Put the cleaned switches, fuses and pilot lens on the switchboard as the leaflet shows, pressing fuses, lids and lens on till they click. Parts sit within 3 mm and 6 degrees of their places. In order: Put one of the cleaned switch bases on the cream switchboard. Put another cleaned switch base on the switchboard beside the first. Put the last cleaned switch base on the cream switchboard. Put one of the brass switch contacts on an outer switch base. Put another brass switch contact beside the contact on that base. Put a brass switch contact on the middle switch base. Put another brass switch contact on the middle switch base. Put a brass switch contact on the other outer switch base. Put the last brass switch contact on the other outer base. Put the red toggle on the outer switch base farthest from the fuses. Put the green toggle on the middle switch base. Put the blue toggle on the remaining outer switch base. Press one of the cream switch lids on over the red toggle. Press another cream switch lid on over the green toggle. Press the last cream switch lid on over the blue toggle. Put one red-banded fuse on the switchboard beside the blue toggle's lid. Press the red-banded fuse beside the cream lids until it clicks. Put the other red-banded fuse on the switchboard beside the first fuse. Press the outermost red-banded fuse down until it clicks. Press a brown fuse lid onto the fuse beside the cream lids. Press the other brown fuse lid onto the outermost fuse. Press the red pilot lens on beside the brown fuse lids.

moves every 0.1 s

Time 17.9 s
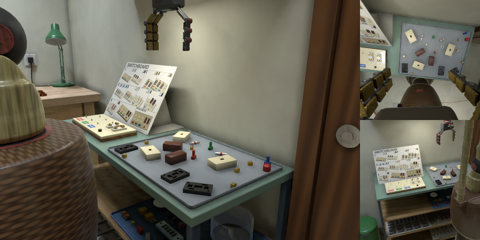C515 R488504465500600500573500431132e420392397

R500499498500500500460
R500502495500500500460
R501508489500501500460
R502517481
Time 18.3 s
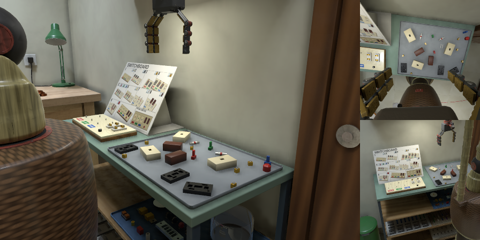C515 R488506463500600500572500431126e420392397

R503526473500501500460
R504533467500502500460
R504537463500502500460
R504539462500502499460
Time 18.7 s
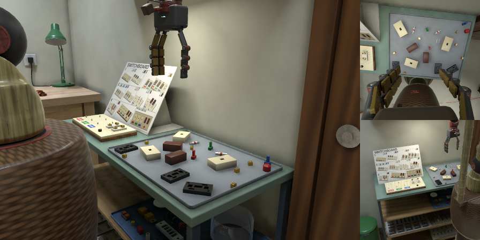C515 R490521449499600500570501429092e421393395

R505539461500502499460
R504539462500502499465
R504540463500502499500
R504541464
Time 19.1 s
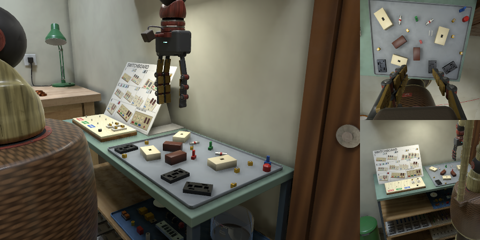C515 R492537435500600501568501427060e426396395

R504542465500502499500
R503544467
R503545470499501499500
R503545475499501499500
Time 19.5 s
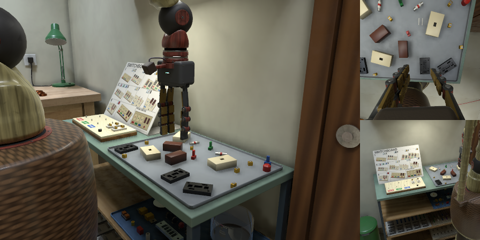C515 R494556422500600501567501426054e436401396

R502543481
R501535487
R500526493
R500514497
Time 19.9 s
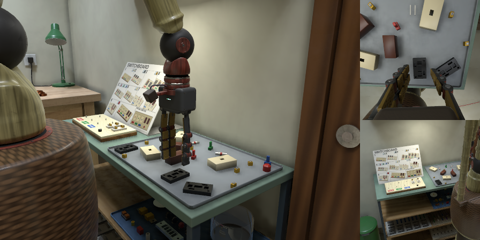C515 R494570417500600500566500425054e447408399

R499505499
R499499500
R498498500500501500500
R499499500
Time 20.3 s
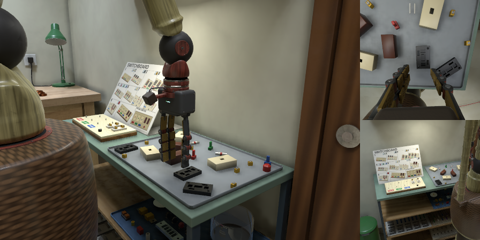C515 R494570417500600500566500425054e448409399

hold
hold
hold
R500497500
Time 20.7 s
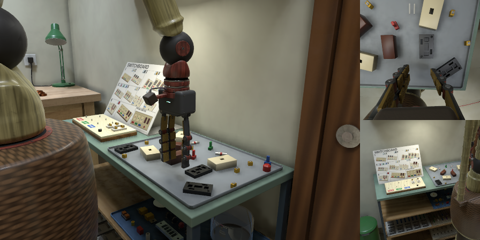C515 R494571417500600500566500425054e448409399

R503491501
R509486504
R520490508
R529498512500501500500
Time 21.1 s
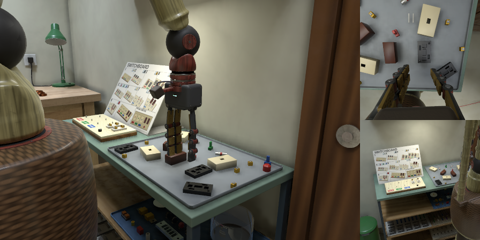C515 R500567420500600500566500425054e448408399

R526507511
R517510508
R506507502
hold
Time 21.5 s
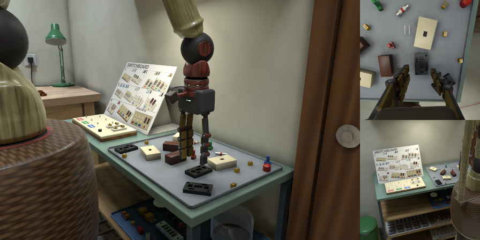C515 R507571423499600500565500424054e455412402

hold
hold
hold
hold
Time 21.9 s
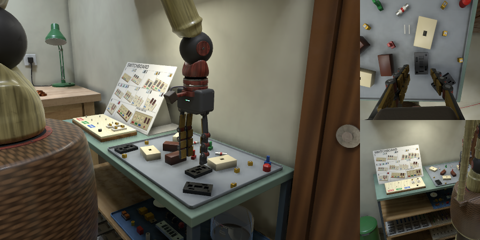C515 R506571423500600500565500424054e455412402

hold
R499498500
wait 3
R503502501500501500500
R507506503
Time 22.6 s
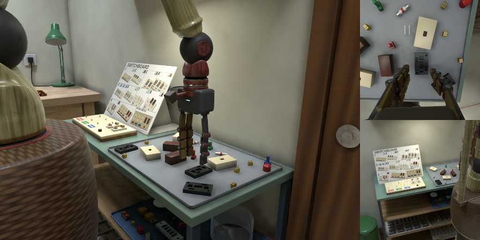C515 R507571423500600500565500424054e455413402

R508512504500501500500
R506515503
R502516501500501500500
R500512500
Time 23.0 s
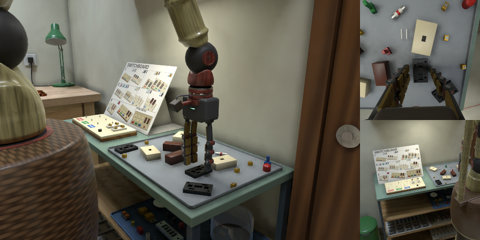C515 R510577424499600500564500423054e461417405

R499507499
R499501499
hold
R499498500500500499460
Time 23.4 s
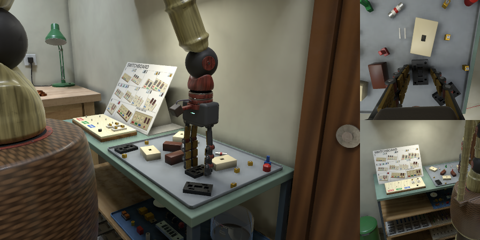C515 R510579424500600500564500423054e462418405

R499498500500500499460
R499498500500500500460
hold
hold
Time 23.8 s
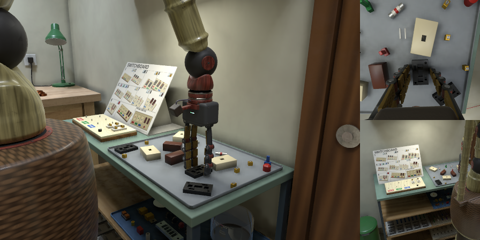C515 R510579424500600500564500423049e462418405

R499499499500500500460
R499499499500500500460
hold
R499499500
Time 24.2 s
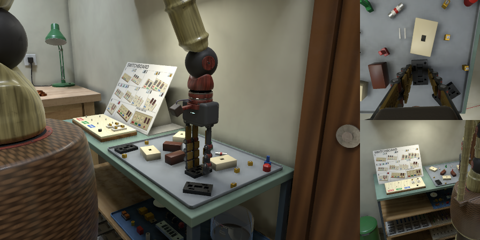C515 R510579424500600500564500423040e462418405

hold
hold
hold
R497490502
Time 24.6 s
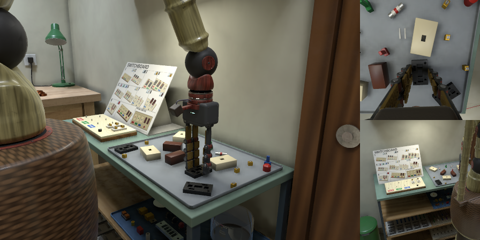C515 R510579424500600500564500423040e462418405

R494481505
R486474516
R476474526
R468479537
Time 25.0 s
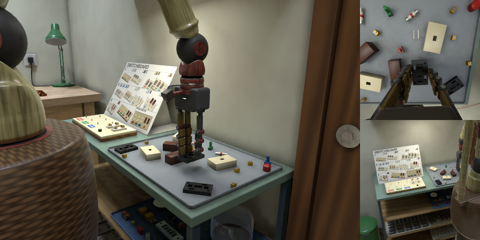C515 R503570432500600499563499423040e454413406

R465486543
R462493545501501501500
R462495545
R462497544
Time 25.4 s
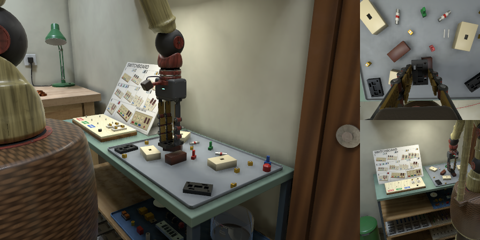C515 R488567450501600499563499422040e444410413

R462497544
R462497544
R462497545
R462497545
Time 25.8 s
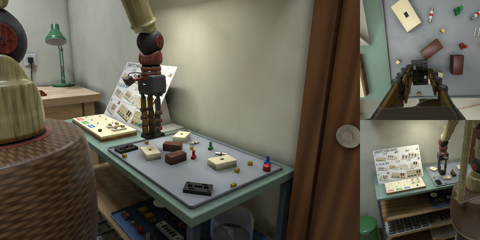C515 R473566468501600499563499422040e437410421

R462498544501501501500
R462498544
R463497544
R463497544
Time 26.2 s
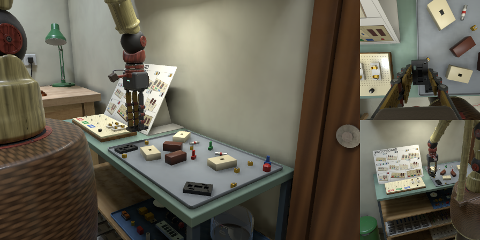C515 R458566487501600499562499422040e430411430

R463497544
R462497544
R462497545
R462497544501501501500
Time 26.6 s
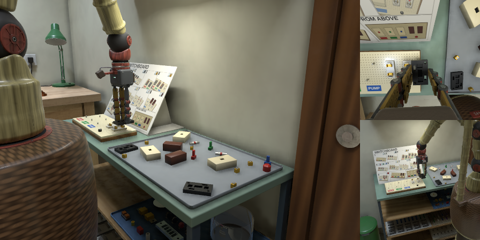C515 R442565505501600499562499422040e423414440

R463497544
R463497544
R463497545
R463497544
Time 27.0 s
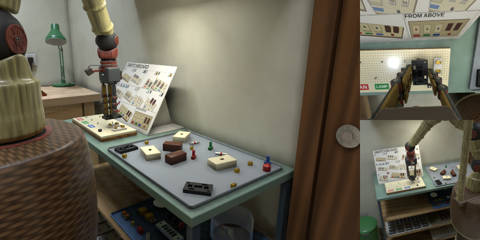C515 R427565523501600499561499421040e416419449

R463497544
R463497544501501501500
R463496544
R463496544
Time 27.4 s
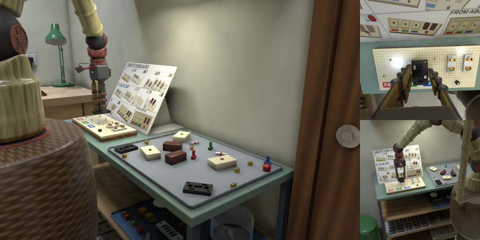C515 R412564542500600499561499420040e409426460

R463497543
R466500540
R470504535
R479509524
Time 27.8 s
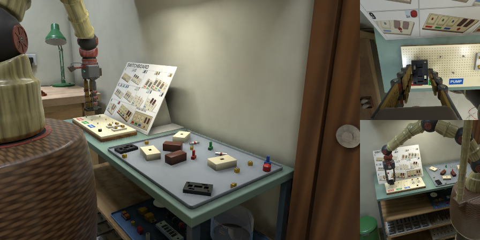C515 R398565558500600499561499421040e402435469

R488511513
R496507504
hold
R500498498
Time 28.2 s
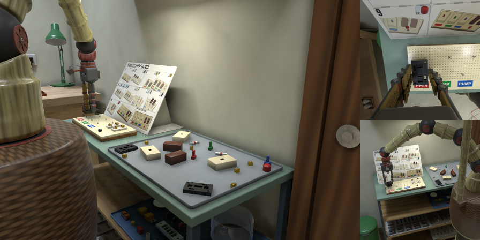C515 R396568560500600500561500420040e401439472

hold
hold
hold
R501498498
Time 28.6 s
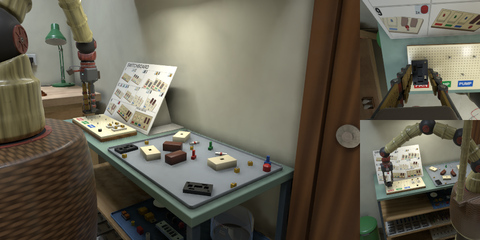C515 R396569560500600500561500420040e401439472

R501497497
hold
hold
hold
R501501499501501500500
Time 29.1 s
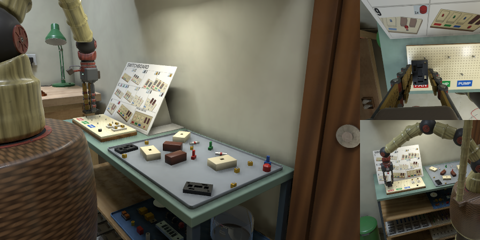C515 R397568560500600500561500420040e401439472

R503504499
R503506499
R503505500
R502502500
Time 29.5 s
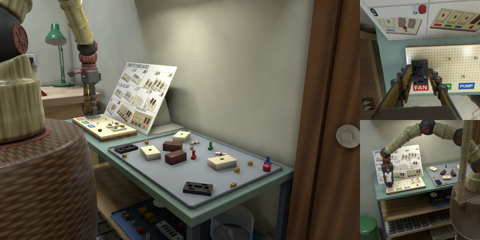C515 R398571560500600500560500420040e401441473

hold
hold
hold
hold
hold
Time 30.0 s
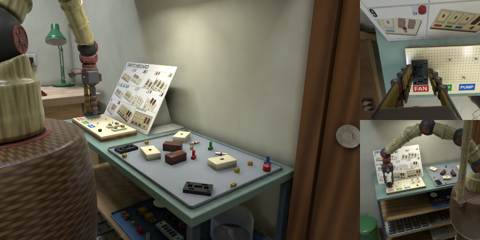C515 R398571560500600500560500420040e401441473

R500501499
R500503498500501500500
R500504498
R500503498500500500500
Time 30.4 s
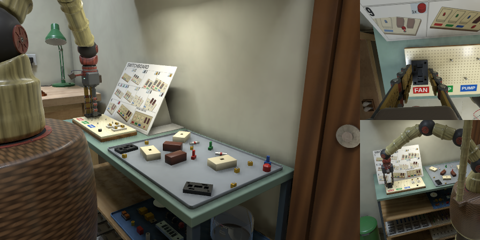C515 R398573560500600500559500419040e401442474

R500504498
R500503498
R500501498
hold
hold
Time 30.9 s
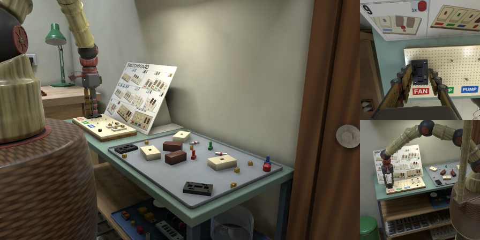C515 R398574560500600500560500420040e401443474

R500500498500500500510
R500500498500500500508
hold
hold
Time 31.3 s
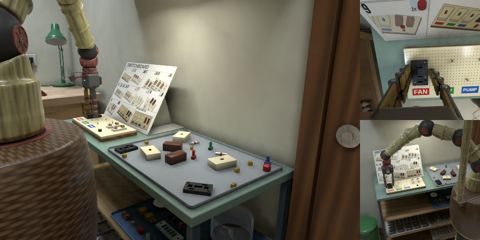C515 R398575560500600500560500420048e401443474

R500498499
hold
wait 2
R501489497
R503480493500500500503
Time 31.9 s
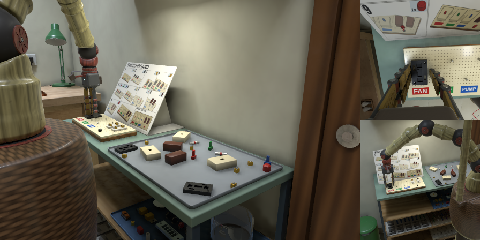C515 R398573560500600500560500420048e401442474

R511477479
R520481464500499500500
R527488453
R528492450500498500500
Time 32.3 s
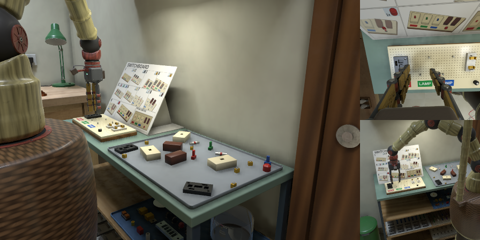C515 R406567545500600501560501420051e405431465

R529497448
R529497449
R529498448499499500500
R529498447499498500500
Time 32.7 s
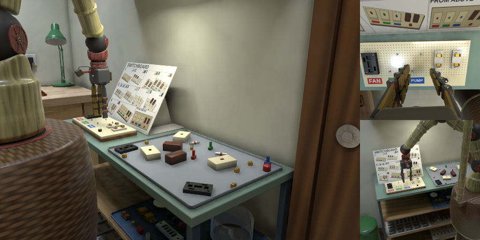C515 R418566525499600501562501422051e411421453

R529498447499498499500
R529497448499498499500
R529498448
R530498448499499499500
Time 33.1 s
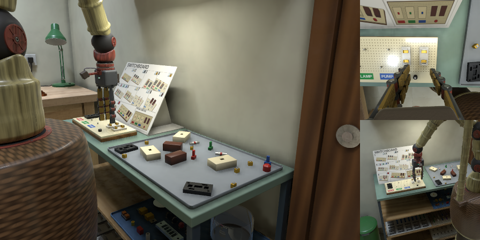C515 R430566504499600501564501423051e417414441

R530498447499499499500
R530497448499498499500
R529498448
R529499449499499500500
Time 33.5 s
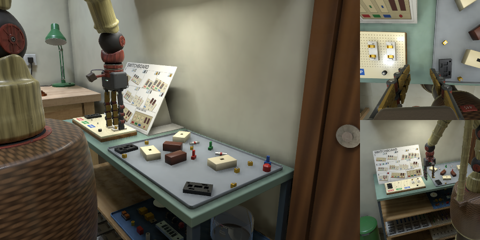C515 R442566483500600501565501424051e422409429

R528501452499499500500
R525505457499498499500
R517509470
R509512482
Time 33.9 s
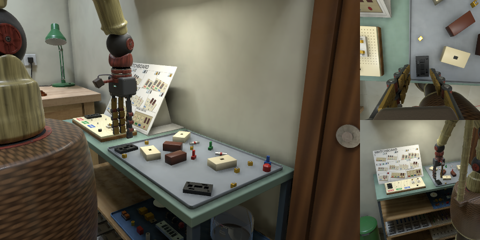C515 R451569468500600501567501425051e426408422

R504508493
R502503497
hold
hold
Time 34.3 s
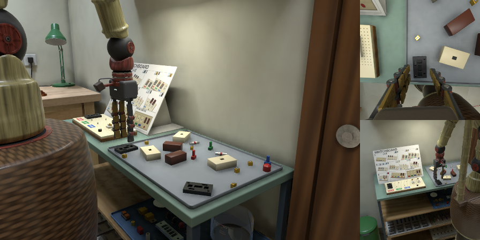C515 R452571467500600500567500426051e428409423

R499503498
R498509497
R497514497
R498515497
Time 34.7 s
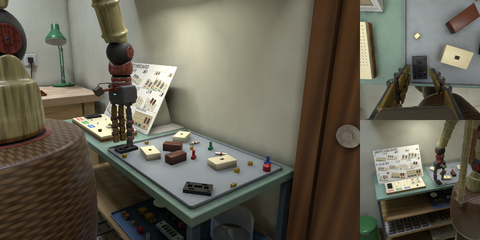C515 R451575466500600500567500425051e429411425

R499513498
R500510498
R501505499
hold
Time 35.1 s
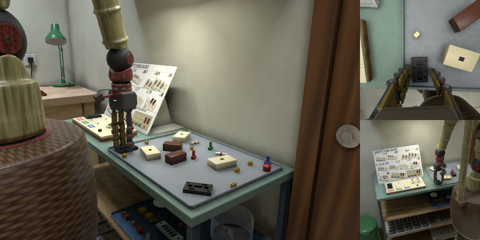C515 R451579466500600500567500425051e430414429

R500499498
R499499498501500500460
R499499498500500500460
R500498499500500500460
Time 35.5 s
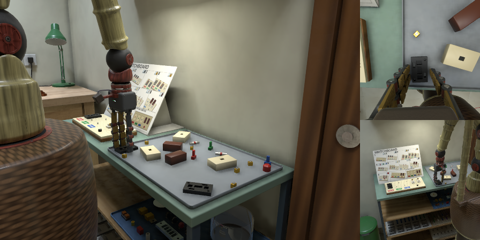C515 R451579466500600500567500425051e430414428

hold
hold
R500499498500500500460
R500499498500500500460
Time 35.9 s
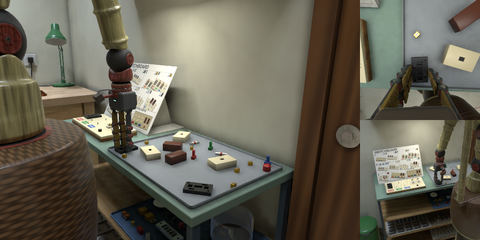C515 R451579466500600500567500426040e430414428

hold
hold
hold
hold
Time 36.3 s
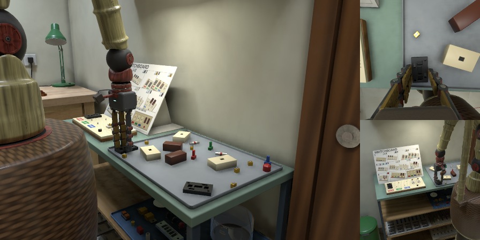C515 R451579466500600500567500426040e430414428

hold
R499490501
R497480504
R492472515501501500500
R485471526
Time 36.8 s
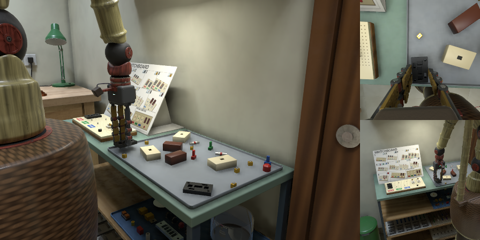C515 R449573468500600500566500425040e427410425

R478475538500501500500
R475482546500501501500
R473490549500502501500
R473493549
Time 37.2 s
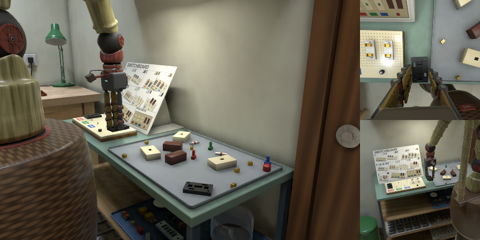C515 R440566486501600499565499424040e421410430

R472496549501502501500
R472498549
R472500549501502501500
R472499549
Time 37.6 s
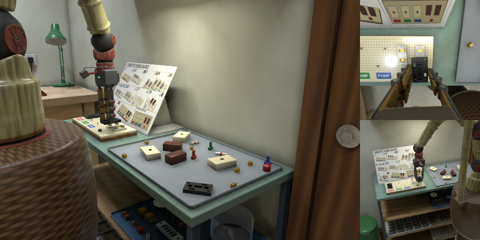C515 R428565507501600499563499422040e416414442

R472499549501502501500
R472499549
R472499549501501500500
R473500549501501500500
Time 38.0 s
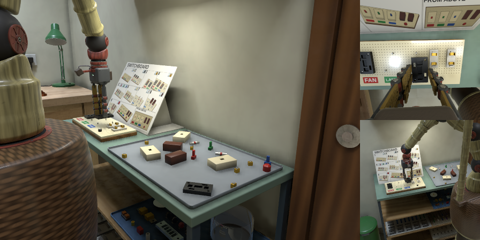C515 R417566527501600499562499421040e411421453

R475503545501502500500
R478506539
R485510526502501501500
R492511514
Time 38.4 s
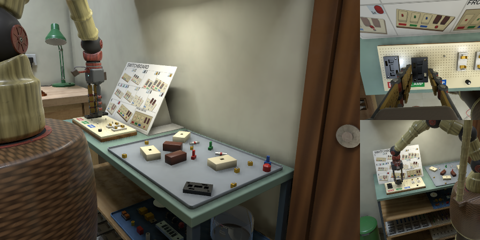C515 R408569544501600499560499420040e406430464

R497507504
R499501500
hold
hold
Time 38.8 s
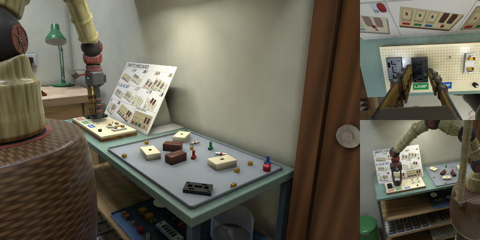C515 R407571545500600500560500420040e406432465

R500501499
R500504498
R500505498
R500504498
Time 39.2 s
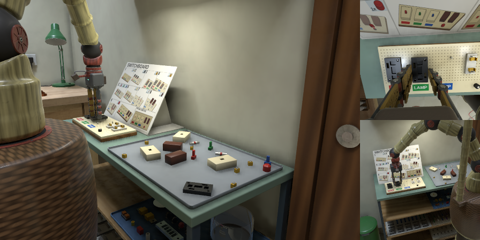C515 R407573545500600500560500420040e406433466

R500503499
R500503499
hold
hold
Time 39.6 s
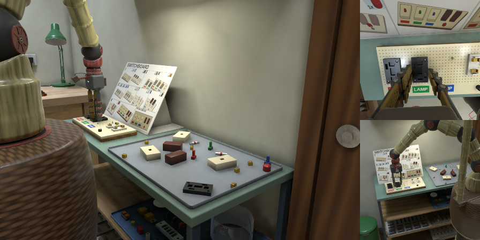C515 R407574545500600500560500420040e406434466

R500499498
hold
R500499498500500500510
R500499498500500500508
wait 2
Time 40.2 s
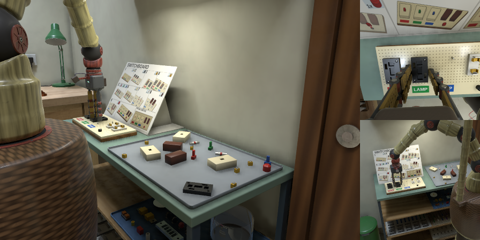C515 R407575545500600500560500420047e406434466

hold
hold
hold
hold
R502489496
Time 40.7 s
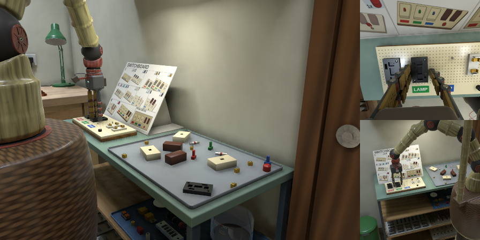C515 R407575545500600500560500420048e406434466

R505481492500501500506
R512475481500503500500
R520476468500505500500
R528481459500507500500
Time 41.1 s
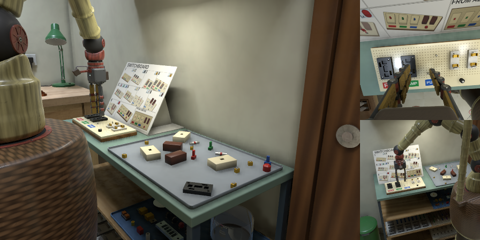C515 R413566536500600501556500417051e408426459

R532488454500508500500
R533496452499509500500
R533499452499509500500
R533500451499508500500
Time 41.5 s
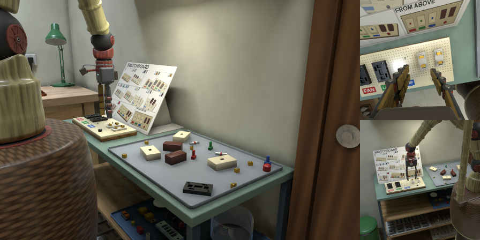C515 R426565517499600501545501411054e415418448

R533500451499508499500
R533500451499508499500
R533500451499508499500
R533500451500509500500
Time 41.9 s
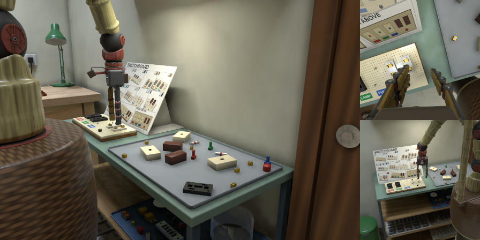C515 R440565498500600501535501406054e421413437

R533500451500509500500
R534500451499508499500
R533500451499508499500
R533500452499508499500
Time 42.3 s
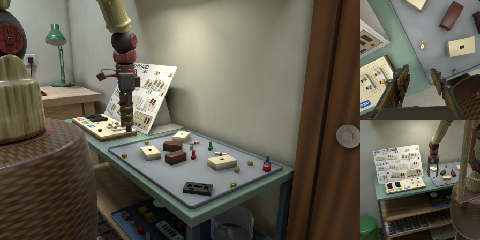C515 R453566478499600501523501403054e427409427

R534500452499508499500
R534500451499508499500
R534500451499509499500
R533500451499509499500
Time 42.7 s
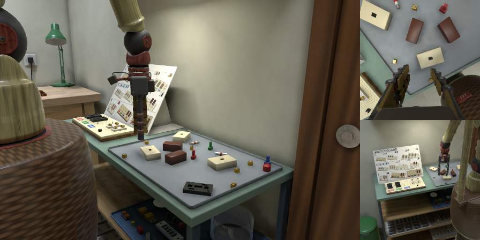C515 R467566459499600501511501401054e432407417

R534500451499508499500
R534500451499508499500
R534500451499508499500
R533501451498508499500
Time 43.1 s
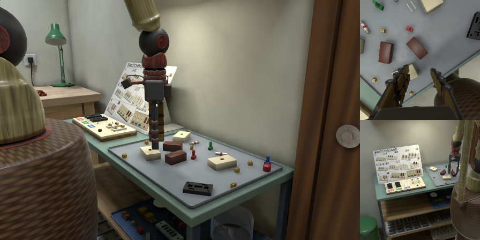C515 R481567439500600502500502400054e438406408

R534501451498508499500
R534500451499509499500
R534500451499509500500
R533500450498508500500
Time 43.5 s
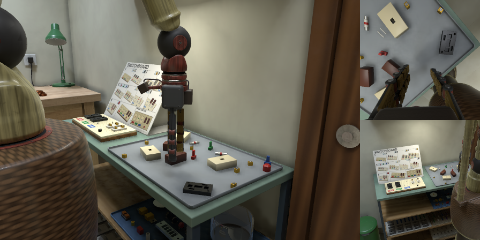C515 R494568420499600502487501401054e445407400

R533500451498508499500
R532500455499508499500
R528502460499507499500
R521505470498505499500
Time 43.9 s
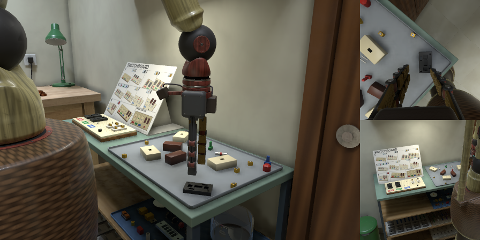C515 R506569402499600502477502403054e453409392

R513507481498503499500
R506505492
hold
hold
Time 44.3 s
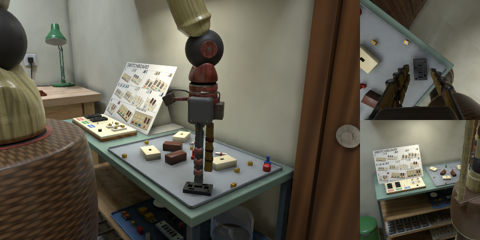C515 R509571399500600500475500403054e456411390

hold
hold
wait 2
R498498501
hold
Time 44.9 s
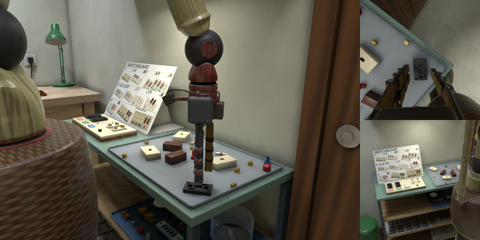C515 R509571399500600500475500403054e456411391

hold
hold
R498504499
R496509499
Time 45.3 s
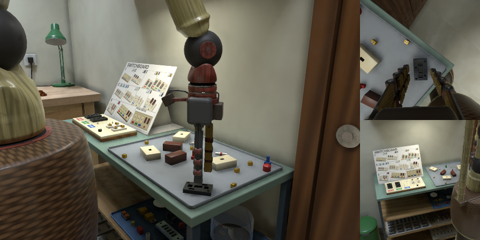C515 R508572399500600500475500403054e456411391

R496514500
R497514500
R498514500
R498511500
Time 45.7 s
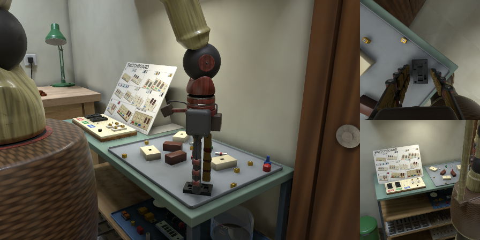C515 R508578399500600500475500403054e461415391

R498505500
hold
hold
R499499500500500500460
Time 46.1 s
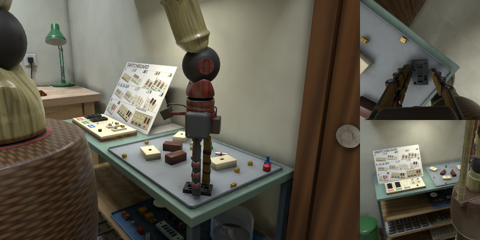C515 R508579399500600500475500403054e462416392

R499499500500500500460
R499499500500500500460
hold
hold
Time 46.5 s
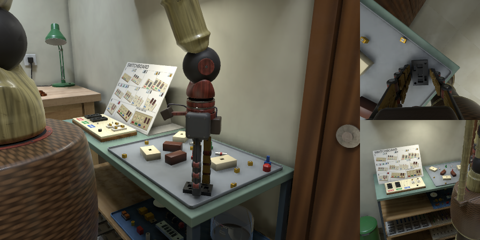C515 R508580399500600500475500403047e462416392

R499498500500500500460
R499498500500500500460
R499498500500500500490
R499498500500500499490
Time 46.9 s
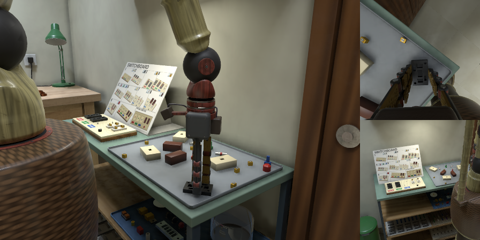C515 R508579399500600500475500403040e462416392

R499498500500500499490
hold
hold
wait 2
R497490502
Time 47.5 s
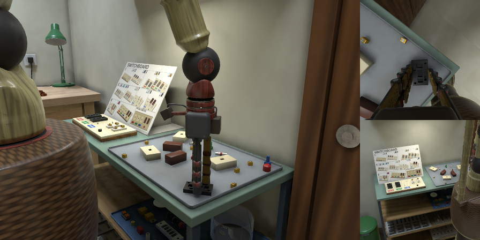C515 R508579399500600500475500403040e462416392

R494481506500499500500
R488475516500496500500
R480475528500494500500
R473479539500493500500
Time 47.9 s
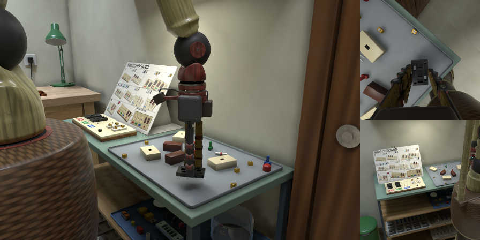C515 R502570407501600500481500402040e453410394

R469485545501492501500
R467492547501491501500e480495518
R468495547501490501500e483498519
R467497547501490501500e485499519
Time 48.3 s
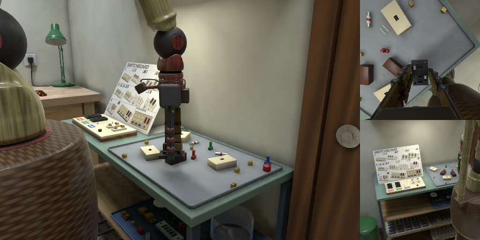C515 R490567426501600499494499400040e444407401

R467496548501491501500e487499520
R467497548502491501500e488500520
R467497548502491501500e488501520
R467497547502491501500e489502521
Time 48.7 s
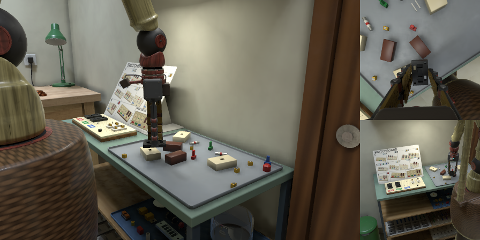C515 R476566446501600499506499400040e437407410

R468497547501491501500e488503522
R468497547501491501500
R468498547501491501500
R468497548502490501500
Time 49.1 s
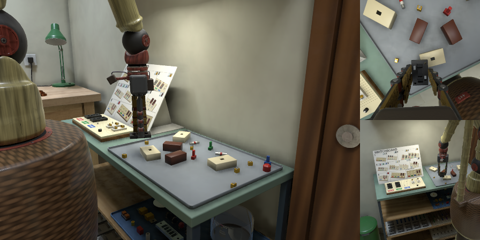C515 R463566465501600499519499402040e431408418

R468496548502490501500
R468497547501491502500
R468497547501491501500
R468497547501491501500
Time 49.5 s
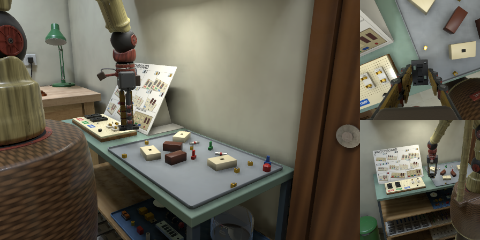C515 R450565485501600499532499405040e426410428

R468496547501491501500
R468497547501491501500
R468497547501491501500
R469497547501490501500
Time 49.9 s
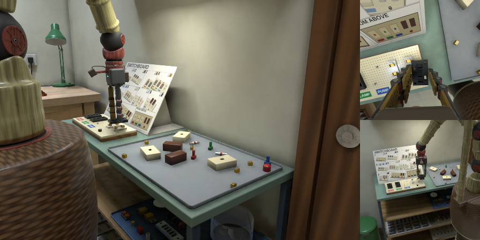C515 R437564504501600499544499410040e420413438

R469497547501490501500
R469498547501491501500
R469500546501491501500
R471505542501492501500
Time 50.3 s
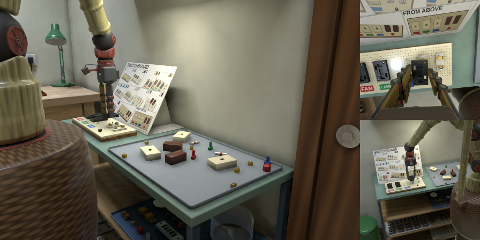C515 R425564524500600499555499417040e415419449

R475511536501493500500
R484515523502495500500
R492515512
R498509502501499501500
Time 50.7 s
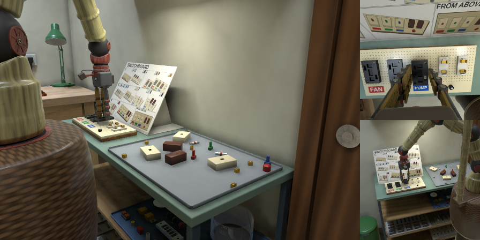C515 R418571532501600500560500420040e412426457

hold
R501498499
hold
hold
hold
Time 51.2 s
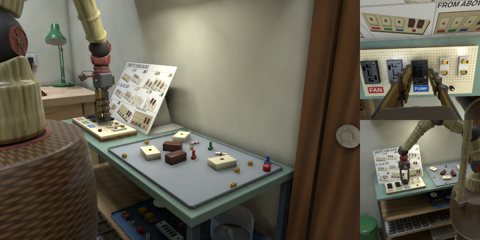C515 R419571533500600500560500420040e412427458

hold
R501498498
hold
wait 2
R500500498
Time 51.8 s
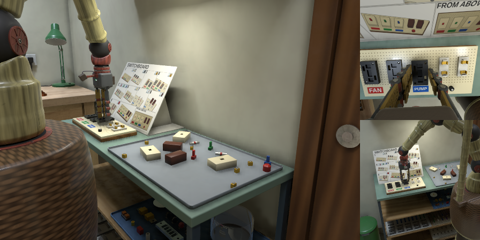C515 R419571532500600500560500420040e412426458

R500503498
R500504498
R500504499
R500504498
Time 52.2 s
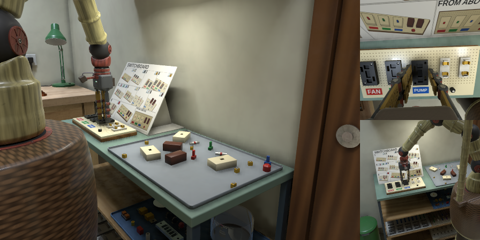C515 R419573532500600500560500420040e412428459

R500504498
hold
hold
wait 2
R500498498500501500510
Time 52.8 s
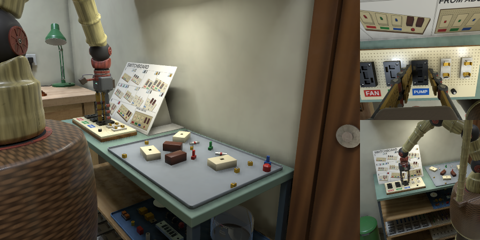C515 R419575532500600500560500420040e412428459

R500498498500501500508
hold
hold
hold
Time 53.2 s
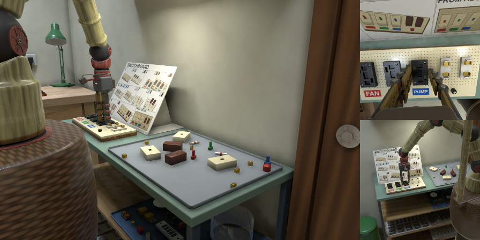C515 R419575532500600500560500420044e412428459

hold
hold
hold
R500489499
R502479497501500500476
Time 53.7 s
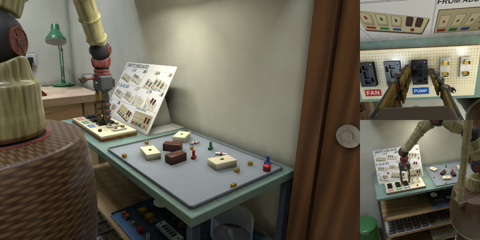C515 R419573532500600500560500420048e412428459

R511473488501505500500
R522476475500510500500
R533485465500515500500
R539494459499518500500
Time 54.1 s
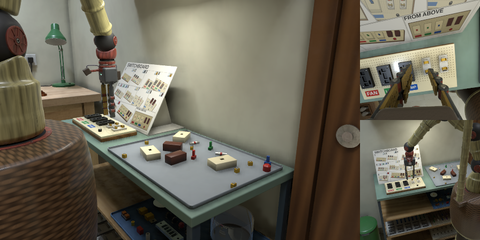C515 R429565522500600501546501411038e416420450

R542501456499519500500
R542502457499519500500
R542503456499519500500
R542503456499519499500
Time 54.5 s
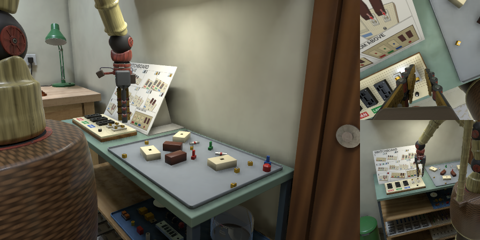C515 R446566505499600501521501402024e424416441

R542503456499519499500
R542503456499519499500
R540504458500518499500
R536504462500517499500
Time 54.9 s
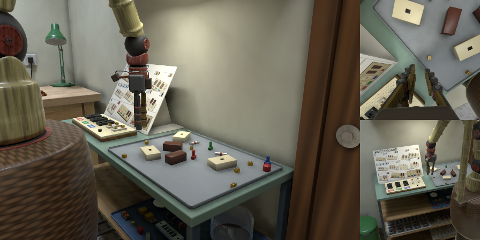C515 R463568488500600501495501400024e432414434

R526506472499512499500
R517509483499507499500
R507507492499503499500
hold
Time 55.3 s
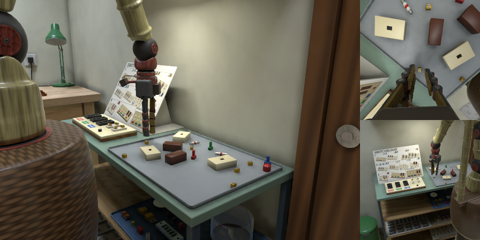C515 R469572482500600500485500401024e437415432

R500498499
R500498499500500500500
hold
hold
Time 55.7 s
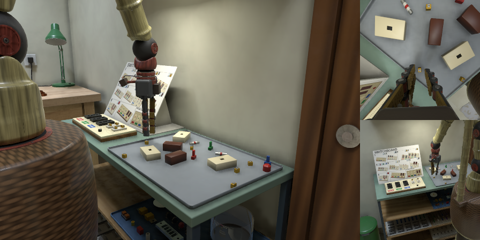C515 R469571482500600500485500401024e437415432

R502505499500501500500
R503512499500502500500
R502518499500502500500
R501516499
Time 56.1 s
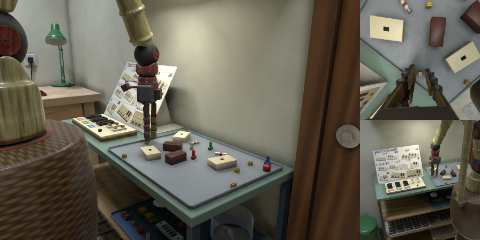C515 R470577482500600500483500402024e439418434

R500510498
hold
hold
R499498499501500500476
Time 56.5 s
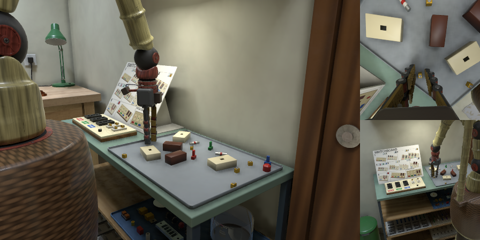C515 R470579482500600500483500402024e440420436

hold
R500499499500500500500
hold
hold
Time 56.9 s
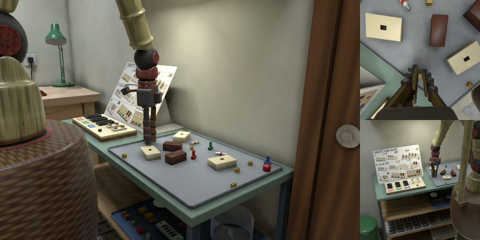C515 R470579482500600500483500402010e440420436

hold
hold
hold
hold
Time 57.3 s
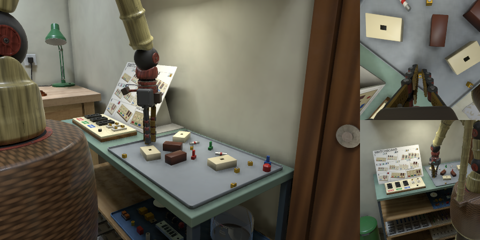C515 R470579482500600500483500402009e440420436

hold
R499489500
R496480503500501500500
R488471513500504500500
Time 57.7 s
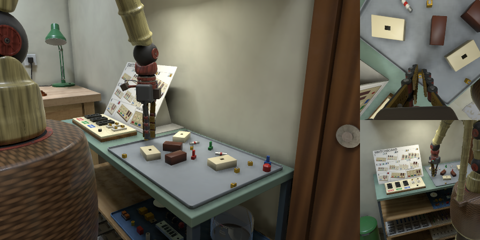C515 R469574483500600500482500402009e438418434

R478471523500507500500
R471475535500509500500
R466483540500511501500
R464489543500512501500
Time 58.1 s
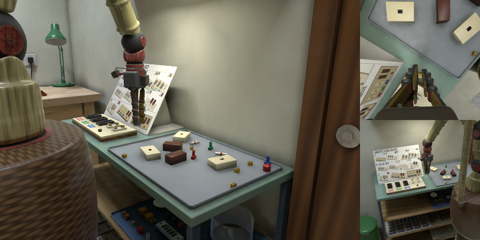C515 R456566498501600499468500405009e430414436

R463494543501512501500
R463496543501512501500
R463498543501512501500
R463499544501512501500
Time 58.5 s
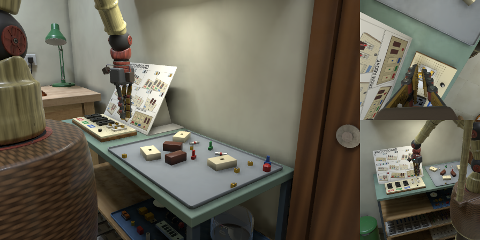C515 R441565516501600499453499412009e423418445

R463499544502512501500
R463499544502512501500
R463499543501512501500
R463499543501512500500
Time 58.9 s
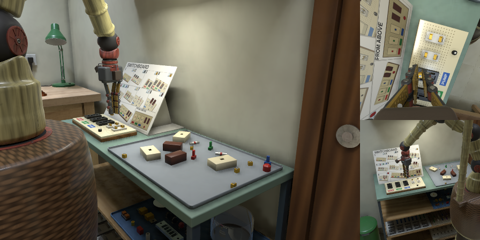C515 R426565534500600499438500421009e416424456

R463499543501512500500
R463498543501512500500
R463499543501512501500
R465502540501511501500
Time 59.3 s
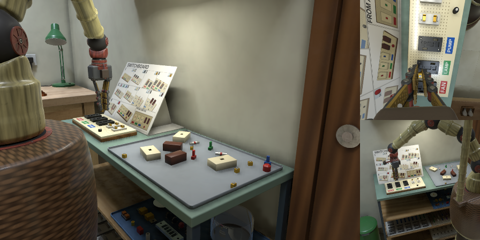C515 R410566553501600499426500433009e408432466

R470506535502509501500
R480510524502507500500
R489511512
R496507503
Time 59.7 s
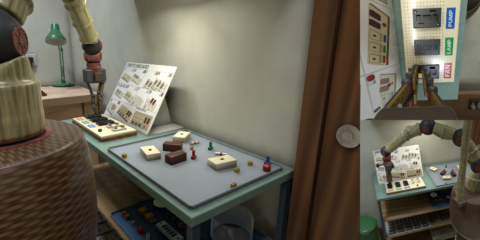C515 R403570562501600500421501439009e404441473

R499501499501500501500
hold
hold
R500501498500501500500
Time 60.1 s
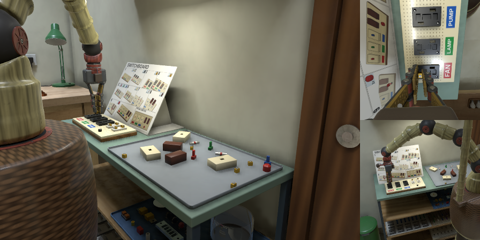C515 R403571562500600501421500439009e404441473

R501503497
R501504497
R501503498
hold
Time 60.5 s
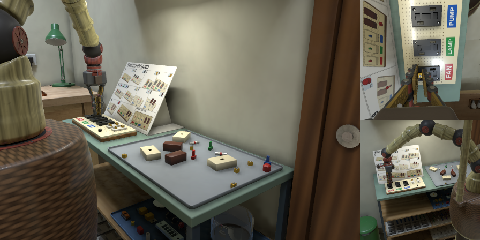C515 R403573561500600500420500440009e404442474

R500499498
hold
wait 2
R500499499
R500500499500500500510
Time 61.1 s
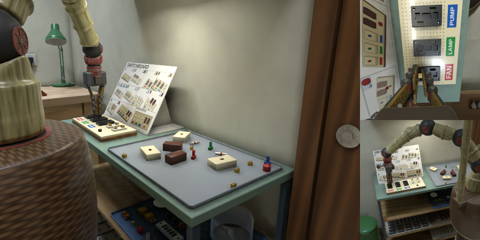C515 R403573561500600500420500440009e404442474

R500500498500500500507
R500499498
hold
hold
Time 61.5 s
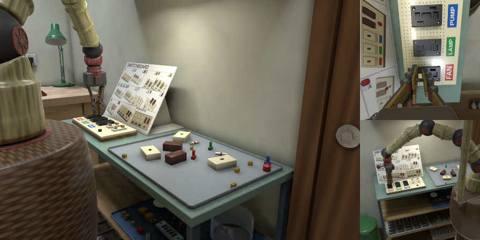C515 R403574561500600500420500440014e404443474

hold
hold
hold
R502489497
R505480493500499500509
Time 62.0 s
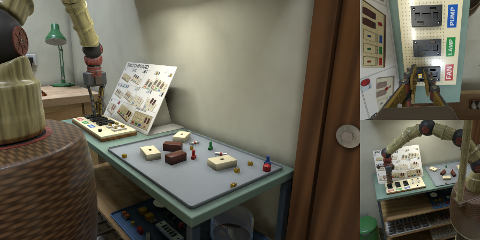C515 R403573561500600500420500440016e404442474

R514473484500497500500
R524474472500494500500
R534480463500492500500
R538488458500491500500
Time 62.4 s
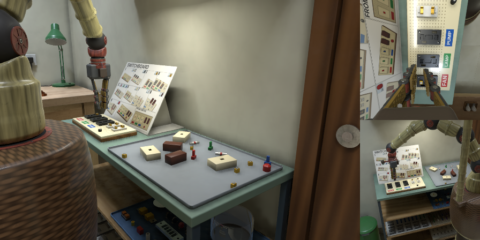C515 R412563552500600501425501434020e408431465

R540496456499491500500
R541498457499491500500
R541499457499491499500
R542499457500490499500
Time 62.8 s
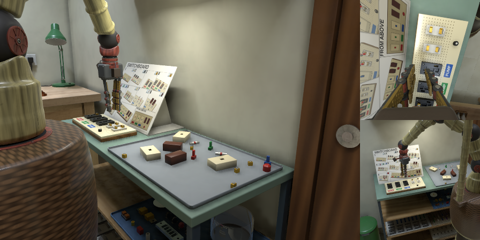C515 R429563535500600501434500425025e417423455

R542499457499490499500
R543498458499490500500
R543499459499491499500
R543499459499491499500
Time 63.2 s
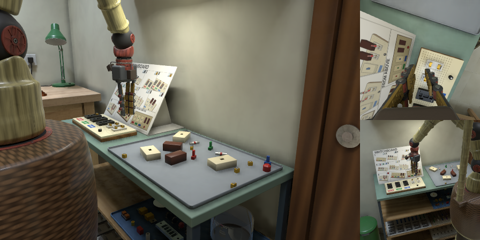C515 R446563518499600501445500417025e425418446

R543499459499491499500
R544499460500491499500
R545499460500491499500
R545498461499490499500
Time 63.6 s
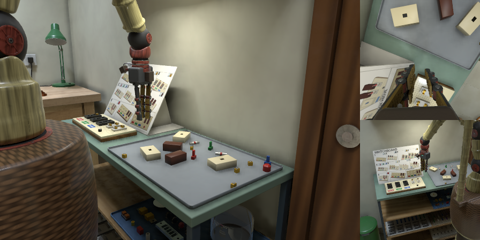C515 R464563502500600501456501410025e433415438

R546498462499490499500
R546499462499491499500
R546500462499491499500
R547499462499491499500
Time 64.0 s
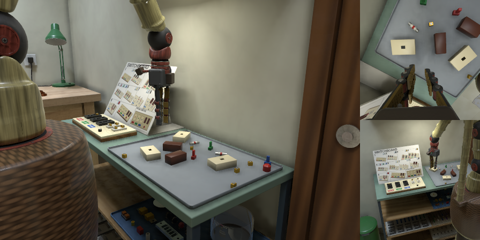C515 R483563487499600501469501405025e441414431

R547499463499491499500
R547501464500491499500
R543507467500491499500
R537513471499493499500
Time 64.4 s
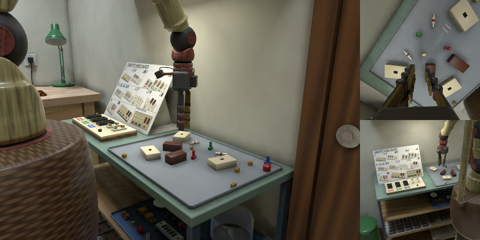C515 R501565472499600501481501402025e451416425

R525517481499495499500
R513517491
R504511497
hold
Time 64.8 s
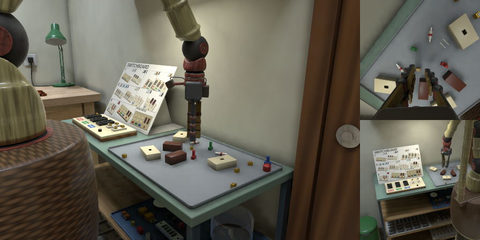C515 R508572467499600500486500401025e457420425

hold
R499498499
hold
hold
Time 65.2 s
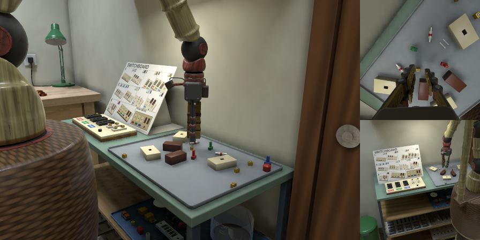C515 R508571467500600500486500401025e457420425

R501506501500501500500
R503513503500503500500
R502518503
R502515502
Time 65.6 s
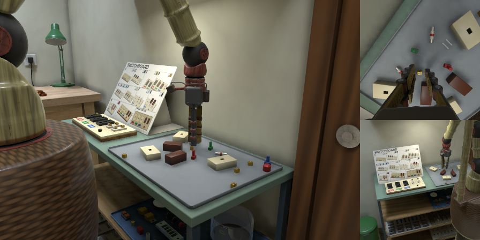C515 R509576468500600500483500401025e460423427

R500509499
hold
hold
R499498499500501500475
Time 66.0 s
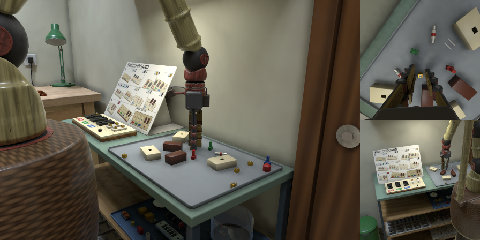C515 R509579468500600500483500401025e461425428

hold
hold
hold
hold
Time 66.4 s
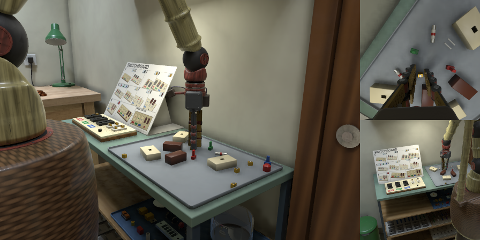C515 R509579468500600500482500402017e461425428

hold
hold
hold
hold
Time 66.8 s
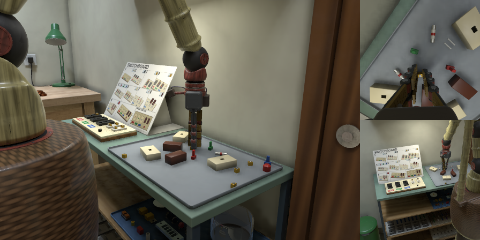C515 R509579468500600500482500402012e461425428

hold
hold
hold
R499490500
R496480501500499500500
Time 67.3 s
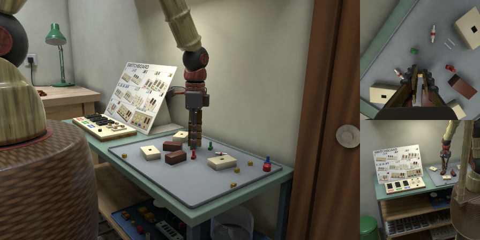C515 R509578468500600500482500402012e460424428

R489468506500498500500
R480464511500496500500
R469467520500494500500
R460476526500492501500
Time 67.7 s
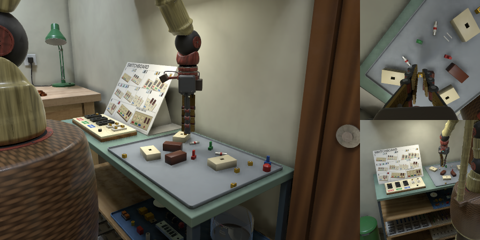C515 R502565473501600500487500401012e451416426

R455486530500491501500
R454493531500491501500
R453498530500491501500
R453500531501491501500
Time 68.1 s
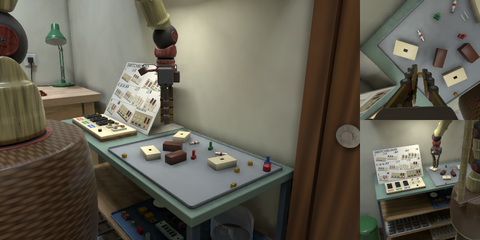C515 R483562486501600499500499400012e441414430

R453502531501491501500
R453502532501491501500
R454502532501491501500
R455502533501490501500
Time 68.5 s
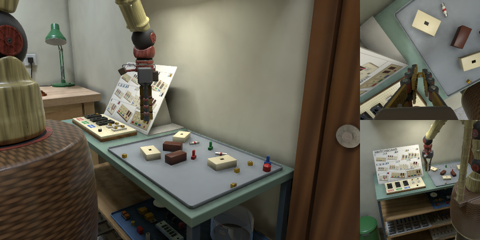C515 R464563499501600500512500401012e432415437

R455502534501490501500
R455502534501491501500
R456502535501491501500
R456502535500491501500
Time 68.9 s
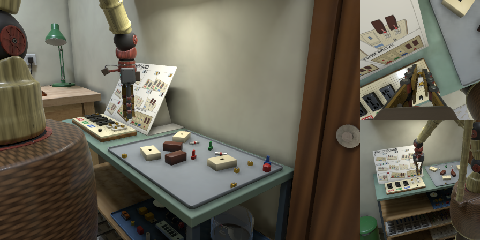C515 R446564513500600500526500403012e424417445

R457501536501490501500
R457502536501490501500
R457502536501491501500
R457502537501491500500
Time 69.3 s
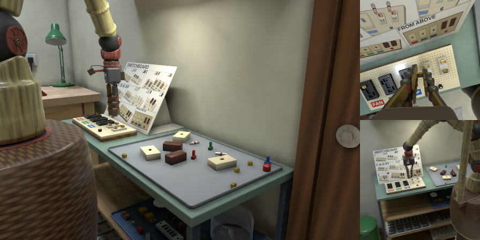C515 R428566528500600499538499408012e416422454

R457502537501491500500
R458502536501490501500
R458501537501490501500
R459501536501491501500
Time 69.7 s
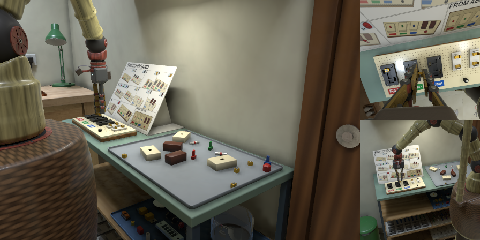C515 R411567544500600499551499414012e408430463

R461501535501491501500
R466502530501492501500
R476505521501494500500
R486507512501497500500
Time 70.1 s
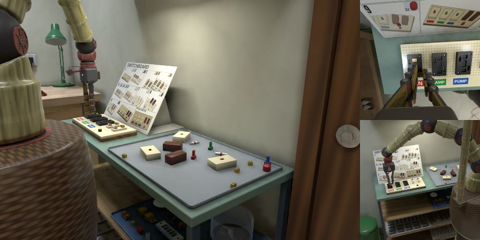C515 R397569557500600499560499420012e401438471

R494505505
hold
hold
hold
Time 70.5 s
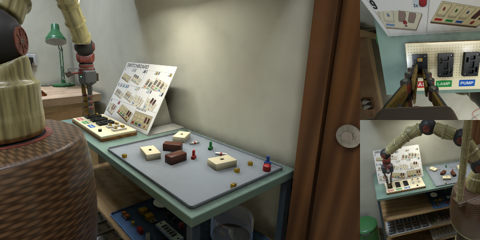C515 R395571558500600500560500420012e400439472

hold
hold
R500500498
R501502497
R501504497
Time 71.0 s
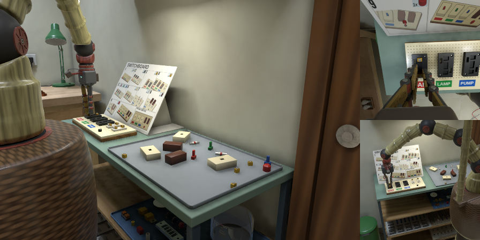C515 R395572558500600500560500420012e400440472

R501503498
R500502498
hold
hold
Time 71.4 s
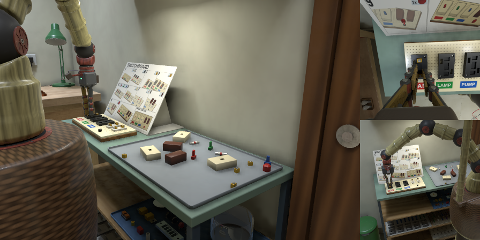C515 R395573558500600500560500420012e400441472

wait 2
R500499499
R500500499500500500510
R500500499500500500507
hold
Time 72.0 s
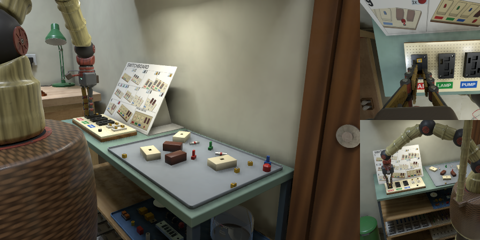C515 R395573558500600500560500420012e400441473

hold
hold
hold
hold
hold
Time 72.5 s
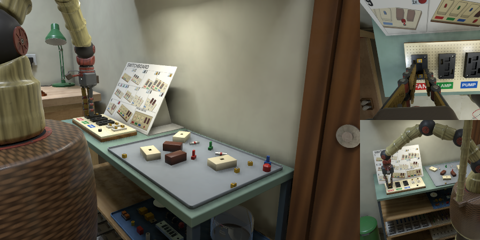C515 R395573558500600500560500420019e400441473

R501489497
R504479495500499500506
R516473487501497500500
R529475476500495500500
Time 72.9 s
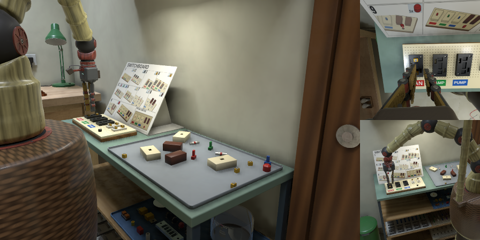C515 R399567555500600500562500422020e401436469

R541482466500493500500
R546489464500491500500
R547496462499491500500
R547498463499491500500
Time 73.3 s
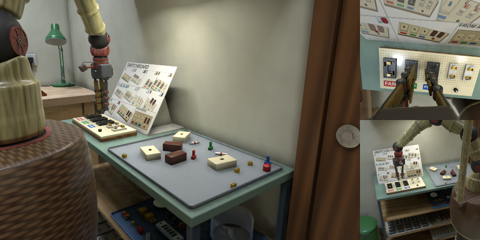C515 R418563541499600501571501430025e410426460

R547500462499491499500
R548500461500491499500
R548500461500491499500
R548499461499491499500
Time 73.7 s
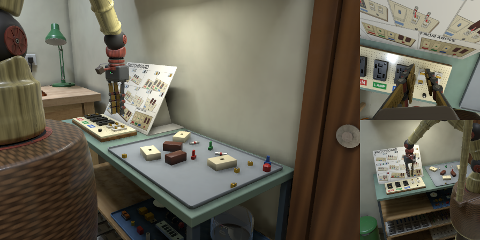C515 R437564526499600501580501440025e420421452

R547499462499491499500
R547500462499491499500
R548500462500491499500
R548500461499491499500
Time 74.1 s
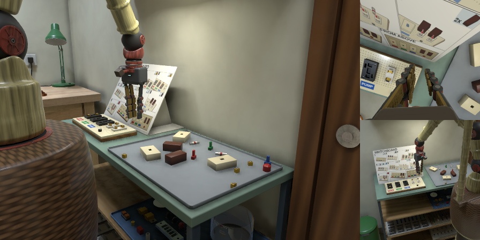C515 R457564510499600501587501450025e429418444

R548499462499491499500
R547499462499491499500
R547499462500491499500
R547499461500491499500
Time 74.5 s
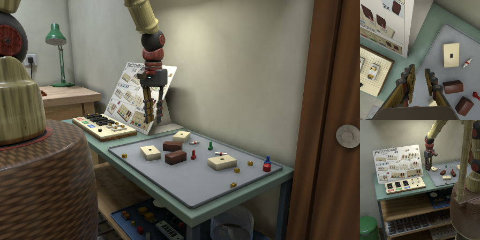C515 R476565495499600501593501462025e438416437

R548500461499492499500
R548500462499492499500
R548500463499491499500
R548500462499491499500
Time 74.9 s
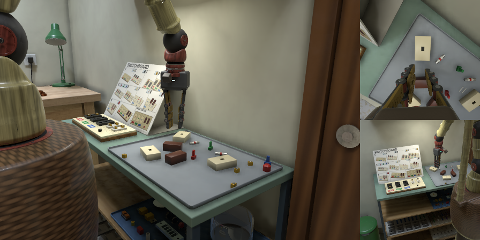C515 R495565480499600500597501474025e447416430

R549500462499491499500
R548500462500491499500
R548499462500491499500
R548499461499491499500
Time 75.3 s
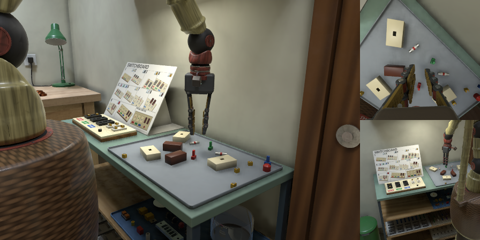C515 R515566465499600501599501486025e457418423

R549499462499491499500
R548500462499491499500
R548500462500491499500
R547500463500491498500
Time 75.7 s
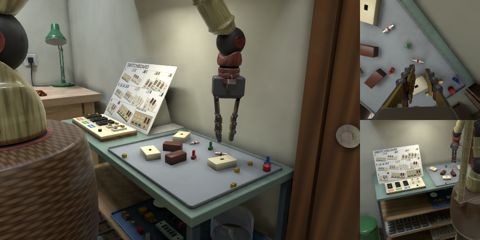C515 R534566449499600501600501499025e468421416

R545502465499492498500
R539506469499493499500
R527510478499495499500
R515512488499497499500
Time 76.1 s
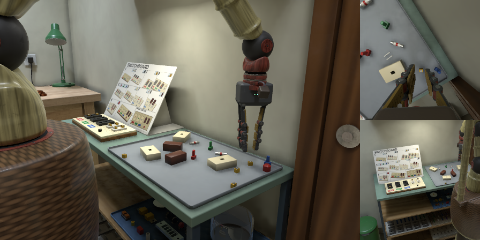C515 R549570438499600500600501508025e477427411

R505508496
hold
hold
R499498500
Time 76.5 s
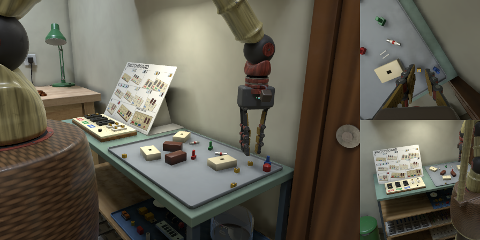C515 R550572438500600500600500509025e479429411

hold
hold
R499498501
R498498501
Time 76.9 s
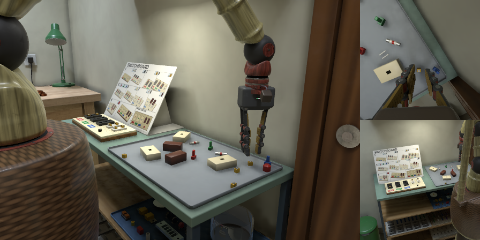C515 R550572438500600500600500509025e479429411

R498498501
hold
hold
R497506501501501500500
R495513501501502500500
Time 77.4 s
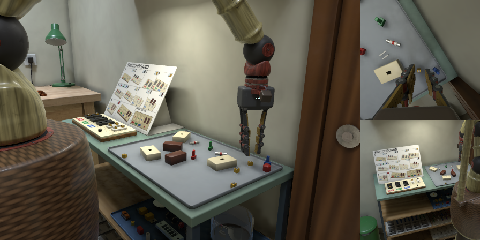C515 R550572438500600500600500508025e479429411

R495517501500502500500
R497514501
R498508500
hold
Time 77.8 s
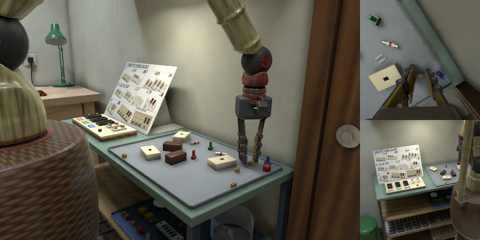C515 R548579439499600500600501507025e481433412

hold
R498498500500501500475
hold
hold
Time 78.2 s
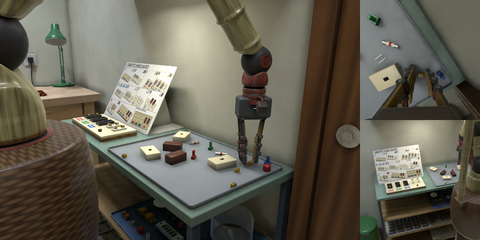C515 R548579439500600500600500506025e481433412

hold
hold
hold
hold
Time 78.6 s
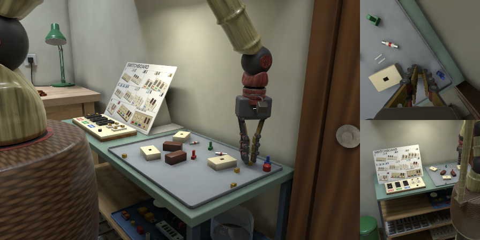C515 R548579439500600500600500506013e481433412

hold
hold
hold
hold
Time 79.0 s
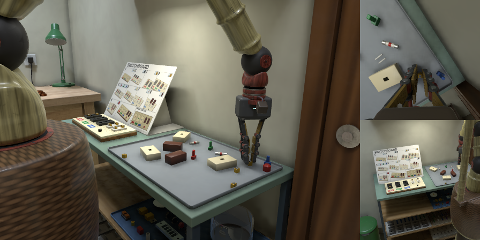C515 R548579439500600500600500506012e481433412

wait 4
R498497500
hold
hold
hold
R498490501
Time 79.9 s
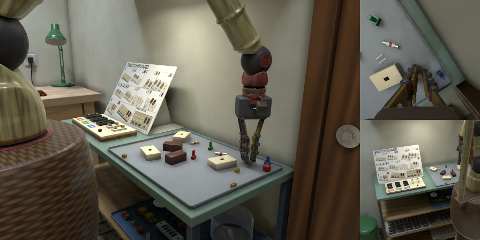C515 R548579439500600500600500506012e481433412

R495480503
R485470510500502499500
R473468517500505500500
R463472525500507500500
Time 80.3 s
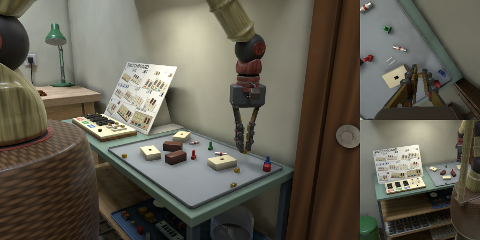C515 R543569442501600500600499503012e474425412

R457481531500508501500
R453491534500509501500
R452496535500509501500
R452498534501509501500
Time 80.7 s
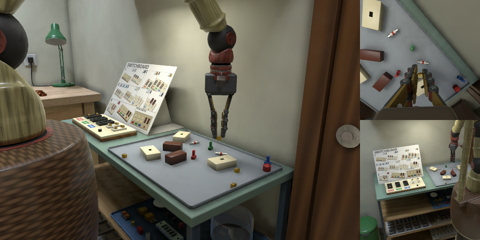C515 R525564456501600499600499490012e462419418

R452499534501509501500
R452499535501510501500
R452499535500510501500
R453499536501509501500
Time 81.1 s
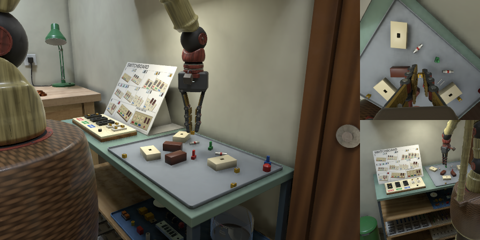C515 R506564470501600499597499477012e453416424

R454499536501509501500
R454500536501509501500
R455499536501509501500
R455499536501509501500
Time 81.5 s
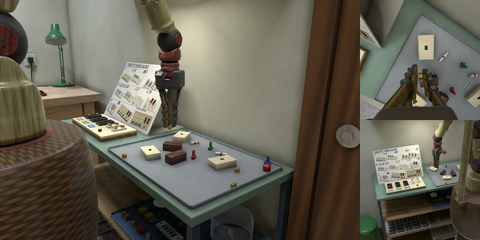C515 R487565485501600499594499465012e444415431

R455499537501510501500
R455499537501510501500
R456499537501509501500
R456499537501509501500
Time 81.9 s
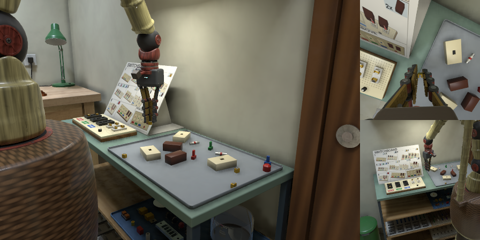C515 R469565500501600499588499452012e435416438

R456499538501510501500
R456499538501510501500
R457499539501509501500
R457500539501509501500
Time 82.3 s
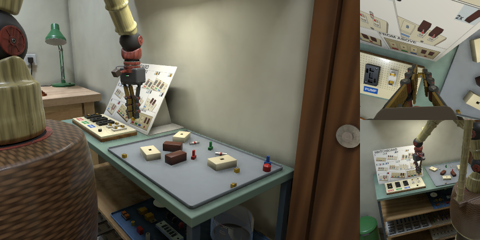C515 R451565516500600499581499441012e427419447

R457499539501510501500
R457499539501510501500
R457498539501509501500
R457499539501509501500
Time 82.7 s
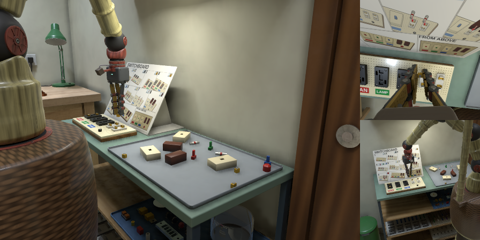C515 R433565532500600499572499431012e419424456

R458499539501509501500
R461502536501509501500
R466505532501508501500
R476510521501506500500
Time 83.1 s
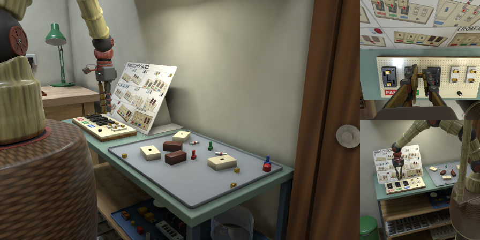C515 R417567547500600499563499422012e411431465

R487512512
R496508503
R500501500501500501500
hold
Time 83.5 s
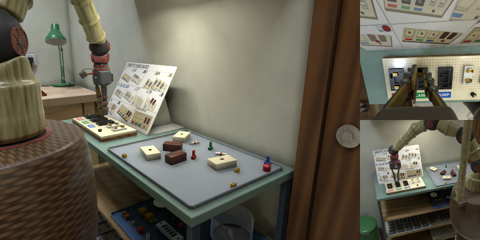C515 R413570551500600500561500421012e409434468

R500498499
hold
hold
R501499498
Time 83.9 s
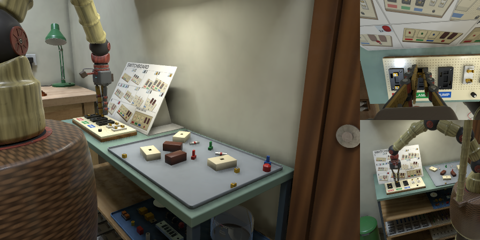C515 R413570551500600500561500421012e409435468

hold
hold
hold
R501500498500501500500
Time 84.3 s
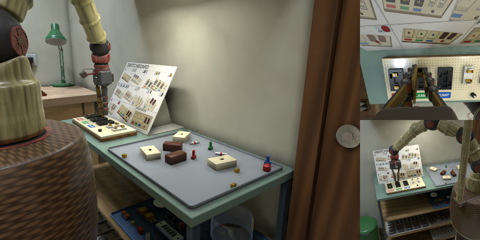C515 R414571551500600500561500421012e410435468

R501502497
R501503497
R501503498
hold
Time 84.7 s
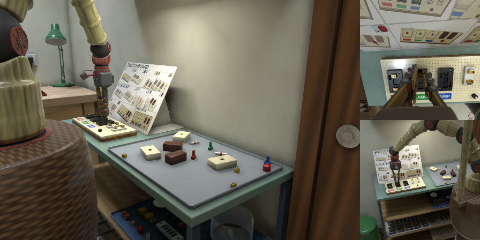C515 R414572550499600500560500420012e410435468

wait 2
R500498498
hold
R500499498
R500500498500500500510
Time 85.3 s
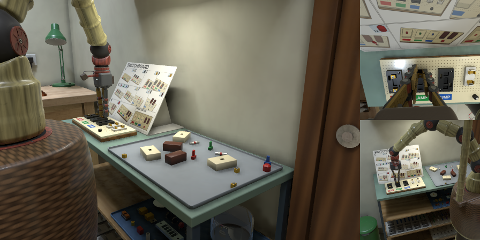C515 R414573550499600500560500420012e410436468

R500500498500500500507
hold
hold
hold
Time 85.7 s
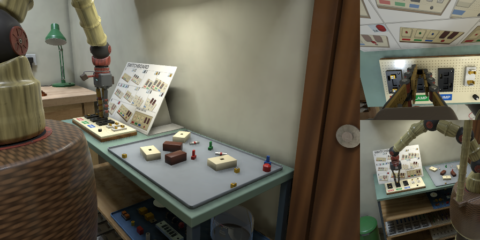C515 R414573550499600500560500420016e410436468

hold
hold
hold
hold
hold
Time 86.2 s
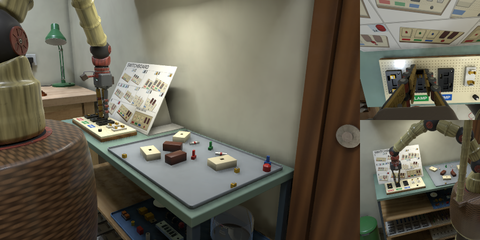C515 R414573550499600500560500420019e410436469

R500489499
R502480496501500500505
R513477486
R525483472500501500500
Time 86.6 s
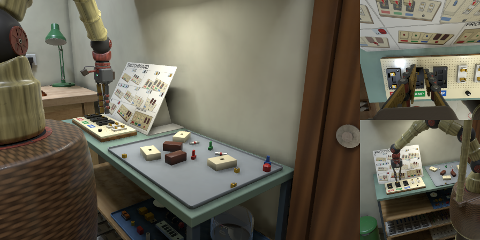C515 R417567547500600501560501420019e411432465

R535490464
R539495460
R540499458499501500500
R540499458
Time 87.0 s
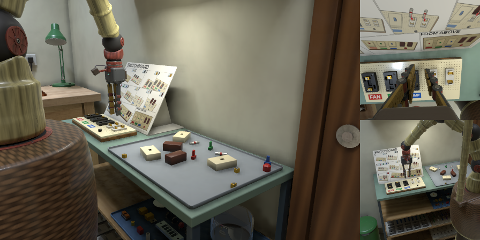C515 R433566531499600501559501419024e418424456

R540500458
R540500458
R540500457499501499500
R541499458
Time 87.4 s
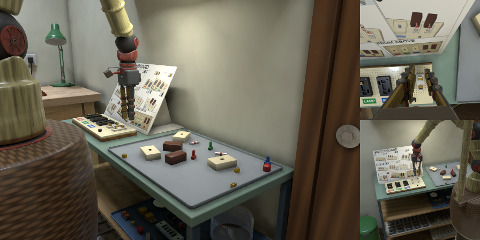C515 R450566514499600501558501418024e426420447

R541499458
R540500458499501499500
R540500458
R540500458
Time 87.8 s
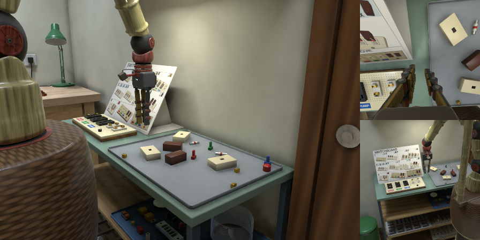C515 R466567498499600501557501418024e434417439

R541500458
R541499458500501499500
R541499458
R541500457499501499500
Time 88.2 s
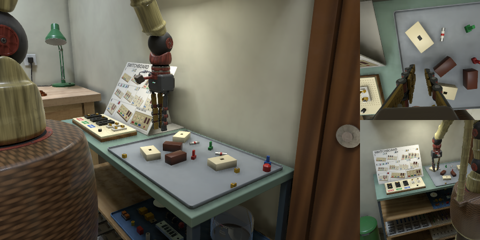C515 R483567481499600501556501417024e442415430

R541500458
R541500458499501499500
R541499458
R541500458499501499500
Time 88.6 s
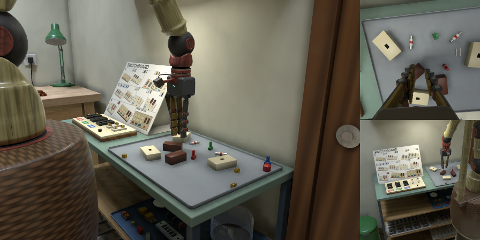C515 R500568464499600501555501417024e450415423

R541500458
R541500458499501499500
R541499458
R541499458499501499500
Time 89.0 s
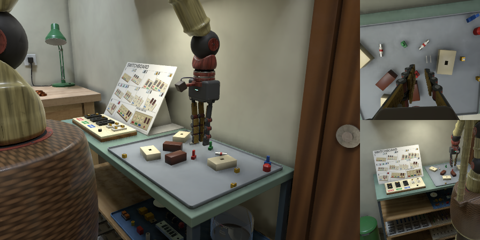C515 R516568447499600501554501416024e459416415

R541500458
R540500459499501499500
R537500462
R534500466
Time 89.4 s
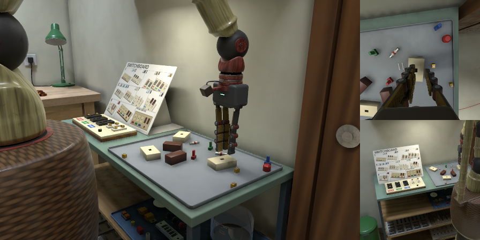C515 R532569431499600501553501415024e467419407

R525504475
R515507485
R506505494
hold
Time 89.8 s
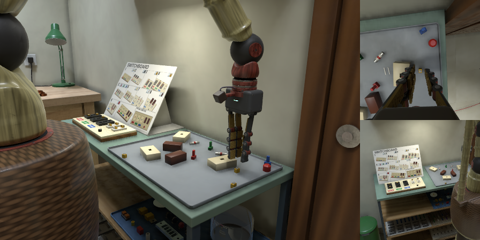C515 R538572426499600500553500415024e473422404

hold
hold
hold
R499499500
hold
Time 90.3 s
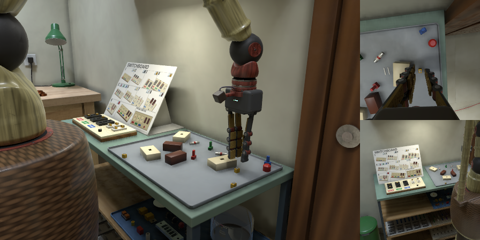C515 R538572426500600500553500415024e472422404

R498499501
hold
hold
hold
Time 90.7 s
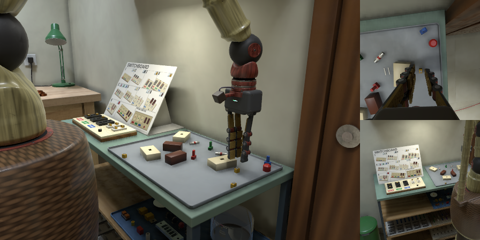C515 R538572426500600500553500415024e472422404

R499505499500501500500
R499512499
R498517499
R499515500
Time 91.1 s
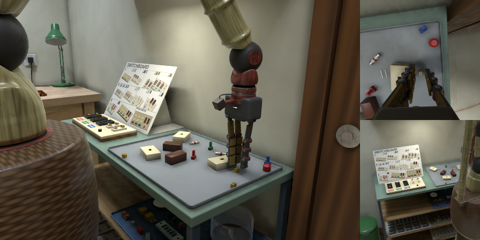C515 R538577426500600500553500415024e475425405

R498509500
R499502500
hold
R498498500500500500476
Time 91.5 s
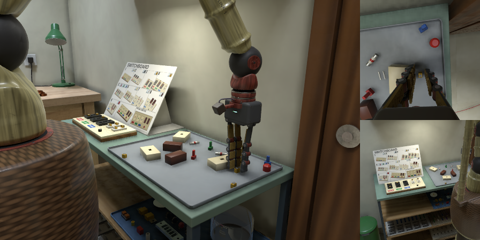C515 R538579426500600500553500415024e476427406

hold
hold
hold
hold
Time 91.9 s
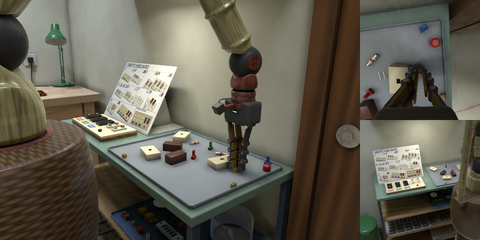C515 R538579426500600500553500415010e476427406

hold
hold
hold
hold
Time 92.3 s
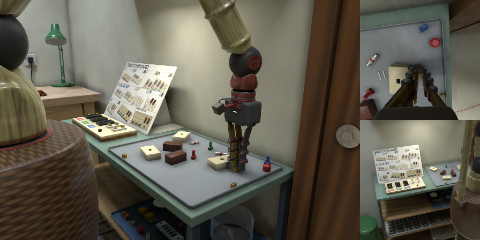C515 R538579426500600500553500415009e476427406

hold
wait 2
R499497499
hold
hold
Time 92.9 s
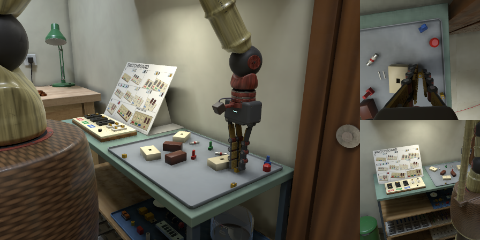C515 R538579426500600500553500415009e476427405

hold
R497489501
R495479504500501500500
R487468511500504500500
R476466519500507500500
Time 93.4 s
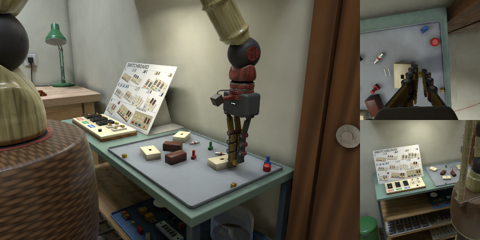C515 R536572427500600500551500414009e471422405

R466469528500510500500
R460477534500512500500
R457485538500513501500
R456490539501514501500
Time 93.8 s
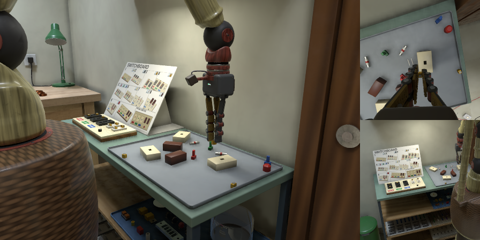C515 R521562440501600499536499407009e459414409

R455494539501514501500
R454497538501514501500
R454499538501514501500
R455501539501515501500
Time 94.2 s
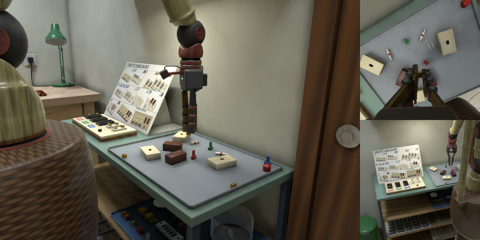C515 R503561456501600499517499401009e449411416

R455501539501515501500
R455501539501514501500
R455501539501514501500
R455501538501514501500
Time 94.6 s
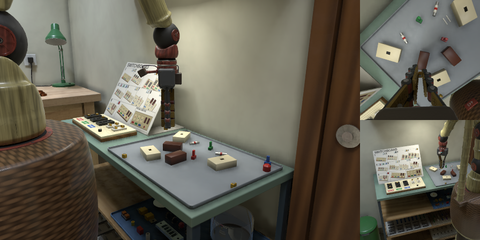C515 R485562472501600499497499400009e441410423

R455501538501514501500
R455501538502514501500
R455501539502515501500
R456500539501515501500
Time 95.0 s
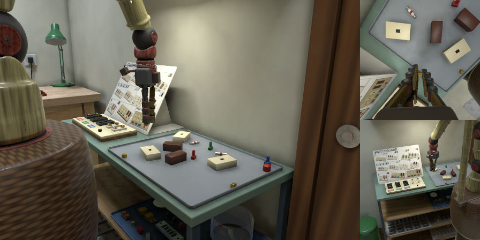C515 R466563488501600499477500403009e433411431

R456500538501514501500
R455501538501514501500
R455501538501514501500
R455501538501514501500
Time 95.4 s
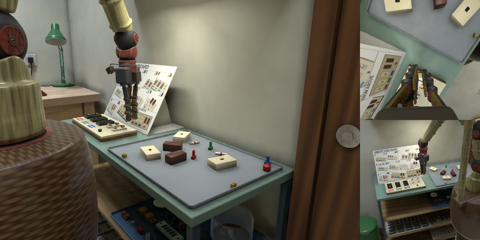C515 R448563504501600499458499409009e425414439

R456501539502514501500
R456500538501515501500
R455500538501515501500
R455500538501514501500
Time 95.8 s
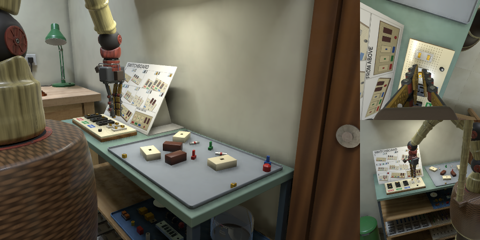C515 R430564520501600499440500420009e417418448

R455501538501514501500
R456501538501514501500
R459504535501513501500
R464507531501512501500
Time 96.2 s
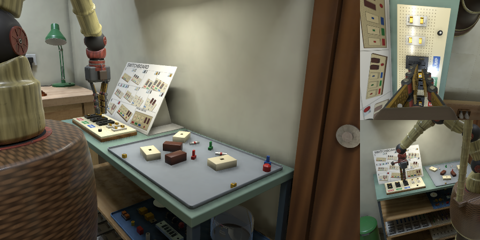C515 R412565535500600499426500433009e408424458

R475511521501508501500
R486513511501505501500
R495508503
hold
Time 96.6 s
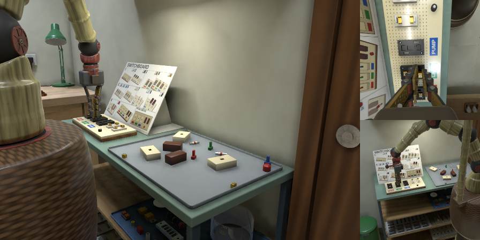C515 R405570542500600499420499440009e405430463

hold
hold
hold
hold
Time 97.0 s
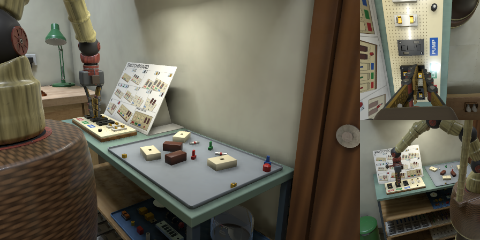C515 R405570542499600500420500440009e405430463

hold
R501498498
hold
hold
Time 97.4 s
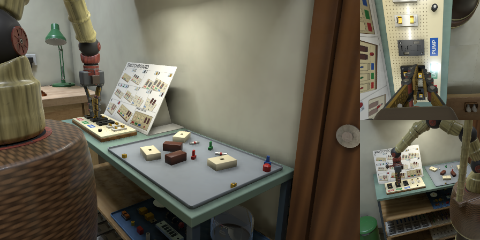C515 R405570541499600500420500439009e405430463

hold
R500501499
R500503499
R500505498
R500503499
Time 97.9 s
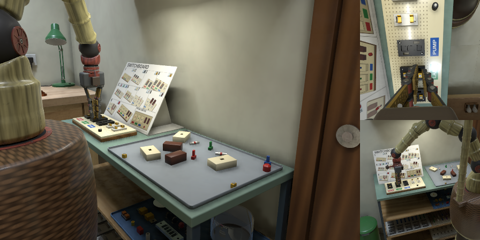C515 R405572542499600500420499439009e405431464

R500501498
hold
hold
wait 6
R501499498500501500510
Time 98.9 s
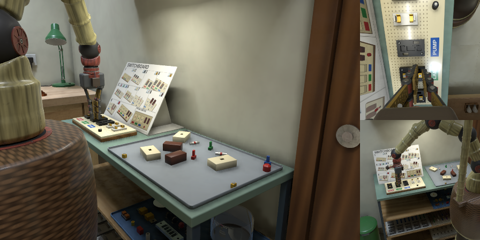C515 R405573541499600500420500439009e405431464

R501500498500501500507
hold
R500499498
hold
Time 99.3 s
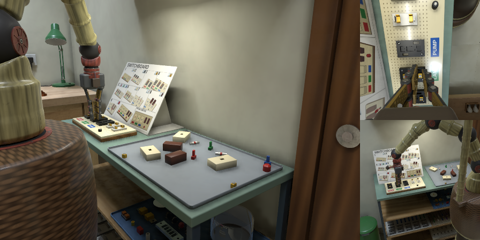C515 R405573541499600500420499440013e406431464

hold
hold
hold
R503490496
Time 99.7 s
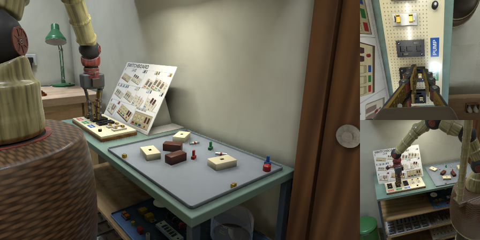C515 R405573541499600500420499440016e405431464

R507482491501499500506
R516478481
R525482469500499499500
R533489462499499499500
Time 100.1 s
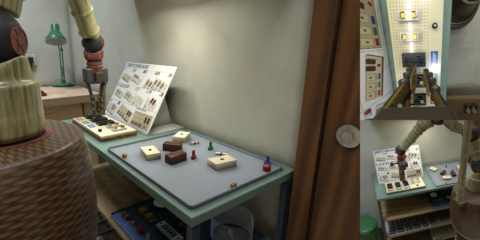C515 R413566533500600501421501439020e408424457

R537494458
R539499456499499500500
R538499457499498500500
R538499457499498499500
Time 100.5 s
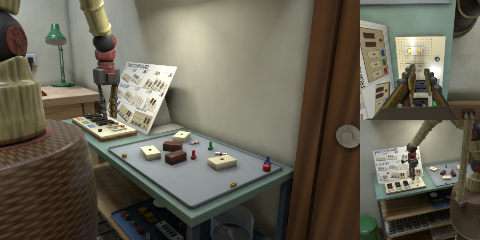C515 R429566516499600500422500437022e416418448

R538499456
R538500456499499499500
R538500456498498499500
R539500456
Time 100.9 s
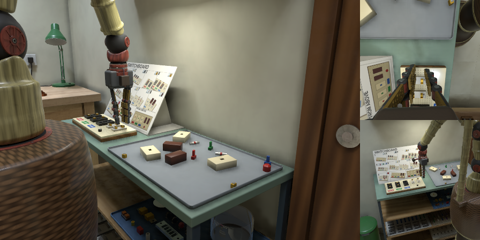C515 R444566498500600499423500436022e423414439

R539499456499499499500
R539500456499499499500
R538500456499498499500
R538499457
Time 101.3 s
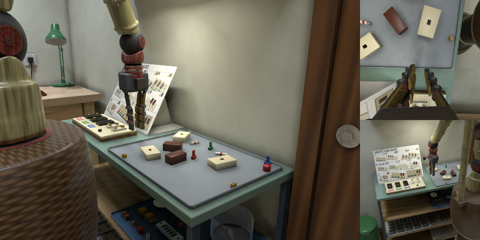C515 R460567481500600499425499434022e430411430

R539499457499499498500
R539499456499499498500
R539500456499498499500
R539500456499498499500
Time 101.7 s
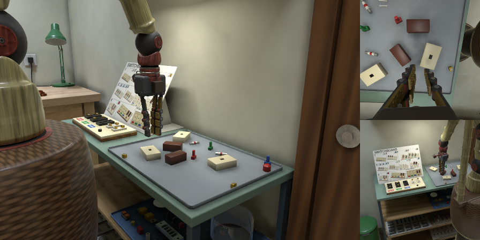C515 R476567463501600499426500433022e437410421

R539500456
R539500456498499498500
R539500456498498498500
R539500457
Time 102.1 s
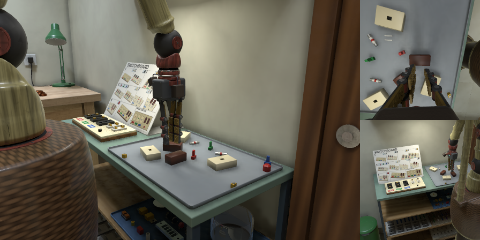C515 R491568446502600498427500431022e444410414

R539499457
R539499456499499499500
R539499456498498499500
R539500456498498499500
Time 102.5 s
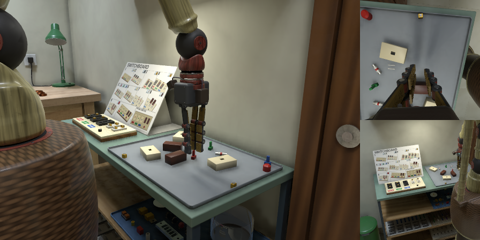C515 R507568429502600498429500430022e452411406

R539500457
R539500457499499498500
R538499457498498498500
R536499460
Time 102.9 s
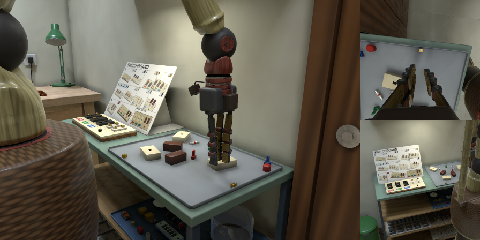C515 R523568411503600497430500428022e461413398

R532501465
R523505474499499499500
R515507484
R507504493
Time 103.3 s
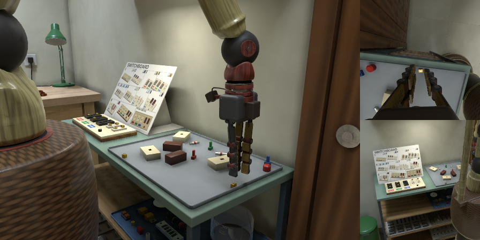C515 R532571402503600497431500428022e467417393

hold
hold
hold
hold
R499499500
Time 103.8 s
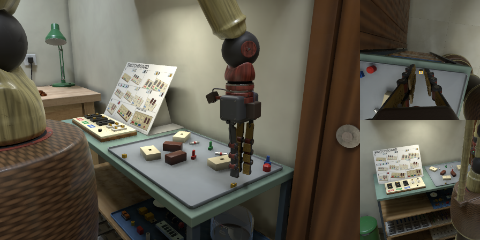C515 R532571402503600497431500428022e468417393

R498499501
R497499502
hold
hold
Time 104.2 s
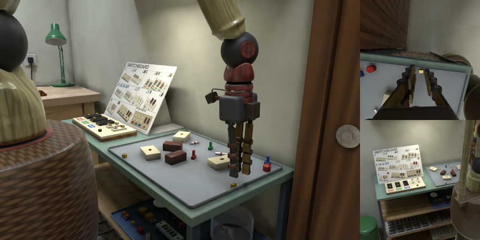C515 R532571402503600496431500428022e468417394

hold
R498506499500501500503
R497513498500502500500
R496517498
R498514499
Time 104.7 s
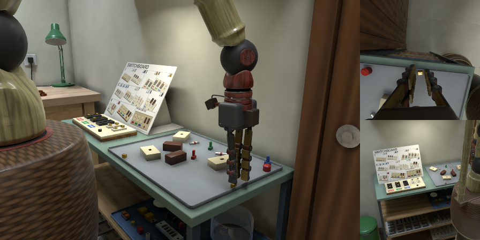C515 R531576402503600496430500429022e470420394

R498508500
hold
hold
R499499500500500499475
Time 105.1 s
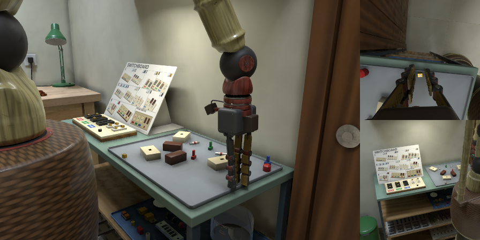C515 R531579402503600496430500429025e472421394

hold
hold
hold
hold
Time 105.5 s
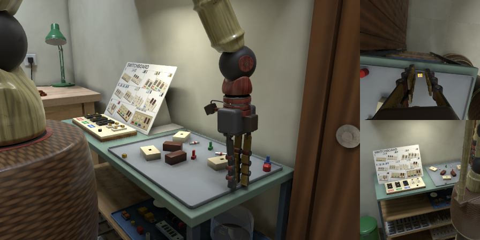C515 R531579402504600496430500429023e472421394

hold
R498498500
hold
hold
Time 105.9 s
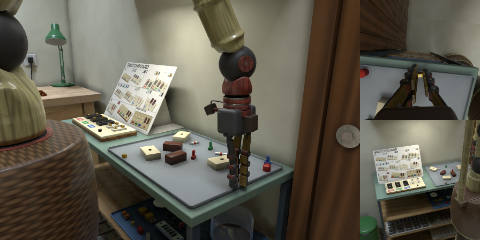C515 R531579402504600496430500429012e472421394

hold
hold
hold
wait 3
R499497500
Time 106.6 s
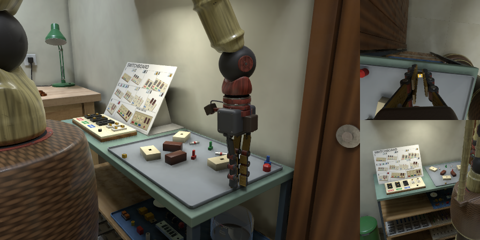C515 R531579402504600496430500429012e472421394

hold
hold
hold
R496490503500499500500
R492481508500498500500
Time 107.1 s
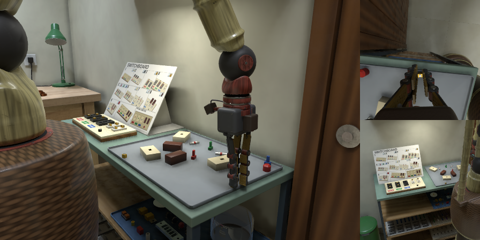C515 R531578402504600496430500429012e471421394

R483476520500494500500
R473479531500490500500
R466486541500488500500
R463491546500486501500
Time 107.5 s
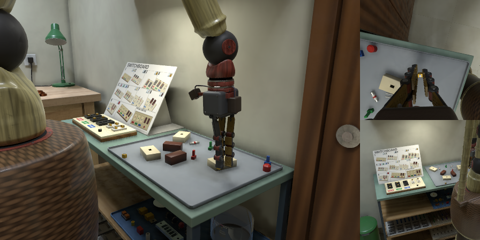C515 R522570413505600496439500421012e461414399

R462495547501485501500
R462496547501486501500
R461496547501486501500
R461496547501485501500
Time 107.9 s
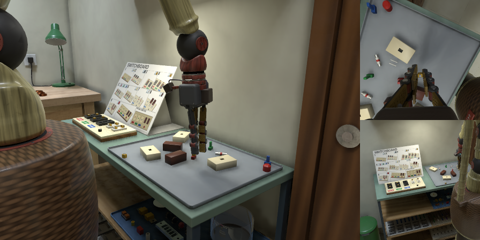C515 R506568432505600497456499410012e452411408

R461496548501485501500
R461496547501486501500
R461496547501486501500
R461496547501485501500
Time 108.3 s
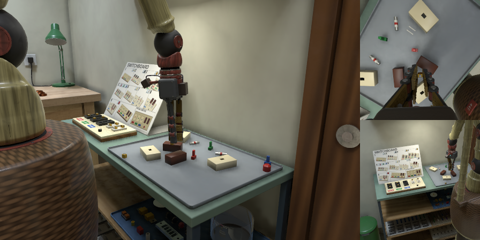C515 R491567452506600498475499403012e443410416

R462496547501485501500
R462496547502485501500
R462496547502486502500
R462496547501486502500
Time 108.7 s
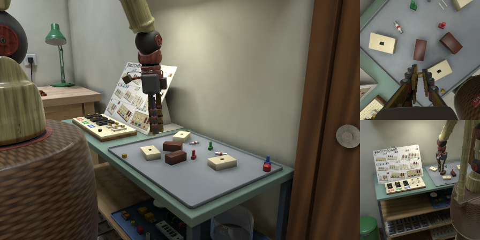C515 R475566471506600499496499400012e436410424

R463496547501486501500
R463496547501485501500
R462496547501485501500
R462496547501485501500
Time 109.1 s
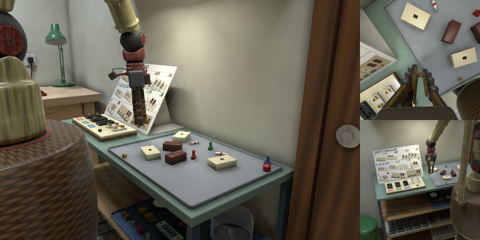C515 R460565490506600500516499401012e429412433

R463496547501485501500
R463496546501485501500
R462496547501486501500
R462495547501486501500
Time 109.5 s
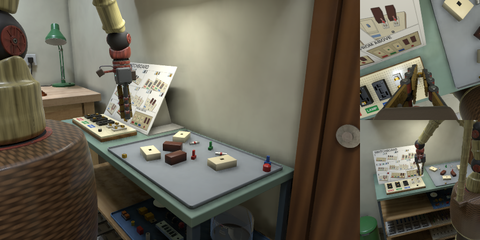C515 R444564510505600501536499407012e422415442

R462496547501485501500
R463498546501485501500
R466504543501487501500
R470510538501489501500
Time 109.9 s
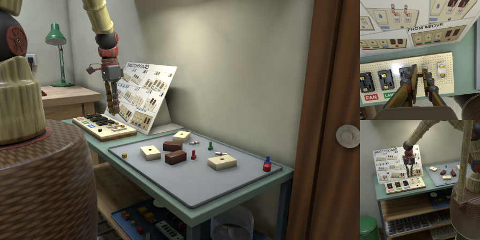C515 R429563529505600502554499416012e415420452

R480516525501492501500
R490516513501495500500
R497510503
hold
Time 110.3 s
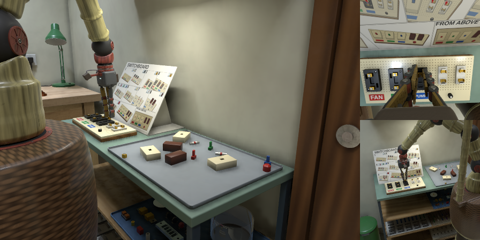C515 R424570536504600502561499421012e413426459

hold
hold
R500499499
hold
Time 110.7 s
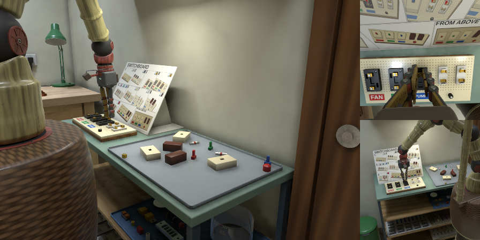C515 R424570536504600503561500421012e413426459

hold
R501499498
hold
hold
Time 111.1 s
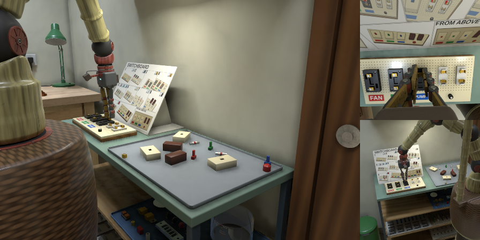C515 R424570536504600503561500421012e413427459

hold
R500500498
R500502498
R500503498
R500503499
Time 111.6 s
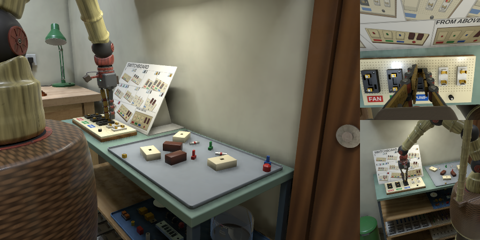C515 R424572536504600503561500421012e413427459

hold
hold
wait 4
R500497498
hold
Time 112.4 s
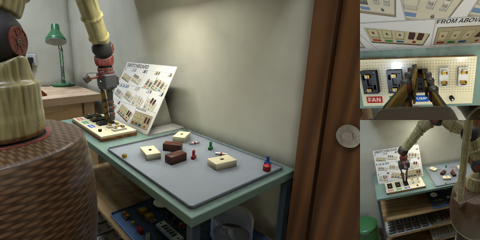C515 R424572536504600503561500421012e413428460

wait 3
R500499498500500500510
R500499498500500500507
hold
hold
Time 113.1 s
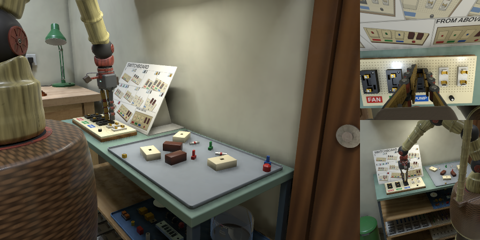C515 R424572536504600503561500421018e413428460

hold
hold
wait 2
R500490497
R502483494500500500503
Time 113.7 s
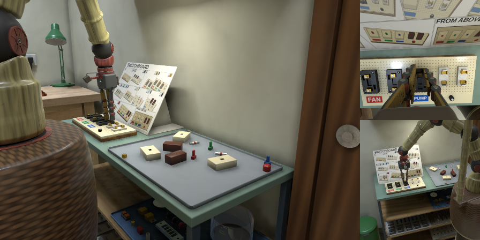C515 R424572535504600503561500421019e413427459

R507482481500498501500
R512489464500495501500
R516495452500493501500
R518498448499493500500
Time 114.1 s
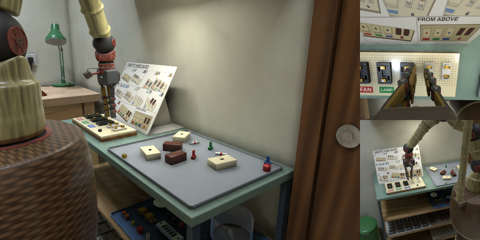C515 R428567524503600504565501424021e415420450

R519499447499493500500
R518500448499493501500
R518500448499492501500
R518500447498492500500
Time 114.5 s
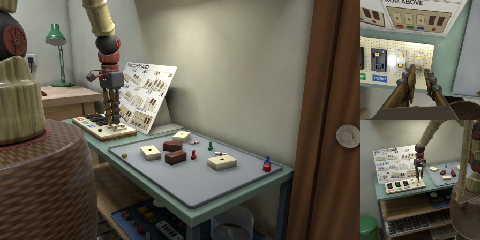C515 R436567503501600503573501431022e419414439

R519500446498493500500
R518500447498493500500
R518500447498493500500
R518500447498492500500
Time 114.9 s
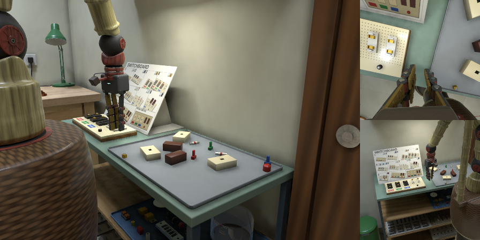C515 R443568481501600502580501439022e423409428

R519500447499492500500
R519500448499493500500
R517500451498494500500
R514501457498494500500
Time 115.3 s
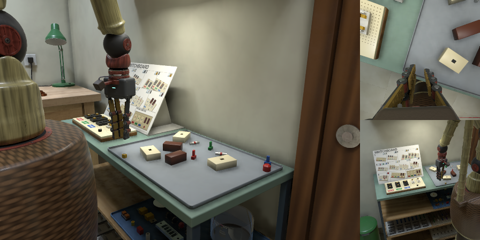C515 R451568461499600501585501448022e426406418

R511504469499495499500
R507507481499497499500
R503506491
hold
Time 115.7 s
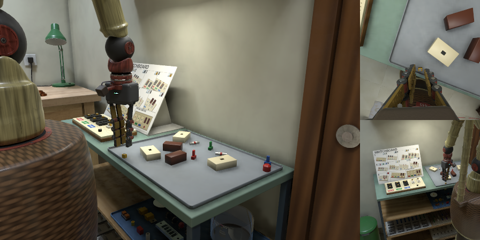C515 R454571452499600500588501452022e429407416

R501499499
R500498498
R500499498
R501505500500501500500
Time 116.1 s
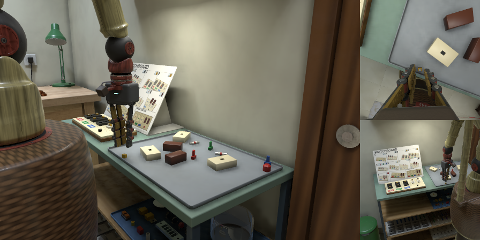C515 R454571452500600500588500452022e429407416

R502513502
R501517502500501500500
R500516501
R500509499
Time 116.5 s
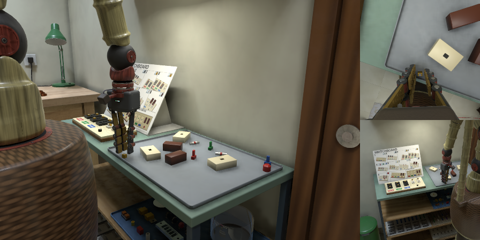C515 R454578453500600500587500451022e432411421

hold
hold
R500498498500500500478
hold
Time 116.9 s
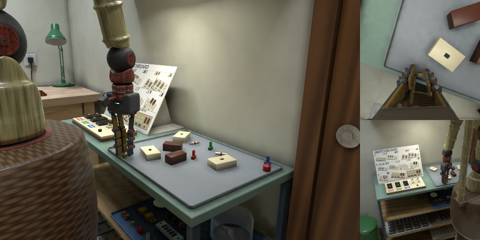C515 R454578452500600500587500451022e433411422

hold
R500499499
hold
hold
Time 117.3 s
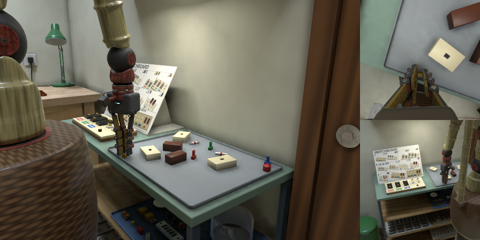C515 R454578453500600499587500451013e433411422

hold
hold
hold
hold
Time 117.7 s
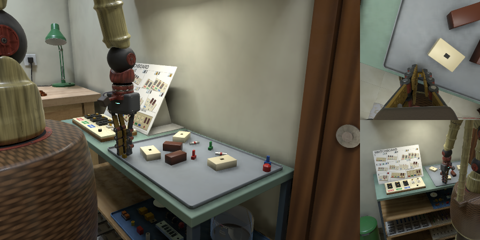C515 R454578452500600499587500451012e433411422

hold
hold
R500499499
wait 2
R498491504501501500500
R494484510501502500500
R488481523500504500500
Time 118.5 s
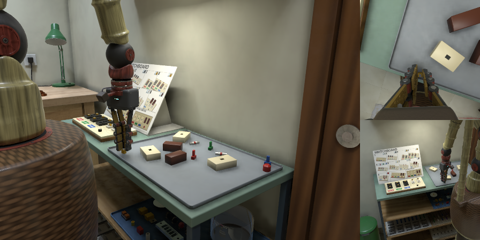C515 R453575455500600500586500449012e431410420

R481484535500505500500
R477488547500507501500
R475492552500508501500
R474494553501508501500
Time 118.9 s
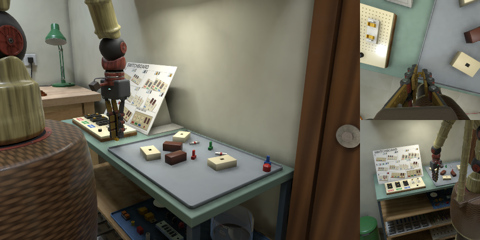C515 R443571475501600499581499441012e424409427

R474493553501508501500
R473493552501508501500
R473492552501508501500
R474493552501508501500
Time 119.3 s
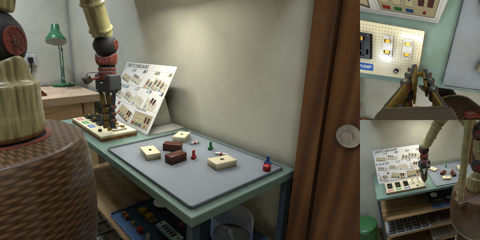C515 R432568496501600499574499432012e419413437

R474493553501508501500
R474493553501508501500
R474493552501508501500
R476496549501508501500
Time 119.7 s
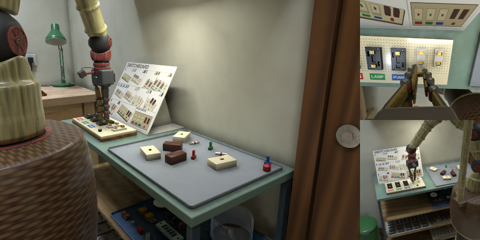C515 R422566518500600498565499424012e414418448

R478500543501507501500
R485506530
R491510517502502501500
R497508505
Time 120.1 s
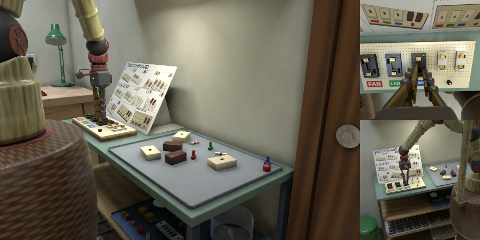C515 R416570530499600499561500421012e411424456

R500502500501501500500
hold
hold
R499500499
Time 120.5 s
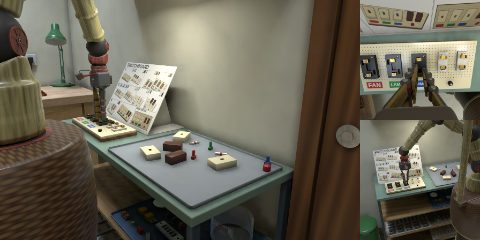C515 R416570530499600499561500420012e411425457

R500501500500501500500
R500502499
R500503499
hold
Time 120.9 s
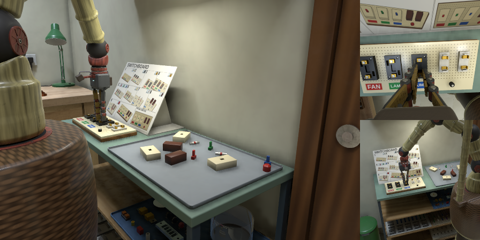C515 R416572530499600499560500420012e411426458

hold
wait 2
R500500498
R500501498500500500510
R500500499500500500507
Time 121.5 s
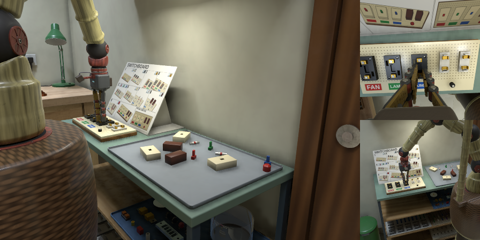C515 R416573530499600499560500420012e411426458

hold
hold
R500499498
hold
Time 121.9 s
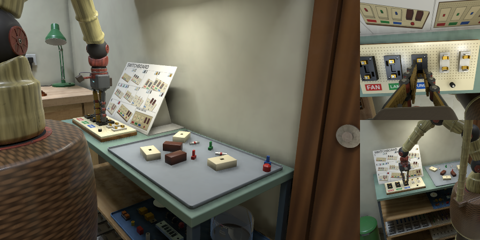C515 R416573530499600499560500420018e411426458

hold
hold
hold
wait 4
R502489497
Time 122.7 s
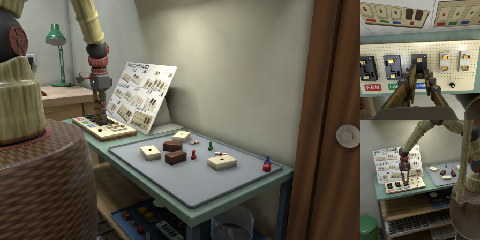C515 R416573530499600499560500420019e411426458

R506482494500499500503
R518481484501498500500
R531489471500496500500
R541495463500494500500
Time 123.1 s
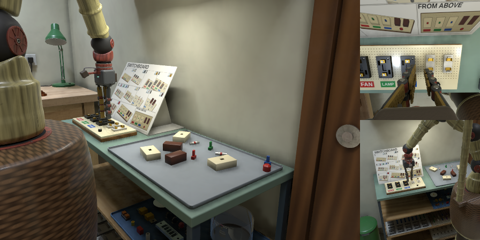C515 R425567522499600500563500422022e414421452

R545498461500493500500
R545499461500493500500
R544500461499494499500
R544500460499494499500
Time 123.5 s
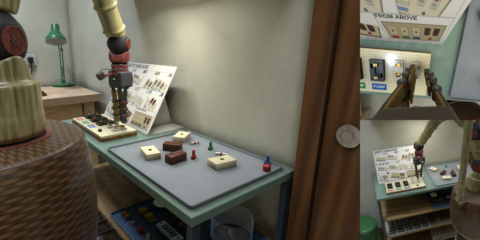C515 R443568507499600500570501429022e423417444

R545499460500493499500
R545498460500493499500
R545499460499494499500
R545499460499494499500
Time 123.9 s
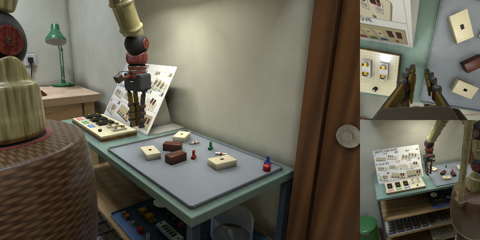C515 R462568491499600500576501436022e432414436

R545499461500493499500
R545499461500493499500
R545499460499494499500
R545499460499494498500
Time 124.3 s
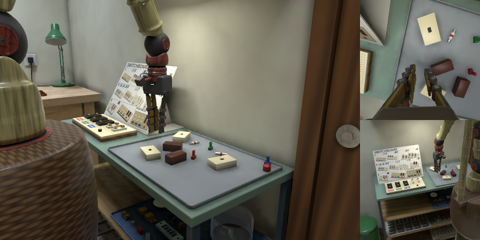C515 R480568475499600500582501443022e441413428

R545499460499493498500
R545499460499493499500
R545499461499493499500
R543500463499494499500
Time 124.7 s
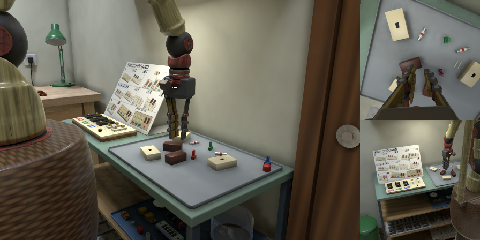C515 R498568460499600500587501451022e450414421

R538500467499495499500
R528504475499496499500
R518507484
R508505493500499499500
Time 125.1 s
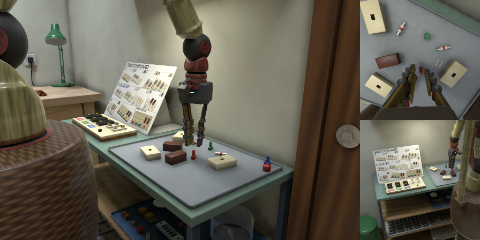C515 R509571451499600500589501455022e457416417

hold
R499498500
hold
hold
hold
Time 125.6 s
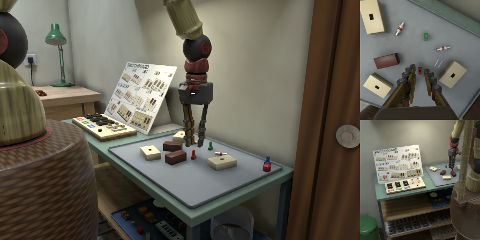C515 R509571451500600500590501456022e457416417

R500499500
hold
R499499500
hold
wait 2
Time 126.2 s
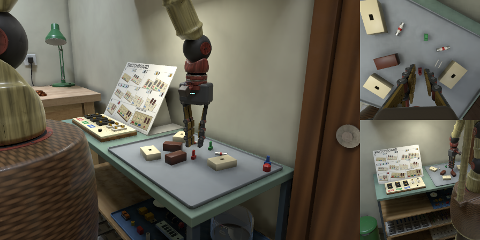C515 R509571451500600500590500456022e457416417

R499505499500499500500
R498511498
R497514498
R498512499
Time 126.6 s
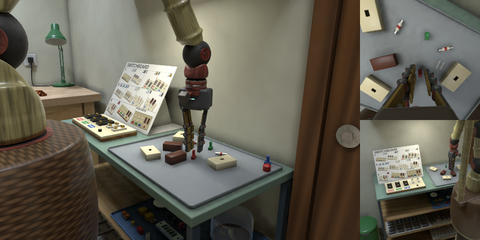C515 R508576451499600500590501456022e459419418

R498507499
hold
R500498500
R500498499500500499478
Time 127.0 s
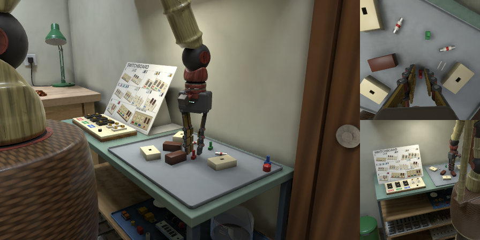C515 R508577451500600500590500456022e460420419

hold
R499498500500500500500
R499499500
hold
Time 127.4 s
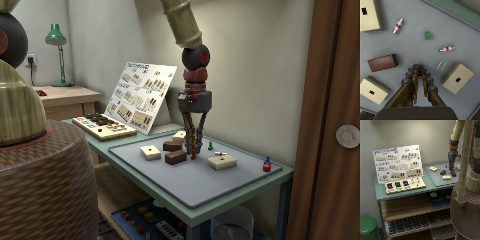C515 R508577451500600500590500456007e460420419

hold
hold
hold
hold
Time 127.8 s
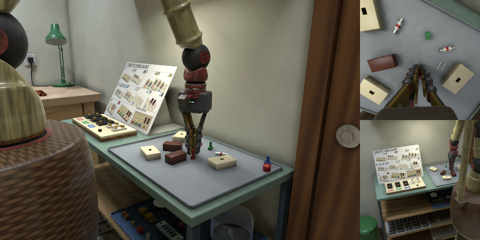C515 R508577451500600500590500456006e460420419

hold
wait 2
R498489501
R495479504
R486471513500502500500
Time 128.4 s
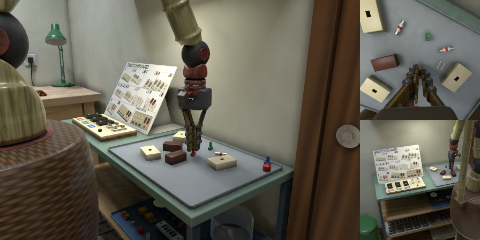C515 R508573452500600500590500456006e458417418

R474471523500503500500
R466476533500504500500
R461483539500504501500
R459490542500505501500
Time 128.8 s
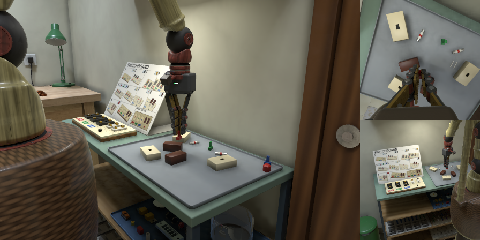C515 R495564464501600499588499452006e447412421

R459494542501505501500
R458497541501505501500
R458498541501505501500
R458499541501505501500
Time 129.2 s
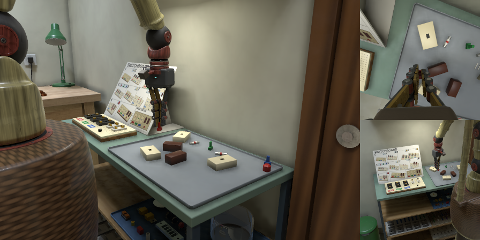C515 R478563481501600499584499446006e439412428

R458500542501505501500
R458500542501506502500
R458500542501506501500
R458499541501505501500
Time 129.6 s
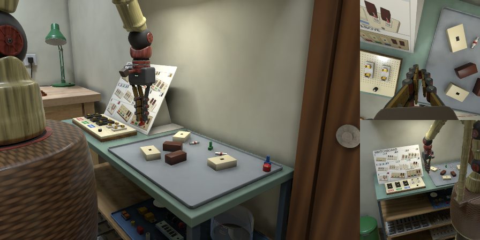C515 R461563499500600499579499439006e431414437

R458499541501505501500
R458499541501505501500
R458500541501505501500
R459499542501505501500
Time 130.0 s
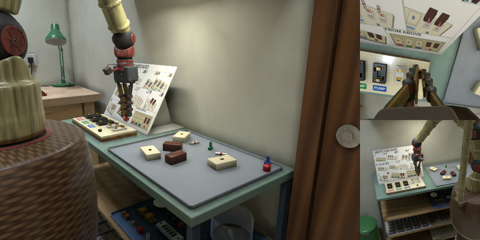C515 R444563516501600499575499434006e424417446

R459499542501505501500
R458500542501505501500
R458499541501505501500
R458499540501505501500
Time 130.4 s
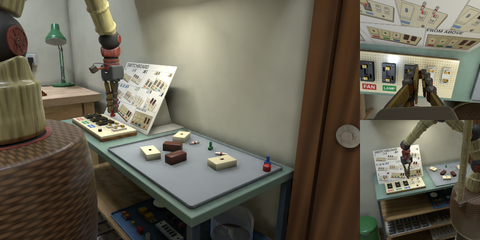C515 R427564533500600499570499429006e416423456

R459499541501506501500
R459499541501506501500
R459500541501505501500
R461502538501504500500
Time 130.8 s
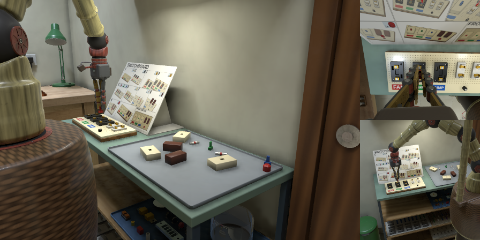C515 R410564551500600499564499423006e408431466

R466505533501504500500
R476509523
R487512512502502501500
R496508503
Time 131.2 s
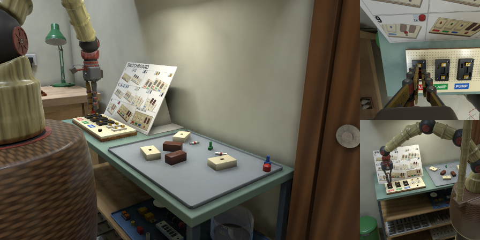C515 R399568561500600499561499421006e402440473

R500501500
hold
hold
hold
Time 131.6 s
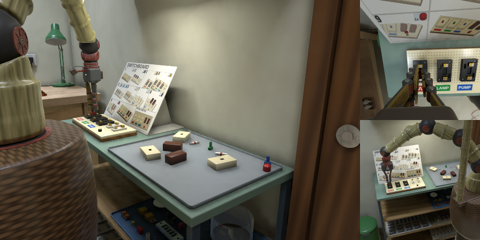C515 R399569561499600500561501421006e402440473

hold
hold
R501498497
hold
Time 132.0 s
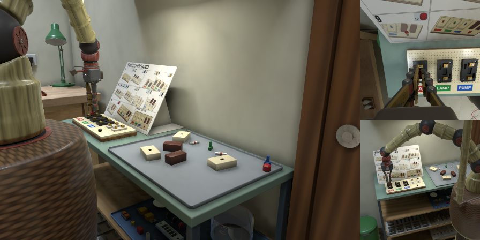C515 R399569561499600500561500421006e402440473

hold
hold
R500500499
R500502498
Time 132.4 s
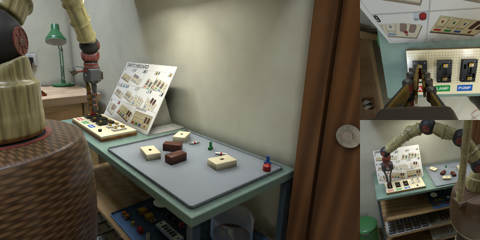C515 R399570561499600500561500421006e402440473

R500503498
R500502498500500500500
R500501498
hold
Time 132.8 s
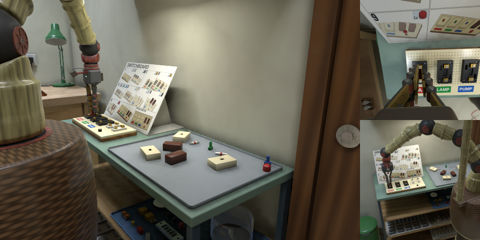C515 R399571561499600500561500420006e402441474

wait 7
R500499498500500500510
R500499498500500500509
hold
hold
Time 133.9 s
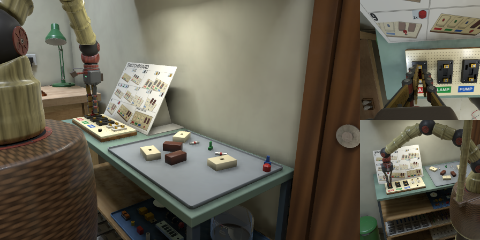C515 R399571561499600500561500420009e402441474

hold
hold
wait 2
R501488498
R503479495500500500507
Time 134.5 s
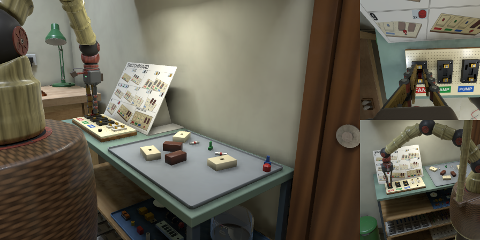C515 R399570561499600500561500420015e402441473

R514473486500498500500
R527476473500497500500
R538482464500496500500
R543489460500496500500
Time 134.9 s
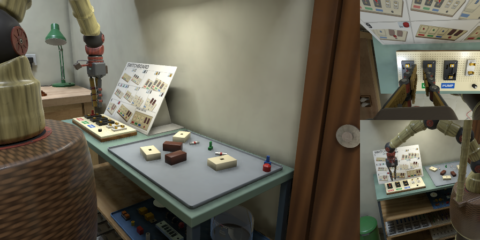C515 R409561552499600501563501423016e407430465

R544496458499495500500
R543498459499495499500
R543500459499495499500
R544499459499496499500
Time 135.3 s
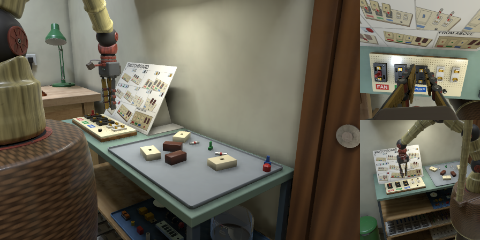C515 R427561536499600500569501427022e416422456

R545500458499496500500
R545499459500495500500
R545500459500495499500
R546499461499495499500
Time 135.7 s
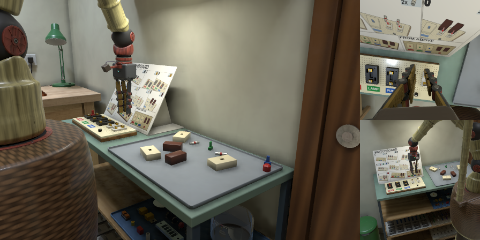C515 R445561520499600501573501432022e424418447

R546499461499496499500
R547500462499496499500
R547500462499495499500
R548499463499495499500
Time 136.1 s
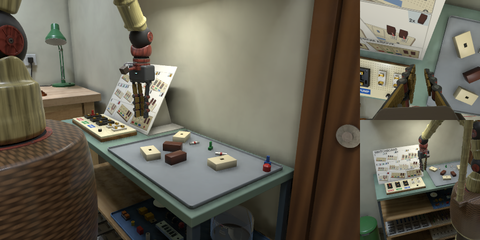C515 R464562504499600500577501437022e433415439

R549499464500496499500
R550499465500496499500
R551499466499495499500
R551500467499495499500
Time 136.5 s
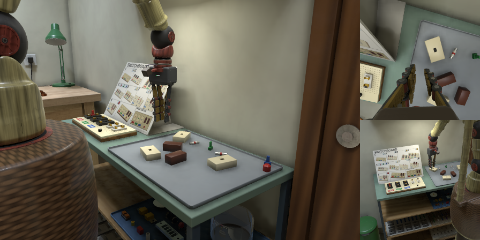C515 R484562490499600500581501442022e443415433

R552500469499496499500
R553500470500496499500
R554499472500496499500
R554500474500496499500
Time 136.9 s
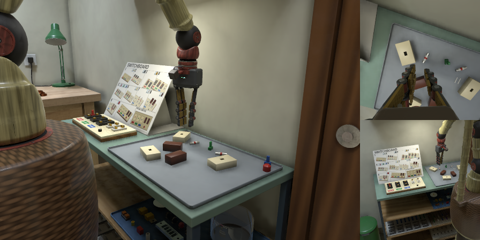C515 R506563478499600501585502447022e453417428

R550506478499496498500
R543514481499497499500
R527518488499498499500
R514517494
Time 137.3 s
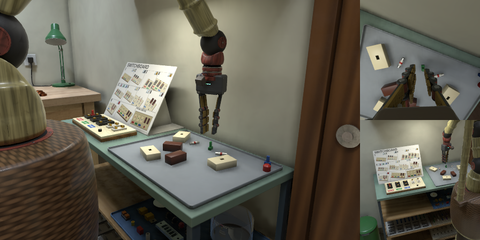C515 R523568471498600500587501451022e464423426

R503511498
hold
hold
hold
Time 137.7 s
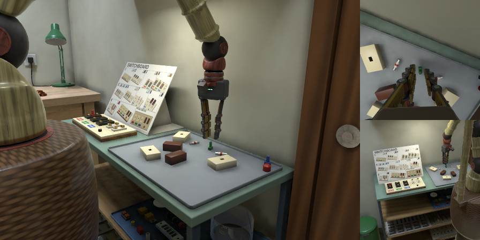C515 R524571471500600500587500451022e466425427

hold
hold
R499499501
R499499501
hold
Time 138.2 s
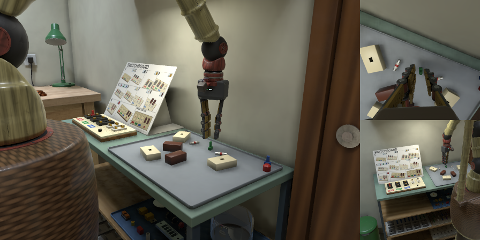C515 R524571471500600500587500451022e466425428

hold
R500504499500498500500
R500509498500496500500
R499514498
R499513499
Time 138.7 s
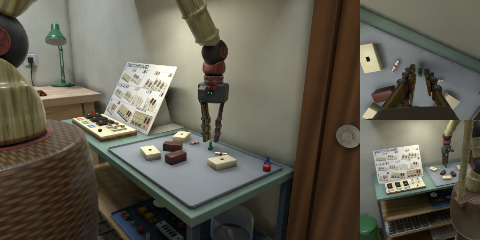C515 R524575471500600499589500454022e467428428

R499508499
hold
hold
R499498499501499500478
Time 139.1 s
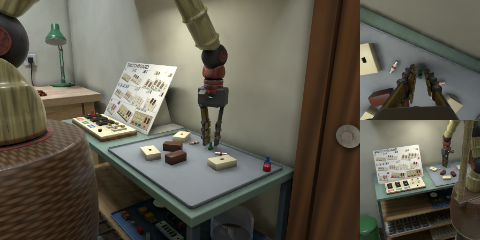C515 R524577471500600499589500454022e468429429

hold
R499498499500500500500
hold
hold
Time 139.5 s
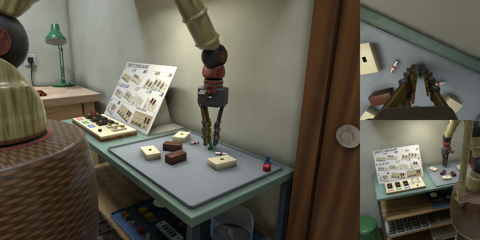C515 R524577471500600500589500454013e468429429

hold
hold
R500499499
hold
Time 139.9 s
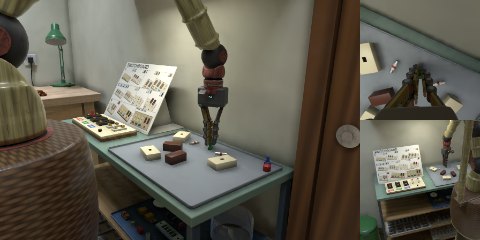C515 R524577471500600500589500454006e468429429

hold
hold
hold
R496490501
R491482503
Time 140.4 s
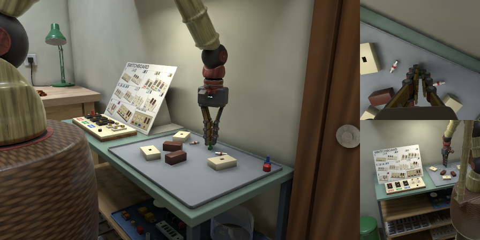C515 R524576471499600500589500454006e467428429

R479477509500502499500
R465479515500504500500
R455485521500504500500
R450490523500504501500
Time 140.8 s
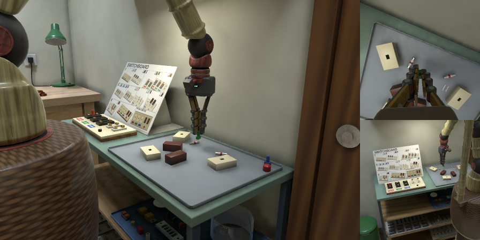C515 R512568477501600500587499451006e458421429

R448495524500505501500
R448495525500505501500
R448495525501505501500
R449495526501505501500
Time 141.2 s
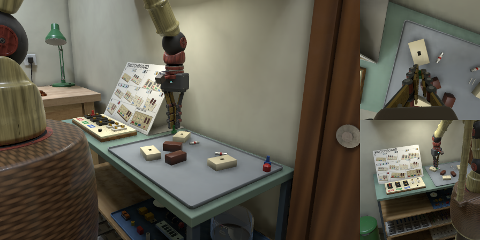C515 R490567487501600499583499445006e446418433

R450496527501505501500
R451496528500505501500
R451495529501505502500
R451495530501505502500
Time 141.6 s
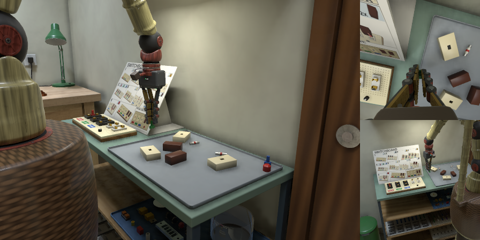C515 R470566499501600499579499439006e436416438

R452494531501506501500
R452495531500506501500
R453495532501505501500
R454495533501505501500
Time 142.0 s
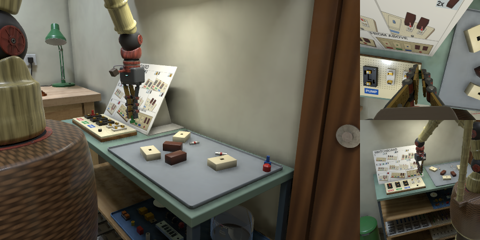C515 R450564511500600499574499433006e427417444

R455495535501506501500
R456494536501506501500
R456495536501505501500
R457495537501505501500
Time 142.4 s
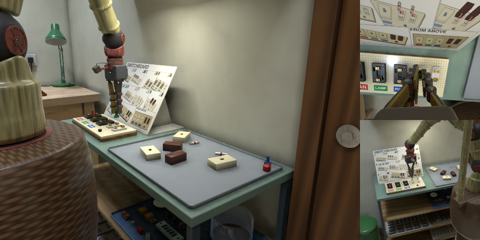C515 R432563526500600499569499427006e418420451

R458495538501505501500
R459497538500506501500
R463503535501505501500
R468510530501504501500
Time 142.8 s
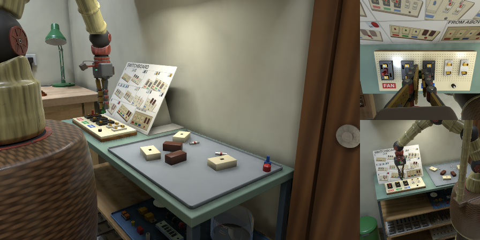C515 R416562542500600499563499422006e410426460

R479515519501503501500
R490515509
R498510501
hold
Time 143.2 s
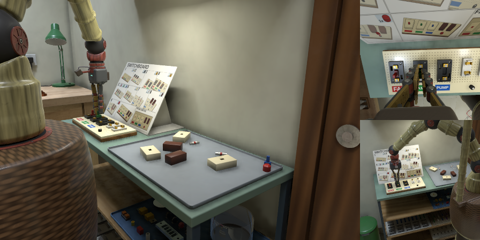C515 R410569548499600499561500421006e408432466

hold
hold
hold
hold
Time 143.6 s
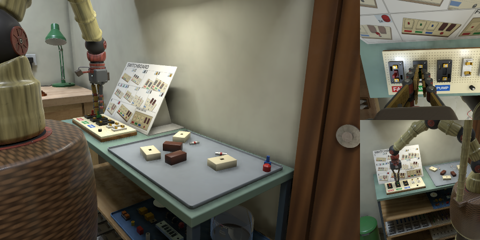C515 R410569548499600500561500421006e408432466

R500498498
hold
hold
hold
R501500498
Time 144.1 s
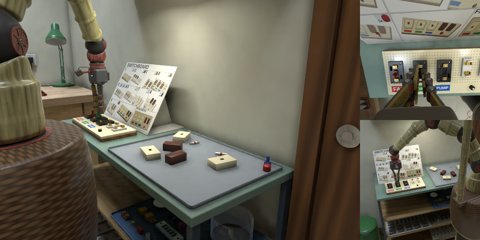C515 R410569547499600500561500421006e408432466

R501502497
R501504497
R500503498
R500503499
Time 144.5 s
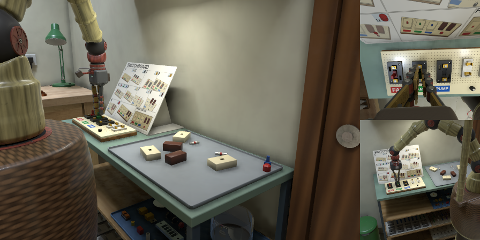C515 R410570547499600500561500421006e408432466

hold
hold
R500499498
R500496498
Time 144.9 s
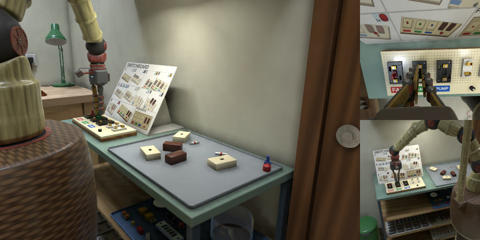C515 R410570547499600499561500421006e408433466

hold
R500496498
hold
hold
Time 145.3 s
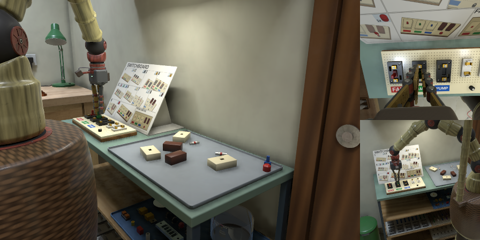C515 R410569547499600500561500421006e408432466

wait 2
R500499499500501500500
R499501499
R499502499
R500503499
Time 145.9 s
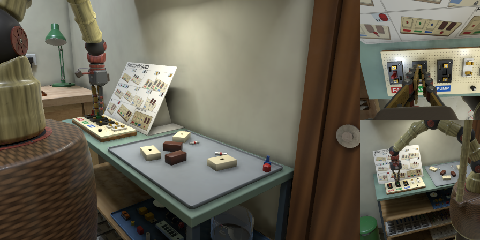C515 R410570547499600499560500420006e408432466

hold
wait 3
R500499499
R500499499500500500510
R500499498500500500509
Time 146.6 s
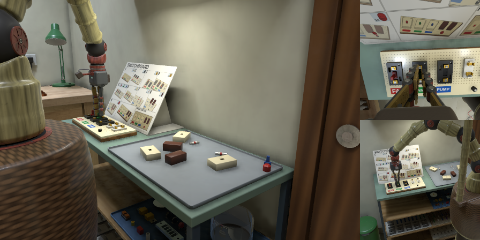C515 R410571547499600499560500420006e408433467

hold
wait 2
R500498499
hold
hold
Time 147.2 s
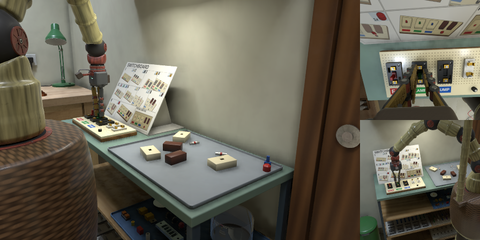C515 R410571547499600499560500420015e408433467

R501489498
R504479495501501500507
R512470487501503500500
R522470476500506499500
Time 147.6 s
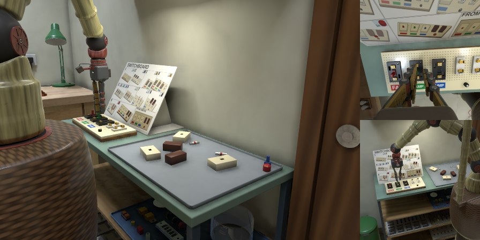C515 R413563544499600500558501418015e409428463

R532476468500508499500
R539485463500510499500
R542495460500510499500
R542499460500511499500
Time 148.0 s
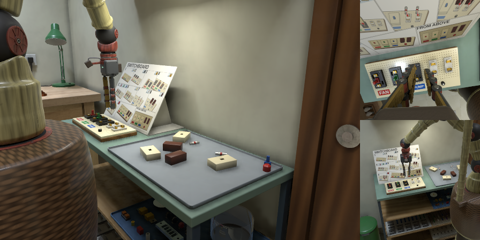C515 R429559530501600501546501411022e415419452

R542502460500511499500
R542502460500511499500
R543502460499510499500
R544502461499510498500
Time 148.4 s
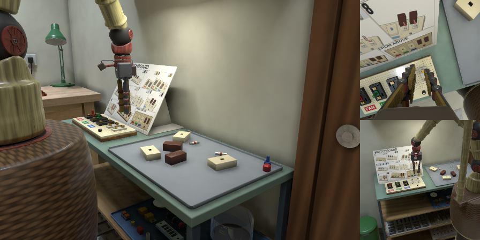C515 R446560514501600501532501405022e423415443

R545502462499510498500
R545502463500511498500
R545502463500511498500
R545503463500510498500
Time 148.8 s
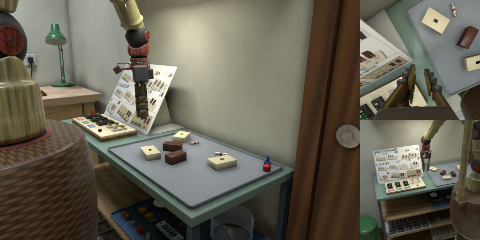C515 R465561499503600501518501402022e431413436

R546502464499510498500
R547502465499510498500
R548502466500510498500
R548502466500510498500
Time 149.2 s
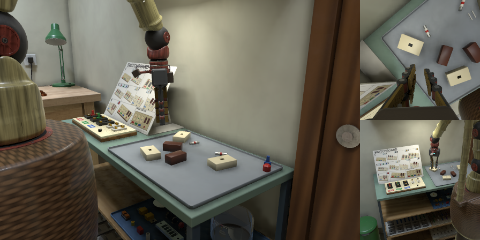C515 R484563485505600501504501400022e439413431

R548502466499510498500
R548502466499511498500
R549502467499511498500
R549502468499510498500
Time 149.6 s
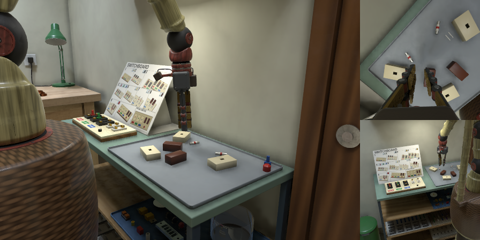C515 R504564472506600499489500401022e449415426

R549503468499510498500
R550502469500510498500
R550502469500510498500
R551501470499510498500
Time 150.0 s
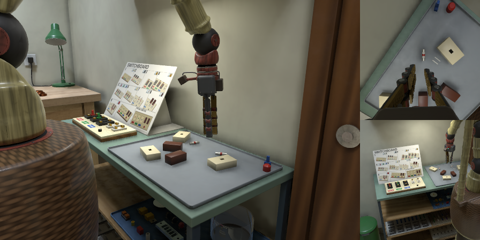C515 R524566460507600499475500403022e459418421

R550502470499510498500
R550502470499510498500
R550502471499510498500
R550502472499509498500
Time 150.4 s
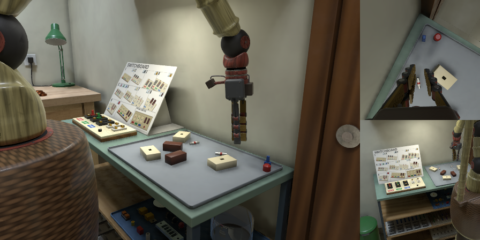C515 R544567448508600497461500408022e470423417

R547503474499509498500
R542503477499508498500
R531505483499506499500
R518507490500504499500
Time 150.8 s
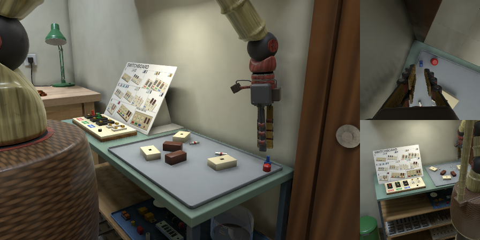C515 R560570439508600495452499412022e480430413

R507505496
hold
hold
hold
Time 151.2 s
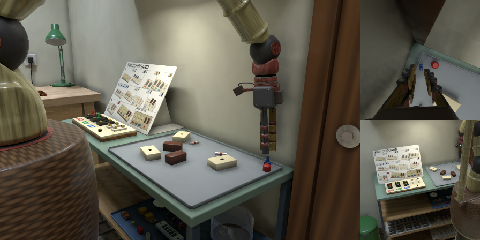C515 R561571439509600495451500413022e482432413

hold
hold
R499498501
R498498501
R498498501
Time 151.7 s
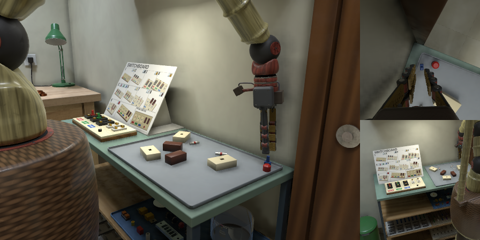C515 R561571439509600495451500413022e482432413

hold
hold
R498504498
R497510496
R497514497
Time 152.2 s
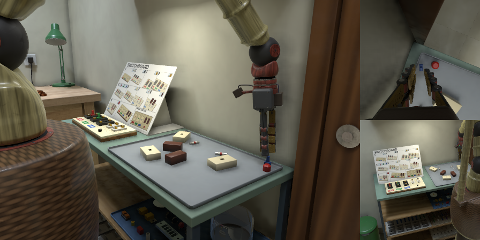C515 R561574438508600495451500413022e482433413

R498512499
R498507500
hold
hold
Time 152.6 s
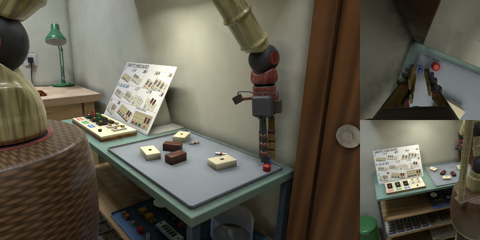C515 R560577438509600495451500413022e483435413

R498498499500499499478
hold
R499498500500500500500
hold
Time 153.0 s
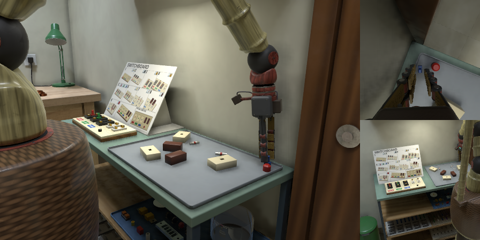C515 R560577438509599495452500412020e483435413

hold
hold
hold
hold
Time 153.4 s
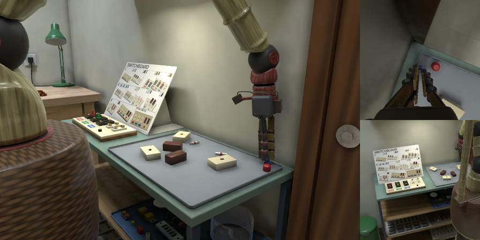C515 R560577438509599495452500412006e483435413

hold
hold
hold
hold
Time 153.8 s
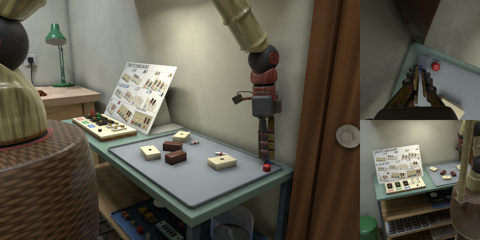C515 R560577438509599495452500412006e483435413

R494490502500499500500
R488483507500497500500
R475481516500495500500
R462485523499492500500
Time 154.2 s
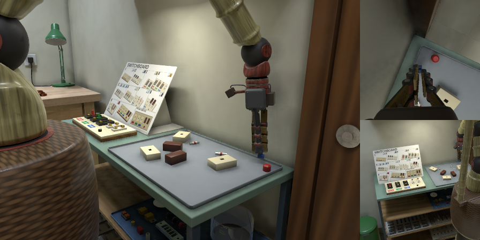C515 R554572442509599496456500410006e479430414

R454490529500490500500
R451492532500489500500
R449495532500488501500
R449495532500488501500
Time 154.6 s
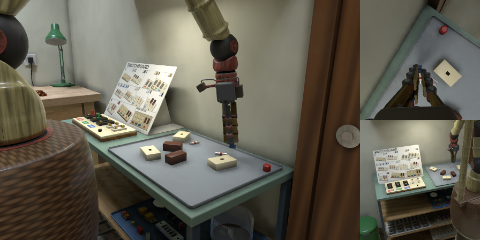C515 R534570455511599496471500404006e467423419

R449495532501488501500
R449495532501489501500
R450494532500489501500
R450495532500488501500
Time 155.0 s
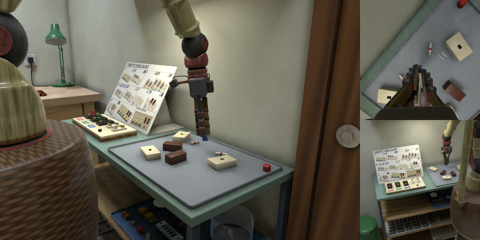C515 R514568468511599498487499401006e456419425

R450495532500488501500
R449495532501488501500
R450495532501489501500
R450495532501489502500
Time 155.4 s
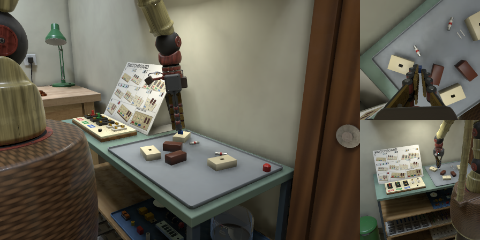C515 R493566482512599500504500400006e445416429

R450495532500488502500
R450495532501488501500
R450495532501488501500
R450494532501489501500
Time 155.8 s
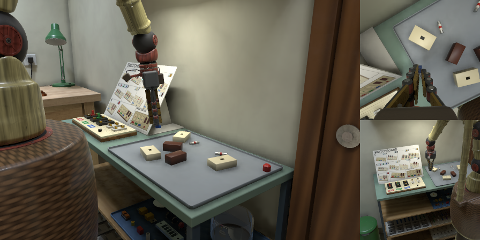C515 R473565495511599502520499402006e435414434

R451494532500489501500
R451495532501488501500
R450495532501488502500
R450494532501488502500
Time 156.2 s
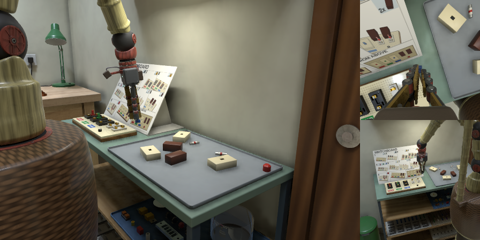C515 R452564508510599503536500407006e425415439

R450494532500489501500
R450495532500489501500
R450496532500488501500
R451497532501488501500
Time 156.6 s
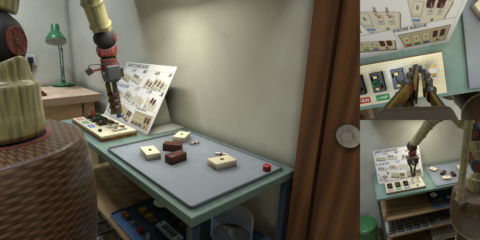C515 R432562521509599504551499414006e416416445

R454503529501489501500
R460509525501491501500
R473514517501494501500
R486515509501497501500
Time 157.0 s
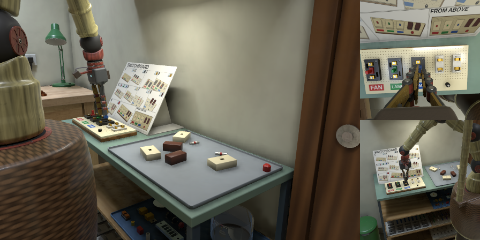C515 R417567531509599505560499420006e409421453

R496510502
hold
hold
hold
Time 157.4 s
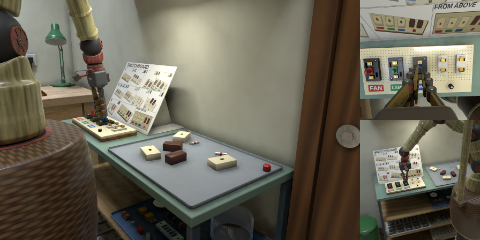C515 R417569531508599506560500420006e408423454

hold
hold
hold
R501498498
hold
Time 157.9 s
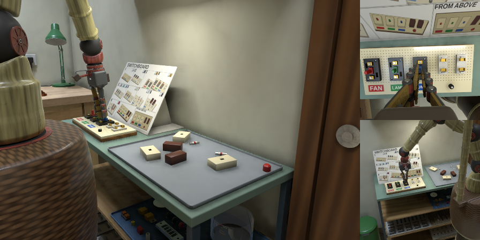C515 R417569531508599506560500420006e408423454

hold
hold
R499500498
R499502497
R499504497
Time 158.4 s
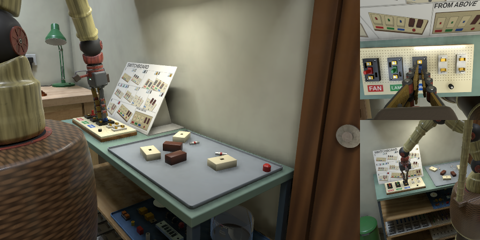C515 R417570531508600506560500420006e408423454

R500504498
hold
hold
hold
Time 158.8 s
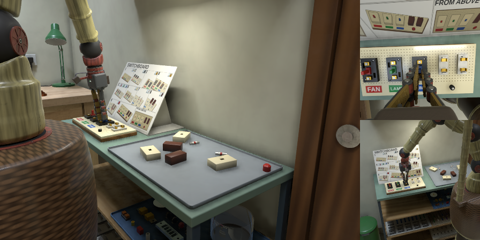C515 R417571531508600506561500420006e408424455

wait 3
R500499498500500500510
R500499498500500500509
hold
hold
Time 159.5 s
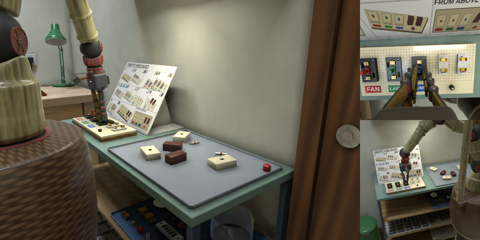C515 R417571530508600506561500420015e408424455

hold
hold
R500498499
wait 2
R501489499
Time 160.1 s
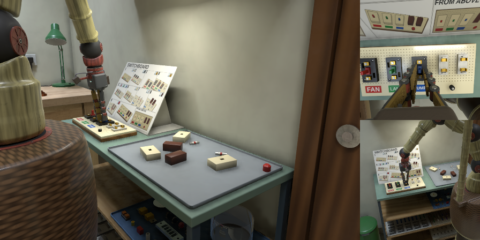C515 R417571531508600506561500420015e408424455

R503479497500499500540
R515473489500496500540
R528476478499493501540
R541483470498491502540
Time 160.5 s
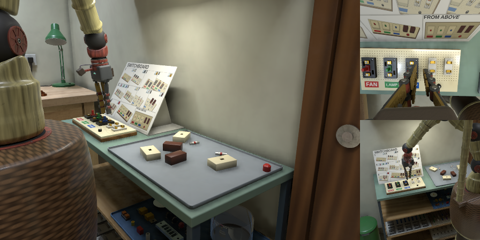C515 R425562525506600506566500425018e411418449

R546490467498489502540
R548497466498488501539
R548500466498488500500
R549501467498489500500
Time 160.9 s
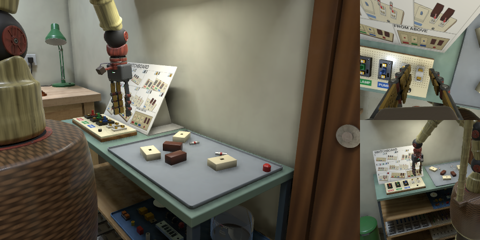C515 R444561512503600505577501437050e421414441

R551500469498489500500
R553500472498489501500
R554500473498489500500
R555500477498490500500
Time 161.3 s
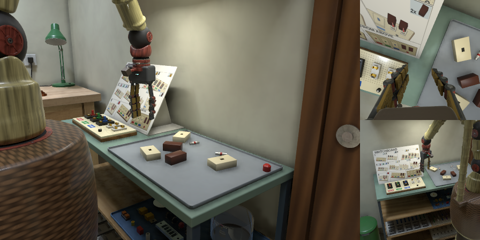C515 R466562501501600503586501450060e432414437

R555500480498490500500
R557500484498490500500
R557501487498491499500
R552507491498492499500
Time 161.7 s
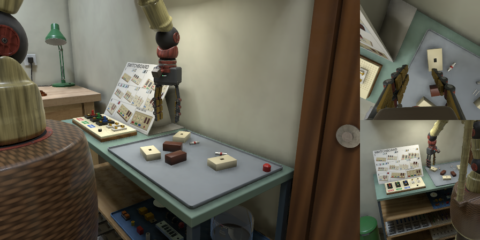C515 R489563495499600501592501462060e444417436

R544514494499494499500
R529519497499496499500
R514517499
R503510499
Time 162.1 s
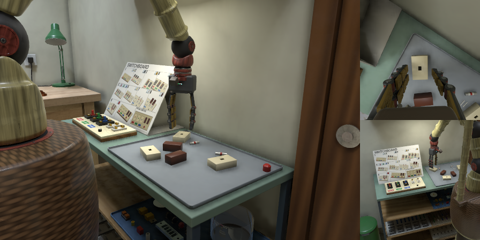C515 R499570495499600500594501466060e453424439

R500503499
hold
hold
R500506500
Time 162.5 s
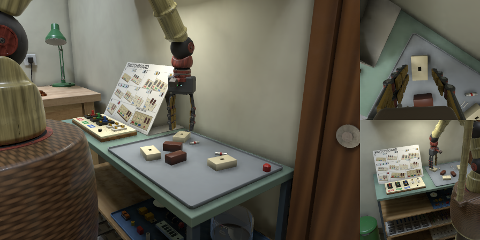C515 R499571494500600500594500466060e453424439

R499513501
R499518501
R500516501
R500509499
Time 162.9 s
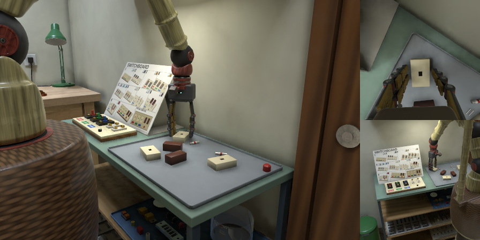C515 R499578495500600499594500466060e455429442

hold
hold
R500498498501500500460
R500499499500500500460
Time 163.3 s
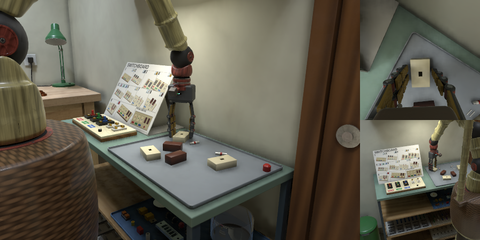C515 R499578495500600500594500466060e455429442

R500499499500500500460
hold
R500498499500500500460
R500498498500500500460
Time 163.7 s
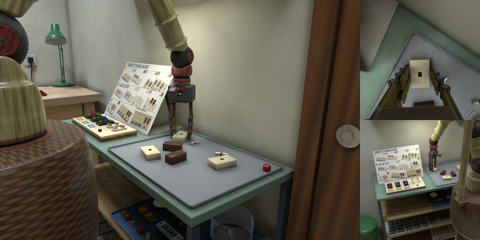C515 R499578495500600499594500466046e455429442

R500498499500500500490
R500498499501500500490
R500498499501500500490
hold
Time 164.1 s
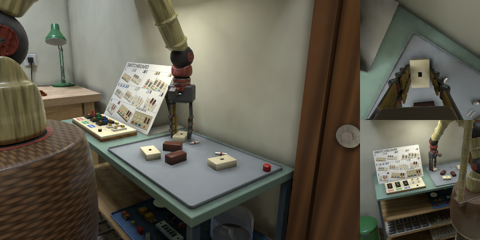C515 R499578495500600500594500466046e455429442

hold
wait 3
R500489498
R499479498
R495465495500501500500
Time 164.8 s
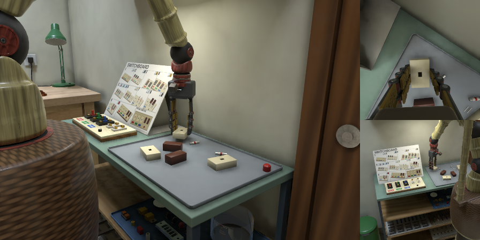C515 R499573495500600500594500466046e454426441

R488460490499502500500
R477461482500504500500
R466471475500506501500
R455484479499508501500
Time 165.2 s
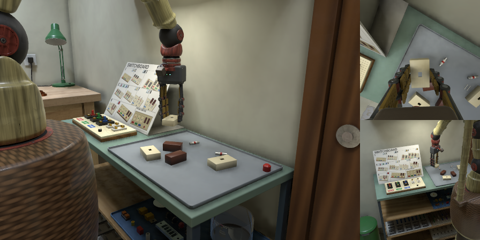C515 R488560488500600501592500460046e444415431

R449493491499508501500
R447498507499508501500
R449497520500508501500
R452496529500508501500
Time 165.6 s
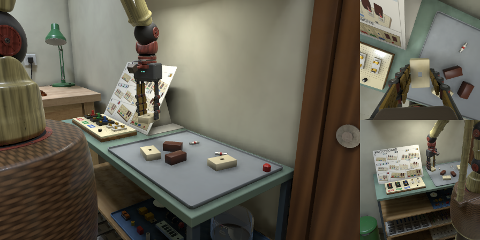C515 R467559492501600500586499449046e434411430

R454496533500508501500
R456496535501507501500
R457495536501507501500
R458495538501507501500
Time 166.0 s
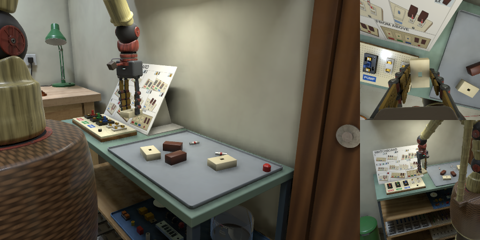C515 R449558506501600499580499441046e426412437

R459496539501507501500
R460496541501506501500
R461496541501506501500
R461496541501506501500
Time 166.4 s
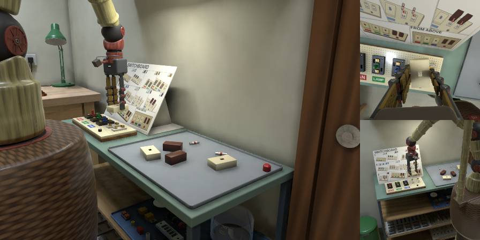C515 R433557523501600499575499434046e419415446

R461495540501506501500
R461496540501506501500
R461496540501506501500
R461498540501506501500
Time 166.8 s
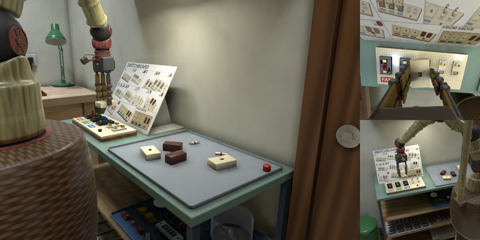C515 R417556540500600499569499427046e412421455

R461500540501506500500
R461504540501506500500
R463508538501506501500
R471518529501505501500
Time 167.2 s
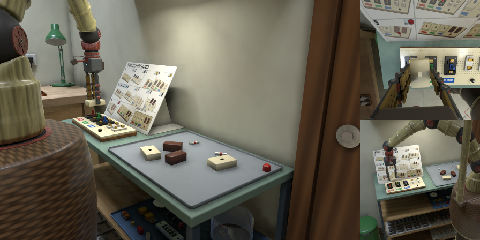C515 R402559557500600499562499422046e404431466

R481527519
R490528508
R497520502
R501509498502501500500
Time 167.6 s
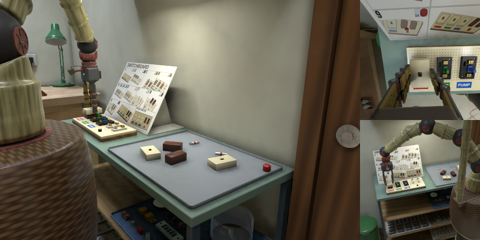C515 R398569560500600499561500421046e401439473

R501503497501501500500
hold
R500499499
hold
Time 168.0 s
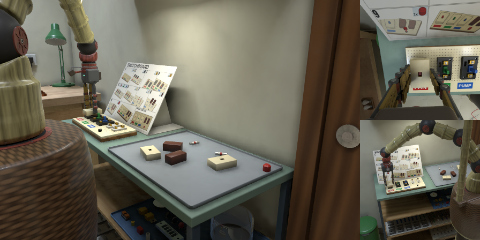C515 R398570560500600500560500420046e401440473

R500501499
R500504498
R500506498
R500505499
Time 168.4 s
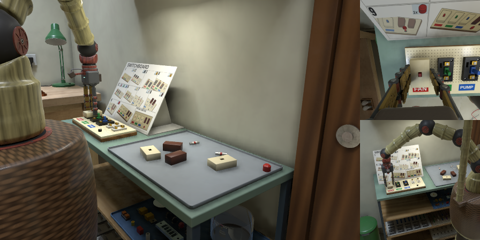C515 R398572560500600500560500420046e401441473

R500504499
R500503499
R500501498
hold
R500500498
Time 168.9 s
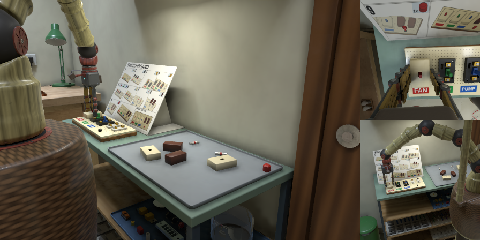C515 R398573560500600500560500420046e401442474

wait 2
R500503498
R500506498
R500510498
R500513498
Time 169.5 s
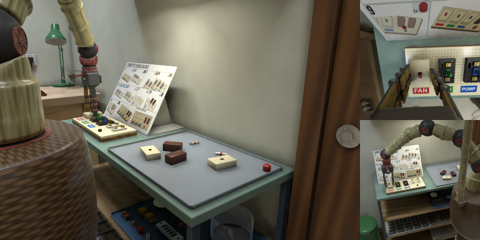C515 R398574560500600500560500420046e401443475

hold
hold
R500508498
R500505498
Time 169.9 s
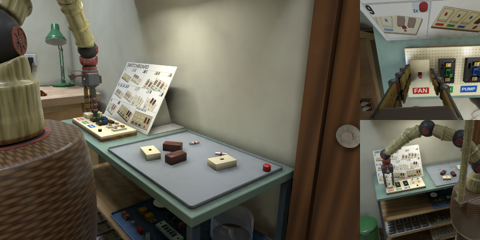C515 R398574560500600499560500420046e401444475

R500501498
R500498498
R500497498
hold
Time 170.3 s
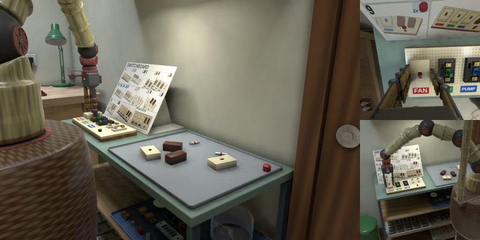C515 R398574560500600499560500420046e401443474

hold
R500498498
R500500498501500500510
R500500498501500500508
hold
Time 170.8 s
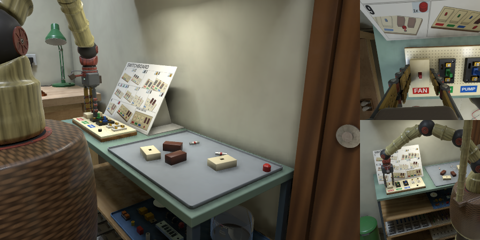C515 R398574560500600500561500420046e401442474

hold
hold
hold
hold
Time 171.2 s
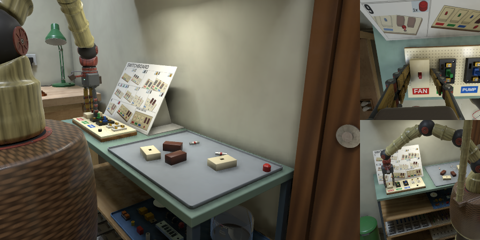C515 R398574560500600500560500420054e401442474

hold
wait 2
R500488499
R502477497
R509466490
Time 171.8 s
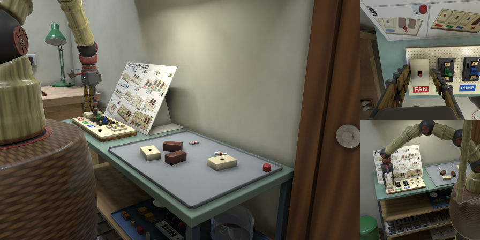C515 R398570560500600500561500420054e401440473

R518464480500501500506
R530470470
R539480463499501500500
R543490458499502500500
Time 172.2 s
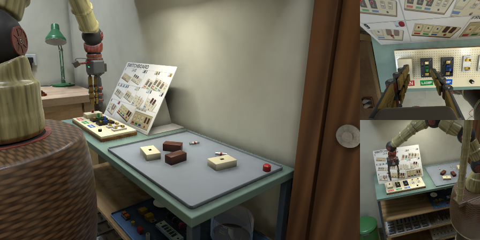C515 R409559550500600501560501420054e407428463

R543494458499502500500
R543498457499502500500
R544500457
R544502457499502499500
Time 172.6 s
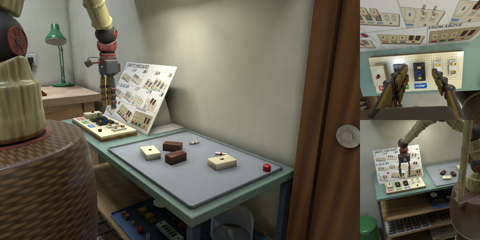C515 R427558533499600501557501418060e416420453

R544502457
R543502457499502499500
R543502457
R543503457499502500500
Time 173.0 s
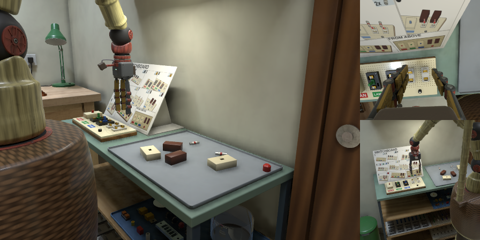C515 R445560516499600500555501417060e424416444

R544504456
R544503457500502499500
R544502457
R543502457499502499500
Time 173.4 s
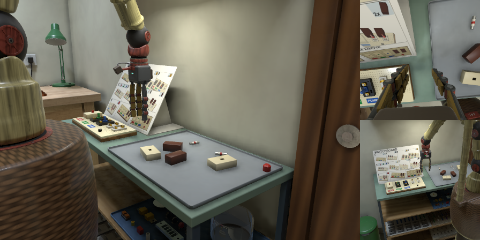C515 R462562499499600501553501415060e432413436

R544503457
R544503458499502499500
R544503457
R544503457499502499500
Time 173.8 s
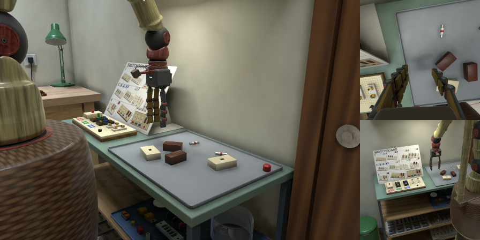C515 R480563482499600500551501414060e440412428

R544503457
R544503457499502499500
R544503457
R544503458500502499500
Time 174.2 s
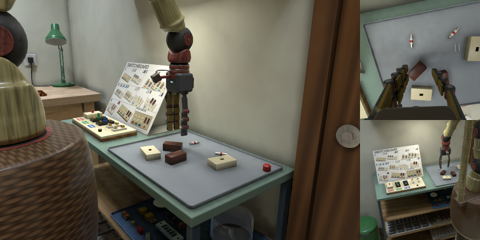C515 R498565465499600500549501413060e449413421

R545503458
R545503457499502499500
R544503458
R541503460499502498500
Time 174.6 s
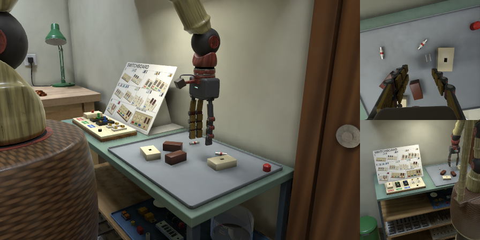C515 R516567448499600501547501412060e459416414

R537503464
R527506473499501499500
R517508484
R507506493
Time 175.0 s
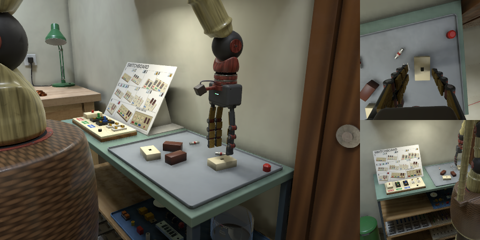C515 R528570436499600500546501411060e467419409

hold
hold
hold
hold
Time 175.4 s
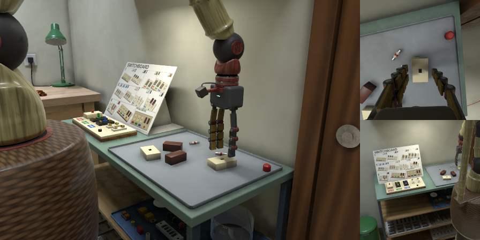C515 R529570436500600500546500411060e467420409

hold
R499499501
hold
hold
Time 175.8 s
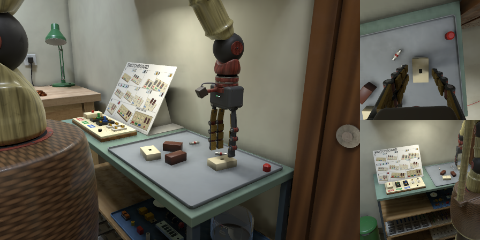C515 R529571436500600500546500411060e467420409

hold
R497505499
R496513498
R496518498
R498516499
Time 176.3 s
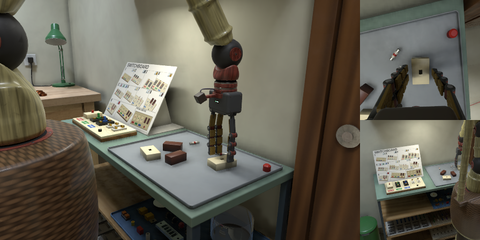C515 R528575436499600500546500411060e469422410

R499509499
hold
hold
R498498500500500500460
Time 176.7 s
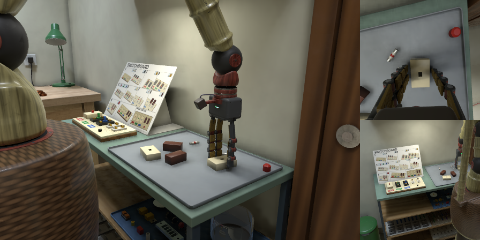C515 R528578435500600500546500411060e471424411

R499498500500500500460
R499499500500500500460
hold
hold
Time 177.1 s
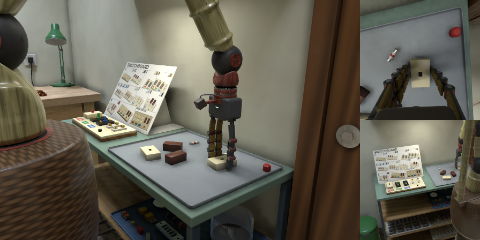C515 R528578436499600500546500411057e471424411

R499498500500500499460
R499498500500500499460
R499498500500500500490
R499498500500500500490
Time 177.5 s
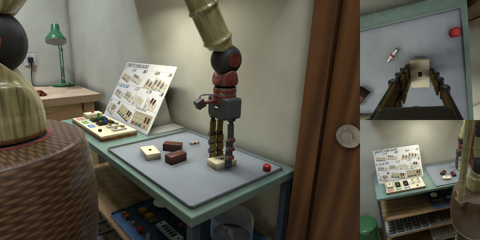C515 R528578436500600500546500411046e470424411

R499498500500500500490
hold
hold
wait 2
R497489501
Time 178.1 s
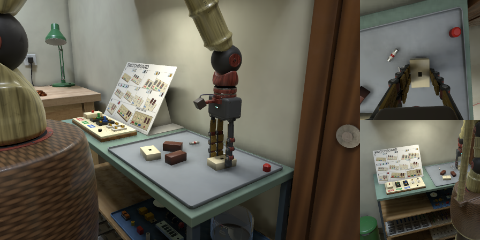C515 R528578436500600500546500411046e470424411

R493480505
R483472515
R472472525500499500500
R463477534500498500500
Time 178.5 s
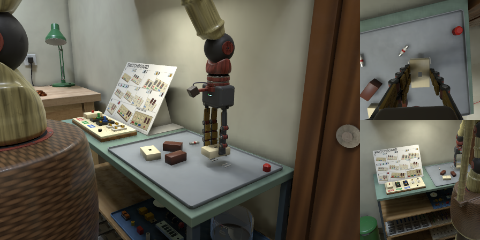C515 R522569441501600500546499411046e463417412

R458484538500498501500
R455490540500498501500
R456492541501498501500
R455493540501498501500
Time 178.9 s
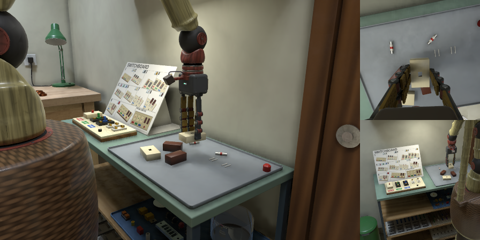C515 R505564457501600499549499413046e451413418

R455494540501498501500
R455494540501498501500
R455494540501498501500
R456494540501498501500
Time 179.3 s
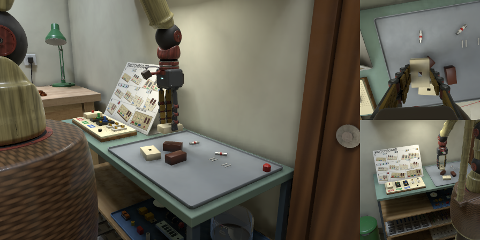C515 R487562474501600499551499414046e442411424

R456494540501498501500
R456494540501498502500
R456494540501498502500
R456494540501498501500
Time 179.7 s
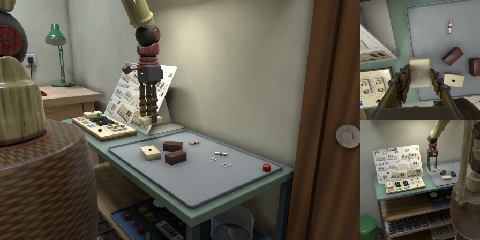C515 R469560490500600499553499415046e434411431

R456494541501498501500
R456494540
R456494540501498501500
R456494540501498501500
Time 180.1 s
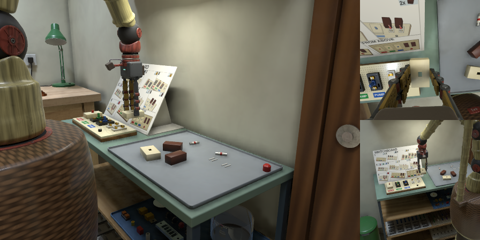C515 R451558507501600499555499417046e425413439

R456494540501498501500
R456494540501498501500
R456494539500498501500
R456495540500498501500
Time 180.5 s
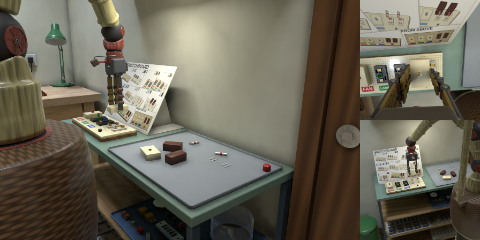C515 R433556524501600499558499418046e418416447

R456497540501498501500
R456501540501498501500
R458505538501498501500
R465517531
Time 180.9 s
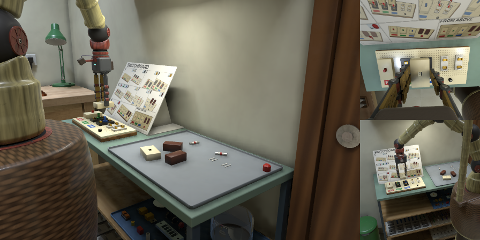C515 R415557540500600498560498420046e410423457

R475526522501499501500
R487529511
R496522503
R501512498
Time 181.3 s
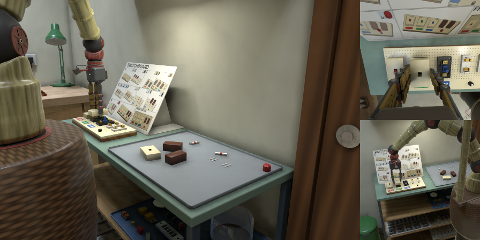C515 R408568547500600498561499421046e407431465

hold
hold
hold
hold
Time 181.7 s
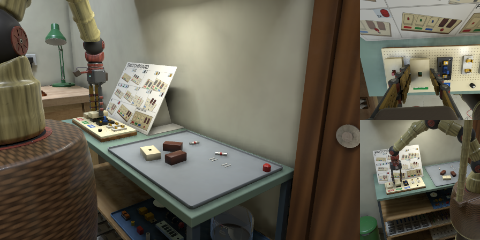C515 R408569546499600499561500421046e407432465

hold
R500498498
R501498497
hold
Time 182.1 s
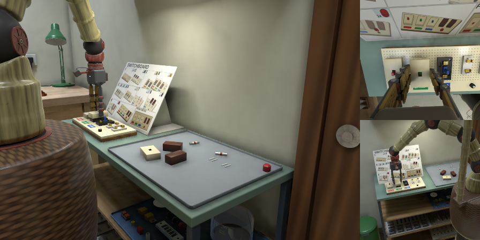C515 R408569546499600499561500421046e407432465

hold
hold
R500501499
R500504499
R500506498
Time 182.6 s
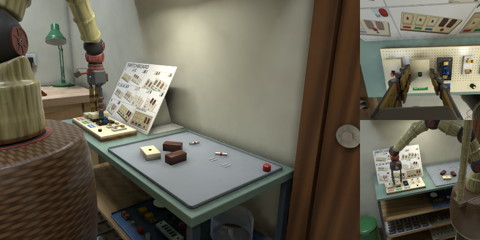C515 R408570546499600499561499421046e407432466

R500505498
R500505498
R500504499
hold
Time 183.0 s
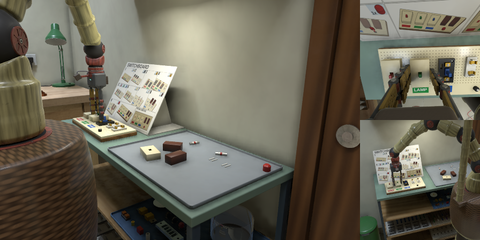C515 R408573546499600499561500421046e407434467

R500499498
hold
hold
R500502498
R500506498
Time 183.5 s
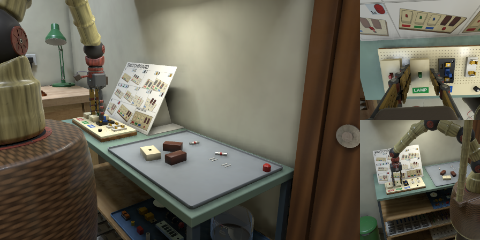C515 R408573546499600499561500421046e407434467

R500509498
R500512498
hold
R500512498
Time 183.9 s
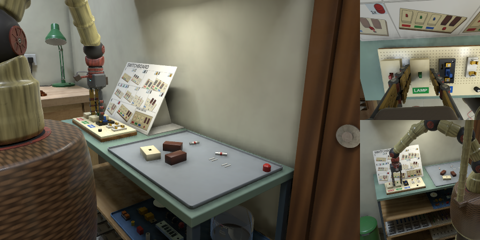C515 R408573546500600499561500421046e407435468

hold
hold
R500508498
R500504498
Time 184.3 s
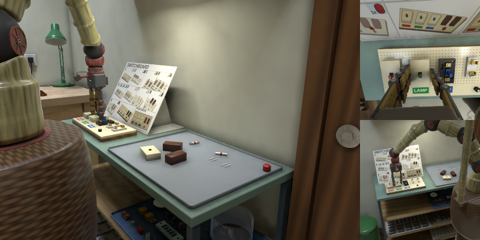C515 R408573546500600499561500421046e407435468

R500500498
R500497498
hold
R500496498
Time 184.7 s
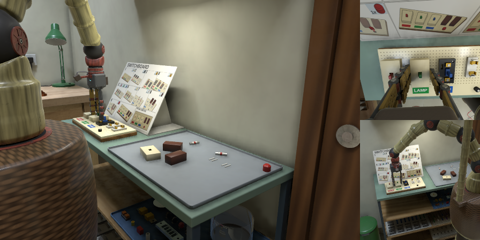C515 R408573546500600499561500421046e407434467

hold
hold
R500498498
R500499498500500500510
R500499498500500500508
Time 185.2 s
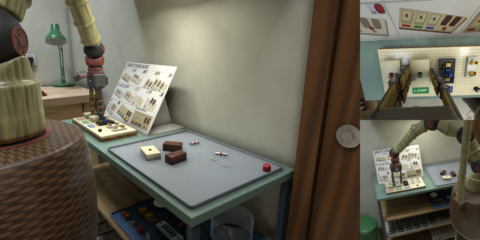C515 R408573546500600499561500421046e407434467

hold
hold
hold
hold
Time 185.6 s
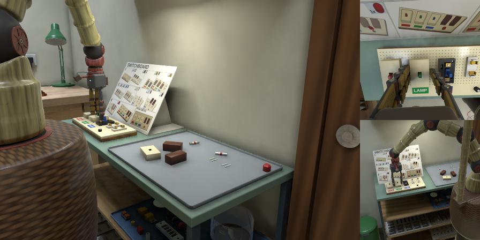C515 R408574546500600499561499421054e407434467

hold
hold
R500489499
R501479497
R506469491501497500500
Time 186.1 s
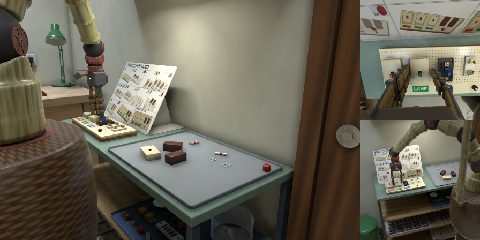C515 R408570546500600499561500421054e407432465

R512468481500493500506
R522475469500488500500
R529488458500483500500
R533498451499481500500
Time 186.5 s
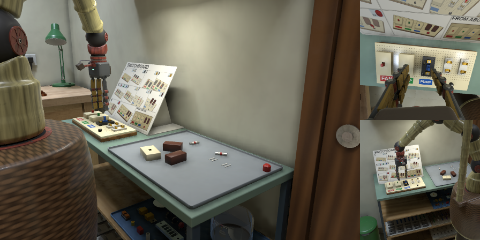C515 R416561535500600500573500431057e411422455

R534500451499480500500
R534501452499480499500
R533502452500480499500
R533503451500481499500
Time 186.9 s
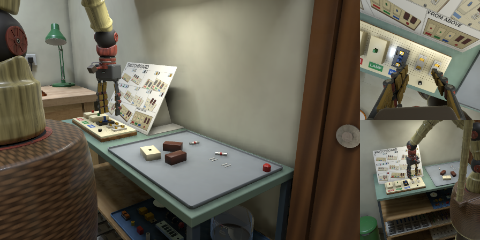C515 R430562516500600500589500454060e417415445

R533503451499481499500
R533503451499480499500
R534503452499480500500
R534504452499481500500
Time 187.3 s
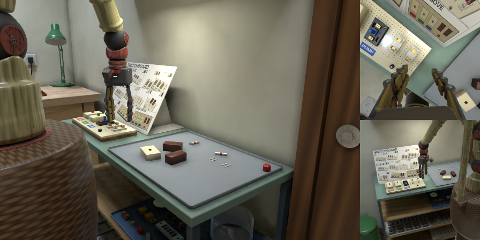C515 R444564496499600500598501481060e423411435

R534503452499481499500
R533503452500480499500
R533503451500480499500
R534503451499481499500
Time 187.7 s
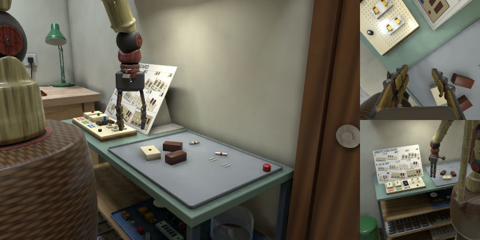C515 R457566477499600501600501509060e429409425

R534504452499481499500
R532504455499482499500
R528504460499484499500
R520506470499488498500
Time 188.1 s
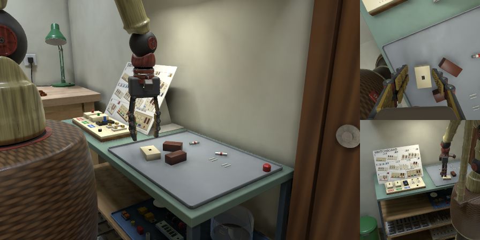C515 R470568459499600500594501534060e436408418

R513508481499493499500
R506506491499497499500
hold
hold
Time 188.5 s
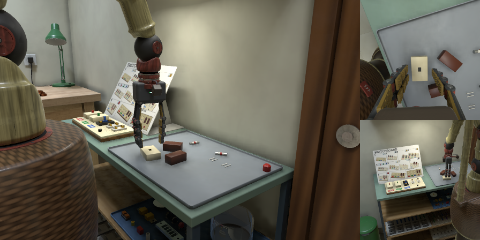C515 R474571454499600500592501540060e438409417

hold
R499506499
R498514499500499500500
R499519499
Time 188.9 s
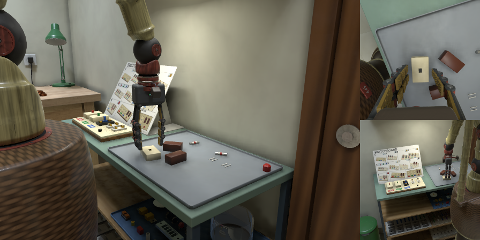C515 R473573454500600499591501540060e440411419

R500516500
R499509499
R499502499
R500498498
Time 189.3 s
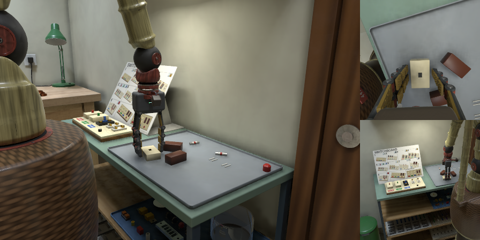C515 R473578455500600499591500541060e442414422

R500498498501500500460
R501499499501500500460
R500499499500500500460
hold
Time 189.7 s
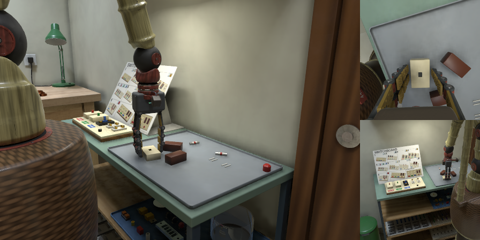C515 R473578454500600500591500541054e442414422

R500498499500500500460
R500498499500500500460
R500498499500500500490
R500499499500500500490
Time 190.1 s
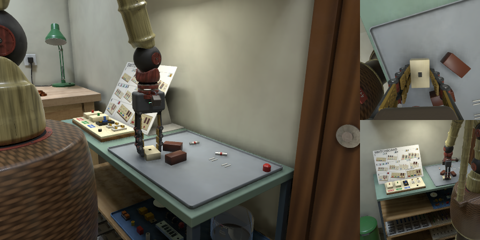C515 R473578454500600500591500541046e442414422

R500499498500500500490
hold
hold
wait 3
R498491502500502500500
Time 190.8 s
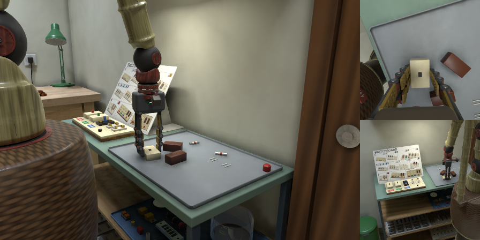C515 R473578454500600499591500541046e442414422

R494483507500504500500
R487479518501509500500
R480481527500514500500
R475484535500517500500
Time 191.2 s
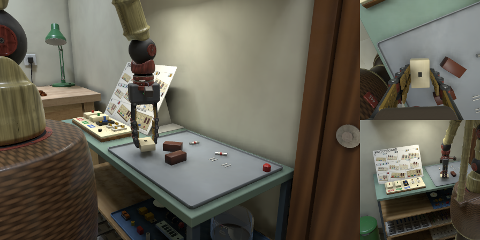C515 R468572461500600499596500529046e436410421

R474486539500519501500
R472489539501519501500
R473489539501520501500
R472489539501520501500
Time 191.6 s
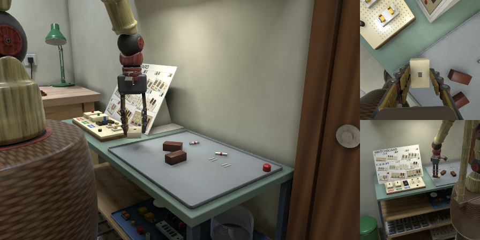C515 R457567477501600499600499503046e429410427

R472488539501520501500
R472488539501519501500
R473489539501519501500
R473489539501520501500
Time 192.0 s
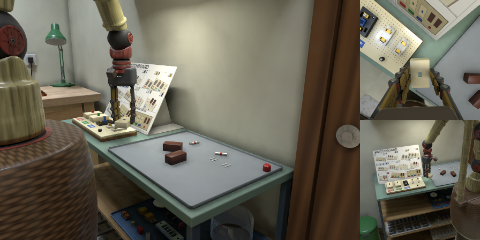C515 R446563493501600499597499476046e423410433

R473489539501520501500
R472489539501520501500
R472490539501519501500
R473491539501519501500
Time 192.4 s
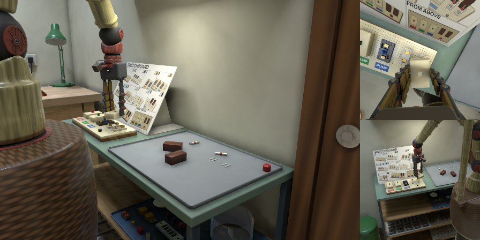C515 R434559510500600499586499449046e418413440

R473493538501519501500
R473496538501520501500
R473501537501519501500
R478512531501515501500
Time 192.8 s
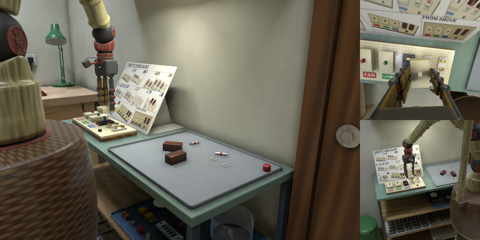C515 R423558526500600499569499428046e414417449

R484523522501511500500
R492526510501506500500
R498520502
R501510497
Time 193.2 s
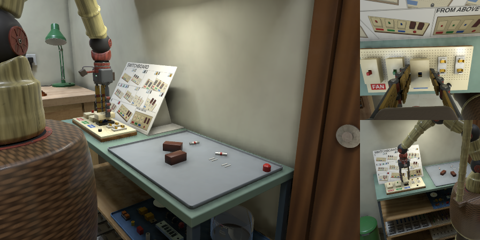C515 R419568533500600499561499421046e412425457

R501502497
hold
hold
R500502499500501500500
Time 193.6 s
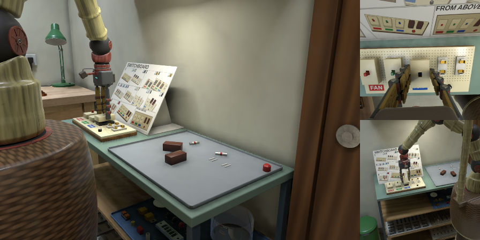C515 R419569532499600500561500421046e412425457

R499505500
R499506499
R500505499
R500504498
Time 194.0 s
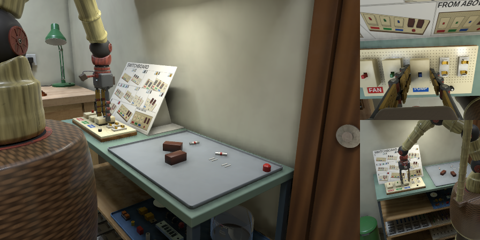C515 R419572532499600499561500420046e412427459

R500504498
hold
hold
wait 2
R500501498
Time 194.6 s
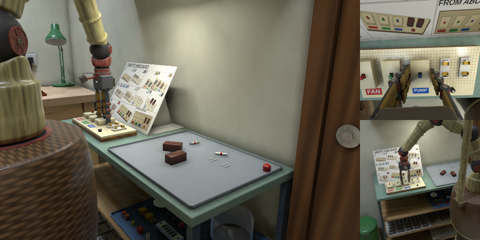C515 R419573532499600500561500420046e412427459

R500504498
R500506498
R500508498
R500511498
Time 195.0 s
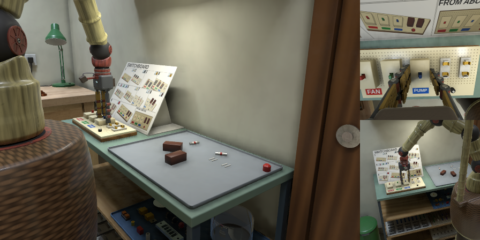C515 R419573532500600500561500421046e412428460

R500512498
R500512498
hold
hold
R500508498
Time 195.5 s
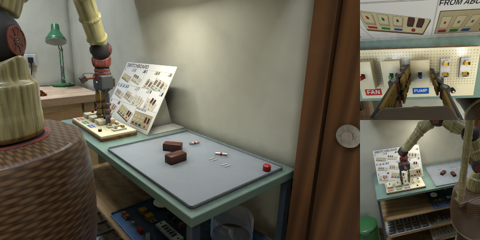C515 R419573532500600499561500420046e412429461

R500505498
R500501498
R500498498
R500497498
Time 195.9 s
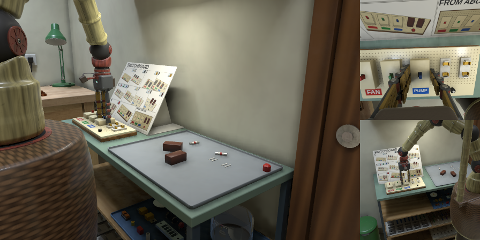C515 R419573532500600499561500420046e412428460

hold
hold
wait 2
R500496497
hold
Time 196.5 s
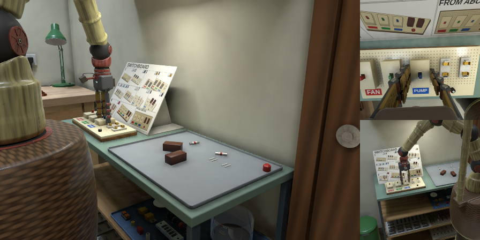C515 R419573532500600499561500420046e412427459

hold
R500497497
R500498497500500501510
R500499498500500501508
hold
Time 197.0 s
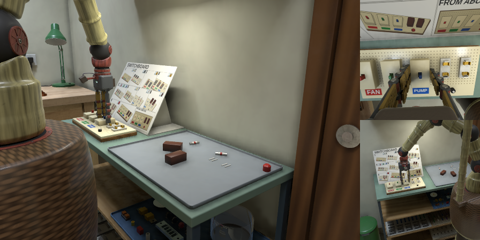C515 R419573532500600499561500420046e412427459

hold
hold
hold
R500498499
hold
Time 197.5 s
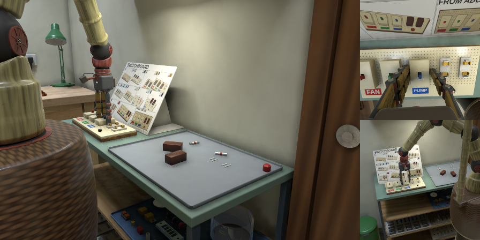C515 R419574532499600499561500420054e413428460

hold
hold
hold
R500499499
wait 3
R500489498
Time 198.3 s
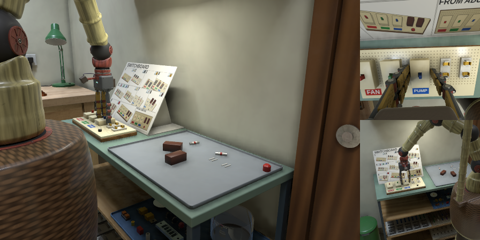C515 R419574532499600499561500420054e413428460

R502479496
R508467492501501500500
R515463484500501500468
R525465475500502500500
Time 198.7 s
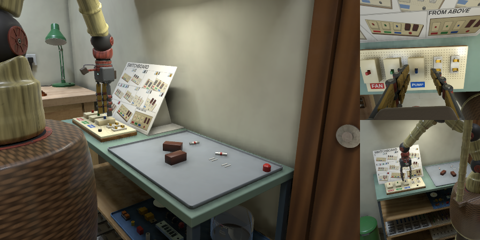C515 R422563529499600500560501420054e414421453

R534474468
R540486463499502499500
R542494462499503499500
R544500462499503499500
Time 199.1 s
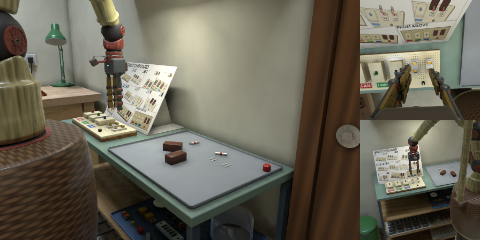C515 R437556516499600500557501418042e420413442

R545502464
R547502467499502499500
R549502469499503499500
R551501472500503499500
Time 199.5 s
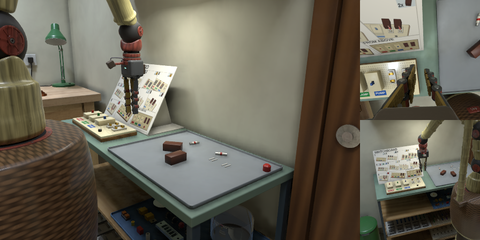C515 R456557503499600500555501416022e428412436

R552501473500502499500
R552501475499502499500
R553502477499502499500
R554502479499502499500
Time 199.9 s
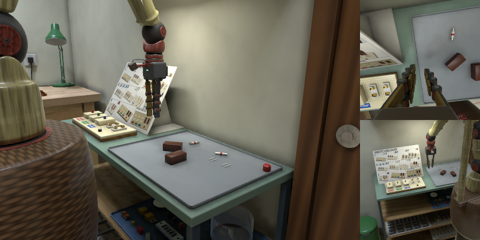C515 R477558493499600500552501415022e438413432

R555502481500502499500
R554505481500503499500
R553509482
R545517484499502499500
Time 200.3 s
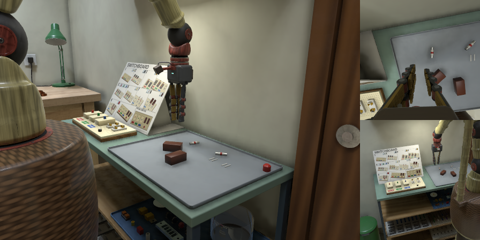C515 R499561486499600500549501413022e450417431

R536524488
R522525492
R510520496
R502511498
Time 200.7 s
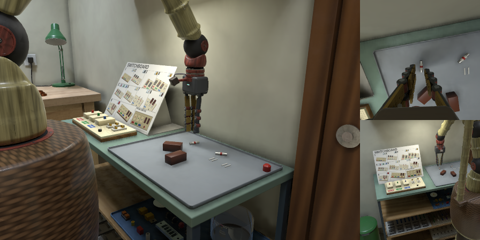C515 R510570483499600499548500412022e458424433

R500503499
hold
hold
hold
hold
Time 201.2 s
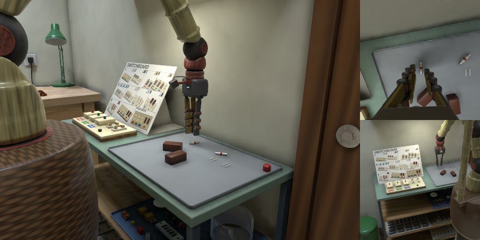C515 R510571483500600499548500412022e458424433

R500499500
hold
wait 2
R500504498
R501510497
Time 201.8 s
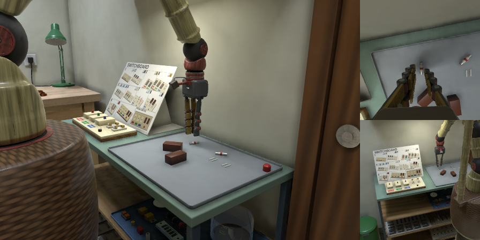C515 R510573483500600499548500412022e459425434

R502514496500499500500
R502515497
R500514498
R499511498
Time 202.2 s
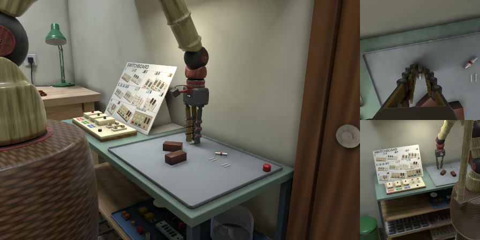C515 R510579482499600499549499413022e461429436

R499505499
hold
R500498499
R500499499501500500478
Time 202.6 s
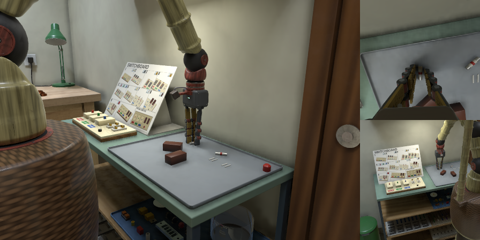C515 R510580482500600499549500413022e462430436

R500499499
hold
hold
hold
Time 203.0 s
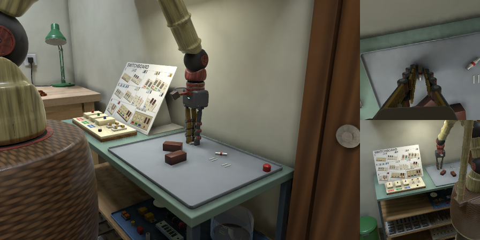C515 R510581482500600500549500413018e462430436

hold
hold
hold
hold
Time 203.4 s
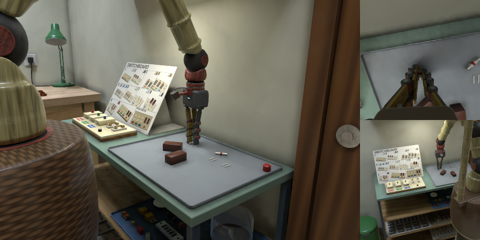C515 R510580482500600500549500413009e462430436

hold
hold
hold
R498490499
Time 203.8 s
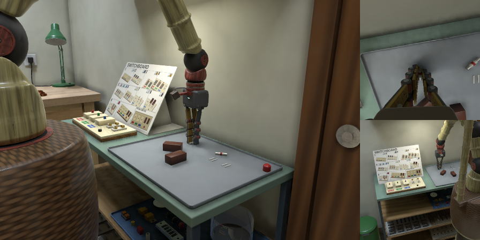C515 R510580482500600500549500413009e462430436

R494481501
R483473505500499500500
R469473508
R458478514500498500500
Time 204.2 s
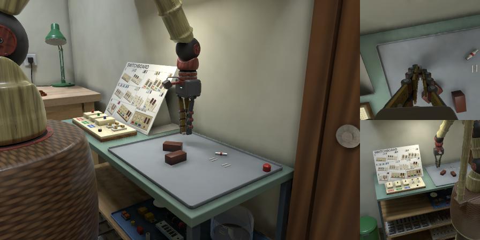C515 R502571485500600500550500413009e455423434

R451486516500497500500
R447493518
R447495519500498501500
R448496520500497502500
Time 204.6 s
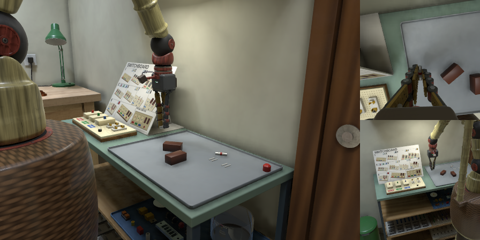C515 R480568493501600500553499415009e443418436

R449496521500497502500
R449496522500497501500
R449496524
R449496525501497501500
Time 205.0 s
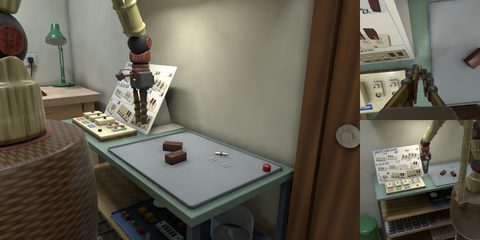C515 R460567503501600499556499417009e433417440

R450495526
R452495527501497501500
R453496529501497501500
R456499528501497501500
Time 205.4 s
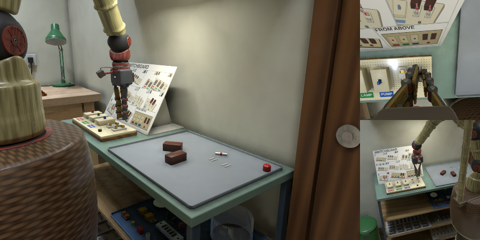C515 R440566514501600500559499420009e423417445

R462503524500498501500
R474508516
R486511508
R495508503
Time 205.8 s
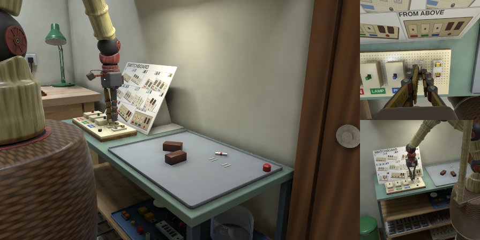C515 R430570520500600499560499420009e418421451

R500502500501499501500
R500499498
hold
hold
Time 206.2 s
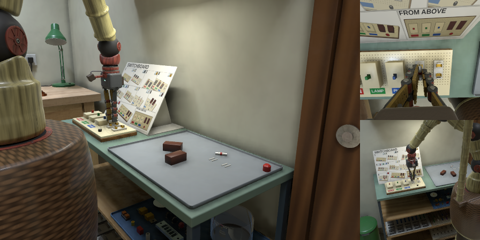C515 R430570520499600500561500421009e418422452

hold
R500500499500501500500
R500501498
R500503498500501500500
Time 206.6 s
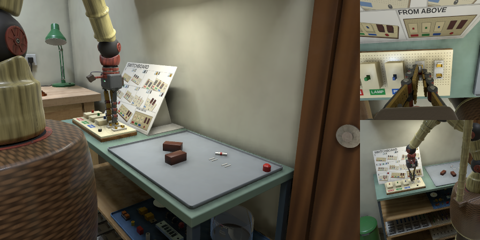C515 R430571520499600499560500420009e418422452

R500503498
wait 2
R500500498500500500510
R500500498500500500506
hold
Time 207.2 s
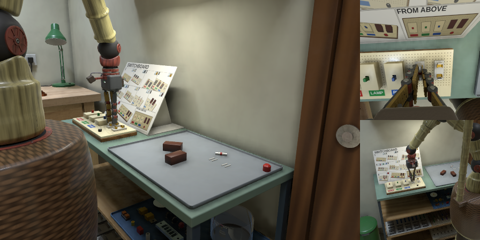C515 R430572520500600500560500420010e418423453

hold
R500499499
R500494499
R500490498
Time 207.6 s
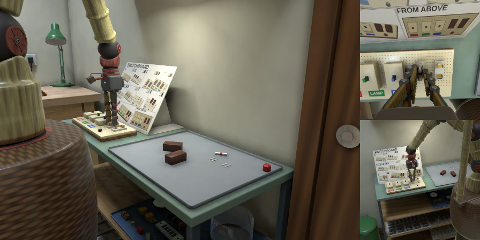C515 R430572520499600499560500420015e418422452

R500489498
R500492499
R500495499
hold
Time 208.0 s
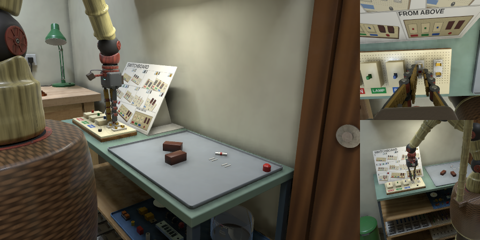C515 R430569520500600500560500420015e418421451

hold
R500498499500500500485
hold
hold
hold
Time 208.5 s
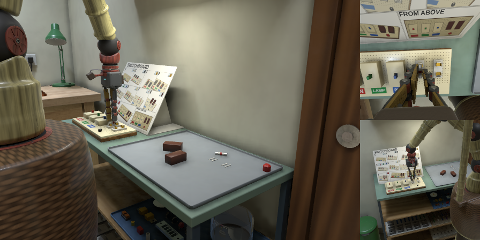C515 R430569520500600499560500420010e418421451

hold
hold
R500499498
R500502498
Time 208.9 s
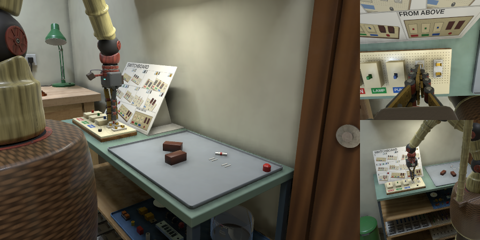C515 R430569520500600499560500420000e418421451

R500504498
R500506499
R500506499
R500508498
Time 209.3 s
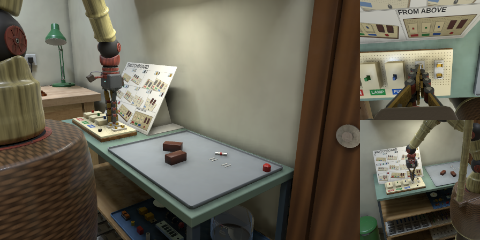C515 R430571520500600500560500420000e418422452

R500510498
hold
hold
R501498497
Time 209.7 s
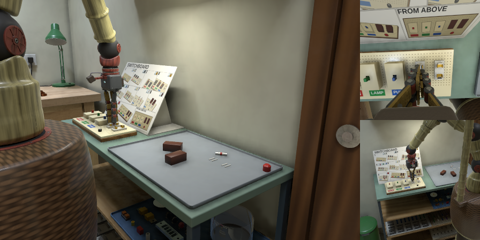C515 R430572520500600500560500420000e418423453

R504489495500501500516
R517480487500504500500
R531476478501508499500
R542483470501511500500
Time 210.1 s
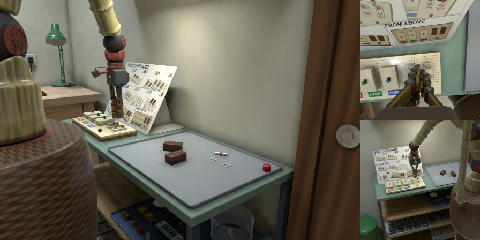C515 R439565515500600500554500416000e420418447

R547492467500512500500
R549499468499512500500
R550501469499512499500
R550502468499513499500
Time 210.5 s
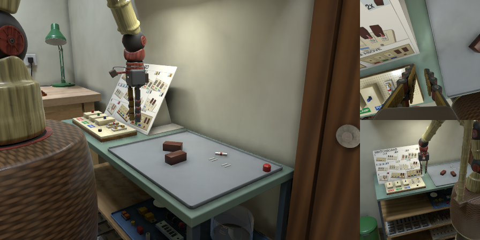C515 R459565502499600500539500408022e430416440

R550501467500513499500
R550500467500513499500
R550500467500512499500
R550501468499512499500
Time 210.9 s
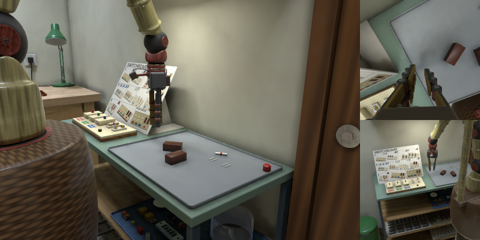C515 R479566489499600501521501402022e440415434

R550502468499512499500
R550501468499513499500
R550501467500513499500
R550501467500513499500
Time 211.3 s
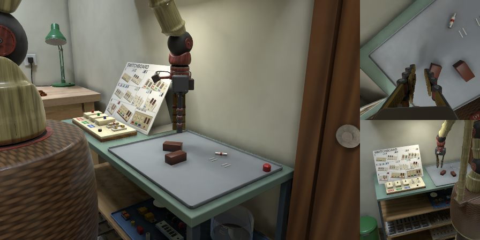C515 R499567476499600501503501400022e450417429

R550501467499512499500
R551501468499512499500
R550501468499512499500
R547501470500512499500
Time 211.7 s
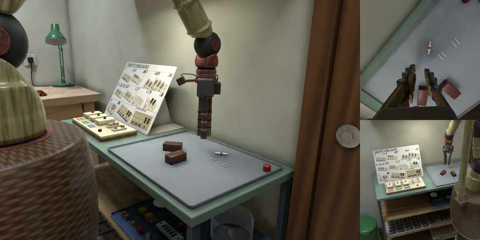C515 R519568464499600500486500401022e461420423

R542502473500511499500
R531505480499508499500
R519507488499505499500
R508506495
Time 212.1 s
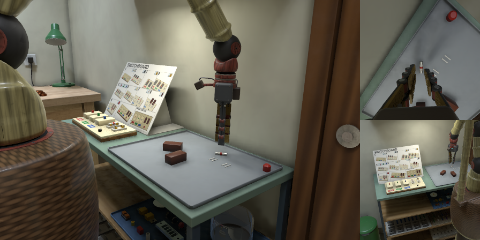C515 R531571457499600500476500403022e469424420

hold
hold
hold
R499498499500500499500
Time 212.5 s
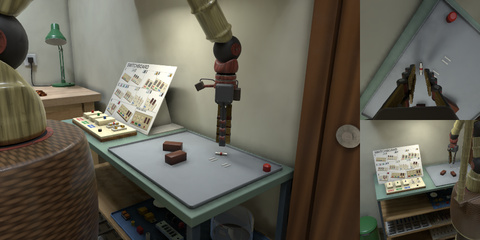C515 R531572456499600500476500403022e469425420

R499499499
R498504499500501500500
R497509498500502500500
R498513498500502500500
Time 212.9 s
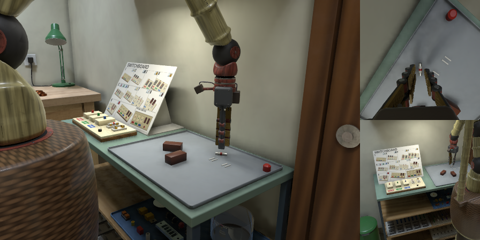C515 R531574456500600500474500403022e470426420

R499514498
R499514499500501500500
R498512499
R499506500
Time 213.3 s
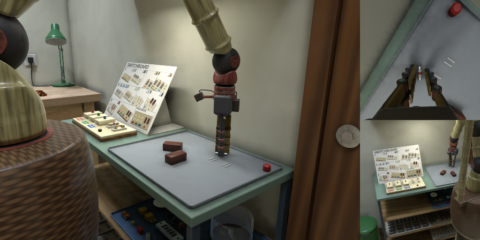C515 R531580456499600499473499404022e473429422

hold
hold
R498498499500500500478
hold
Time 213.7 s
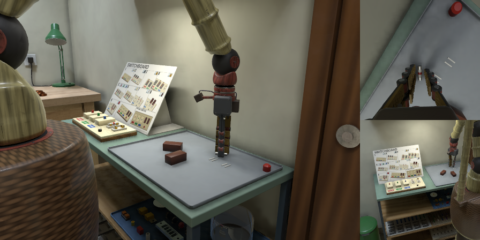C515 R530580456499600500473499404022e473430422

hold
hold
hold
hold
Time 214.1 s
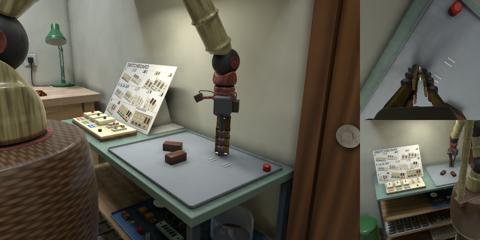C515 R530580456499600499473499404010e473430422

hold
hold
hold
hold
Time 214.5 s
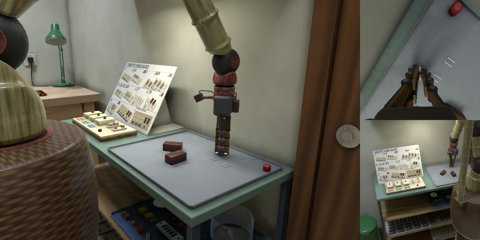C515 R530580456499600499473499404009e473430422

hold
hold
R499498500
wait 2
R496489501500499499500
R492480504500498499500
R480474511500495500500
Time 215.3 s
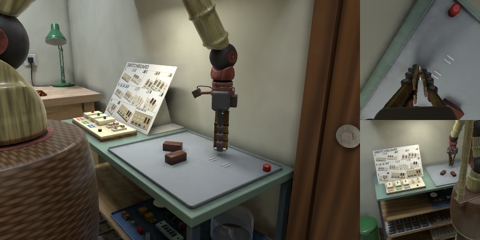C515 R529576457500600500475500403009e470427421

R467476517500491501500
R457481524500488500500
R452487528500486500500
R449493529500486501500
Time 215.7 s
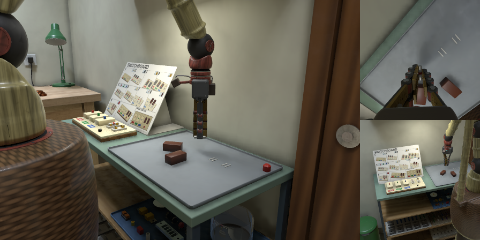C515 R511569467501600499492499400009e459420424

R449496529500486502500
R449498529500485501500
R449498529501485501500
R449498529501485501500
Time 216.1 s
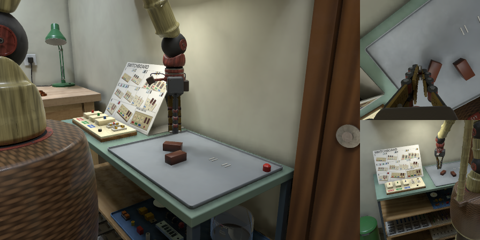C515 R490568479501600499512499401009e448417430

R449498528501486501500
R449498528500486501500
R450498529500485501500
R450498529500485502500
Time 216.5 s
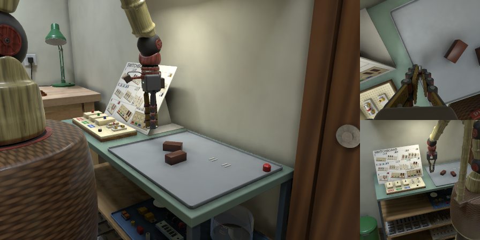C515 R470568491501600499533498406009e438416435

R449498529501486502500
R449497529501486501500
R450497528501485501500
R453498527500486501500
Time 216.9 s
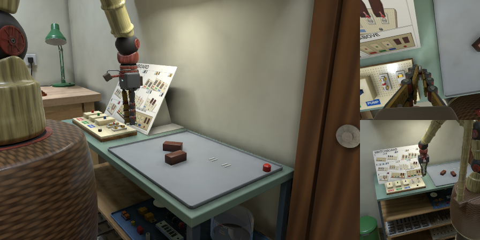C515 R449568503501600499551498414009e427416441

R458499524500488501500
R469503518501491501500
R481507510501494501500
R492505503
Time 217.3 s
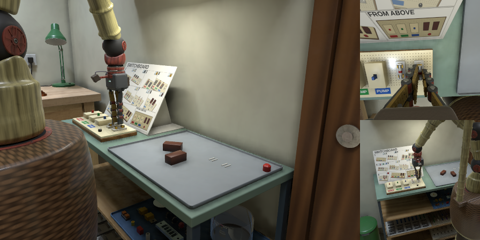C515 R438570510501600499561498421009e421418446

R498501500
hold
hold
hold
hold
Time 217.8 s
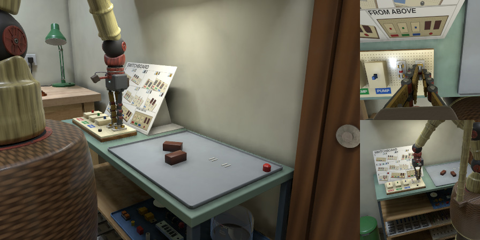C515 R437570510500600499561499421009e421418446

R501499499
hold
hold
R500498498
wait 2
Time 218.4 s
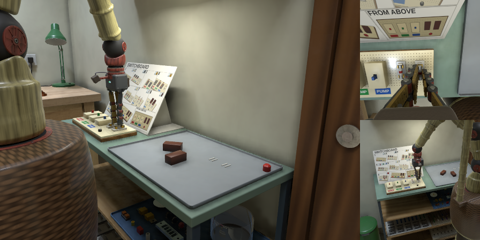C515 R438570510500600499561499421009e421419446

R500500499
R500501499
R500502498
R500502498
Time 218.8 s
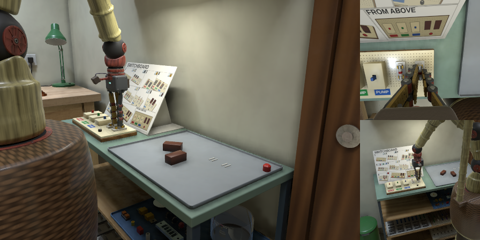C515 R438572510500600499561499421009e421419447

hold
hold
R500499498500500500510
R500499498500500500506
hold
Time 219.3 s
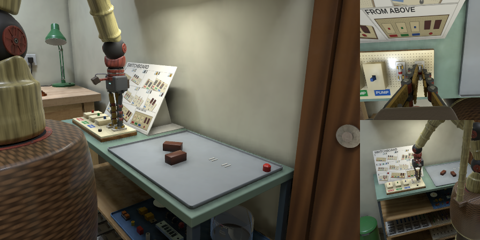C515 R438572510500600499560499420011e422419447

hold
hold
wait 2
R500495499
R500492499
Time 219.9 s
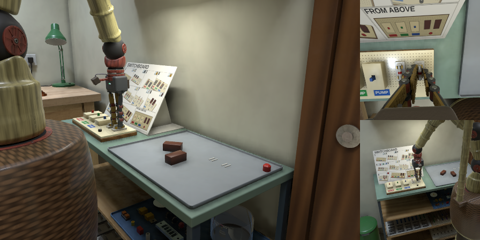C515 R438572510500600499561499420015e421419447

R500490499
R500492498501500500500
hold
hold
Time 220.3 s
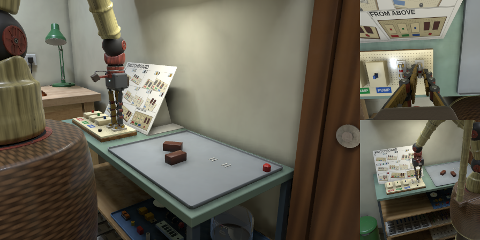C515 R438569509500600500561500420015e421418445

hold
R500498499500500500485
hold
hold
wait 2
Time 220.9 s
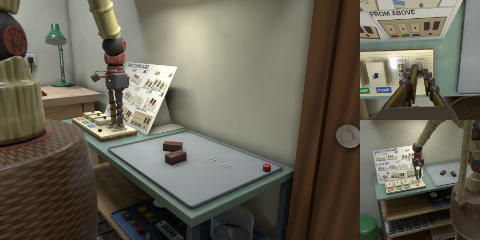C515 R438569510500600500561500420013e421418445

hold
hold
hold
R500500499
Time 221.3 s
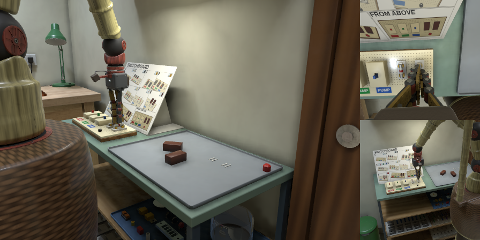C515 R438569510500600500561500420000e421418445

R500503499
R500506499
R500506498
R500507498
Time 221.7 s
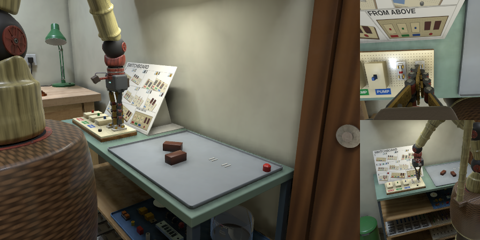C515 R438571510500600500561500420000e421419446

R500509498
R500509498
hold
hold
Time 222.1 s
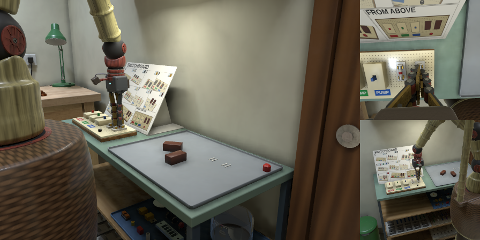C515 R438572510500600500561500420000e422420447

R501499497
R503491494500500500539
R512485483
R521482471
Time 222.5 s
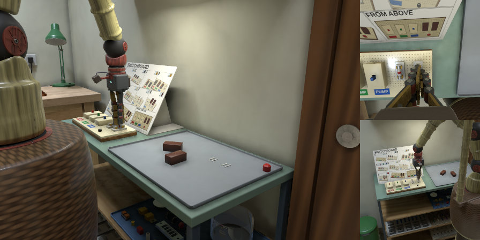C515 R440569508500600500561500420000e422417444

R530487461500499500500
R534494458
R536499458
R535501458500499500500
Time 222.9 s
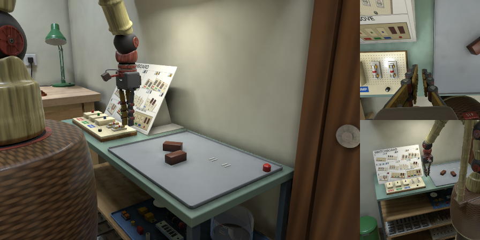C515 R453567492499600500561501421014e428413434

R535500458
R535500457499499499500
R536499457499499499500
R536500456499499499500
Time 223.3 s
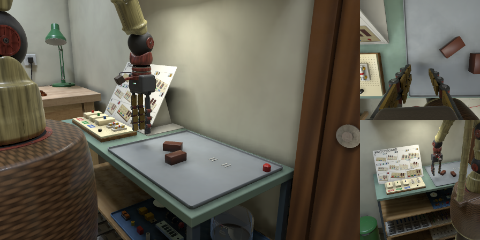C515 R467567475499600500562501422045e435411426

R537500457
R536500457499499499500
R536500457
R535500457499499499500
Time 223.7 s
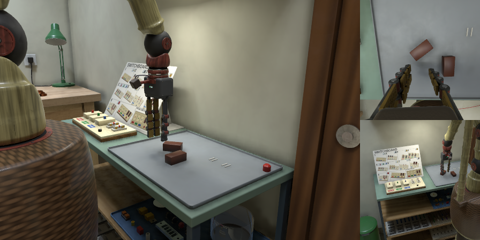C515 R482568458499600501563501423045e442410418

R533500460499499499500
R529501465
R521505475
R513507484
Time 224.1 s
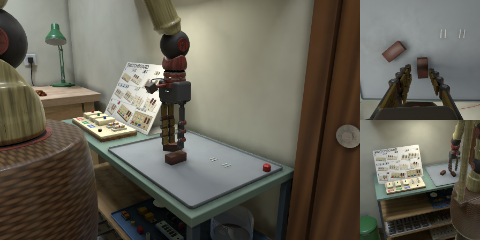C515 R493569444499600501564501423045e448411412

R506505493
R502501498
hold
hold
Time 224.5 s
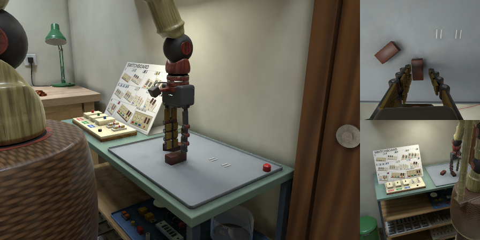C515 R495571442500600500564500423045e450412412

hold
R498505502
R496512504
R496516503
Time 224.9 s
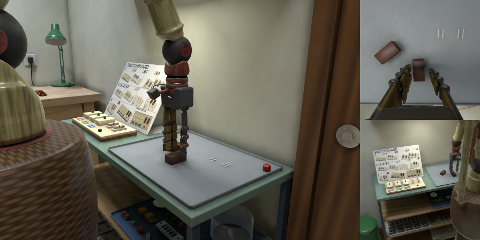C515 R494573443500600500564500423045e451413414

R498514501
R499508499
hold
hold
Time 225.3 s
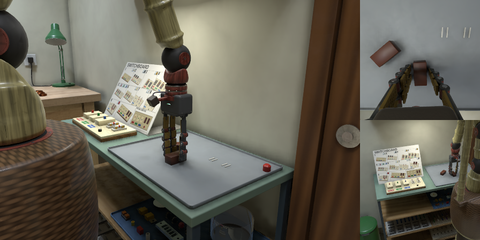C515 R494577444500600499564500423045e453416415

R500498499500500500460
R500499500500500500460
R500499500500500500460
hold
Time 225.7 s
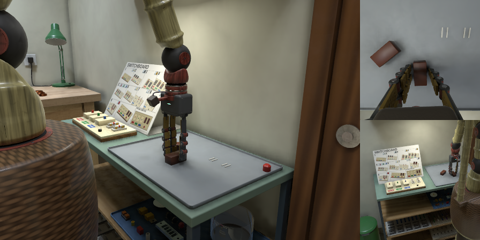C515 R494577444500600499564500423042e453416416

R499498499500500500460
R499498499501500500464
hold
hold
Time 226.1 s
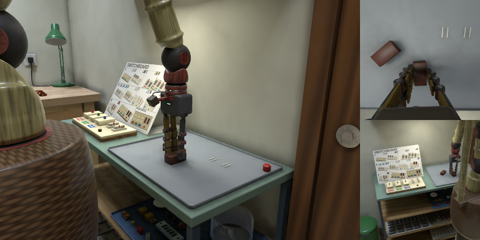C515 R494577444500600500564500423031e453416415

hold
hold
hold
hold
R498490501
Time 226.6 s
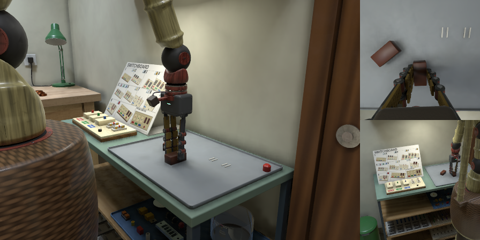C515 R494577444500600500564500423031e453416415

R495481504
R487474514
R478474524
R471477535
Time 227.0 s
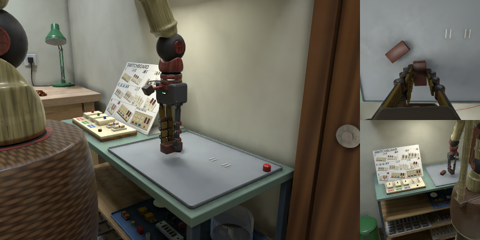C515 R489569449500600500564500423031e445410414

R466482540500501501500
R463488542
R463491543501501501500
R463493543501501501500
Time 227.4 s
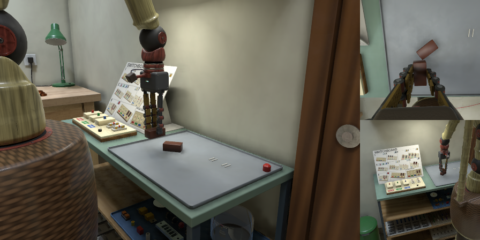C515 R475563466501600499563499422031e436408420

R463493543
R463494543501501501500
R463494543
R463494543501501501500
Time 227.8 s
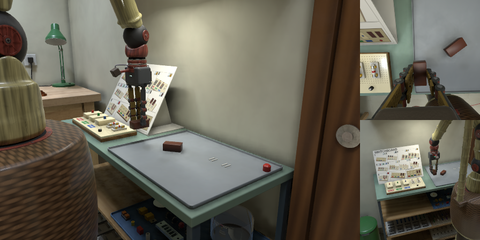C515 R460561484501600499562499421031e429409428

R463494542
R464494542501501501500
R464495543
R464497543501501502500
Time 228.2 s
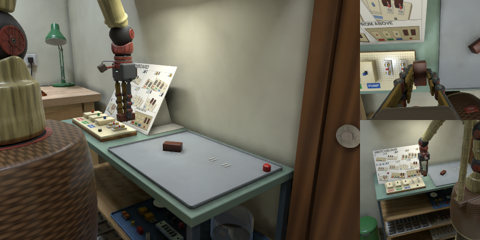C515 R445560502501600499561499421031e423411436

R464502542
R467510537501501501500
R473517531
R483520519
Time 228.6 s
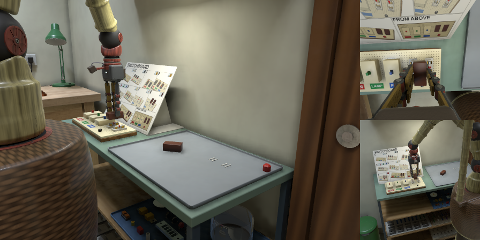C515 R432563518500600499560499420031e418417447

R492518509
R498510501
hold
hold
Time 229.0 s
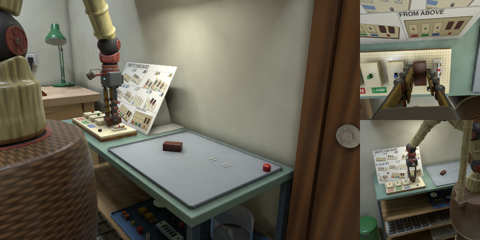C515 R430569520499600500560500420031e418420451

hold
R500502499500501500500
R500505499
R500506499
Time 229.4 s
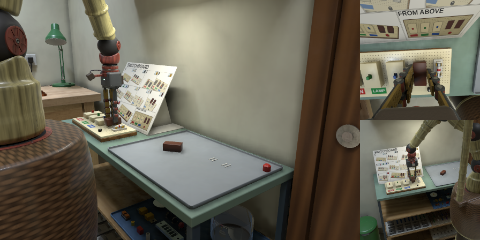C515 R430570520499600500559500419031e418421451

R500504499
R500503498
R499504498
hold
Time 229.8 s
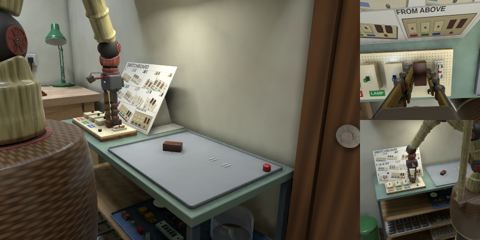C515 R430572520500600500559500419031e418422452

R499500498
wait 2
R500502498
R500506498
R499509498
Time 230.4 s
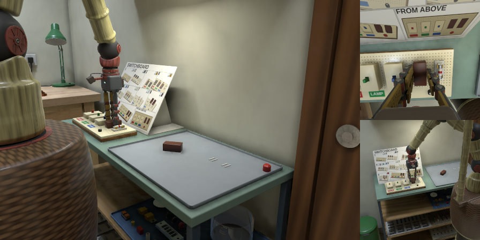C515 R430572520500600500559500419031e418423453

R499512498
hold
hold
R499508497
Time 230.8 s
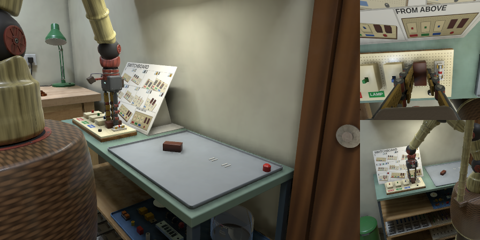C515 R430573520500600499559500419031e418424454

R499504497
R499501497
R499498497
hold
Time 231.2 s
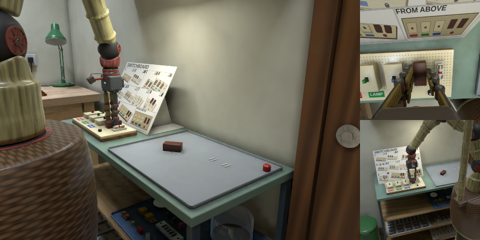C515 R430573520500600499559500419031e418423453

R499497498
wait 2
R499499498
R499500498501500500510
R499500498501500500507
hold
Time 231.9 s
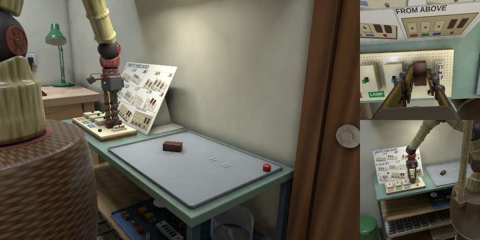C515 R430573520500600499559500419032e418423453

hold
hold
hold
hold
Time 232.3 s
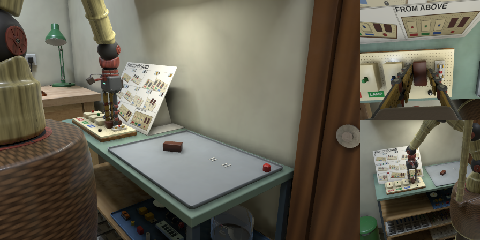C515 R430573520500600500559500419038e418423453

hold
R501489498500501500500
R503480496500502500507
R514474487500506500500
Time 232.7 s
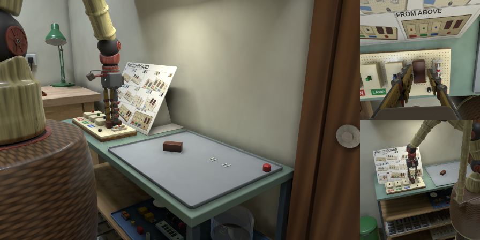C515 R431568519500600500558500418038e418421451

R526476475500511500500
R537482467500515500500
R543489463500517500500
R545496461499519500500
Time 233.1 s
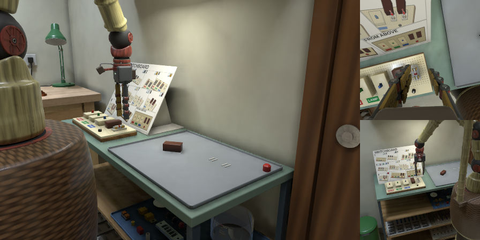C515 R446562506499600501539501408045e423414441

R545498460499519500500
R544500460499519500500
R544499461499519499500
R545499460499519499500
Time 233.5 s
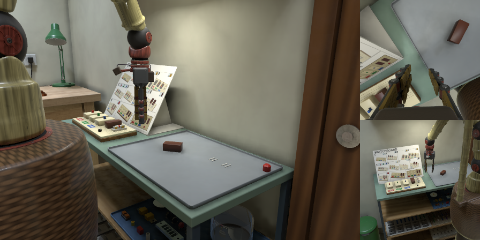C515 R464562491499600500512500401045e432412433

R545499460499518499500
R545501460499518499500
R544503461499518499500
R541508464499517499500
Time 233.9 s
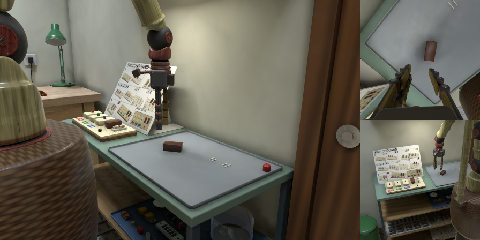C515 R482563475499600500487500401045e440411426

R535514469499515499500
R523518479499510499500
R513517489500505498500
R505510495
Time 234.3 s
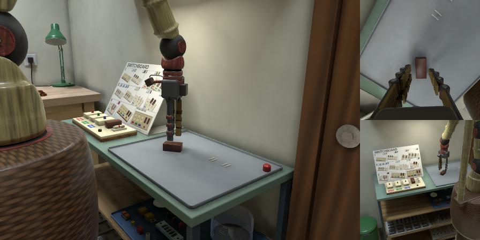C515 R491571468499600500475500403045e448415425

R500503498
hold
R499499499500500500500
hold
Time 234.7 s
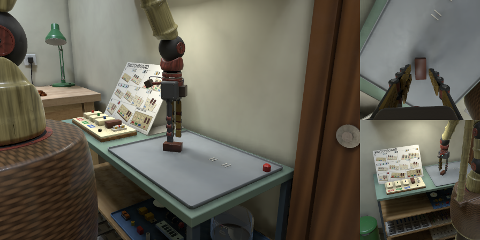C515 R491571468500600500474500403045e448415425

hold
R501505498
R501511497
R501515496
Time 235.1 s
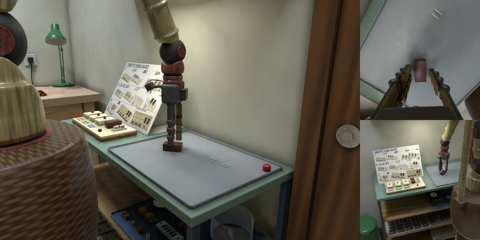C515 R491574467500600500475500403045e449417426

R501513498
R500507499
R500501499
hold
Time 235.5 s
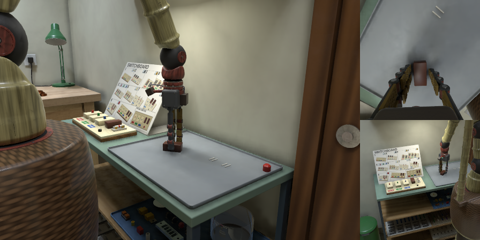C515 R492577467500600500475500403045e451419428

R500499498500500500460
R500499499500500500460
R500499499500500500460
hold
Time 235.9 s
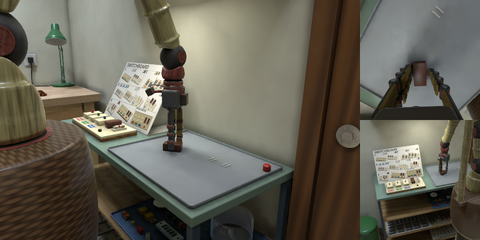C515 R492578467500600500475500403045e451419428

hold
hold
R500498499500500500461
hold
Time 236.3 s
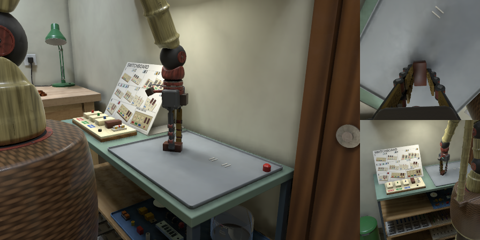C515 R492577467500600500474500403031e451419428

hold
hold
hold
hold
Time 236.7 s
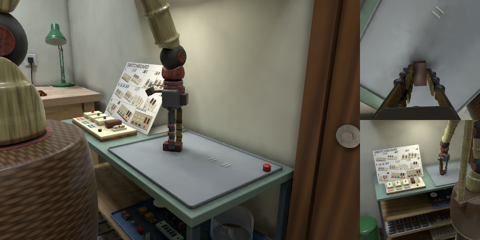C515 R492577467500600500475500403031e451419428

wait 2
R497491501500499500500
R493483504500497500500
R484477511500493500500
R475478518500488500500
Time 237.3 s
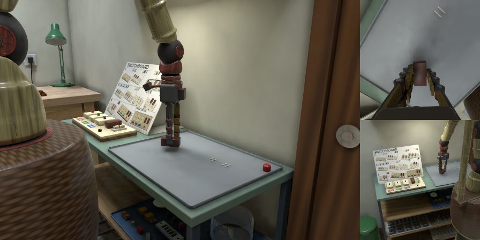C515 R489572469500600500479500402031e447416427

R467482525500484500500
R464486529500482501500
R462490530500482501500
R462491530501482501500
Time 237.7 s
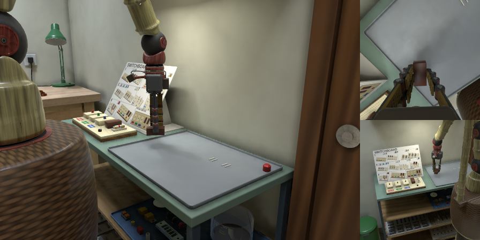C515 R475567481501600499503499400031e438413430

R462492529501482501500
R462492529501481501500
R461492530500481501500
R461492530500481501500
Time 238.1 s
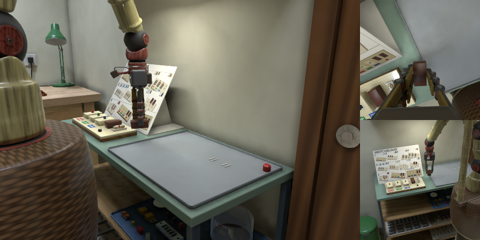C515 R459564493501600499529499404031e430412434

R462494530500481501500
R462497529501482501500
R465502527501484501500
R470507523501486501500
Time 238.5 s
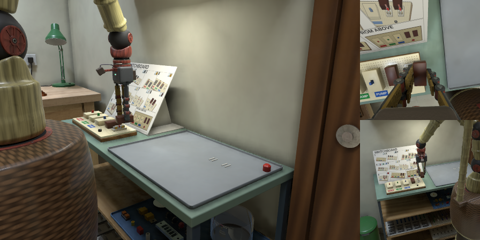C515 R443563505501600499552499415031e423414440

R481512515501490501500
R490514507501494501500
R497509501
R500502499
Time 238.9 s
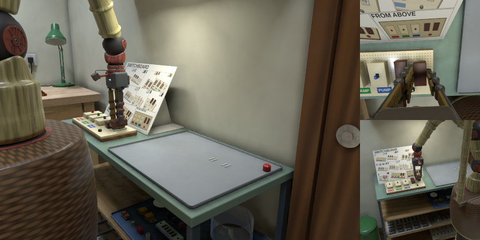C515 R438569510500600499560499420031e421417445

hold
hold
R500502499
R500505499500501500500
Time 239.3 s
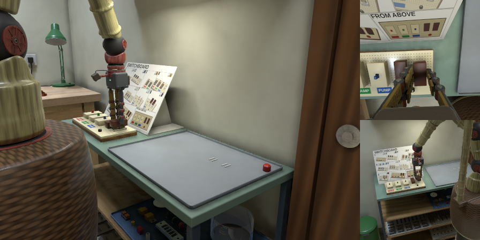C515 R438569510500600500560500420031e421418446

R500506498
R500505498
R500504498
R500503498
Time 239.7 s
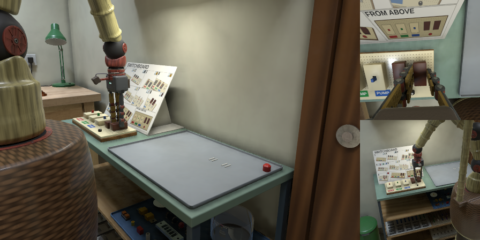C515 R438572510500600500560500420031e422419447

R500501499
hold
hold
R500503498
R500506498
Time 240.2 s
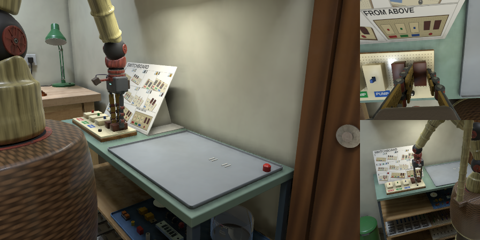C515 R438572510500600500560500420031e422420448

R500509498
R500512498
hold
hold
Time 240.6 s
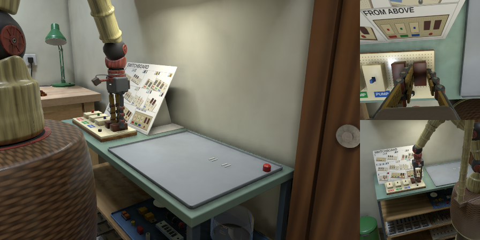C515 R438573510500600500560500420031e422420448

R500508498
R500504498
R500501498
R500498498
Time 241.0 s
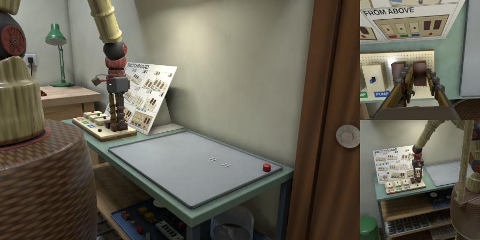C515 R438573510500600500560500420031e422420448

R500497498
hold
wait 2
R500498498
R500500498500500500510
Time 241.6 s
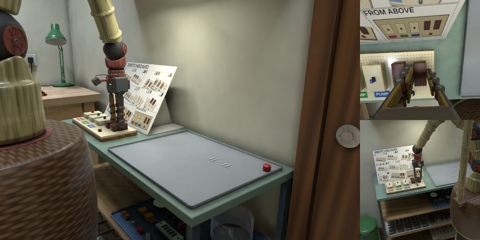C515 R438573510500600500560500420031e422420447

R500500498500500500507
hold
hold
hold
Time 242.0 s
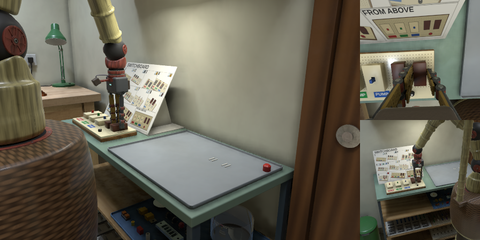C515 R438573510500600500559500420036e422420448

hold
hold
hold
hold
hold
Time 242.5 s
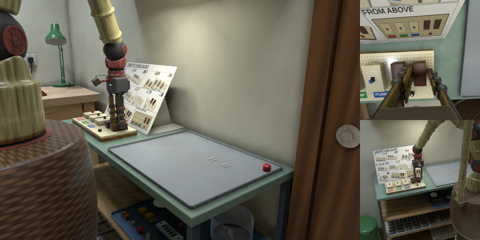C515 R438573510500600500560500420038e422420448

R500489499
R503479496500501500496
R516474488500505500500
R531478477500509500500
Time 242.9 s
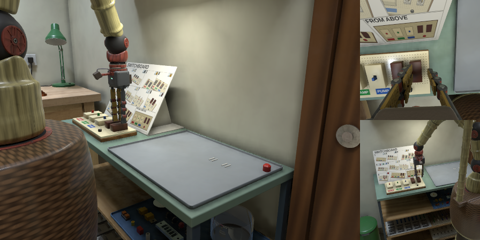C515 R442566507500600500556500417038e422416443

R543484471500513500500
R548492466500515500500
R549498465499515499500
R549500465499515499500
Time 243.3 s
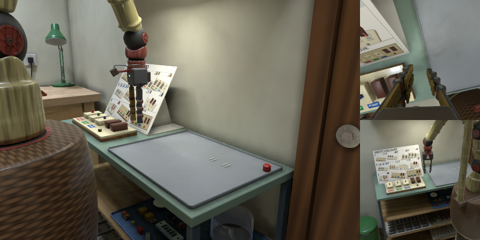C515 R461563494499600500538500408034e430412435

R549501465499515499500
R550502465499515499500
R550502464499515499500
R550502464500515499500
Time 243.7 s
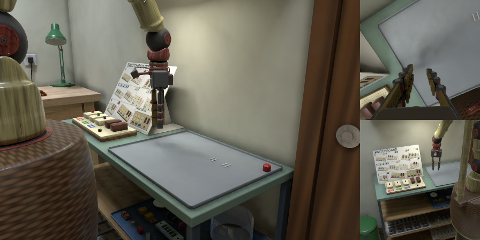C515 R481564480499600500517500402034e440413429

R550502464500515499500
R550502465499516499500
R550502465499516499500
R550501465499515499500
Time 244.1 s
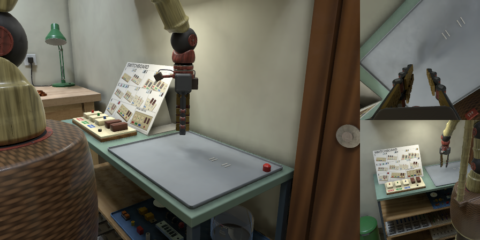C515 R502565467499600500495500400034e450414423

R550501465499515499500
R550501465499515499500
R550502465499515499500
R549502465499515499500
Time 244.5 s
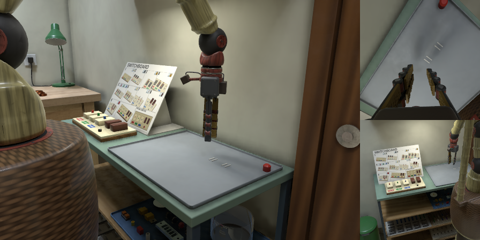C515 R522566453499600500474500403034e461418417

R549502465499515499500
R550502465500515498500
R550501466500516498500
R549501466499515499500
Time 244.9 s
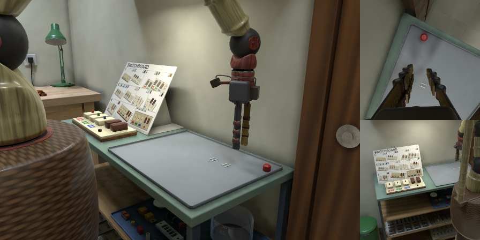C515 R543567439499600501454500411034e472423411

R546501468499514499500
R541503471499513499500
R529506479499510499500
R518508487500506499500
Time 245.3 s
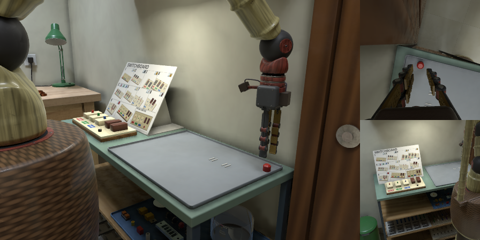C515 R558570428499600500440499420034e482429406

R507505495
hold
R499498500499500499500
R498499500
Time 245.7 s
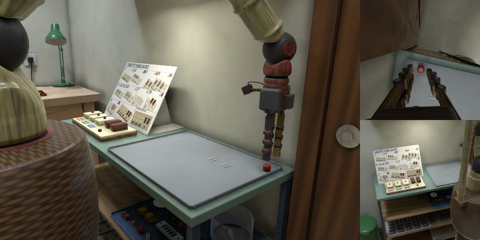C515 R559571428500600500439500421034e484431405

hold
hold
hold
R498498500
R497498501
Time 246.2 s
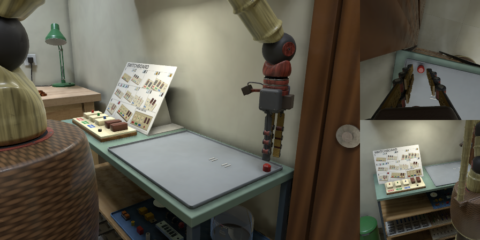C515 R559571428500600500439499421034e484431406

hold
hold
hold
R498503499
R498508498
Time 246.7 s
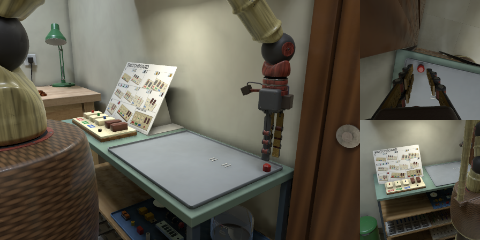C515 R559572428500600500439500421034e484431406

R497513498
R499513499
R498513500
R499510500
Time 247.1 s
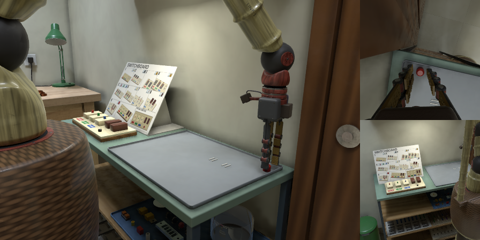C515 R559578427499600500439499421034e486435406

R498505500
R499500500
hold
R498498500500500500466
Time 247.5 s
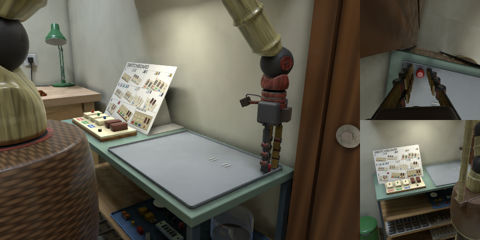C515 R559580427500600500439499421034e487436406

hold
hold
hold
hold
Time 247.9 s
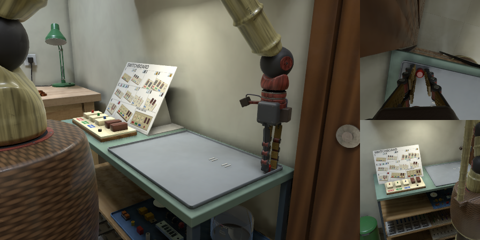C515 R558580427499600500439499421021e487436406

hold
hold
hold
hold
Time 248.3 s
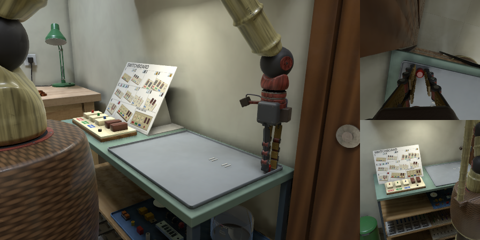C515 R558580427499600500439499421020e487436406

hold
R495490502500499499500
R488483506500497500500
R474480514500493500500
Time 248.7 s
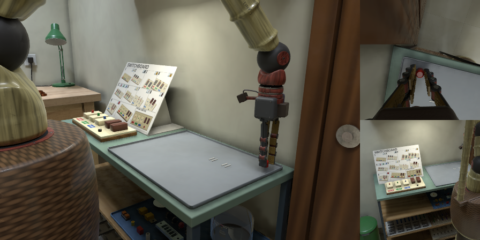C515 R556576429500600500441500419020e484433407

R461485521500490500500
R452490526500488500500
R449492528500487501500
R448494529500486501500
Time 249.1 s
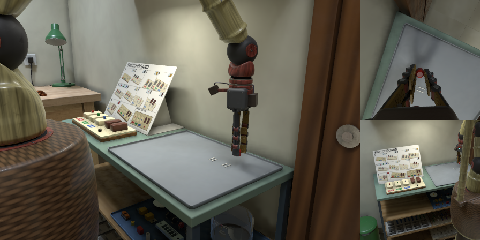C515 R537572440501600499456500410020e473425411

R448494529500486501500
R447494529500486501500
R447494529501486501500
R447494529501485501500
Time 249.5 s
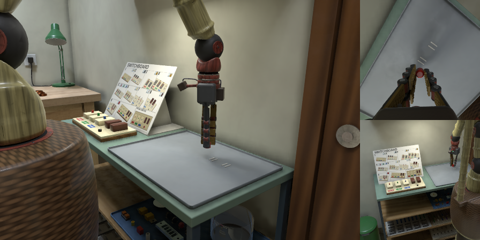C515 R516570451501600499475500403020e461418416

R447494529500486501500
R448495529500486501500
R448494530501486501500
R448494529501486502500
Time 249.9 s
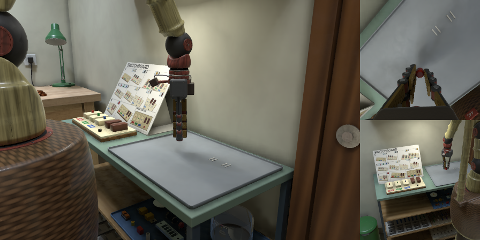C515 R494568463501600499495499400020e450414421

R447494529501486501500
R448495528500486501500
R448495528500486501500
R448494529501486502500
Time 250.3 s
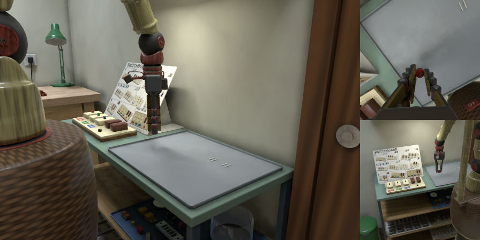C515 R473567475501600498515498401020e438411426

R448494529501486502500
R448494529501486501500
R448494529500486501500
R448494529501486502500
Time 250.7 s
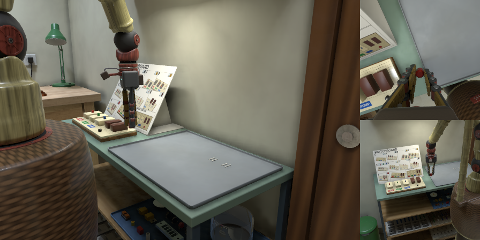C515 R451565487501600498534498406020e427410431

R448494529501486502500
R448495528501486501500
R449496528500486501500
R452502527500487502500
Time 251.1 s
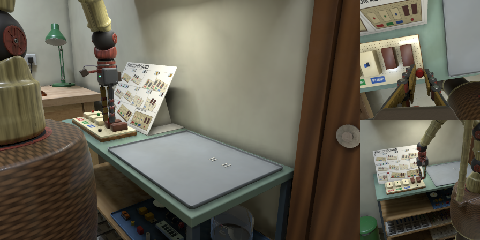C515 R430564499501600499553498415020e417411435

R458509524500488502500
R472515516501492501500
R485515508501496501500
R495509501
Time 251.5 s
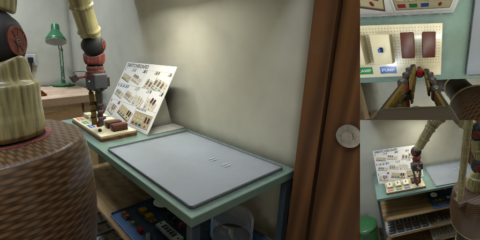C515 R420570504500600498561498421020e412415443

R499502500
hold
hold
hold
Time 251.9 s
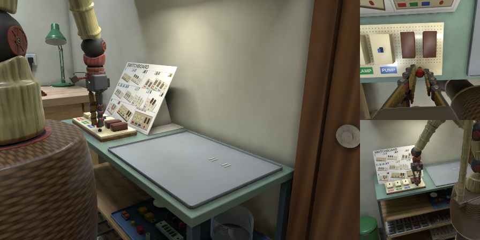C515 R420570505500600499561499420020e413416443

R501499499
hold
hold
R501498498
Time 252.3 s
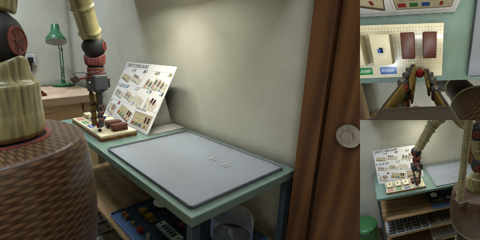C515 R420570505500600499561499420020e413416443

hold
hold
R500502499
R500505499
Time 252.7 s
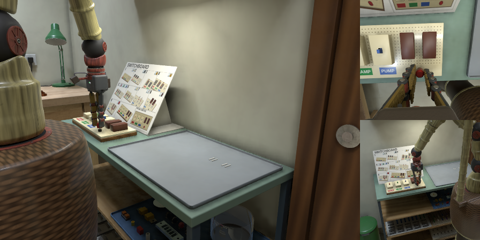C515 R421571505500600499560499420020e413416444

R500507499
R500506499
R500505498
R500506498
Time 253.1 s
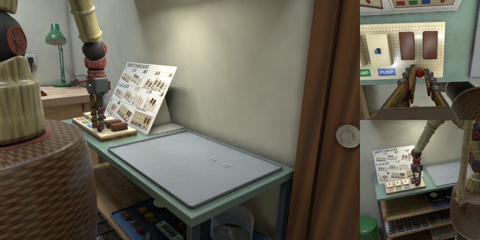C515 R420573505500600499560499420020e413417445

R500506498
hold
hold
R500502498
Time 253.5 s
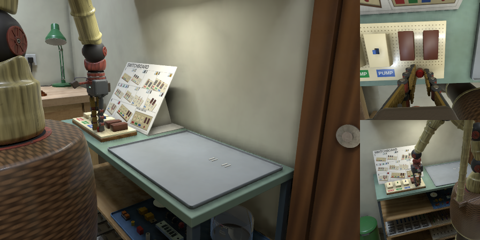C515 R420574505500600499560499420020e413418446

R500504498500500500500
R500507498
R500509498
hold
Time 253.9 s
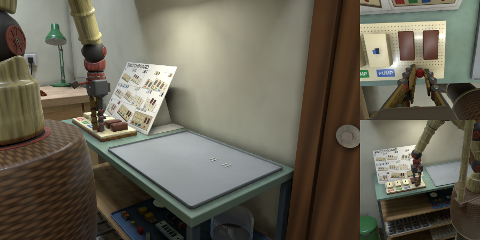C515 R420574505500600500560499420020e413419447

hold
R500506498
R500503498
R500500498
R500498498
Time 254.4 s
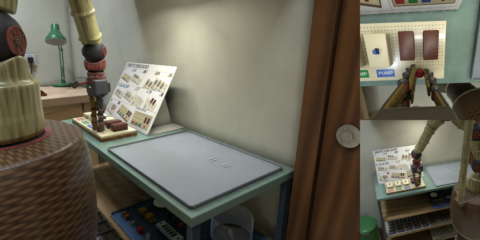C515 R420574505500600499560499420020e413418446

R500497498
hold
hold
R500498498
R500500498500500500510
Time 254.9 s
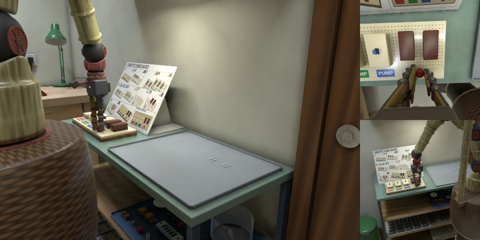C515 R420574505500600499560499420020e413418446

R500500498500500500509
hold
hold
hold
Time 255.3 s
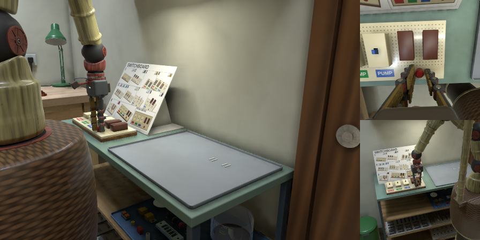C515 R420575504500600499560499420029e413418446

hold
hold
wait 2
R500490499
R500481500
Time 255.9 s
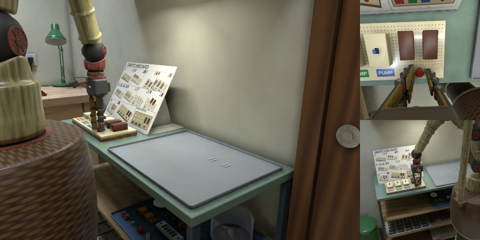C515 R420573505500600499560499420029e413418446

R500469505
R499462510500500500540
R497458520500500500540
R496459528500500500540
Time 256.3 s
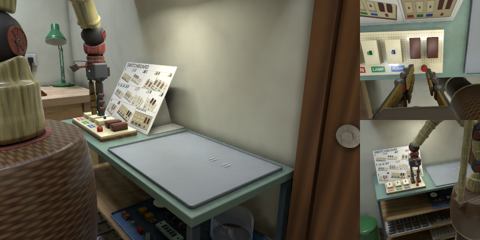C515 R420558511500600500560500420029e412412440

R496467534500500500540
R496476534500500501540
R496485527500500501540
R497491519500500500540
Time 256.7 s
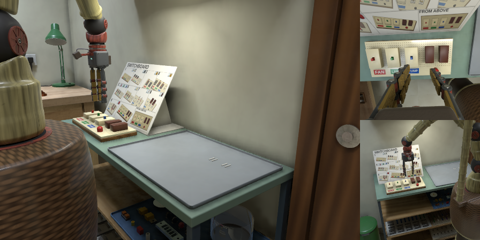C515 R418550524500600499560499420055e411412443

R498495508501500500540
R500496502501500500540
R501498498501500500540
R500498498500500500540
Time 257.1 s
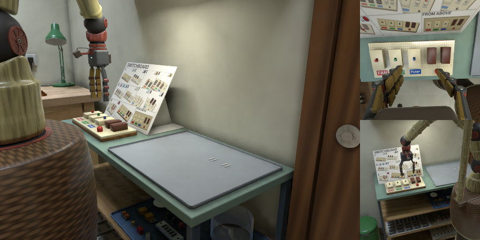C515 R418549525500600500561500420091e411412444

R500499498500500500540
R500498499500500500537
hold
hold
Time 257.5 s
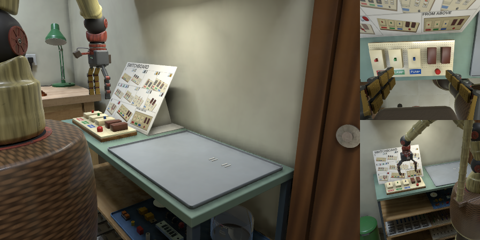C515 R418549525500600499561500420126e411412444

hold
hold
hold
hold
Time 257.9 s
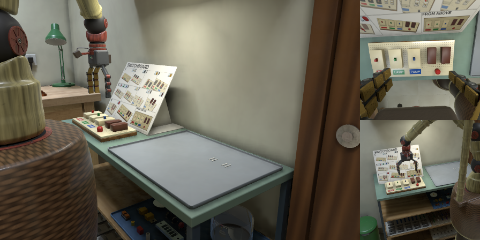C515 R418549525500600499561500420132e411412444

R500498498
hold
hold
hold
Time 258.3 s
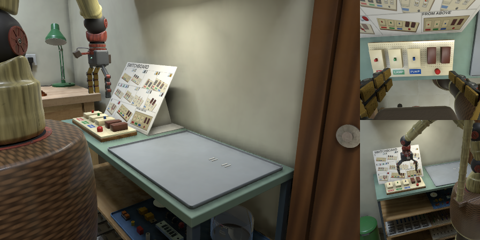C515 R418549525500600499561500420132e411412444

done
